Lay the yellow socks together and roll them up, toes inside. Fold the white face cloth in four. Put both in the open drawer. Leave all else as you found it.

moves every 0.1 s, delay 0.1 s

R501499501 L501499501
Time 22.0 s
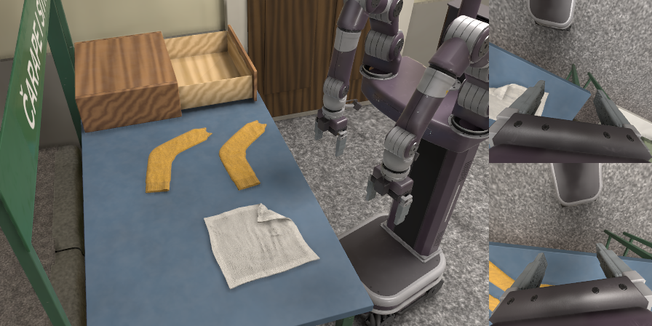C542 R560760558501600501554500416094e574636573 L583742467500600500554500416094e619632497

R501497501 L501496501
R500490501e500491500 L500490501e500491500
R500482501e500483500 L500481501e499483500
R501475501e501477501 L500475501e500478500
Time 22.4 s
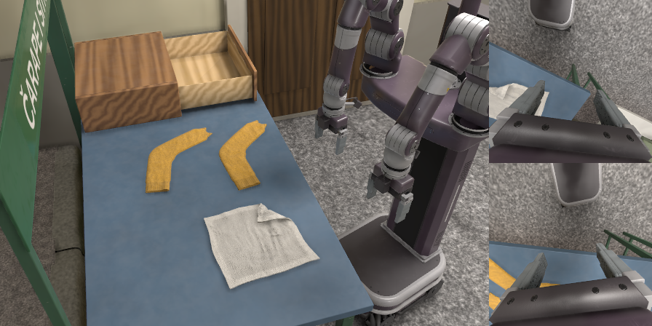C542 R560757558500600501554500416094e574634573 L583739468500600500554500416094e619631497

R501474501e502476502 L501474501e501477501
R501476500e501477501 L501475501e501478501
R501479501e499480499 L501479501e500480500
R500482501e498482498 L500482501e498482498
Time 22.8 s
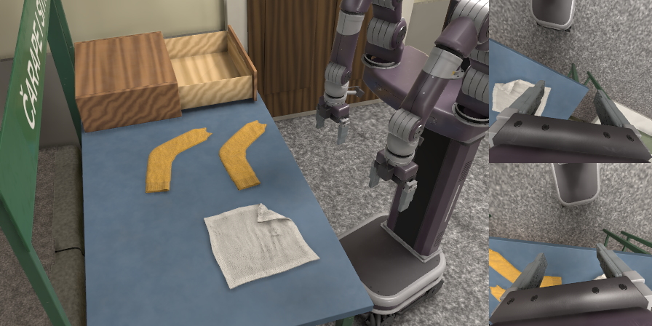C542 R560745558500600501554500416094e575622574 L583728468500600500554500416094e619619498

R500488501e496487496 L500487501e496485497
hold
hold
hold
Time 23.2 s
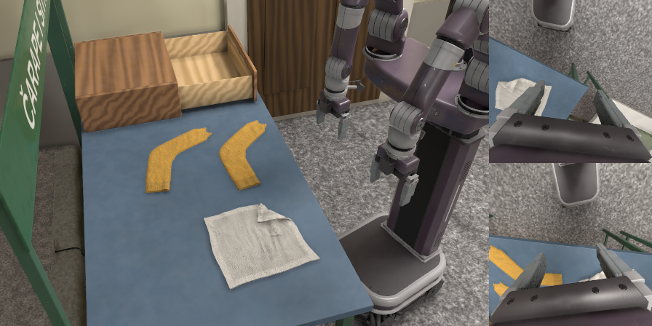C542 R560743558501600501554500416094e574619572 L583725468500600500554500416094e618615497

hold
hold
L501499500 B501499499
B506495496
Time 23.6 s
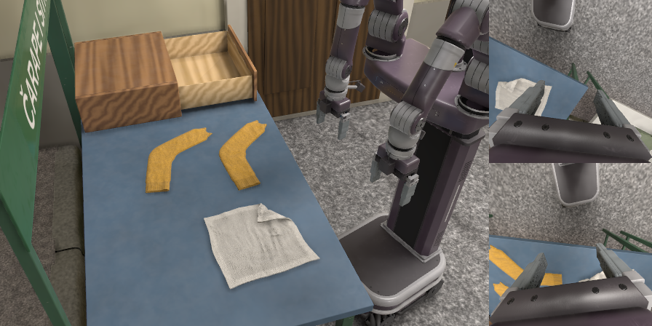C542 R560742558500600501554500416094e574618573 L583725468500600500554500416094e618615497

L500499501 B513487491
B520479486
B527473481
B534467476
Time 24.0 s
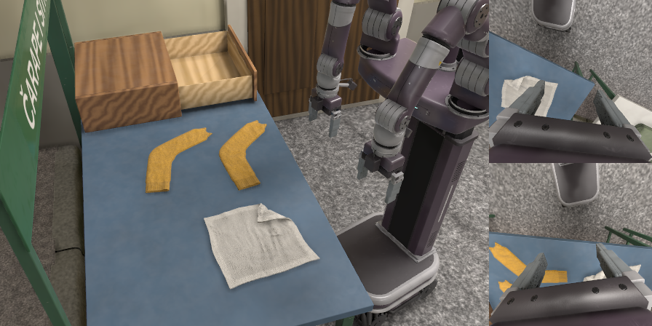C542 R552742562500600501551501414094e567619576 L571725471499600500552501414094e610615499

B539461472
B542457469
R500499501 B545454467
B547452466
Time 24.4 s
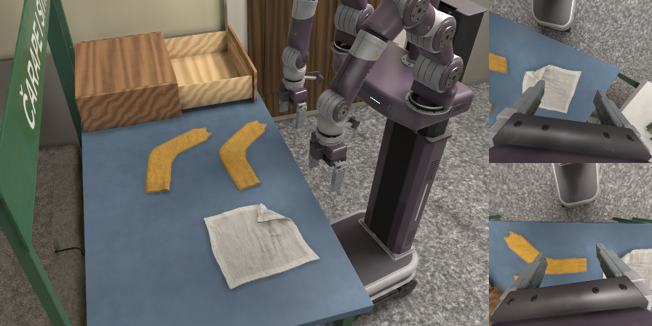C542 R526743576501600501544500410094e544619588 L538725484500600500544500410094e581615508

B547451466
B546452466
B544454467
B542458469
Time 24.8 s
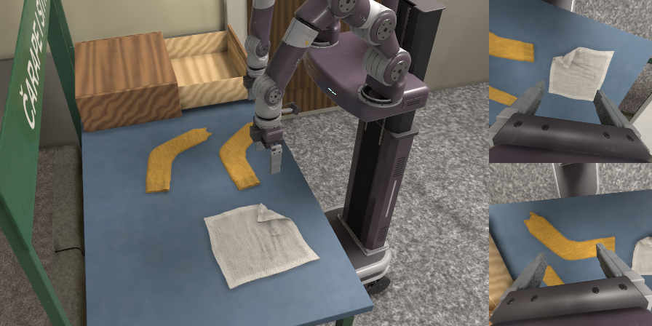C542 R498743596501600500534500406094e518618605 L500725503500600500534500406094e546615522

B537462473
B532468477
B526474481
B520481486
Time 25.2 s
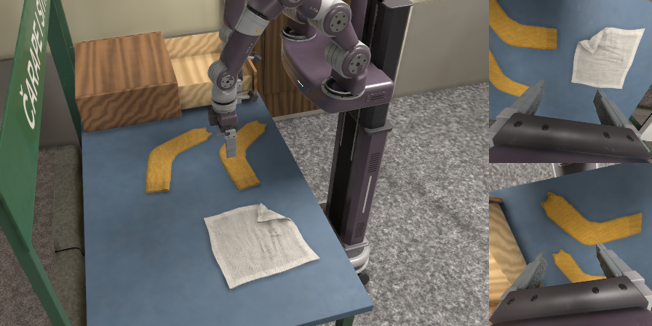C542 R477743614501600500526500404094e495618624 L471725521500600500526500404094e515615538

B512488492
hold
hold
R502499498500501500460 L502500499500500501460 B500500500
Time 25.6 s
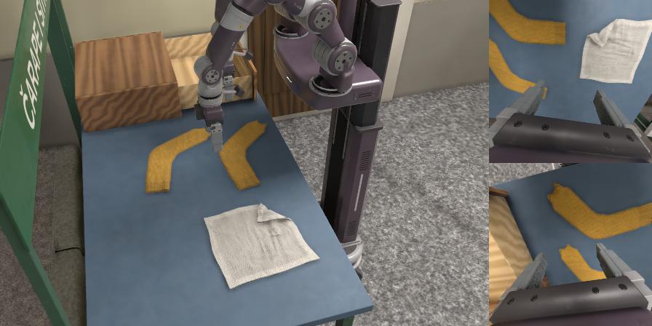C542 R474742617501600500525500403094e492618627 L467725524500600500525500403094e510615541

R497502500500506500460 L492505503500501502460
R491506503500512500460 L479512508499502503460
R486509504500520500500 L468519513499504505481
R484510504500526500500 L462523515499505507500
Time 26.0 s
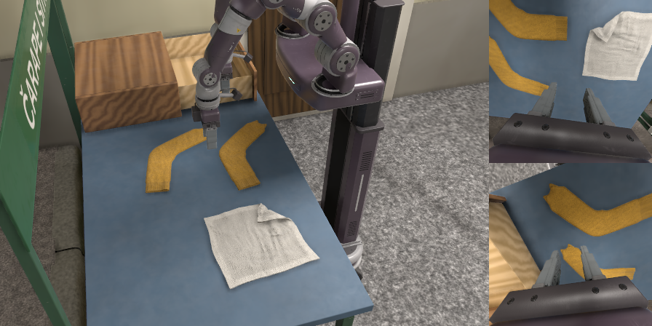C542 R470745617501600500507500400036e488621627 L459730527495600499522500402036e505619542

R484511504500529501500 L458526516499505508500
R484512503500531501500 L456528517499506509500
R483513503500531501500 L455528518499506510500
R482514504500531501500 L455529518498506510500
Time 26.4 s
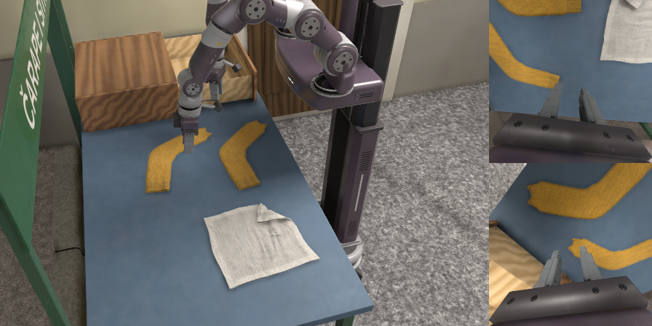C542 R464750619501600500468501405036e484625627 L443740533486599499515501401036e496628544

R482516504500530501500 L456531517498506509500
R483519503499528501500 L459534516499505509500
R486526502499524501500 L464539515499504508500
R489534502500520501500 L471544512499504507500
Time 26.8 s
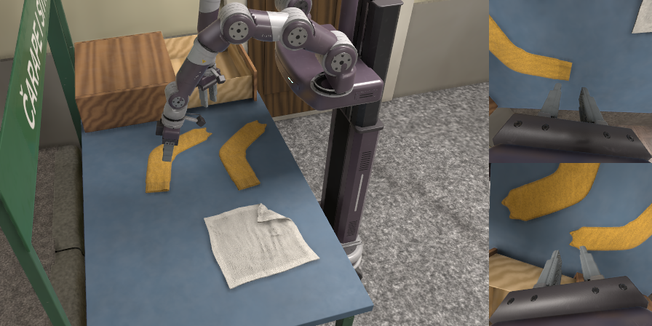C542 R455760620500600500428500430036e475636628 L422757542473596498506500400036e484649549

R494540502500512501500 L482546507
R498542501500504501500 L493545503500501503500
R501536500 L499537501
R502526500500500500500 L502527500
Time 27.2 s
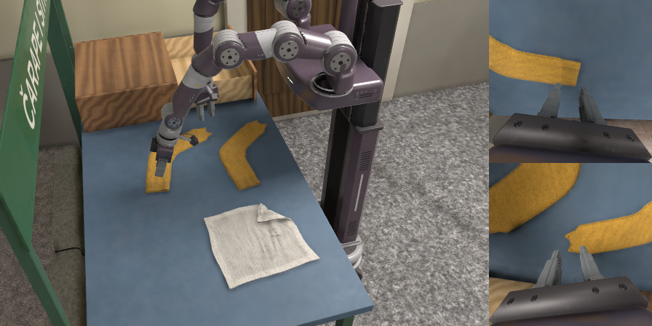C542 R453775621500600501421501439036e469648626 L417774544470595499504500400036e480664550

R502513500 L502513500
hold
R501499500 L501499501
hold
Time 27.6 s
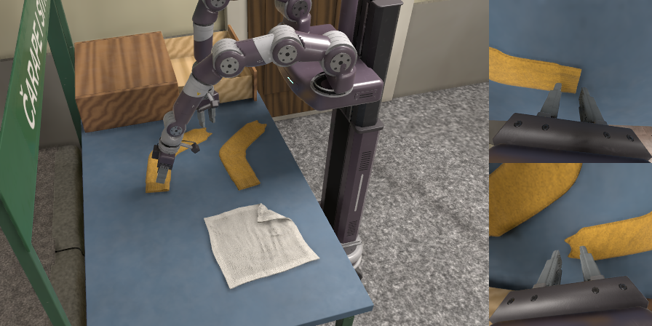C542 R454781621500600501421501439036e467655626 L417780544469595499504500400036e480671550

hold
hold
L502499500
R501498500 L502498500
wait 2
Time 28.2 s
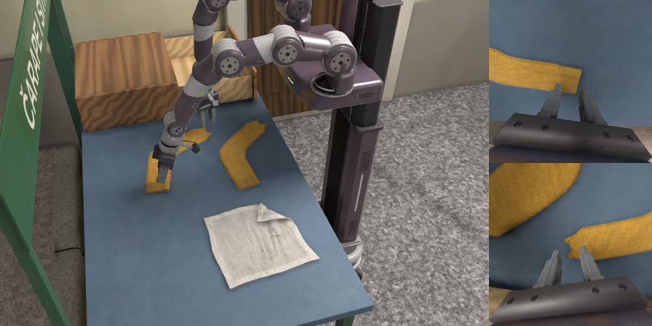C542 R453780621500600500421500439036e467655626 L418780544469595499504500400036e480671550

hold
R499509500500499501500 L501509499
R498519499 L502518497500499500500
R498522499500498500500 L502522497500498500500
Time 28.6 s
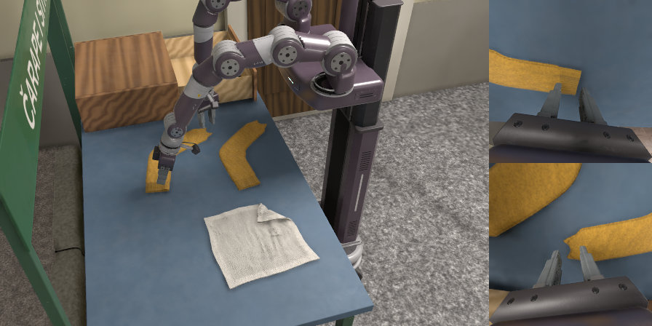C542 R453784620500600501421500438036e467659625 L418784543469595499505500400036e480675549

R497520499 L501520497500498500500
R499512500 L501512498
L501503500
R501499500
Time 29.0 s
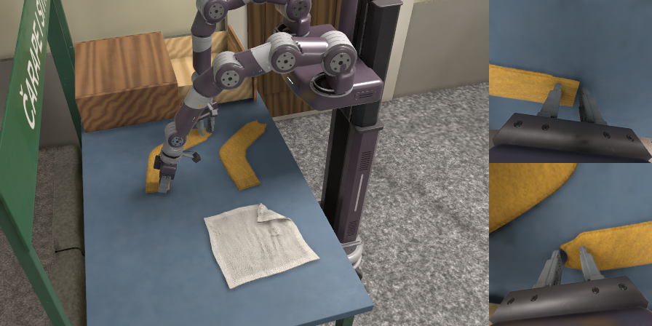C542 R452790620500600501422500437036e466664625 L417789542469595498506500400036e480680549

hold
L501499500
R501502500 L501502500
R501504500 L501504500
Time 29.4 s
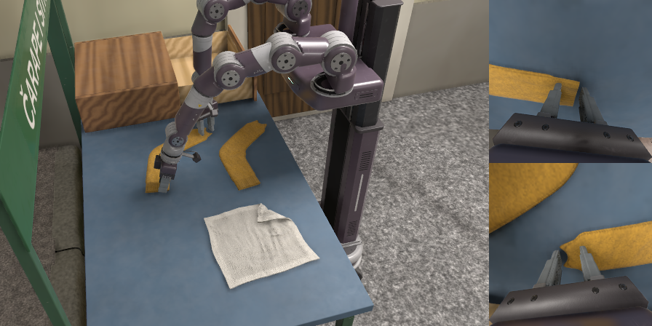C542 R452790620500600500422500437036e466664625 L418790542469595498506500400036e480681549

R501503500 L501503500
hold
hold
hold
R501503501 L501502500
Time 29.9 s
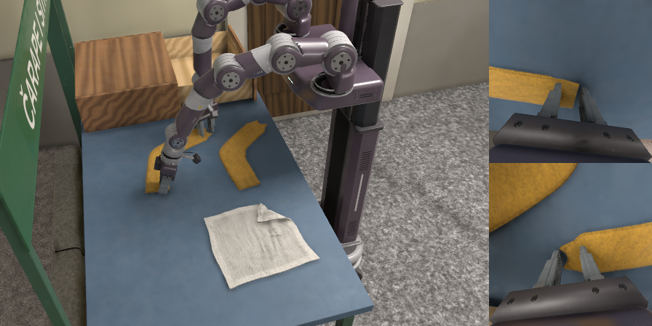C542 R452792620500600500422500437036e465666625 L418791542469595498506500400036e480682549

R501505501 L501505500
hold
hold
hold
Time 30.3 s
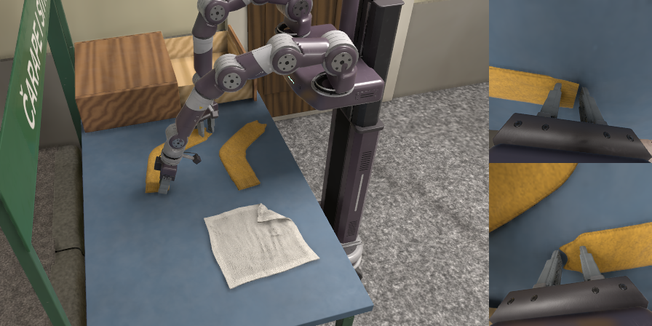C542 R452792620499600500422499437036e465666625 L418791542469595498506500400035e480683549

R500504500500500499490 L501505501500500500488
R499504499500500499490 L501504502499500500477
R500504499501500499490 L502504502
R500504500501500499490 L502503502499500499494
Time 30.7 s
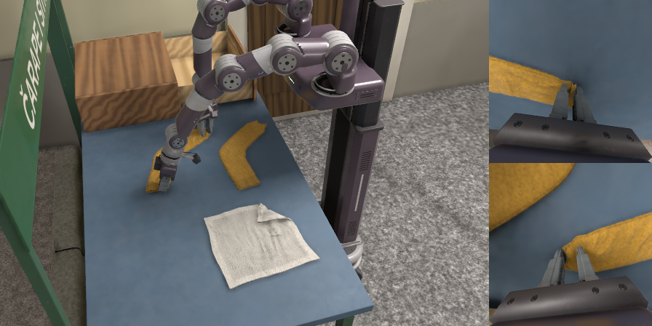C542 R451792620499600500422499437026e465666625 L417791543468595499506501400013e480683549

R501503500501500499491 L502503503500500499494
R501503500500500499492 L502503503
R501503500500500500495 L502502503
R500501500 L502500503
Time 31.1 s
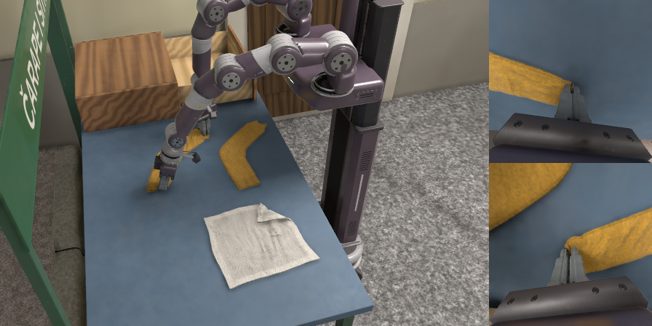C542 R450792619499600500422499437003e465666625 L417791544469595498507500400004e480683550

R499493501 L500493503
R497483501 L497482503
R495472502 L495470503
R495465503 L495464503
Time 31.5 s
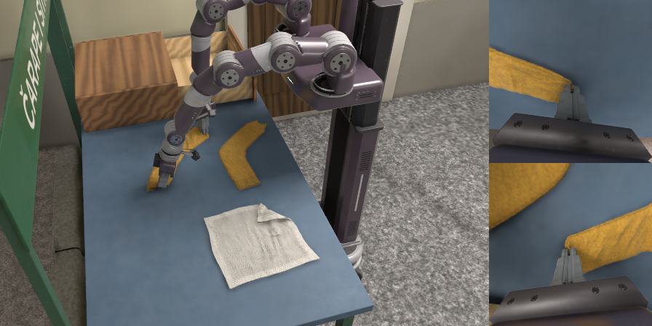C542 R449787619499600500422500437002e466660625 L416786545469595498506500400004e479676551

R496468503 L496468502
R497477502 L497476502
R498488501 L498487501
hold
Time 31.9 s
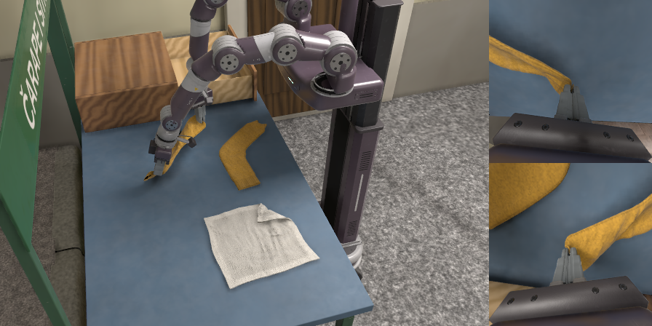C542 R447775620499600500422499437002e467651627 L414774546469595498506500400004e479668552

hold
hold
hold
B496499500
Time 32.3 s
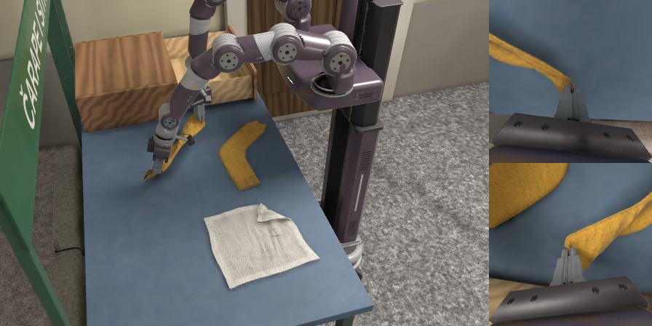C542 R447775620499600500422500437002e467651627 L414774546469595498506500400004e479668552

B485497501
B470493503
R504497502500500500500 B459491504
B456490504
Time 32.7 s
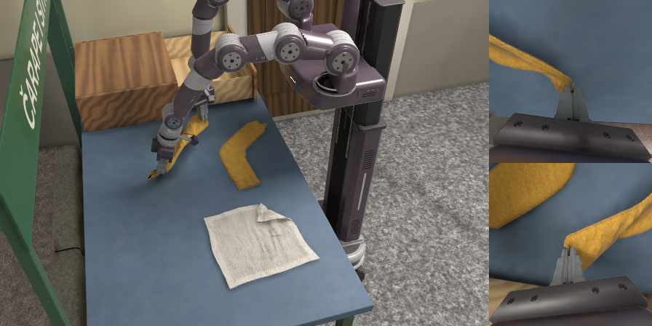C542 R454776623500600500423500437002e477651632 L421775548470595498507501400004e490667556

R503498502 B463492503
B478495502
hold
hold
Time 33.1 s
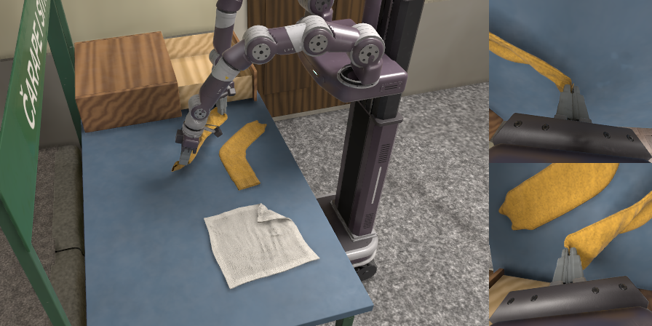C542 R468774630499600500423499436002e487651636 L436772555469595497508500400004e500668561

hold
hold
hold
hold
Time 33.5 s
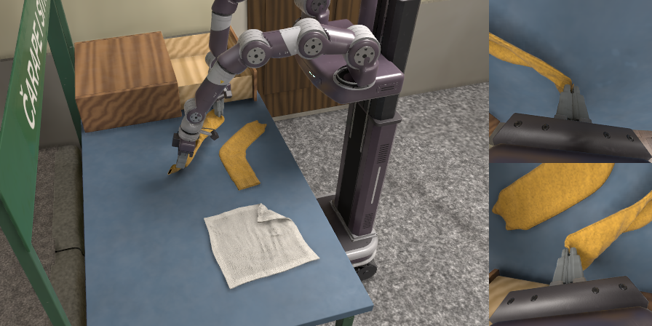C542 R465776628500600501423501436002e486651636 L433775553470595498508500400004e500668560

hold
hold
hold
hold
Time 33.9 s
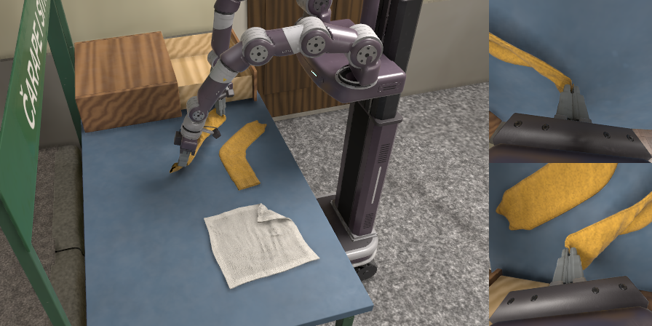C542 R466775629500600500423500436002e486651636 L435774554469595498508500400004e500668560

hold
hold
hold
hold
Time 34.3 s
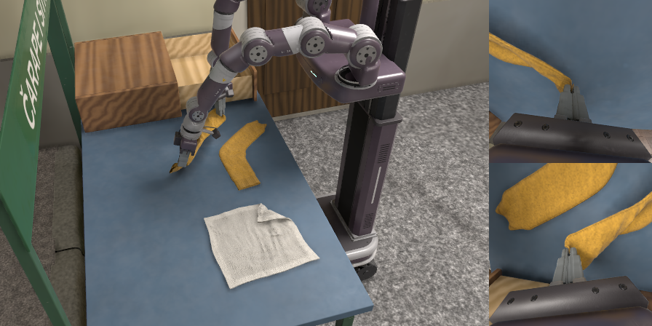C542 R466775629500600500423500436002e486651636 L435774554469595498508500400004e500668560

R508500502500498500500 L514500500501498497500
R516500505500495500500 L530500501501495494500
R525499509500492500500 L546500501502492490500
R531500511500490500500 L557501502503489487500
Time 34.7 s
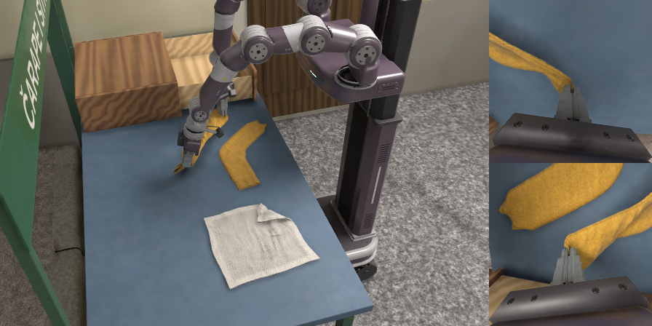C542 R470775630500600500426500432002e488650636 L443774554475597498513501401004e501663560

R533501512500490500500 L562502502503488486500
R532501512500490500500 L560502502503489487500
R526500509500492500500 L548502501502491489500
R519500506501494500500 L535501501501493491500
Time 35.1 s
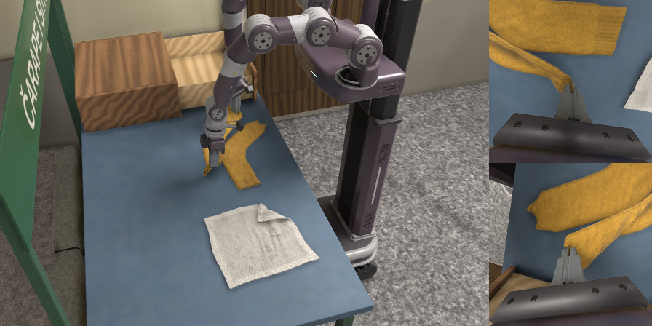C542 R484776635500600500437500422002e490649637 L467775554494600499529501404004e503656559

R510500503 L519500501
L508500500501499498500
L502499500
hold
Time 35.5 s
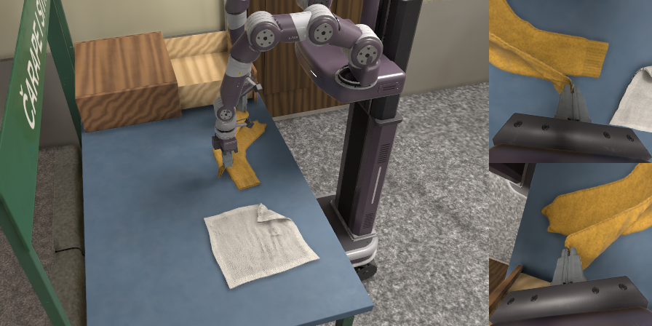C542 R488776636500600500440500420002e491649636 L474776554499600500533500406004e504655558

hold
hold
hold
R507504497499499500500 L508504497
R512509493 L515508493500499500500
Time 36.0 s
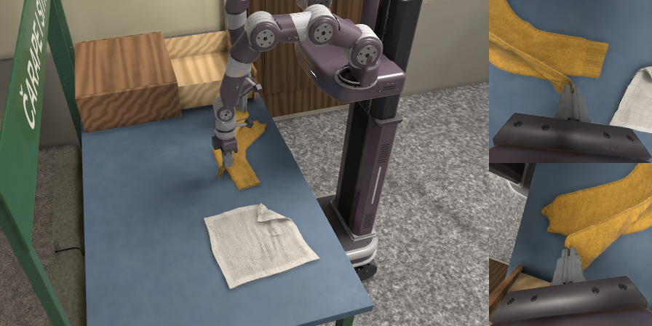C542 R488776636500600500440500420002e491649636 L474776554500600500533500406004e504655558

R516511491500498500500 L520511490
R517511491 L521512489500498500500
R517512491500499500500 L521512491
R516512493 L519511493
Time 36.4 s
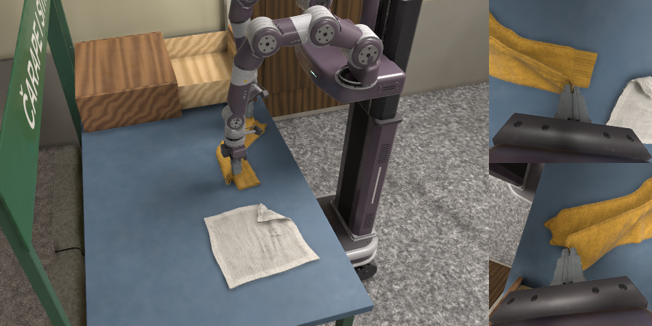C542 R495782631500600500442500419002e493655630 L483782549500600501535501406004e505658553

R516512496500499500500 L518511495
R515511497 L516511497
R514511498 L515511499499499500500
R513509500499500500533 L513510500500499500532
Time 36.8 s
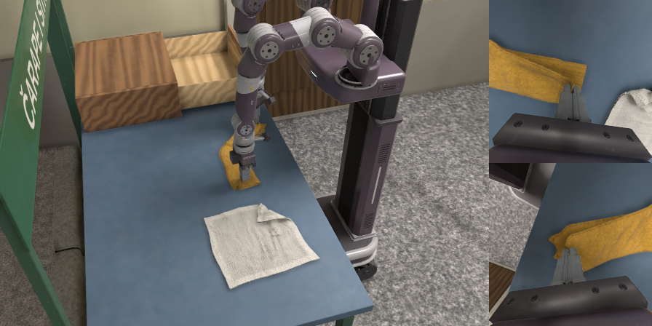C542 R500787629500600501443501418002e494659626 L489786547500600500535500406004e505661551

R509503500 L509503500500500500500
R505496500 L505495500
R501486499 L502484500
R498479496500500500521 L501474501500500501500
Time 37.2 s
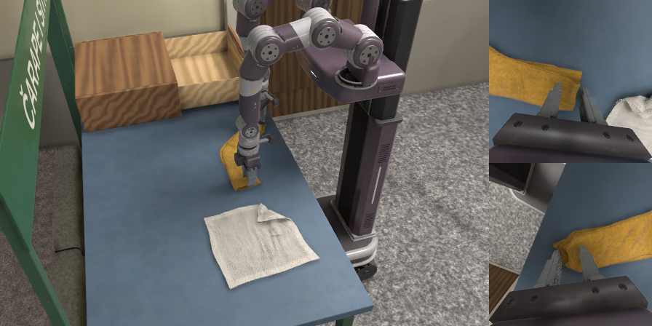C542 R503786629500600500443500418035e496660624 L492786547500600500536500407036e506660550

R489482483 L499462500498500506500
R482490472 L497455499496500513500
R481495471 L495455499494500522500
R485498478 L494459499492500528500
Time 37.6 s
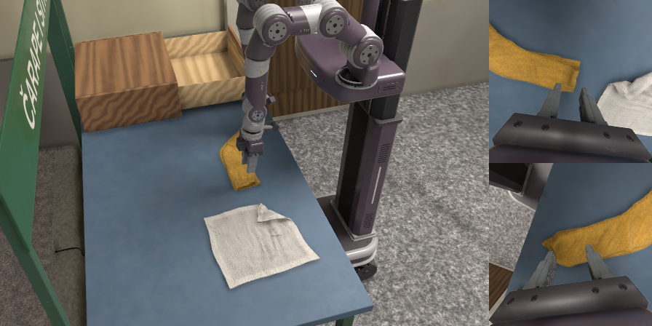C542 R498781621500600500443500418056e498654621 L491770546486599496536501407036e510647551

R493499488 L494464499493500526500
L495471500494500521500
L497483501496500513500
R500500501
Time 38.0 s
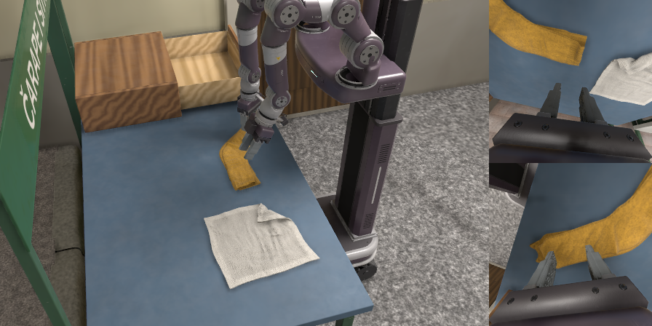C542 R495781616500600500443500418056e499654619 L489756546452587487535505406036e518636554

hold
hold
hold
hold
hold
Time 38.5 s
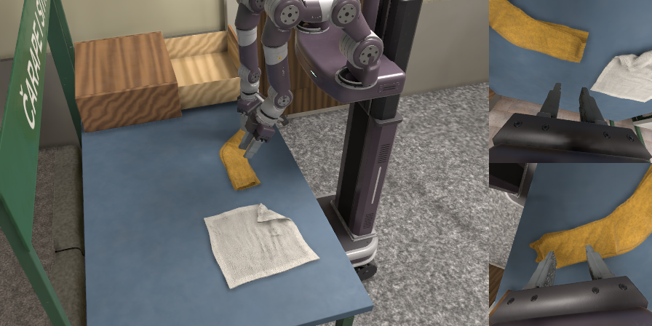C542 R495781616500600500443500418056e499654619 L489756546452587487534505406036e518637554

R501500502 L501500501
hold
R501499501
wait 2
R501510502
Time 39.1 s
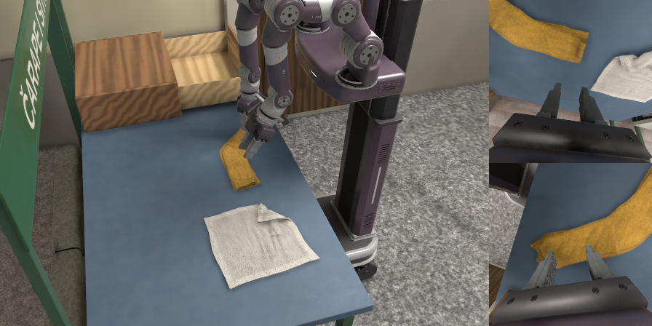C542 R495781617500600500443500418056e499654619 L489756546452587487534505406036e518637554

R502521502
R502525503
R502523502500500500481
R501514501
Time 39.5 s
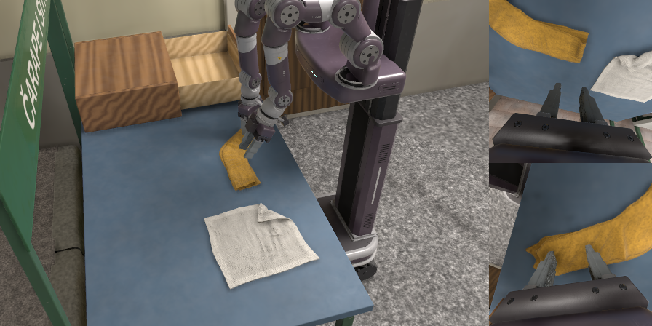C542 R495790617500600500443500418055e497664618 L489756546452587487534505406036e518637554

R500504500500500501490
R500504499500500500490
R499503499500500500490
R499503499500500500490
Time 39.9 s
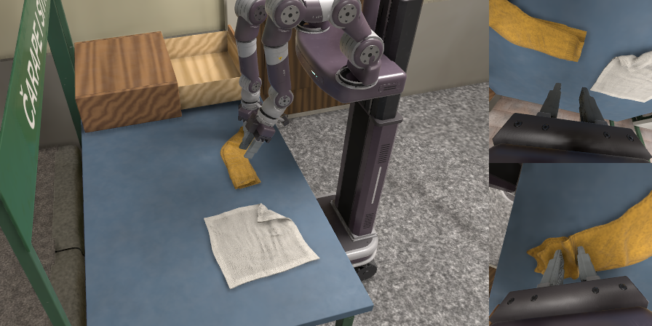C542 R495791617500600500443500418028e497664618 L489756546452587487534505406036e518637554

R499503499499500500490
R499503498499500500491
R500503499500500500493
R500503500500500500495
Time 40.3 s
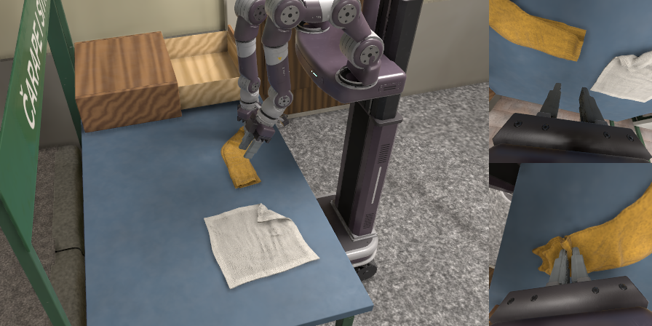C542 R494791616500600500443500418010e497664618 L489756546452587487534505406036e518637554

hold
hold
hold
hold
R499491499 L493499505506494505529
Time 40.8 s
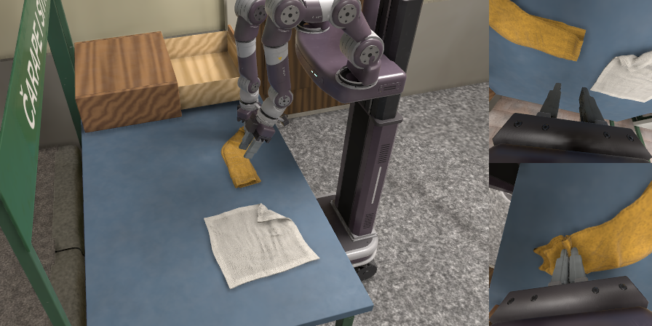C542 R494791616500600500443500418006e497664618 L489756546452587487534505406036e518637554

R498477496 L484498509512488511500
R496463494e503464499 L481497511515486513500e499505499
R495454494 L483496512516486513500
R490451493 L484496514517487513500
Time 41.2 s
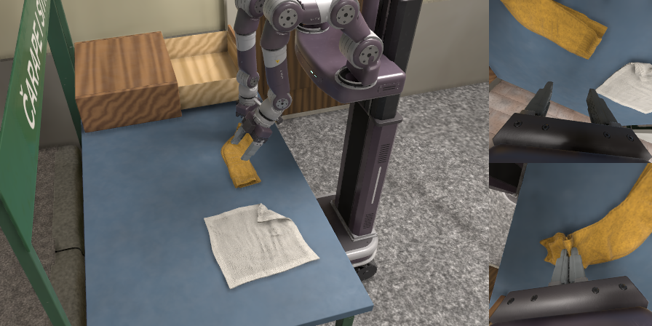C542 R493783614500600500443500418006e498656618 L483756549443582492545523414065e517639554

R484453493 L485496515518488512500
R477456492 L485495516520488511500
R472459492 L486495517521489511500
R469459493 L488494517522490510500
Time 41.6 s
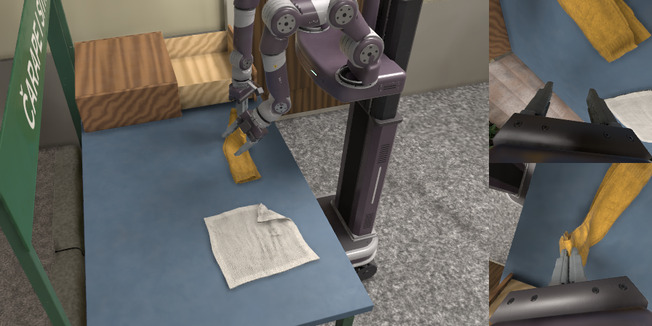C542 R484761610500600500443500418006e501635623 L475754556429571502554556437065e515645554

R469460493e502487508 L490494518522491509500e490512497
R469460492 L491493518523491508500
R469460492 L492492519524492507500
R470461493 L493491519525493506500
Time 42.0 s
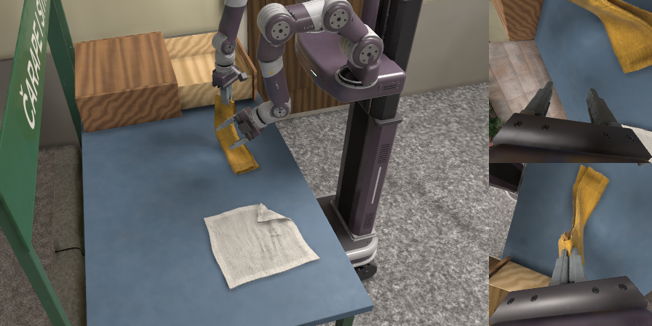C542 R471744607500600500443500418006e502627629 L471752563420559513553579468065e512649554

R471463493 L495492519526494506500
R476469494 L496491519526495505500
R482477495 L497490519526495504500
R491487498 L499490519526496502500
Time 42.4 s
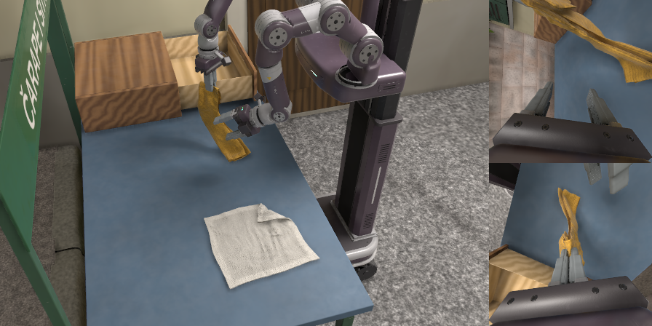C542 R460730605500600500443500418006e502624630 L469749571416547525549587501065e511653554

L500490518526497501500
R501499500500500501500 L501490517526498501500
L502490516525499501500
L503489515525499500500
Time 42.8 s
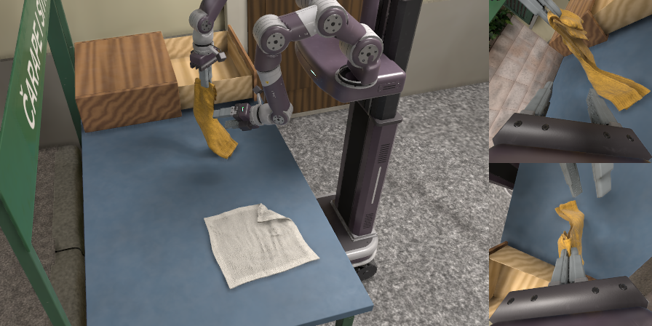C542 R457727604500600500443500418006e502624631 L468745578413534537547580537065e510657555

L504489516526500499500
L505488516527501498500
L506488515528502497500
L507487515529502496500
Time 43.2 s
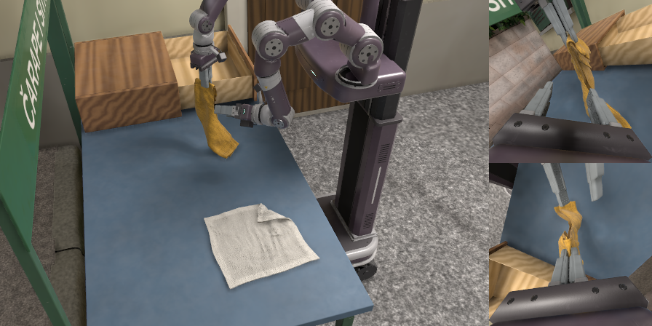C542 R457727604500600500443500418006e502624631 L470739586414518548550555567065e509662555

L509487514529503496500
L509488513526503496500
L507490510522503496500
L504493506513502498500
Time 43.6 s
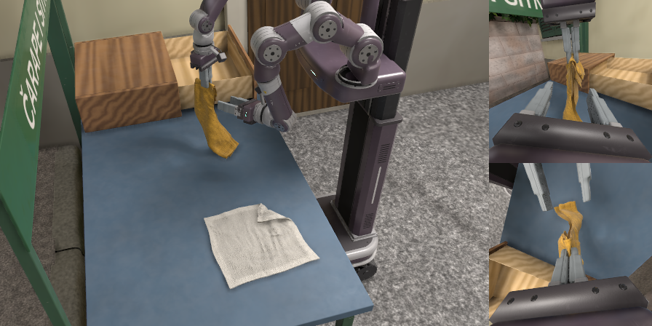C542 R457727604500600500443500418006e502624631 L473735591417505555555524580065e508665555

hold
hold
hold
hold
L492499507
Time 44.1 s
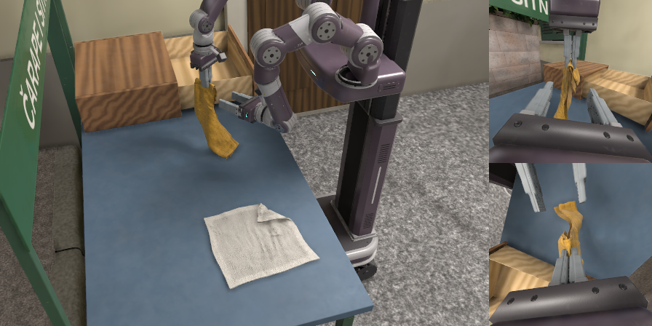C542 R457727604500600500443500418006e502624631 L474733592418500557557513581065e508667556

L481499514
L474500519
L471500521
L474499519
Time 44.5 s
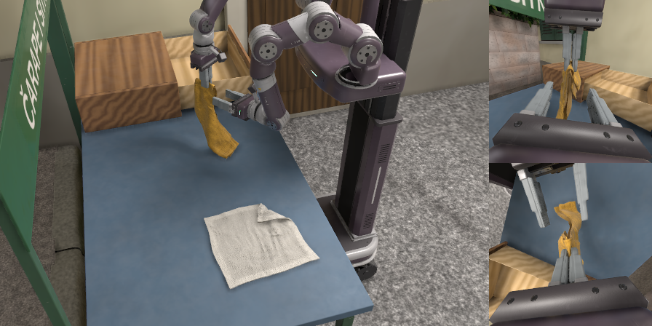C542 R457727604500600500443500418006e502624631 L467734597418500557557514581065e506666562

L479499515500500500467
L488499509
L496499503499500500460
L499499500499500500467
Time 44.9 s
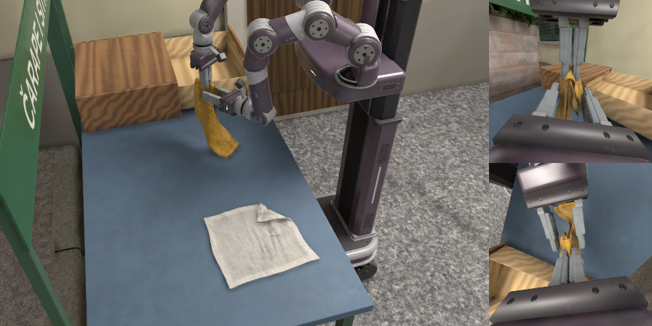C542 R457727604500600500443500418006e502624631 L457734604418499558557514581033e505665570

L500499501
L500499502
R501498500500500500524 L499499502
R501493500 L500499502500500500500
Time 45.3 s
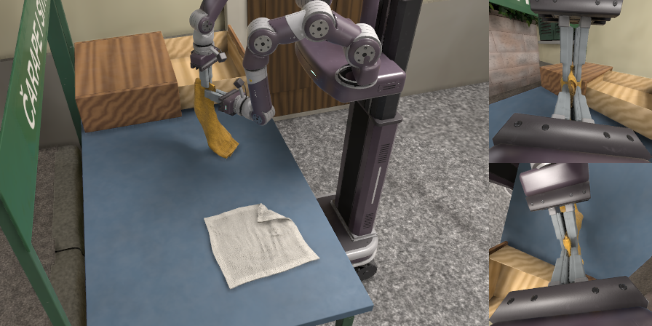C542 R457727604500600500443500418006e502624631 L457733604418500557557514581009e504665570

R501487501500500500540
R501486508500500500540
R500488515500500500540
R500491522500500500524
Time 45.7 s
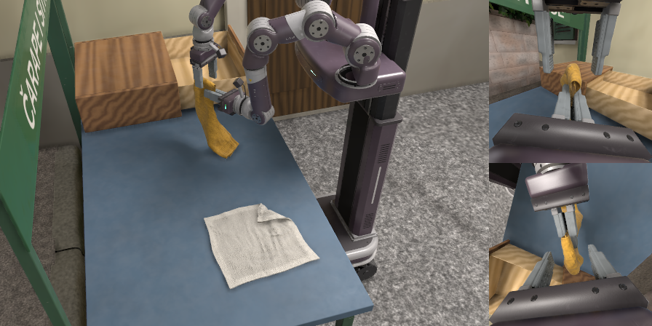C542 R457723606500600500443500418085e504620633 L456733604418500557557514581009e504665571

R499493526 L501499501498500501500
R500495526 L501499502489500506500
R500495523 L502499503478500513500
R501497515 L503500503465501521500
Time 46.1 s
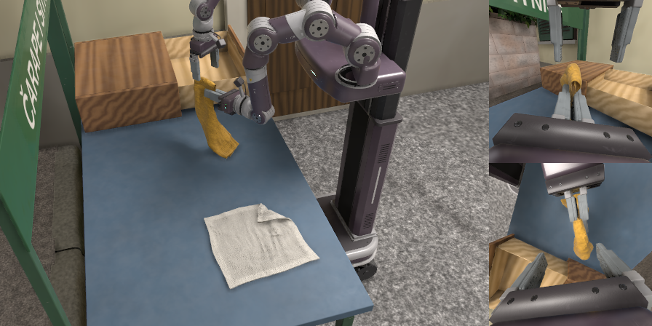C542 R457720617500600500443500418094e505617639 L456733605418501557555527579009e505664571

L503500504456502526500
L502500504453502528500
L502500504452503529500
L503500505452504529500
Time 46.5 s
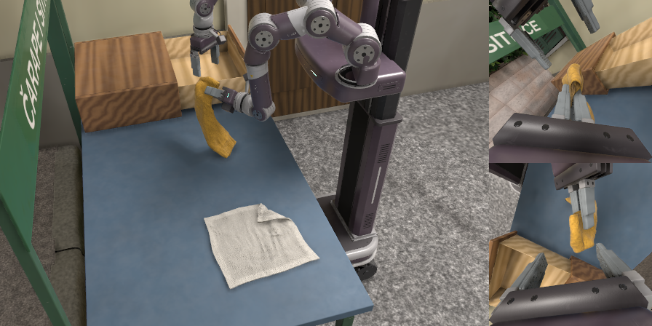C542 R457720619500600500443500418094e505617640 L457734607418505557533585540009e506662573

L503500505452504528500
L503501505452505528500
L503501505452506529500
L502501504452507529500
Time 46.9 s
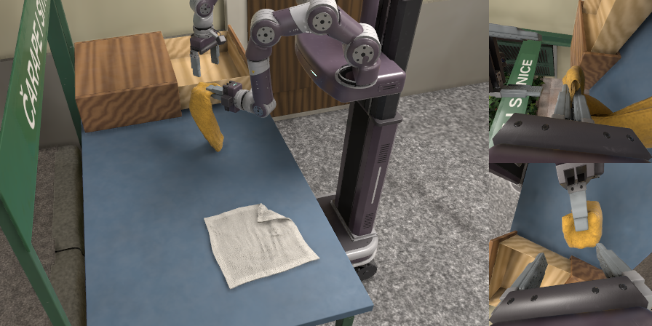C542 R457720619500600500443500418094e505617640 L458734608418510557498598480009e508660575

L503502504452507528500
L503502504452507528500
L503502505452508529500
L503502505452509529500
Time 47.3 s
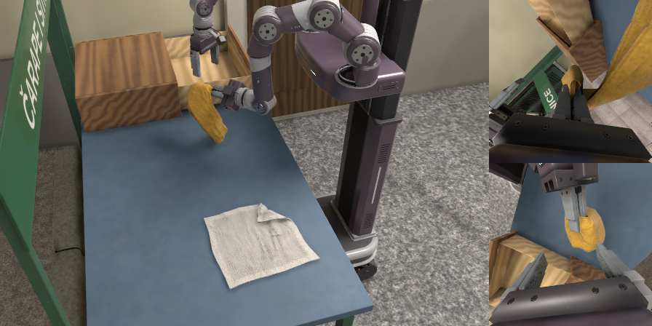C542 R457720619500600500443500418094e505617640 L459736610419514557458552426009e509659577

L503503505453510528500
L502503504453510528500
L503503504453511528500
L503504505452512528500
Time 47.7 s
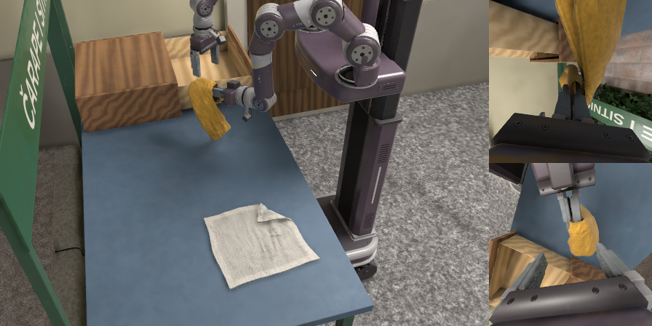C542 R457720619500600500443500418094e505617640 L459737612420519556441473424009e511658578

L503503505453512528500
L503504504454512529500
L503504504454513529500
L502504505454514530500
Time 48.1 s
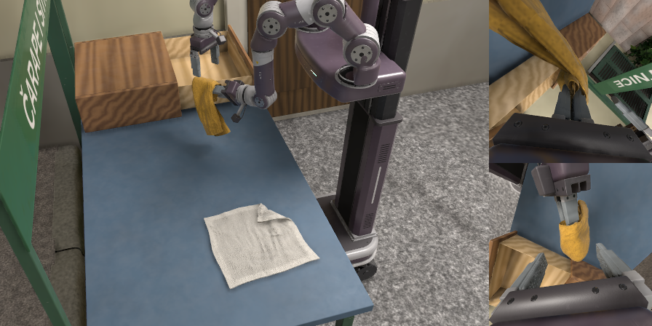C542 R457720619500600500443500418094e505617640 L460739614420523556458413476009e513657580

L503505505454514530500e500505504
L503505504455514531500e498506505
L503505504455514531500
L503506504455514531500
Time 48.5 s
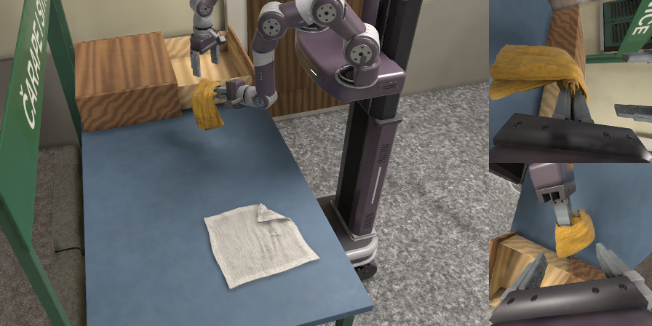C542 R457720619500600500443500418094e505617640 L461741616421524556503410543009e513659582

L503505505457513530500
L502504504464511525500
R501501500 L502505502472508519500
R502510502 L502514500483505510500
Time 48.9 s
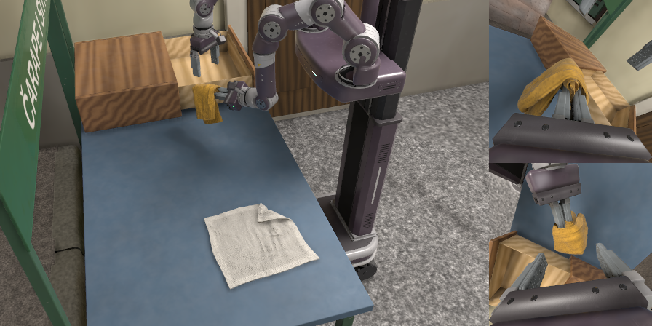C542 R457720619500600500443500418094e505617640 L461744618420524556544460580009e514662584

R502520503 L501524498
R499527496 L497529490498501499500
R496529486 L494530481497500498500
R494526479 L494527477497500499500
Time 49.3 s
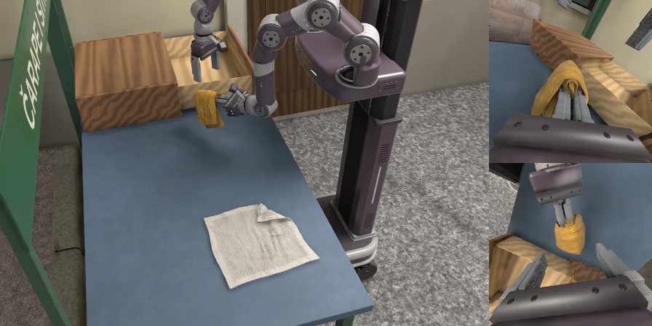C542 R456729618501600500443501418094e500624637 L460755616421526556551477583009e512673581

R493524476 L494523476497500499500
R492525474 L493524474497500499500
R491529472 L491526472496501499500
R491531471 L491526471496501499500
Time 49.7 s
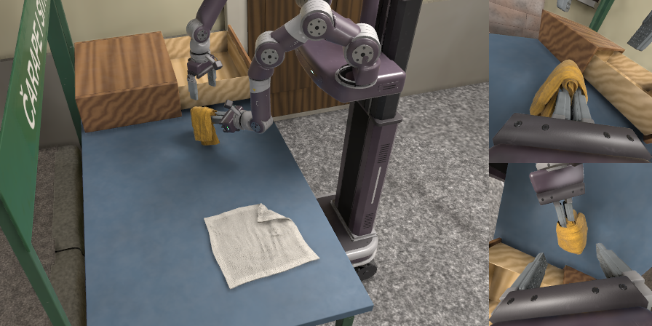C542 R453739609501600501443501418094e496632631 L457765606422529555551479584009e511680574

R491532472 L491525471496500499500
R492530474 L492523474497500499500
R493529476 L493520477497500499500
R493527478 L493517478
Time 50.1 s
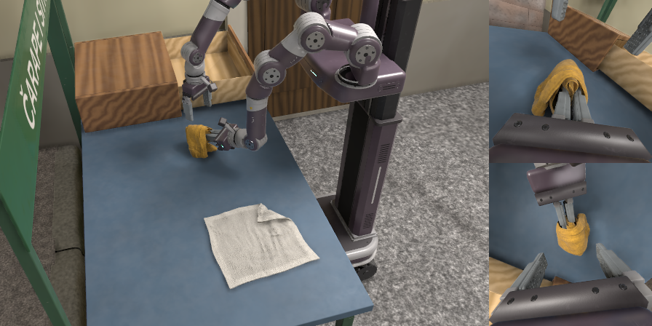C542 R449753597501600501443501418094e491647623 L452776594423533554552483584009e510689564

R493526480 L493515479498500501500
R494524482 L494513482
R495520485 L496511485
R497510492 L498506492499500500500
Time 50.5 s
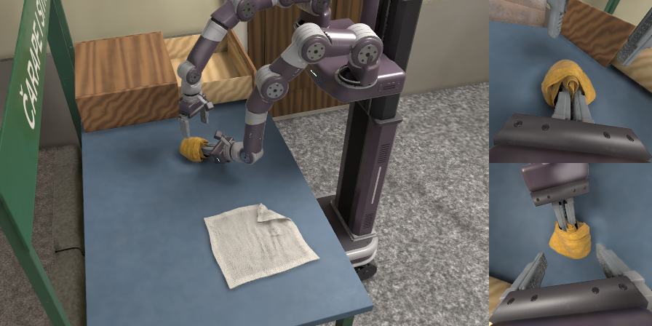C542 R445766588501600501443501418094e489666617 L449784585423534554552485584009e512699556

R500502498 L500501498
hold
hold
hold
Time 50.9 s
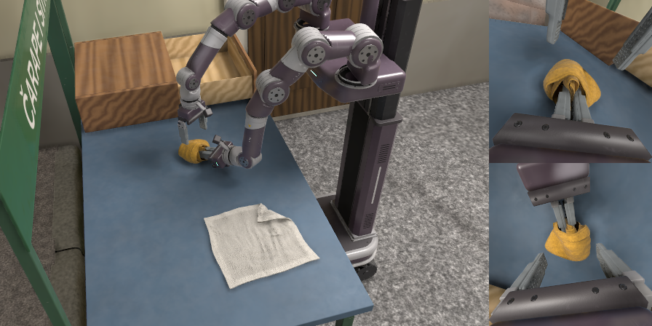C542 R445768586500600501443501418094e489667617 L448785583423534554552485584009e512699555

hold
R500499500
R499499500
hold
hold
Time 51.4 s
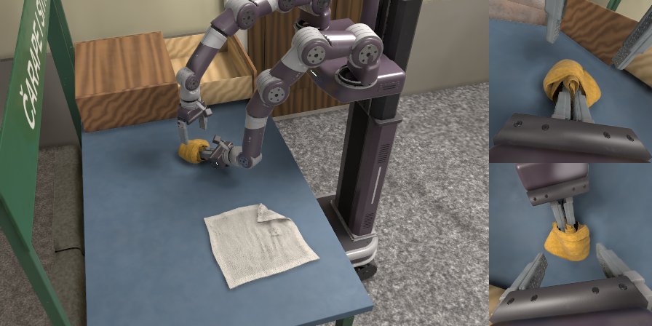C542 R444768586500600501443500418094e489667617 L448785583423534554552485584009e512699555

hold
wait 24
R501510501
R501521501
R502530501
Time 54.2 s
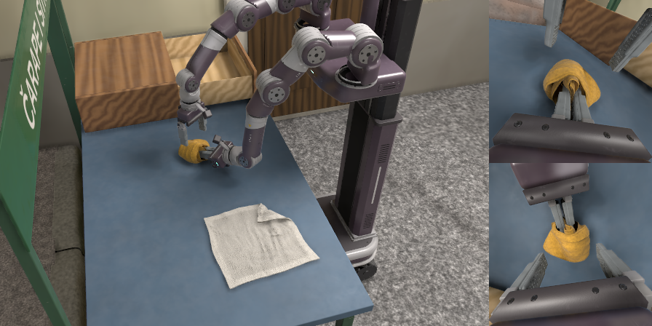C542 R444771586500600501443501418094e489669617 L448785583423534554552485584009e512699556

R501534500
R501531501
R501524501499500501469
R501514501
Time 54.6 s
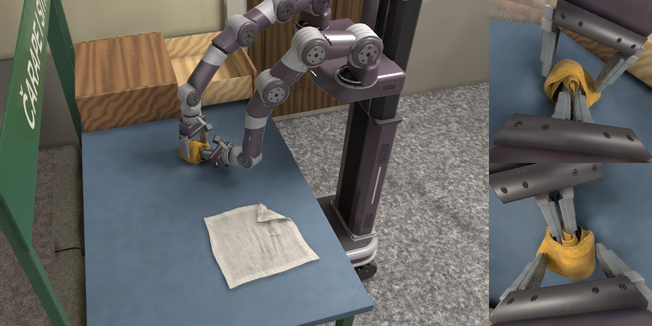C542 R444786586500600501443501418073e489685617 L448785583423534554552485584009e512699556

R501505500499500500490
R501500500500500500490
R501500501500500500490
R501500501500500500490
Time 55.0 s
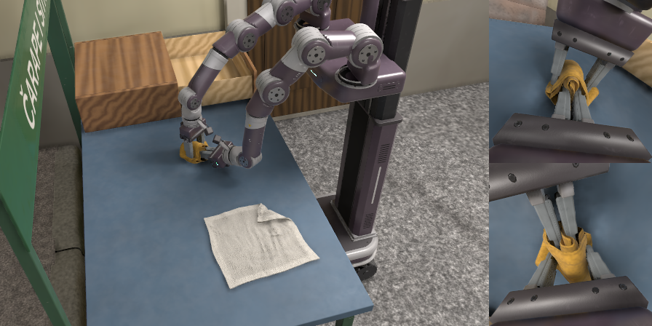C542 R444788586500600500443500418053e489687617 L448785583423534554552485584009e512699556

R501500501500500500490 L501499501499500500510
R501500501500500501490 L501499501499500501507
R501500501500500501490
R502500500500500500490
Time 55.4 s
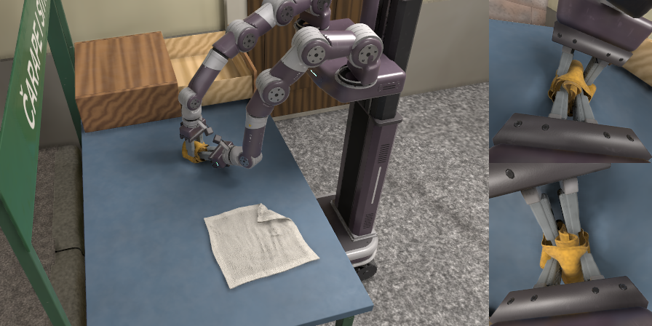C542 R444788586500600500443500418035e489687617 L448785583423534553552486584015e512699556

R502500500500500500490
R501500499499500500490
R501499499499500500490
R502499499500501500490
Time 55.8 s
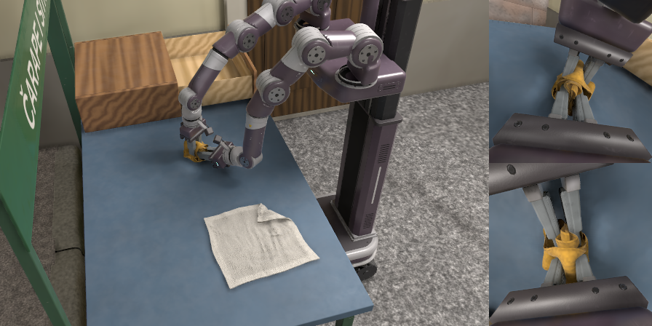C542 R444788587500600500443500418020e489687617 L448785583422534553552486584015e512699555

R502499499500501500490
R501499498499500500491
R501499498499500500491
R501499499500501500491
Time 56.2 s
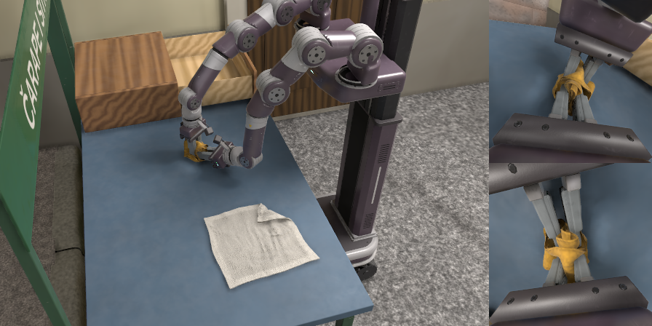C542 R444788587500600500444500417017e489687617 L448785583422534553552486585014e512699555

hold
hold
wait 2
L507496499504500497500
L513494495507498495500
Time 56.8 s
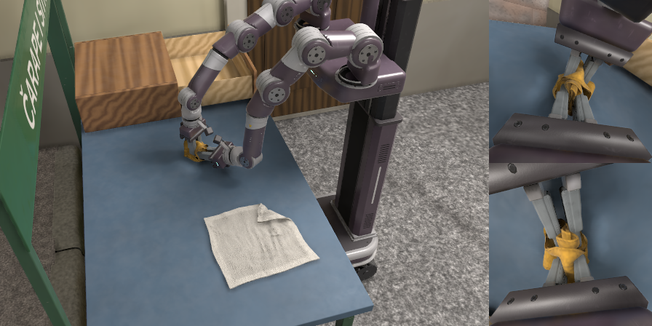C542 R444788587501600501443501418017e489688617 L448785583422534553552486585015e512699555

R502500499 L515492492508497495500
L517491490507497496500
L521490487507497496500
R501499501 L524489485507498496500
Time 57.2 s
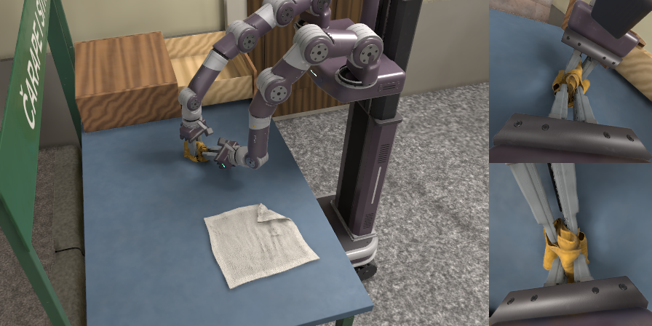C542 R444788586500600500443501418016e489688617 L454783579423534553547474584016e513695551

L523489486506498496500
R501499501500500501540 L519490487505497496524
R501498501500500501540 L508490485506493493500
R501496501500500500540 L497489484507488490500
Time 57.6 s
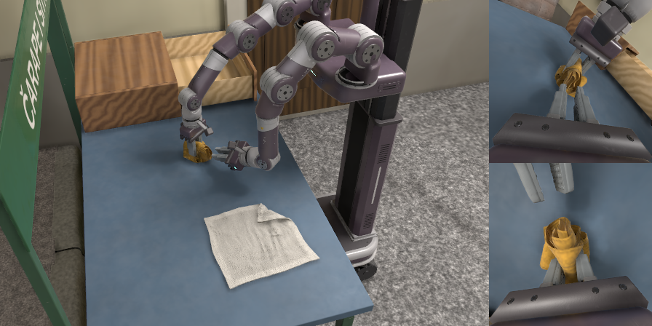C542 R444788586500600500443500418053e489687617 L464778572422535552539462584040e516688543

R501494501500500500524 L492489483508484488500
R501494501 L493489483509482487500
R501494501 L495488483509482487500
R501494501 L498488484509482488500
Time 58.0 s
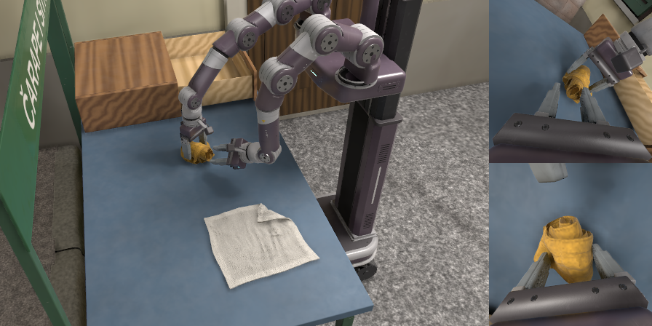C542 R444787586500600501443500418080e489685617 L461774565419543540515448584040e515681543

R501492501 L500488484510482489500
R501490501 L501488485510482490500
R501481501 L503488485509482491500
R501471502499499500500 L505489486509482491500
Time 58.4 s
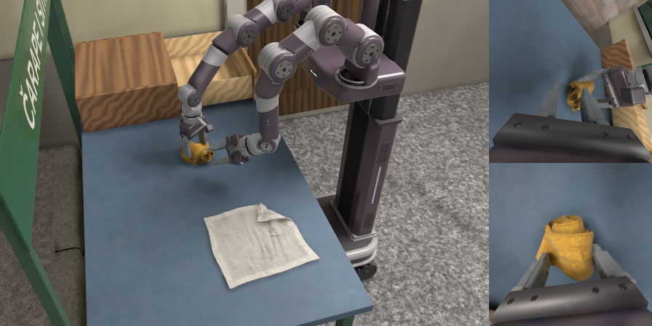C542 R444784586500600501443500418080e489682616 L461769557418552525483436575040e514670544

R504464503500492500500 L507488486510481491500
R509464505500483499500 L509487487510481492500
R515471508500469499500 L511488488510481492500
R520481511501458500500 L512488489510481492500
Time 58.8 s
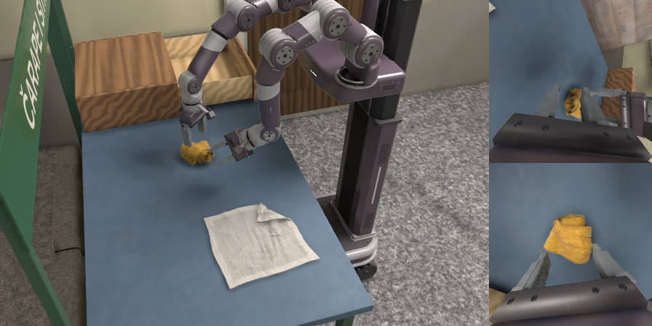C542 R446770587500600500454500411080e489667617 L463764551421560511455431556040e515661546

R522486512501452500500 L514488490510480493500
R522486512501450500460 L515488490510480494500
R522487511501450500500 L517488491509480494500
R522489509501450499500 L518488492509480494500
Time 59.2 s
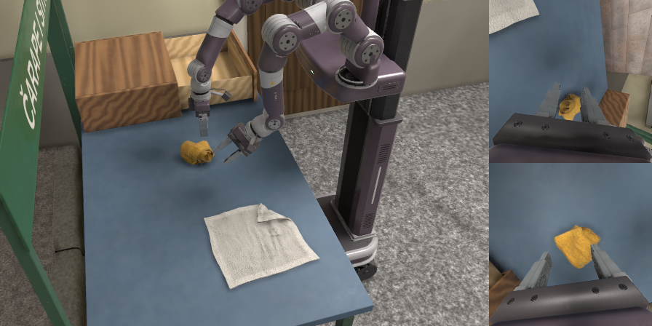C542 R454763591499600500519500402059e492654618 L469760546426568499435430529040e517651548

R521493506501450499500e505492501 L520488493510480494500e503480505
R519497502500450500500 L521489493510479495500
R517500499500450500500 L522490494509479494500
R517501498501450500500 L522493496509481491500
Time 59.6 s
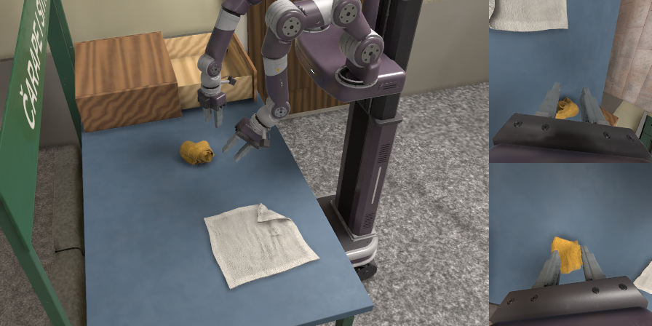C542 R463760593500600500581500441040e496647619 L477755542435575488425434497040e519642550

R517501498501452500500 L518501498509487483500
R516501498500456500500 L514509501510492475500
R512501498500465500500e502496495 L511513502510497470500e498494500
R508500499500475500500 L509513503510500469500
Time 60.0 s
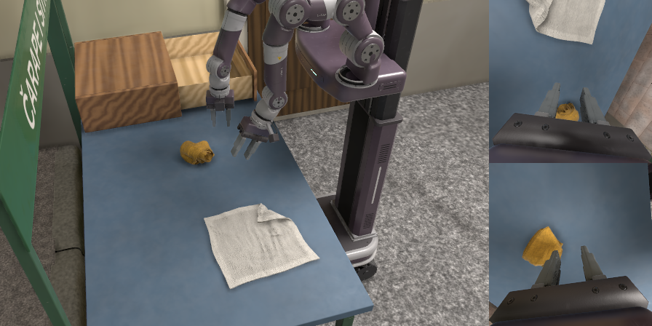C542 R470761592500600500600500509040e499646617 L485755541457590487415456472040e520635552

R505500500500487500500 L507510502509501472500
L506508502507500478500
L504504502504500488500
hold
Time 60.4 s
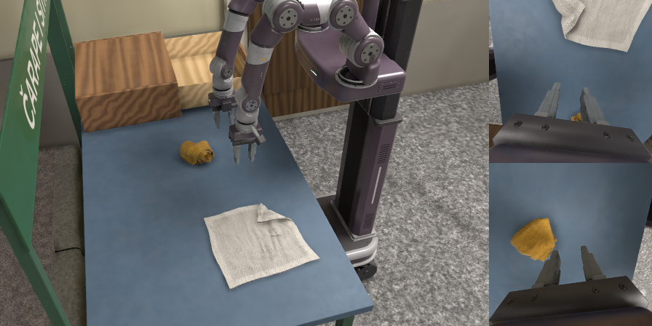C542 R472761591500600500595500532040e500645615 L488761542498600500405498468040e515639550

hold
L501499501500500500500
R500499501
hold
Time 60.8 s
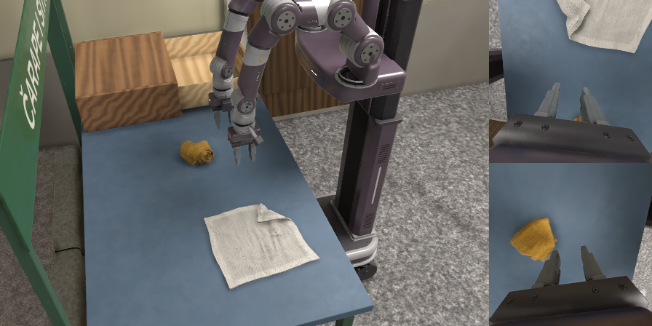C542 R472761592500600500595500531040e500645615 L489761542500600500405500468040e515639550

hold
hold
hold
R502499501
hold
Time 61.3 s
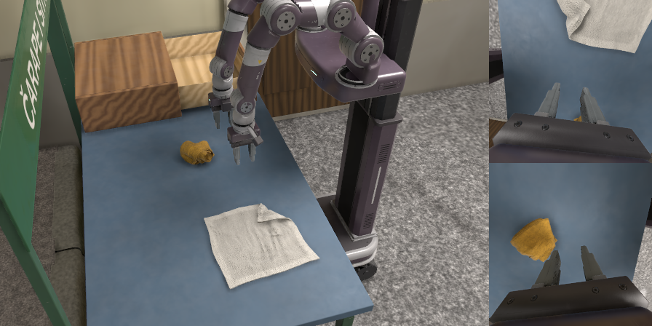C542 R472761592500600500595500531040e500645615 L489761542500600500405500468040e515639550

R501499501
hold
hold
B500503500
B500510500
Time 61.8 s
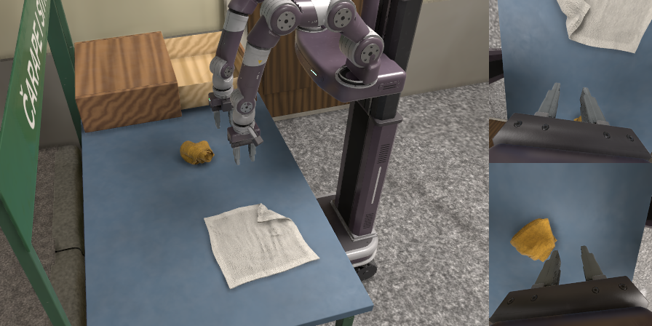C542 R472761591500600500595500531040e500644615 L489761542500600500405500468040e515639550

B500521500
B500533500
L502500496 B500543500
B500551500
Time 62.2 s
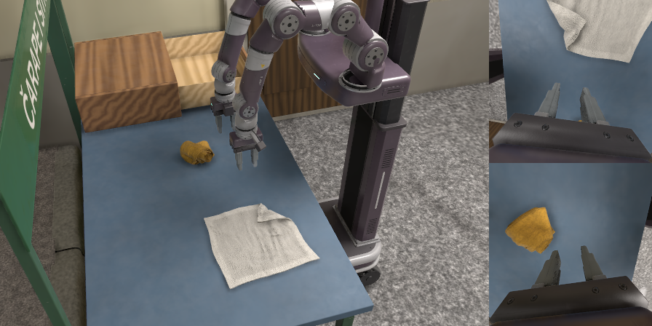C542 R475761579500600500595500531040e503644602 L492761529500600500405500468040e519639537

B501558500
B501563500
B501565500
B500566500
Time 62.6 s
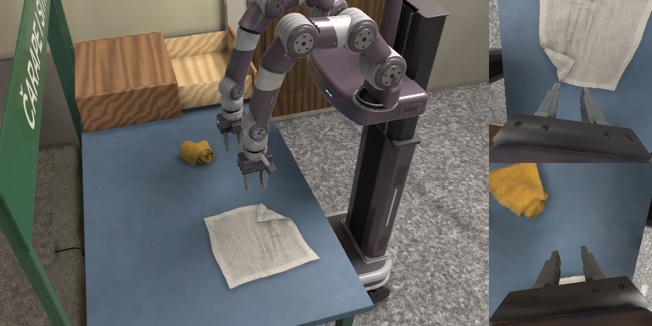C542 R482761553500600500595500531040e510644577 L498761503500600500405500468040e525639512

B500564500
B500561500
B501555500
B501548500
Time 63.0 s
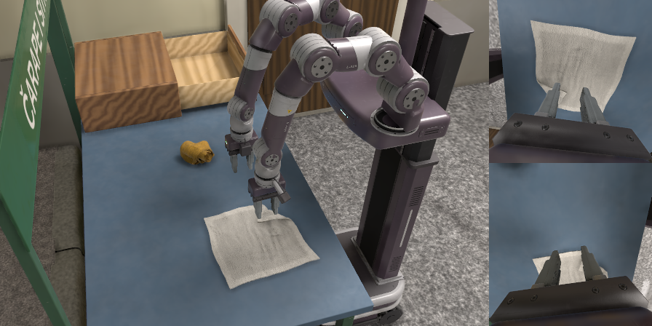C542 R488761530500600500595500531040e515644557 L505761480500600500405500468040e531639492

B500539500
B500529500
B500517500
B500507500
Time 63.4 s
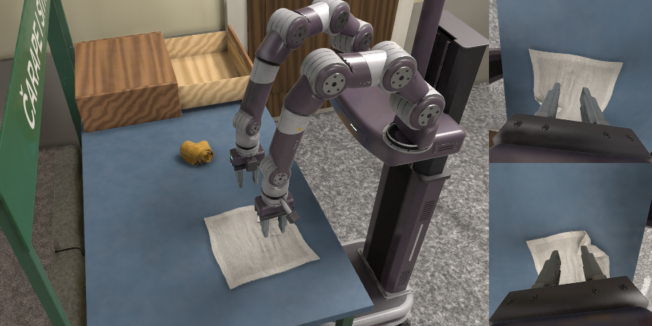C542 R492761515500600500595500531040e520644540 L509761465500600501405500468040e535639475

hold
hold
hold
hold
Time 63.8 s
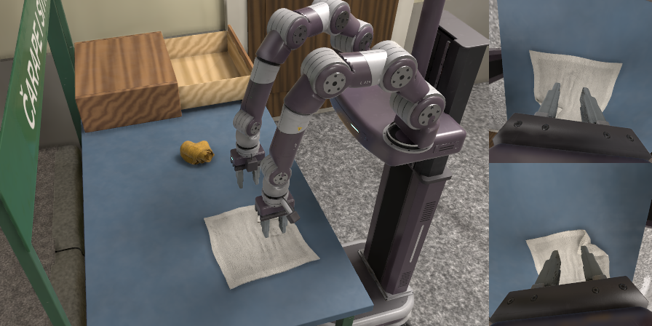C542 R492761515500600500595500531040e520644539 L509761465500600500405500468040e535639473

hold
hold
hold
R501501501 L500501501
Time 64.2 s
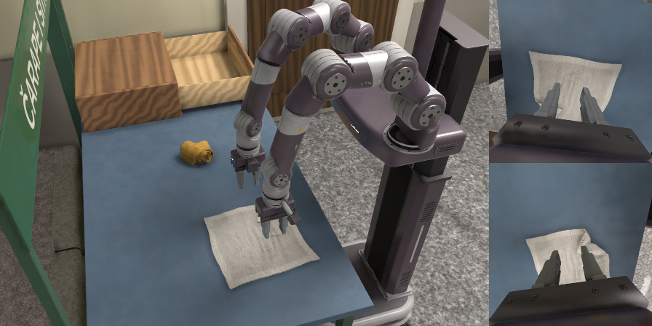C542 R492761514500600500595500531040e520644538 L509761465500600500405500468040e536639473

R500512499 L500511499
R500525496 L500524496
R500538494 L500539494
R500545492 L499546492500501500500
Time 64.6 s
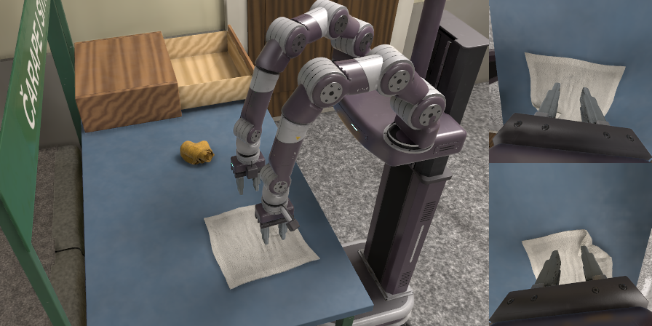C542 R492769513500600500595500531040e519650537 L508768463500600500405500468040e534644472

R500540493 L499541493
R501529496 L500529496
R502515499 L501514499
L501503500
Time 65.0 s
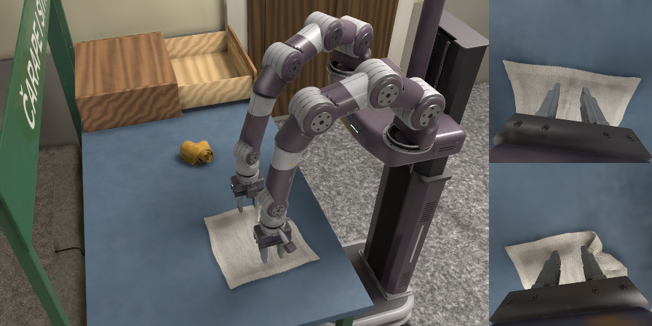C542 R492785511500600501595499531040e517665533 L508784461501600501405501469040e530660468

R500499501
L501499501
R500501500 L500500501
R501507499 L500507502
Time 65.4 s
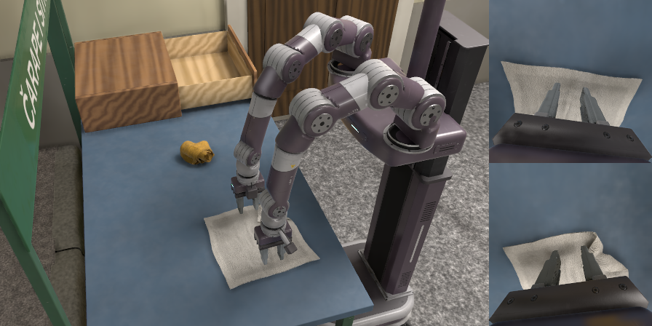C542 R492785510500600500595500531040e517667533 L508785460500600500405500469040e530661468

R502513499 L500513503
R502516499 L500516503
R501515499500501500486 L500515502499500500487
R501509500 L501509501
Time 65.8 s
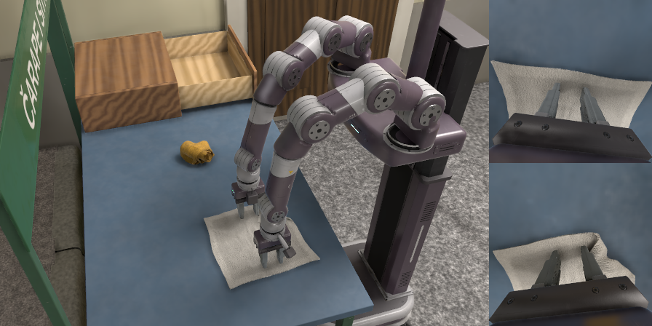C542 R492791510500600500595500531040e517672533 L508791461501600500405501469040e529666468

R500503502499500500490 L501502500500500501490
R500504503500500500490 L502502499500500500490
R500504504500500501490 L501502498500500500490
R500504505500500501490 L501502498500500500490
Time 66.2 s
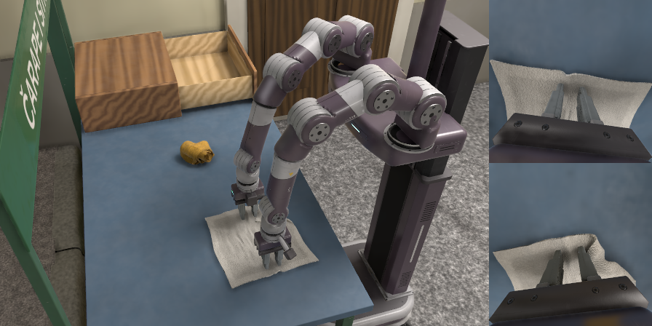C542 R492791509500600500595500530030e517674533 L508791461500600500405500469018e528668468

R500504505501500500490 L502502498500500500490
R501504505501500500490 L502502498500500500491
R501504505 L502502498500500499495
R500504504501500501490 L502502498500500499495
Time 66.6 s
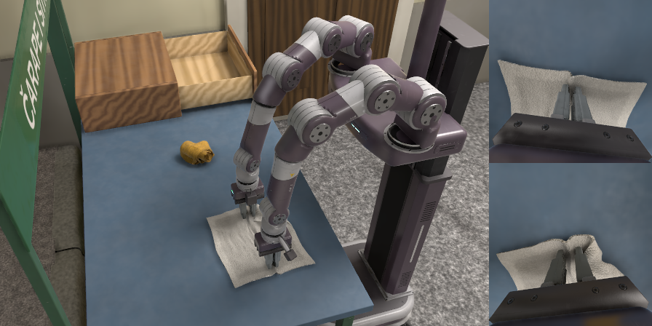C542 R492791510500600499595500530021e517673533 L508791460499600500405499469011e529668468

R501504504501499501490
R501503503501499500494
R501503503501500500494
hold
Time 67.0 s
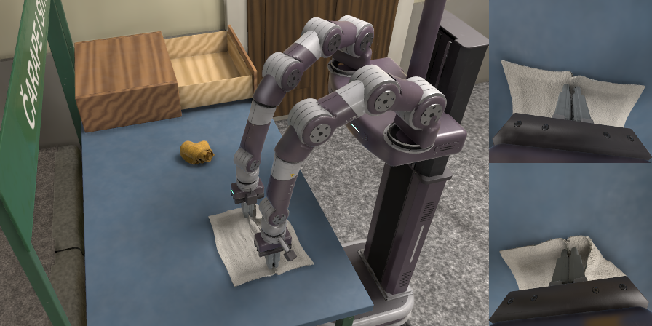C542 R491791510500600499595500531005e517673533 L508791460500600500405500469008e529668467

hold
hold
R502501503501500500490 L502501500
R504491504 L505491501
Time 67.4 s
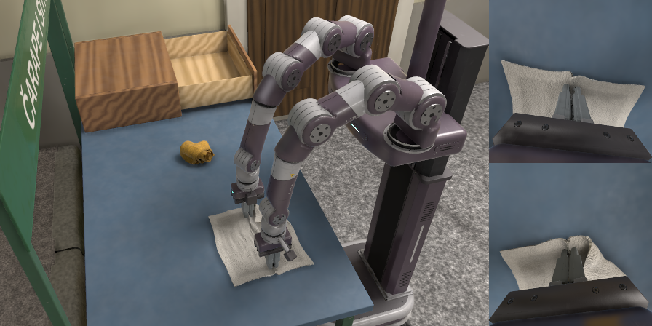C542 R491791510500600499595501531004e517673533 L508791460500600500405500469008e529668467

R508478505 L508477502
R512460506 L513460504
R517448508 L518448506
R523443510 L523443508
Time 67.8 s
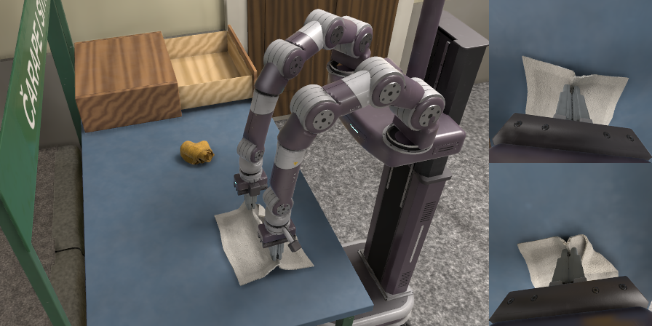C542 R495780512499600500595501530004e518663533 L511780461500600500405500469006e531658468

R528444511 L527444509500500500490
R531449513 L531448510500500499500
R531454513 L532453511
R526463511 L527463510
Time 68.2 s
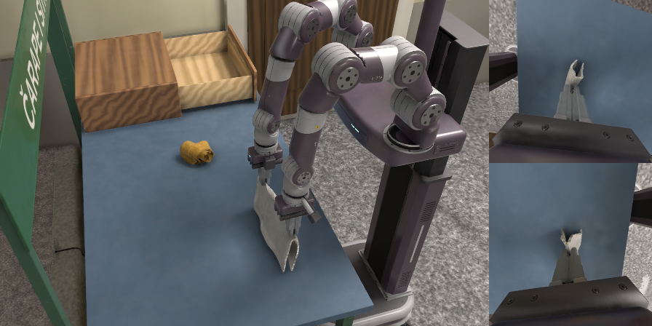C542 R508755516499600499595501530004e529635538 L524754465499600500405499469005e544630472

R520473509 L520474507
R511486506 L511486504
hold
hold
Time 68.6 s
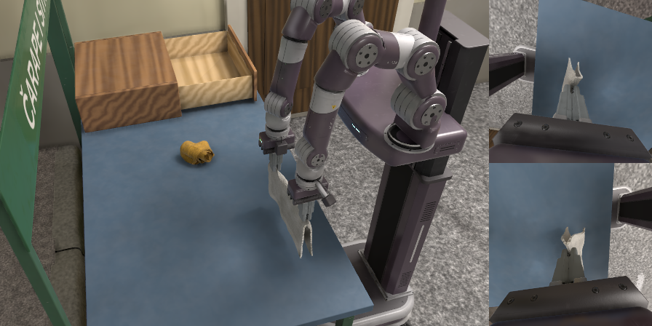C542 R513748518499600500595500531004e534628540 L530748467500600500405500469005e549624474

hold
R502499502500500500500
hold
hold
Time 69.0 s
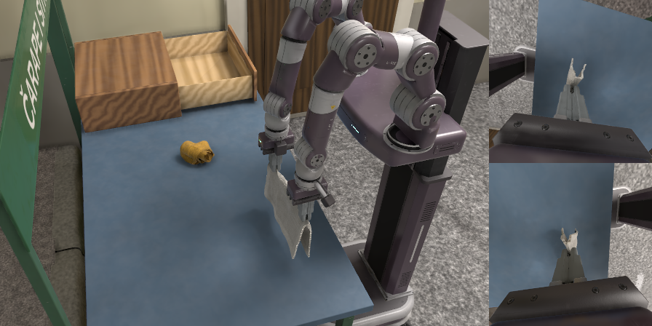C542 R513748518500600500595500531004e534628540 L530748467500600500405500469005e549623474

hold
hold
hold
hold
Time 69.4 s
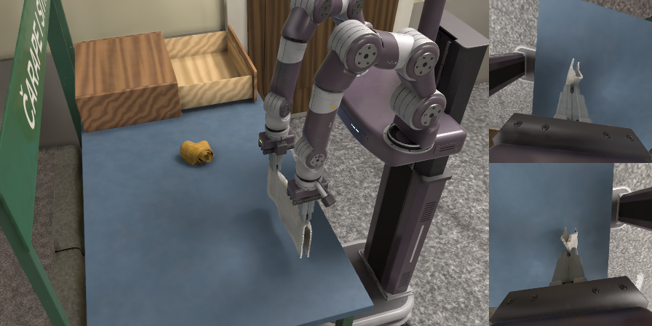C542 R513748518500600500595500531004e534628540 L529748467500600500405500469005e549623474

hold
hold
hold
hold
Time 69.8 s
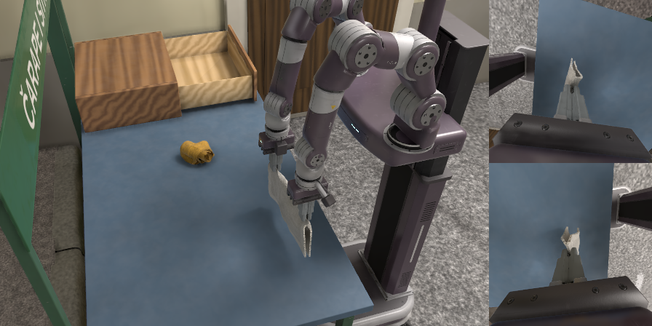C542 R513748518500600500595500531004e534628540 L530748467500600500405500469005e549623474

hold
hold
hold
hold
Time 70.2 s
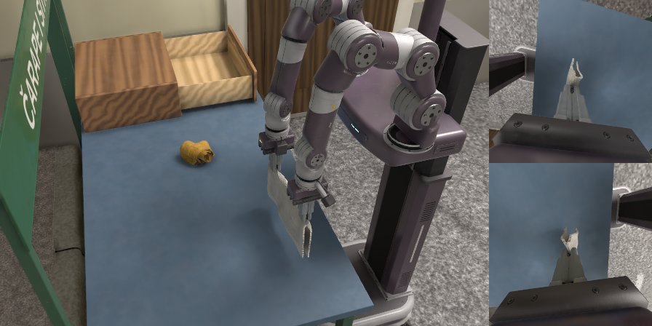C542 R513748518500600500595500531004e534628540 L529748467500600500405500469005e549623474

hold
hold
hold
hold
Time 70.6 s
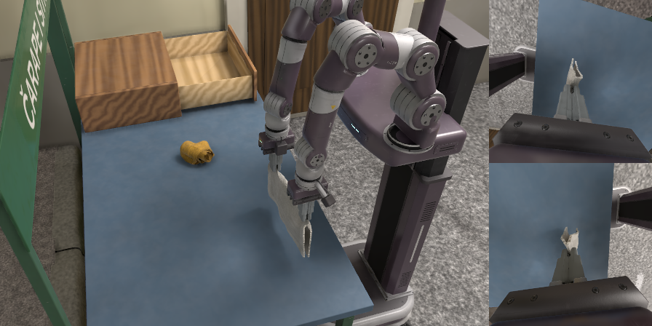C542 R513748518500600500595500531004e534628540 L529748467500600500405500469005e549623474

hold
hold
hold
hold
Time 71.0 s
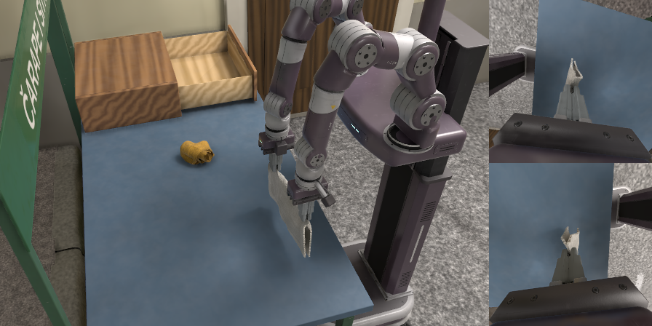C542 R513748518500600500595500531004e534628540 L529748467500600500405500469005e549623474

hold
hold
hold
hold
hold
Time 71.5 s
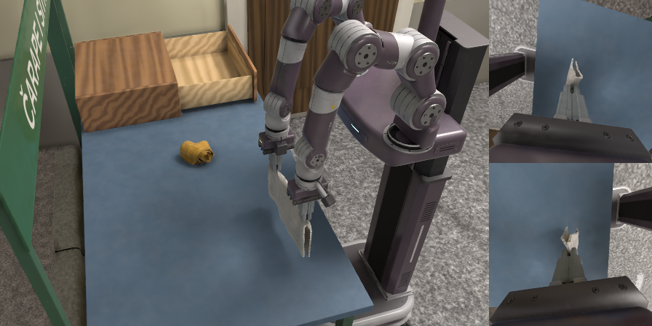C542 R513748518500600500595500531004e534628540 L529748467500600500405500469005e549624474

hold
hold
R493508500 L493507498
R484518497 L485517495
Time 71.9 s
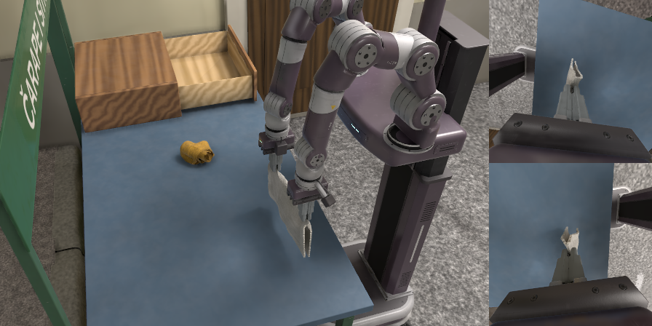C542 R513748518500600500595500531004e534628540 L529748467500600500405500469005e549624474

R475525493 L476525491
R471528491 L471528489
R471524492 L471524490
R474519494 L474518491
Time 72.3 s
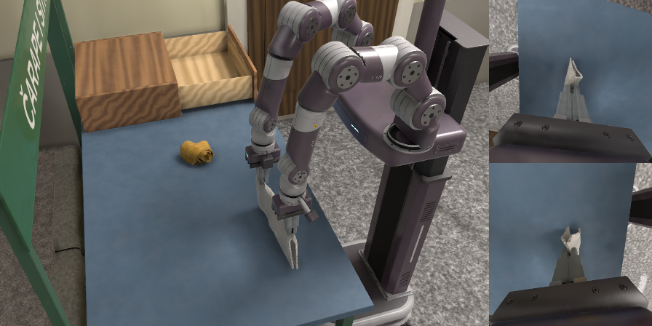C542 R500761513501600500595499531004e524642537 L517760462501600501405501469005e539637471

R472518493 L473517491
R470521492 L470520490
R470520492 L470520490
R472519492 L472519490
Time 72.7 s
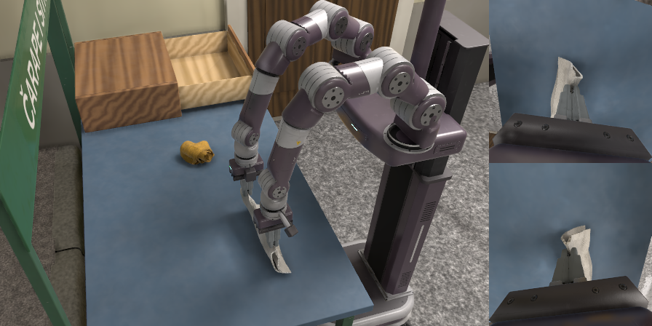C542 R489768510501600500595499531004e519651536 L506768459501600501405501469005e534645469

R471520492 L472519490
R469521491 L469521489
R467522491 L468522489
R467521491 L469521489
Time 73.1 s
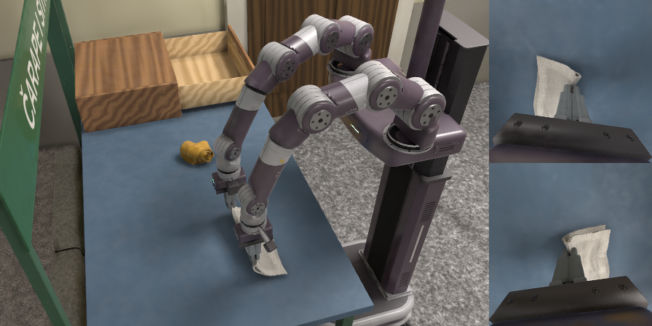C542 R474778505501600500595499531004e513671536 L491778454501600501405501469004e527663467

R472518493 L472517490
R479514495500500501536 L478513492499500501536
R487507498 L487506495
R494500500 L494499498
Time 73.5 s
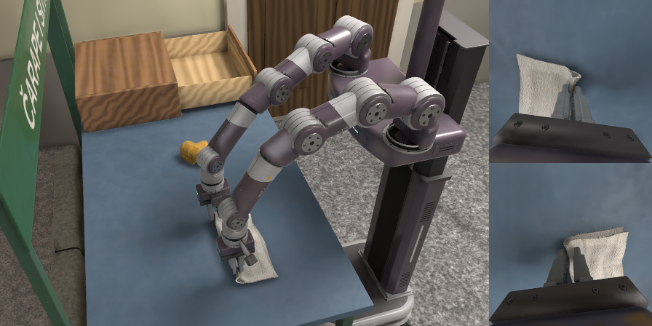C542 R465785502501600501595499531031e511687537 L482784451501600500405501469026e525673467

R497496500 L497496500
R499495501 L499495500
R502486502 L503486501
R507476505499501500540 L507476504500499500519
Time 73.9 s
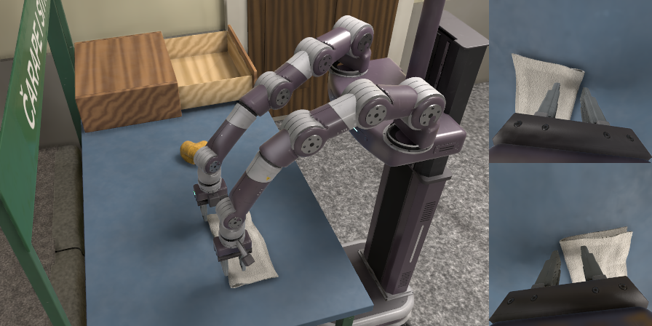C542 R464783502500600500595500531040e511690538 L480783451500600500405500469040e525674467

R509468514499508500540 L510470508500495500500
R506466525500518500540 L511471512500489500500
R498474538500530500518 L507481515500481500500
R491485548500540499500 L502494518500475499500
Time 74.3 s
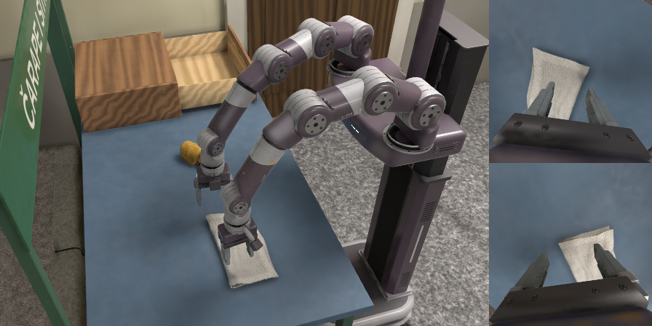C542 R466770512499600499600501505094e509666541 L484771455499600500411499454059e527660469

R487490553500545499500 L500500519500472499500
R486491554501546499500 L500501519500471500500
R487490554501546499500 L500501519500471500500
R487489553500546500500 L500500518500471500500
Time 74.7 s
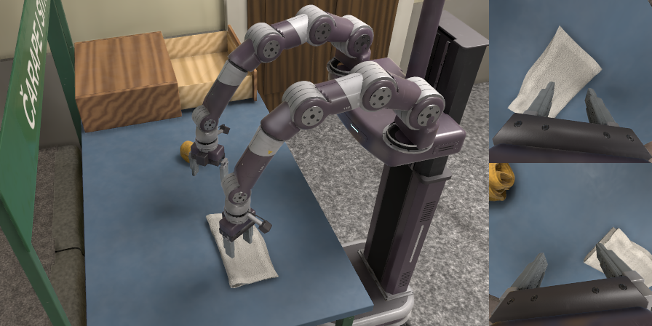C542 R461767531500600500586500449094e505659550 L484772462500600500434500425059e526659472

R487490553500546500500 L501500518500472500500
R487491553500545499500 L501500518500472500500
R486491553501546499500 L500501519500471500500
R486490553501546500500 L500501518500471500500
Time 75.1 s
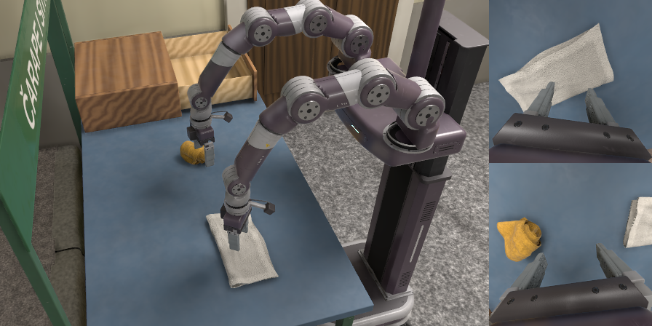C542 R455763554500600499534499406094e501654564 L484772469500600500471500404059e525659477

R486490553501545500500 L501501518500472500500
R487491551500544500500 L501501517500472501500
R489495547500541500500 L500504516500474501500
R491501540501535500500 L500508514500478500500
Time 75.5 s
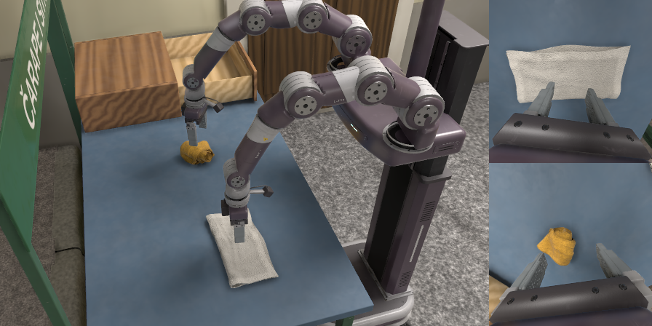C542 R449759576500600499468499405094e499653578 L484773477500600500513500401059e524658482

R494511525501522500500 L501516509500486500500
R498518511501510501500 L501520503501494500500
R500513502 L501514500
L501504499
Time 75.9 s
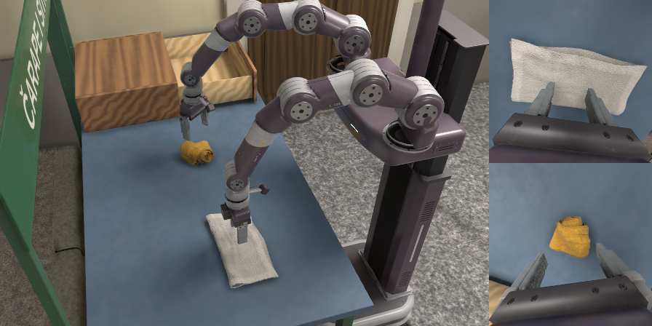C542 R447765586500600500442500418094e497658585 L484780481501600500531500405059e523664485

R502499499500499500500 L502499499500500501500
L502499500
R501499500
hold
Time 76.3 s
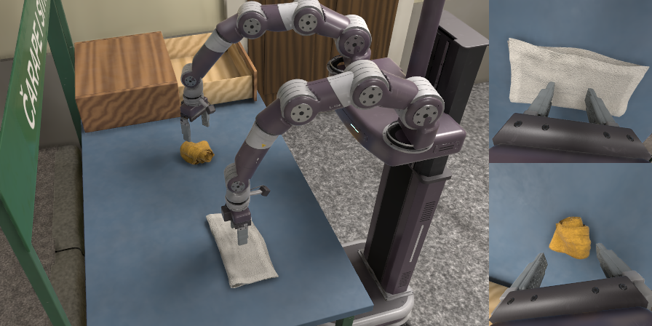C542 R447765586500600500443500418094e497659585 L484781480500600500531500405059e523665484

hold
R501498498 L501499499
R501498498 L501498498
hold
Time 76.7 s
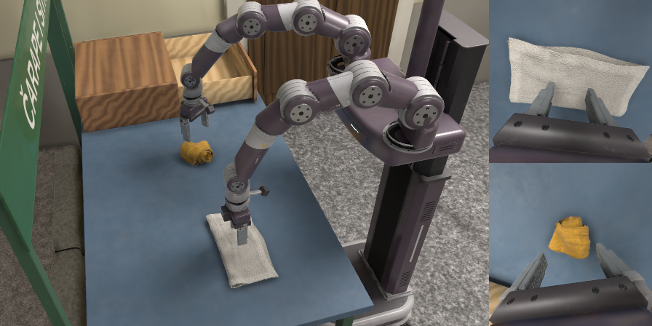C542 R447765585500600500443500418094e497659585 L484781480500600500531500405059e523665484

hold
hold
R501508499
R501518499
R501526499 L501500500
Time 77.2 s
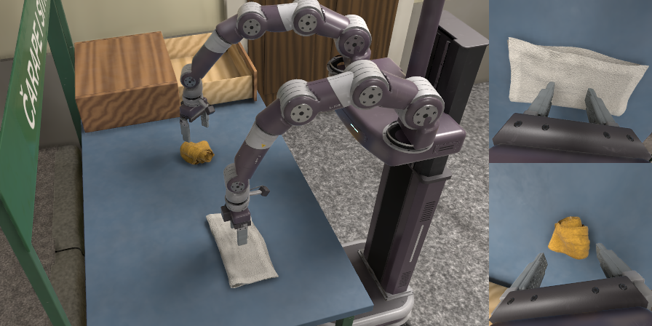C542 R447767585500600500443500418094e496663585 L484781480500600500531500405059e523665484

R501530499 L501501500
R501531499 L504510499500498500500
R501529500 L507520498500497500500
R501524500 L506524499500498500500
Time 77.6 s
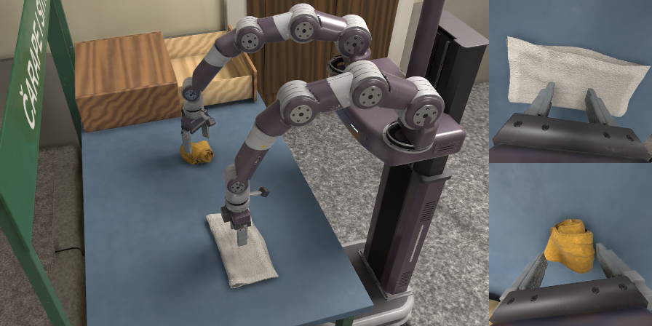C542 R447779585501600500443500418094e496672585 L484783480500600500532500405059e523667484

R502519499500500501469 L503521499500499500481
R501511499 L501512499
R501504500500500500490 L500504499500500501490
R501501500500500500490 L500502499500500500490
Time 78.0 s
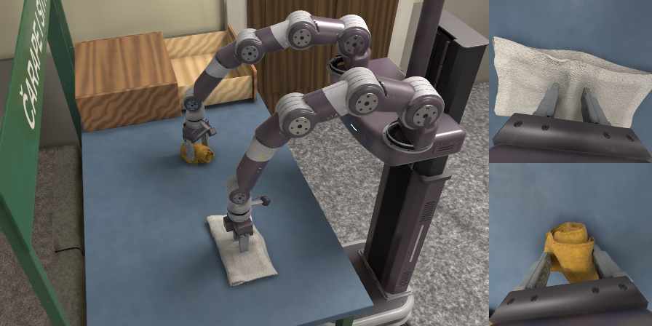C542 R447788585500600500443500418064e496681584 L485791480500600500534500406041e522674484

R501500499500500501490 L499502499500500500490
R500500499500500501490 L499502499500500500490
R501500500500500500490 L499502498500500500490
R501501500500500500490 L499502498500500500490
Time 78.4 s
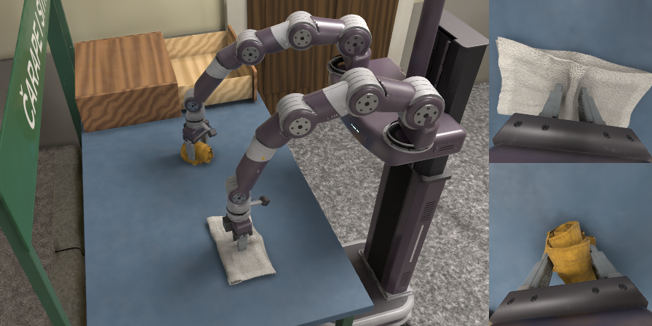C542 R447788585500600500443500418069e496681584 L484791479500600500534500406023e522675484

R501500499500500500490 L499502499500500500490
R501500499500500500490 L500502499500500500493
R501499500500500500490 L501502499500500500492
R501499500500500500490 L501502499500500500493
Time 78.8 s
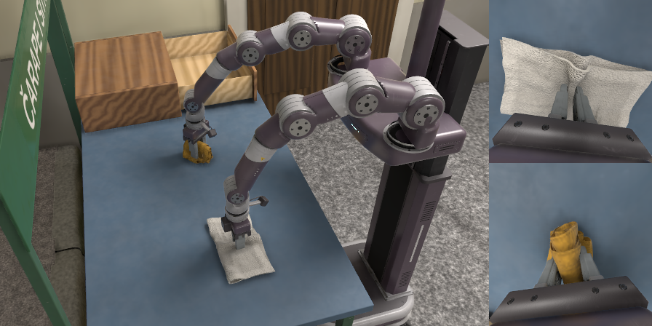C542 R447789585500600500443500418036e496682585 L484791479500600500534500406014e522675484

R501499499500500500490 L502502499500500500494
R501500499500500500490 L502502499500500500494
R501500500500500500490 L501502499500500500495
R501499500500500500490
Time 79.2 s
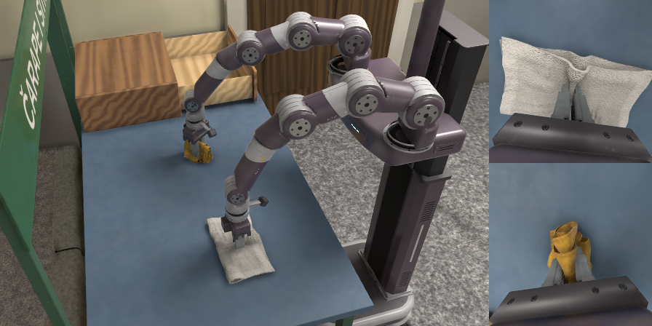C542 R447789585500600500443500418020e496682585 L483791479500600500534500406010e522675483

R501499499500500500491
R501500499500500500491
R500500499500500500491
R500499499500500500491 L502502500
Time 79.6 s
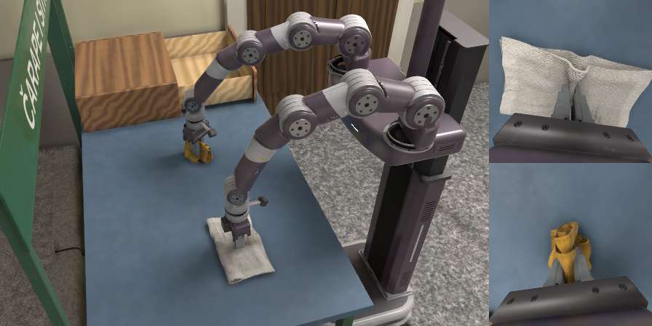C542 R447789585500600500443500418017e496682585 L483791479500600500533500406010e522676483

R501494499 L502496500
R501482500 L502485499
R501467500 L502469500
R503453501500499500500 L502452501
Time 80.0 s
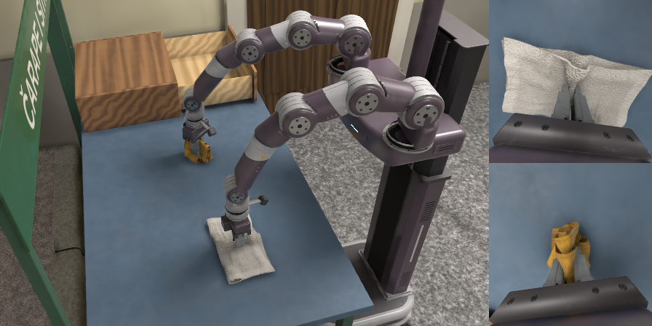C542 R446786585500600500443500418017e496679585 L483788479500600500533500406010e522673483

R507448503500496500500 L504444506
R513452506500490500500 L507441514
R518459509500484499500 L509442523500501500500
R523467512500480499500 L511445529500502499500
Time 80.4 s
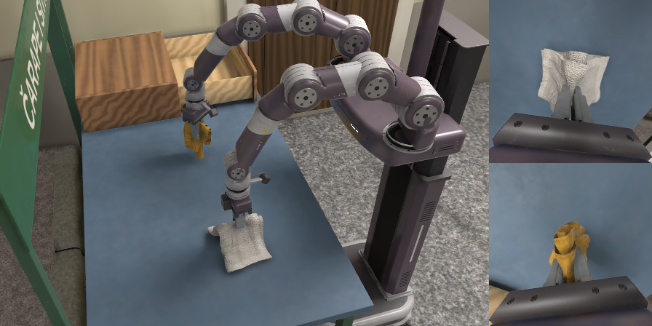C542 R450764586499600500451499413017e499654586 L485763483499600500533500406010e528646488

R525472513501478499500 L512447532500503499500
R526473514501477499500 L512448533500503499500
R526472514500477499500 L513447533501502499500
R526472513500477500500 L513447533501502499500
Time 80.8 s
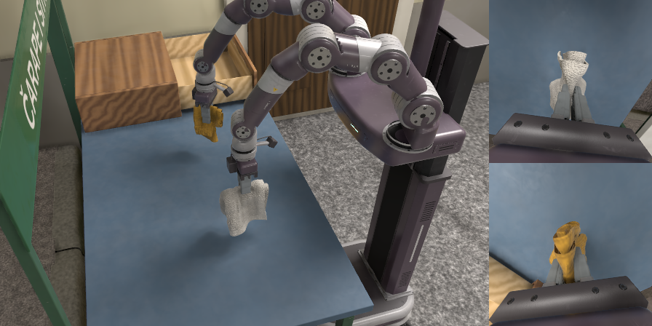C542 R459754591500600500477500403017e504642589 L489744495499600499530499405010e534632494

R526473513501477500500 L513448532500503499500
R525474513501477499500 L512450530500503499500
R522477511500480499500 L510456527
R517482508500485499500 L509466521501501499500
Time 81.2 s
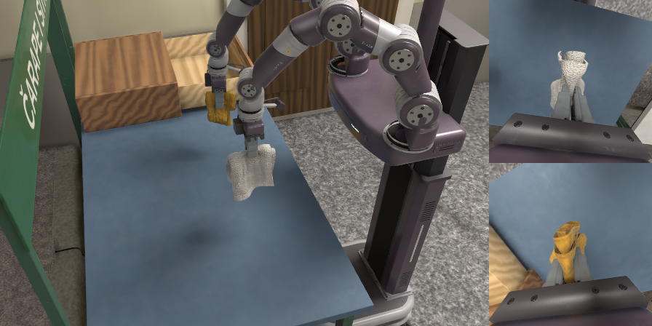C542 R471741598499600500514500401017e514627592 L495719510499600499527500404010e548616502

R511489505501490499500 L506478513
R505494502 L503490505
R502498500500498500500 L501497501500501500500
hold
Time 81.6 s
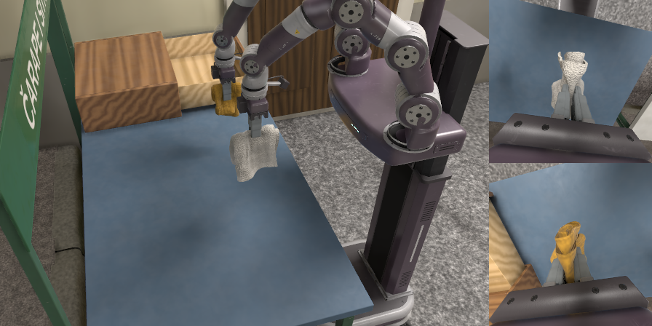C542 R474737600500600500525500403017e516625593 L497712515500600500526500403010e551613503

hold
R502499499500499500500
hold
L502499499
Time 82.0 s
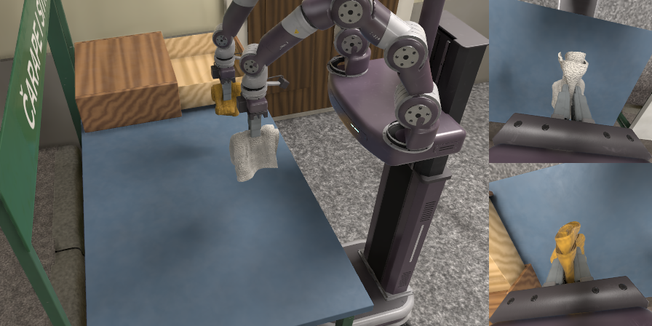C542 R474737600500600500525500403017e517625593 L497712515500600500525500403010e551613503

R502499499 L502499499
L502499499
hold
hold
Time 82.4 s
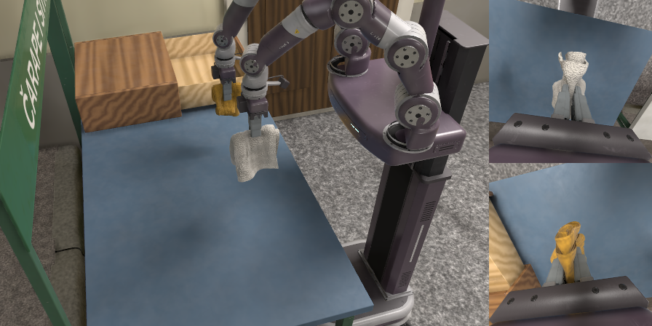C542 R475737600500600500525500403017e517625593 L497712515500600500525500403010e552613503

R501498499
hold
hold
B500498500
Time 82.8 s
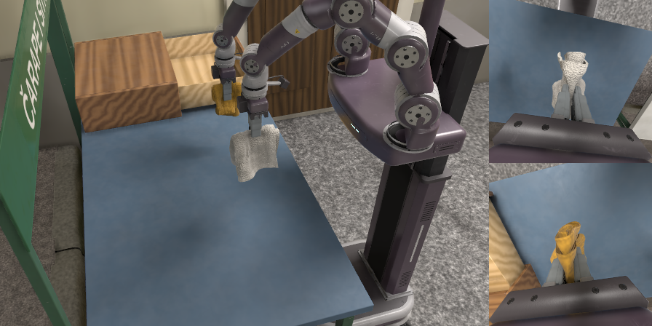C542 R475737599500600500525500403017e517625593 L497712515500600500525500403010e552613503

B500493500
B500487500
B500481500
B500476500
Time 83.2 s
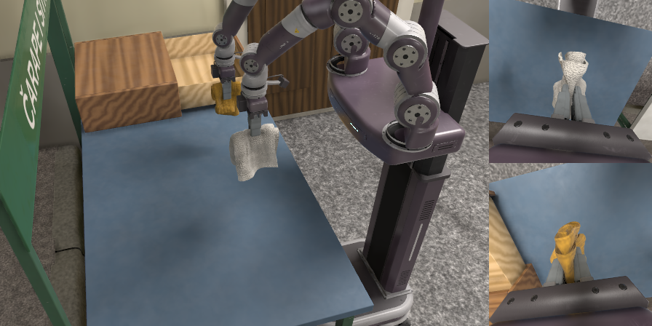C542 R474737601500600500525500403017e516625596 L496712517500600500525500403010e551613506

B500471500
B500465500
B500460500
B500455500
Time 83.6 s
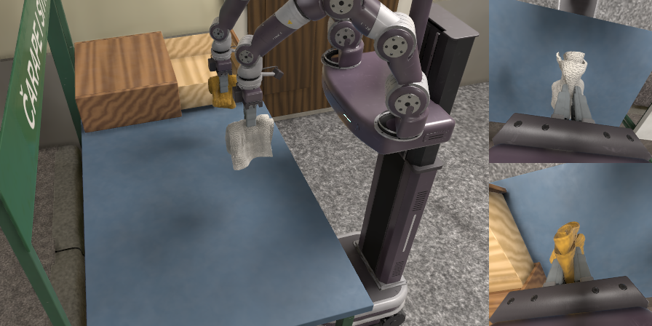C542 R471737614500600500525500403017e513625607 L493712529500600500525500403010e548613518

B500451500
B501447501
B501444501
L501499500 B500441500
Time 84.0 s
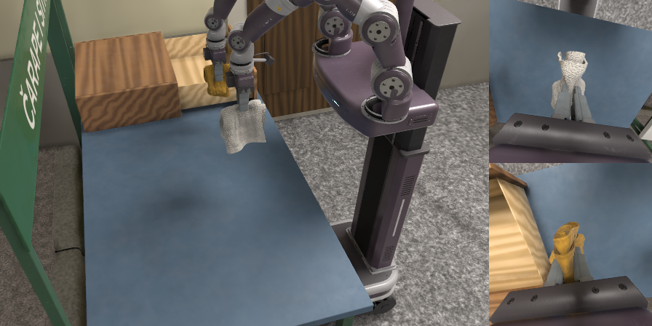C542 R464737637500600500526500403017e505625633 L487712552500600500526500403010e540613544

B500437500
B500434500
B500433500
B500431500
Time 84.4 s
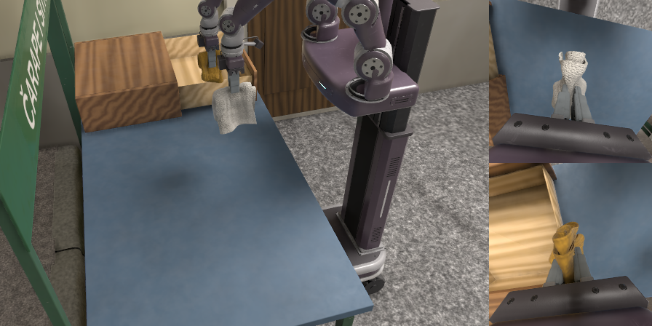C542 R457737663500600500526500403017e498625661 L479712579500600500526500403010e533613571

B500430500
B500429500
B501429501
B501429501
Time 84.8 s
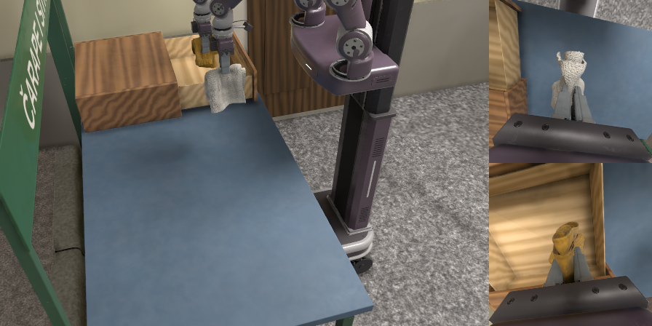C542 R450737689500600500526500403017e492625683 L472712605500600500526500403010e527613593

B500430500
B500431500
B500433500
B500435500
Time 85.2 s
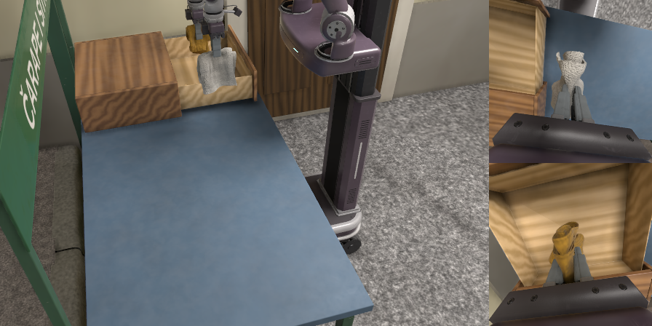C542 R441737718500600500526500403017e484625712 L464712634500600500526500403010e519613622

B500438500
B500440501
B500444500
B500448500
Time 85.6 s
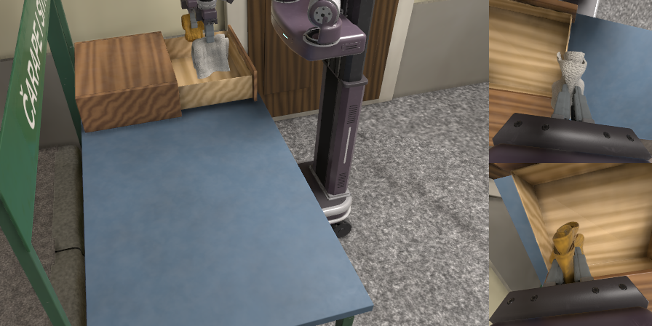C542 R433737747500600500526500403017e475625744 L456712663500600500526500403010e510613654

B501452500
B501457500
B500462500
B500466500
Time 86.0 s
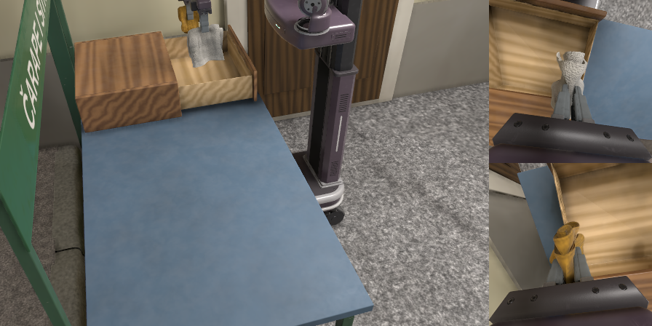C542 R428737765500600500526500403017e471625758 L451712681500600500526500403010e506613668

B500471500
B500477500
B500483500
B500488500
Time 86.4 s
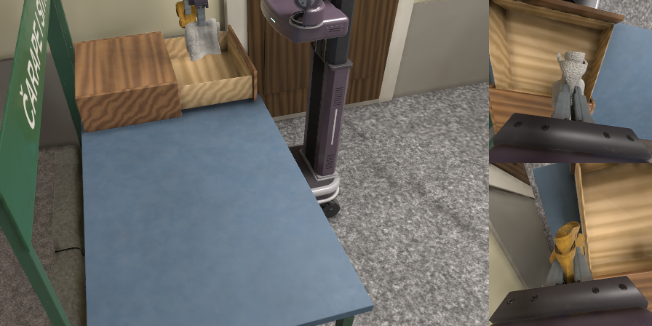C542 R425737778500600500526500403017e467625772 L448712694500600500526500403010e502613682

hold
hold
hold
hold
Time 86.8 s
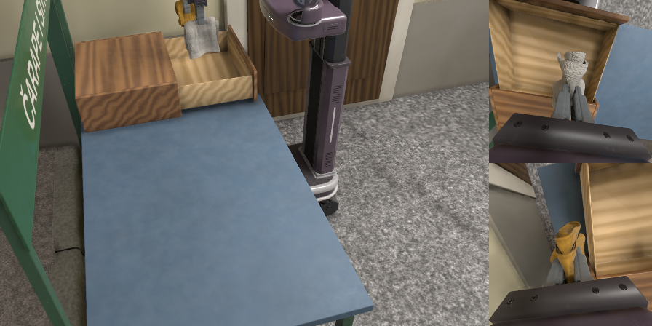C542 R424737780500600500526500403017e467625773 L447712696500600500526500403010e502613684

hold
hold
hold
hold
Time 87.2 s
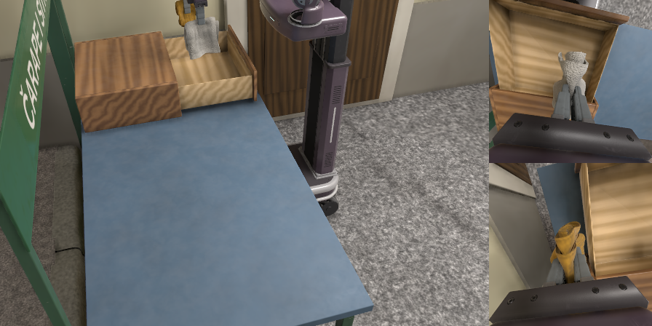C542 R424737780500600500526500403017e466625774 L447712696500600500526500403010e502613684

hold
hold
hold
hold
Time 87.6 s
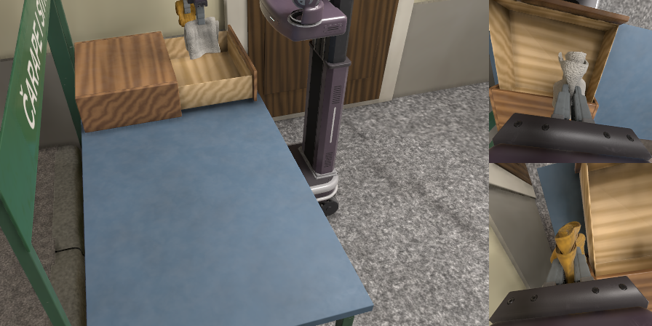C542 R424737780500600500526500403017e466625774 L447712695500600500526500403010e502613684

hold
hold
hold
hold
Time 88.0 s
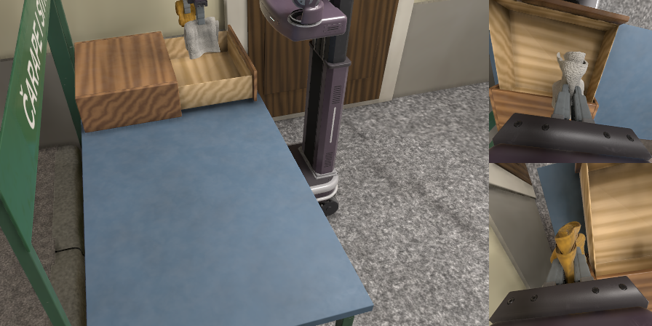C542 R424737780500600500526500403017e466625774 L447712696500600500526500403010e502613684

hold
hold
hold
hold
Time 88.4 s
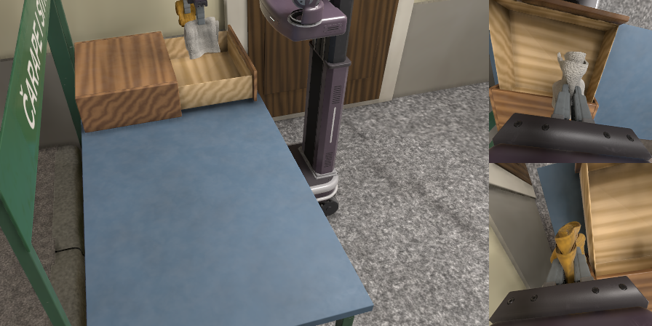C542 R424737780500600500526500403017e466625774 L447712696500600500526500403010e502613684

hold
hold
hold
hold
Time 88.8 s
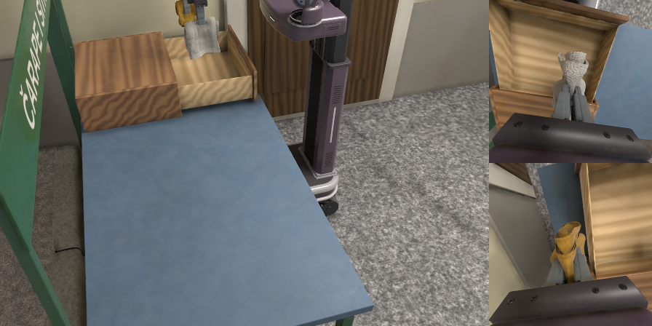C542 R424737780500600500526500403017e466625774 L447712696500600500526500403010e502613684

hold
hold
hold
hold
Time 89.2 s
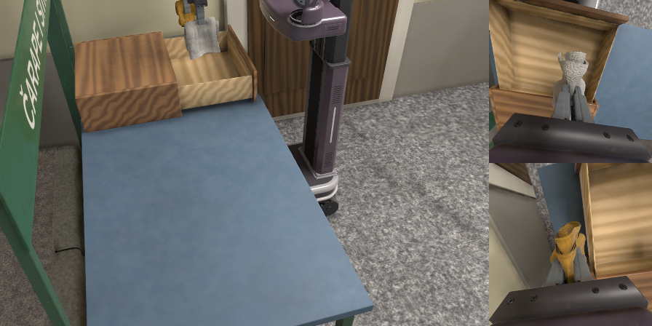C542 R424737780500600500526500403017e466625774 L447712696500600500526500403010e502613684

hold
hold
hold
hold
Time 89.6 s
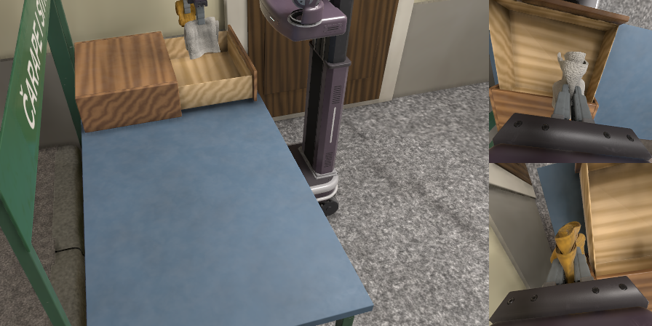C542 R424737780500600500526500403017e466625774 L447712696500600500526500403010e502613684

hold
hold
hold
hold
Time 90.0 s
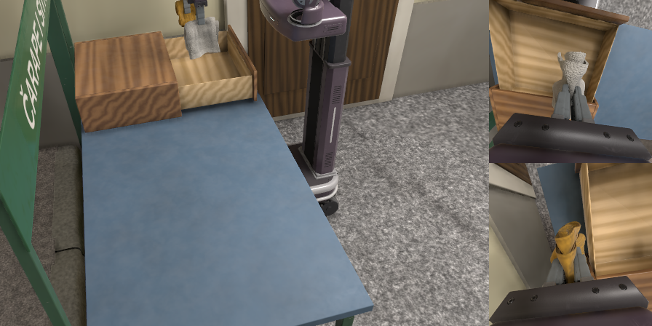C542 R424737780500600500526500403017e466625774 L447712696500600500526500403010e502613684

hold
hold
hold
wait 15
R506499495 L499505509
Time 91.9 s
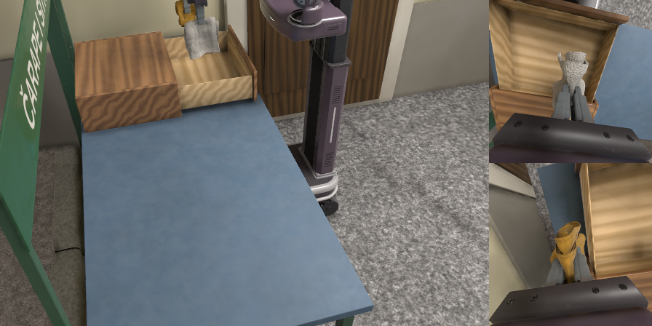C542 R424737780500600500526500403017e466625774 L447712696500600500526500403010e502613684

R511499490500500500500 L497512521
R513499489500501500500 L495519533
R512499491 L493525542
R508499494 L491528547501501501500
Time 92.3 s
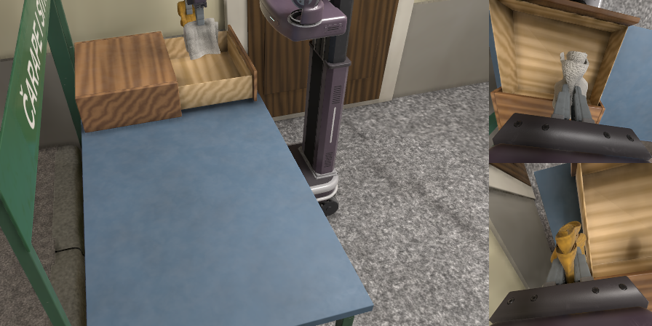C542 R428737776500600500524500403017e468623771 L445718706501600499526499403010e496620692

R504499497 L490530549501502501500
L491533544
L494537536
L496542524
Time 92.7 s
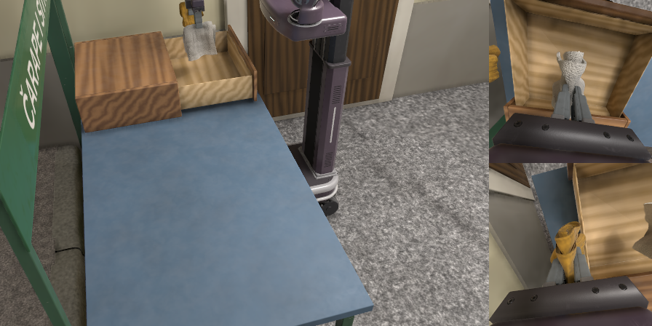C542 R429737775500600500524500403017e469622771 L442730724501600499524499403010e491630701

L499545512
L502544498
L505540486
L508532474
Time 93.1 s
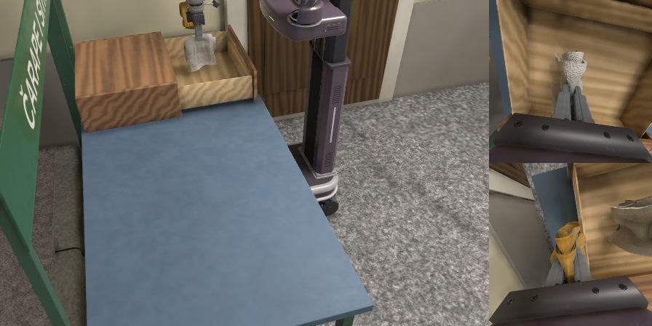C542 R429737775500600500524500403017e469622771 L441752729501600500524500403010e484646706

R502499498 L510525466
R504504488 L511520464
R507511477 L511516464
R511518464 L510513466
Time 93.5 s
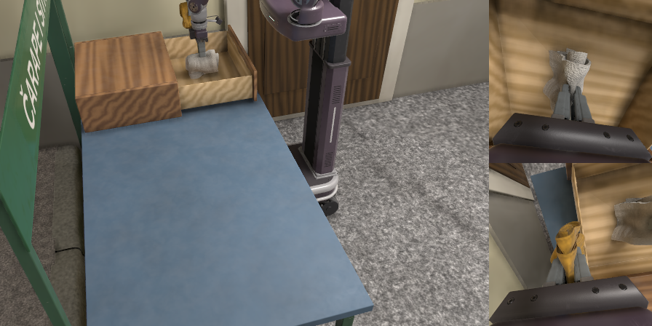C542 R430739772500600500524500403017e468624768 L444763716500600500524500403010e482648699

R513523455 L509512468
R512527459498499500500 L510513466
R510529468496499500500 L511515465
R507531477493500499500 L510515468
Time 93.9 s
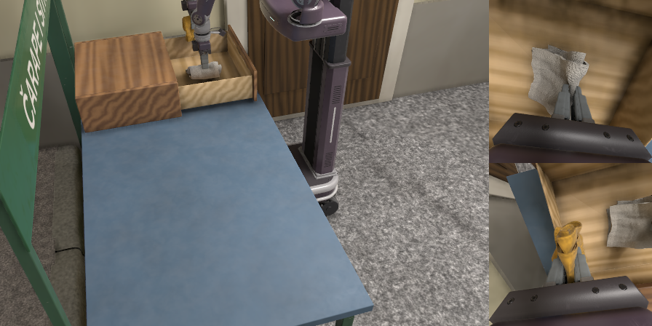C542 R434750756501600500525499403017e464631758 L448769701500600500524500403010e480650691

R506531481490500498500 L509513472
R508532478485499496500 L509513473
R509532472480499495500 L509513472
R509528468478500495500 L508511474
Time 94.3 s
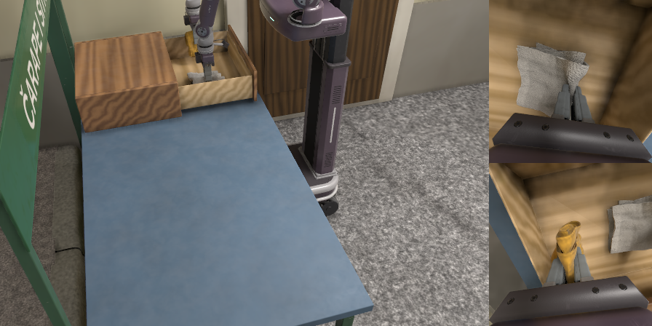C542 R437762747505599487524486404017e460640758 L451774690500600500524500403010e478653685

R508522469478500496500 L507508478500500500535
R507518470478500496500 L505503484
R507516473478500496500 L503496491
R505512483478500495500 L502487497
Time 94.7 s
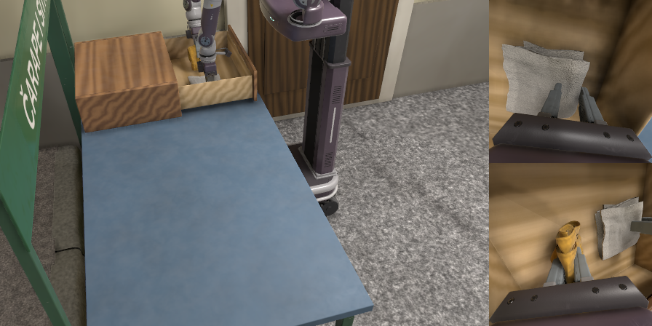C542 R440773734512590458522456413017e458656761 L453778680500600501524501403045e478655678

R502507495480501496540 L499479500500500500470
R501501501487501498540 L489476502
R500496502495500499524 L480479503
R499494502499500500500 L475494502
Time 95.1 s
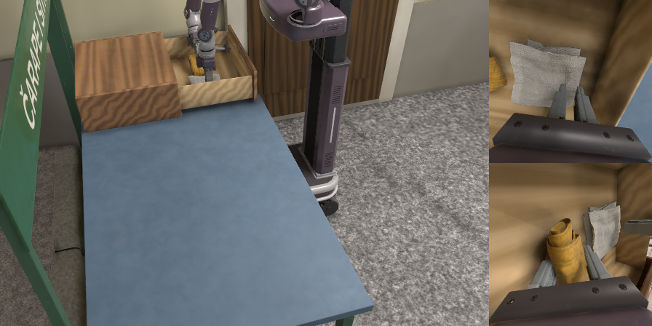C542 R441777730516575436518434427058e456668767 L450770680500600500524500403015e479648678

R499494503 L477510501
R498488508 L486521500
R497481515501500501500 L496525500
R497476519503500501500 L501524500
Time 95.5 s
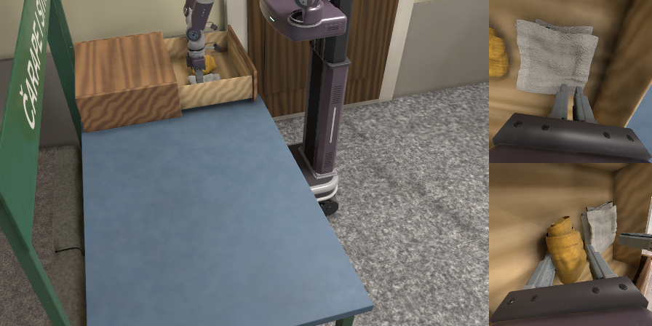C542 R440773733516575435518434428059e457664770 L442775681501600500524500403015e475658678

R497473519505500501500 L502517500
R497470514510500502500 L503499500
R498467510516500504500 L504478500
R499467505519500505500 L506459501
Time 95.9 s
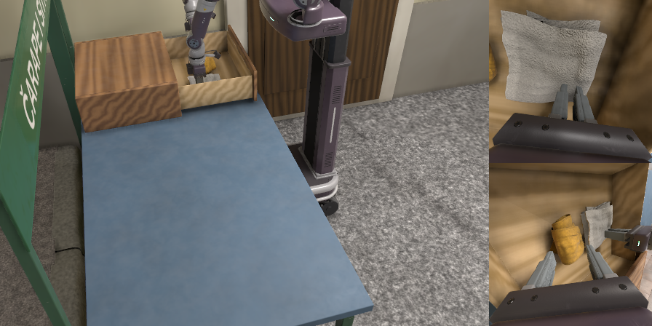C542 R438763740514580442519440422059e459653771 L442780681500600500524500403015e475660678

R501468501522499505534 L509447501500500500540
R502463500526499506500 L511442503500500500540
R500457501529500507500 L512441505500500500540
R500461500526500507500 L515442507500500499539
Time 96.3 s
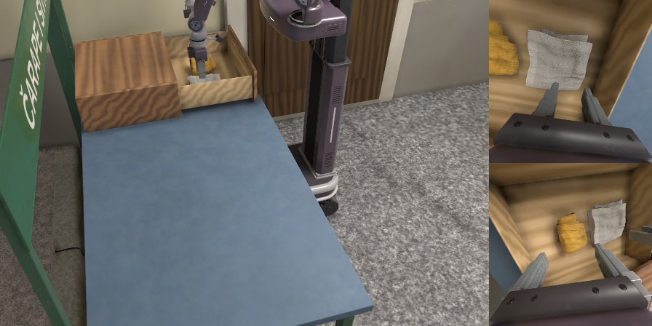C542 R438746742506597476523475406093e470627758 L445756682499600500524501403055e484636679

R499470500519500506500 L516446508
R499482500511500503500 L513457507
L510470505
L505484503
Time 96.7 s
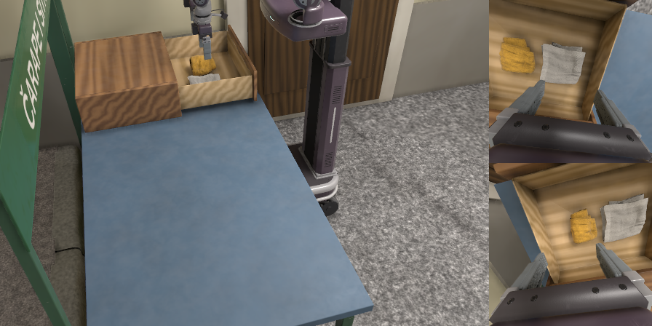C542 R438736743500600500524500403093e475620752 L451735685499600500524501403094e494622680

hold
L501499500
hold
hold
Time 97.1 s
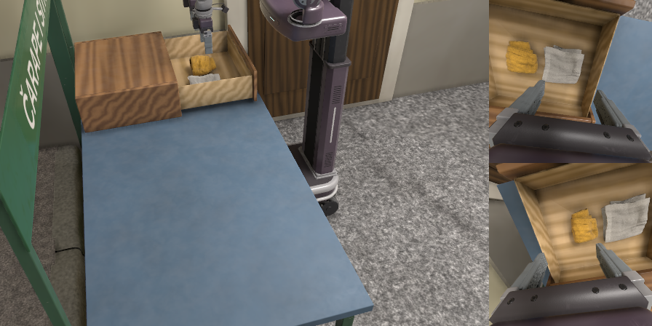C542 R437736743500600500524500403093e475620752 L451733685500600500524500403094e495621680

hold
hold
hold
hold
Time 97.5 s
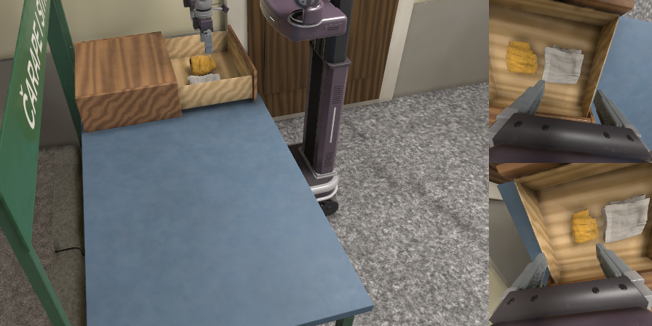C542 R438736742500600500524500403093e475620752 L452733685500600500524500403094e495621680

hold
hold
hold
hold
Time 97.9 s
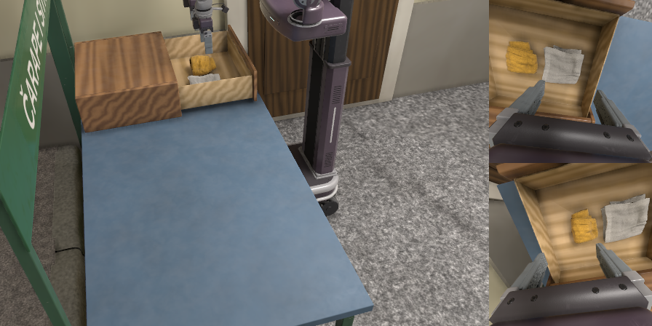C542 R438736742500600500524500403093e475620752 L452733685500600500524500403094e495621680

hold
hold
hold
hold
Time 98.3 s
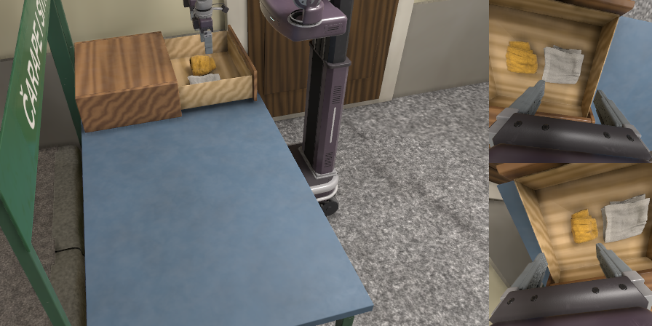C542 R438736742500600500524500403093e475620752 L452733685500600500524500403094e495621680

done
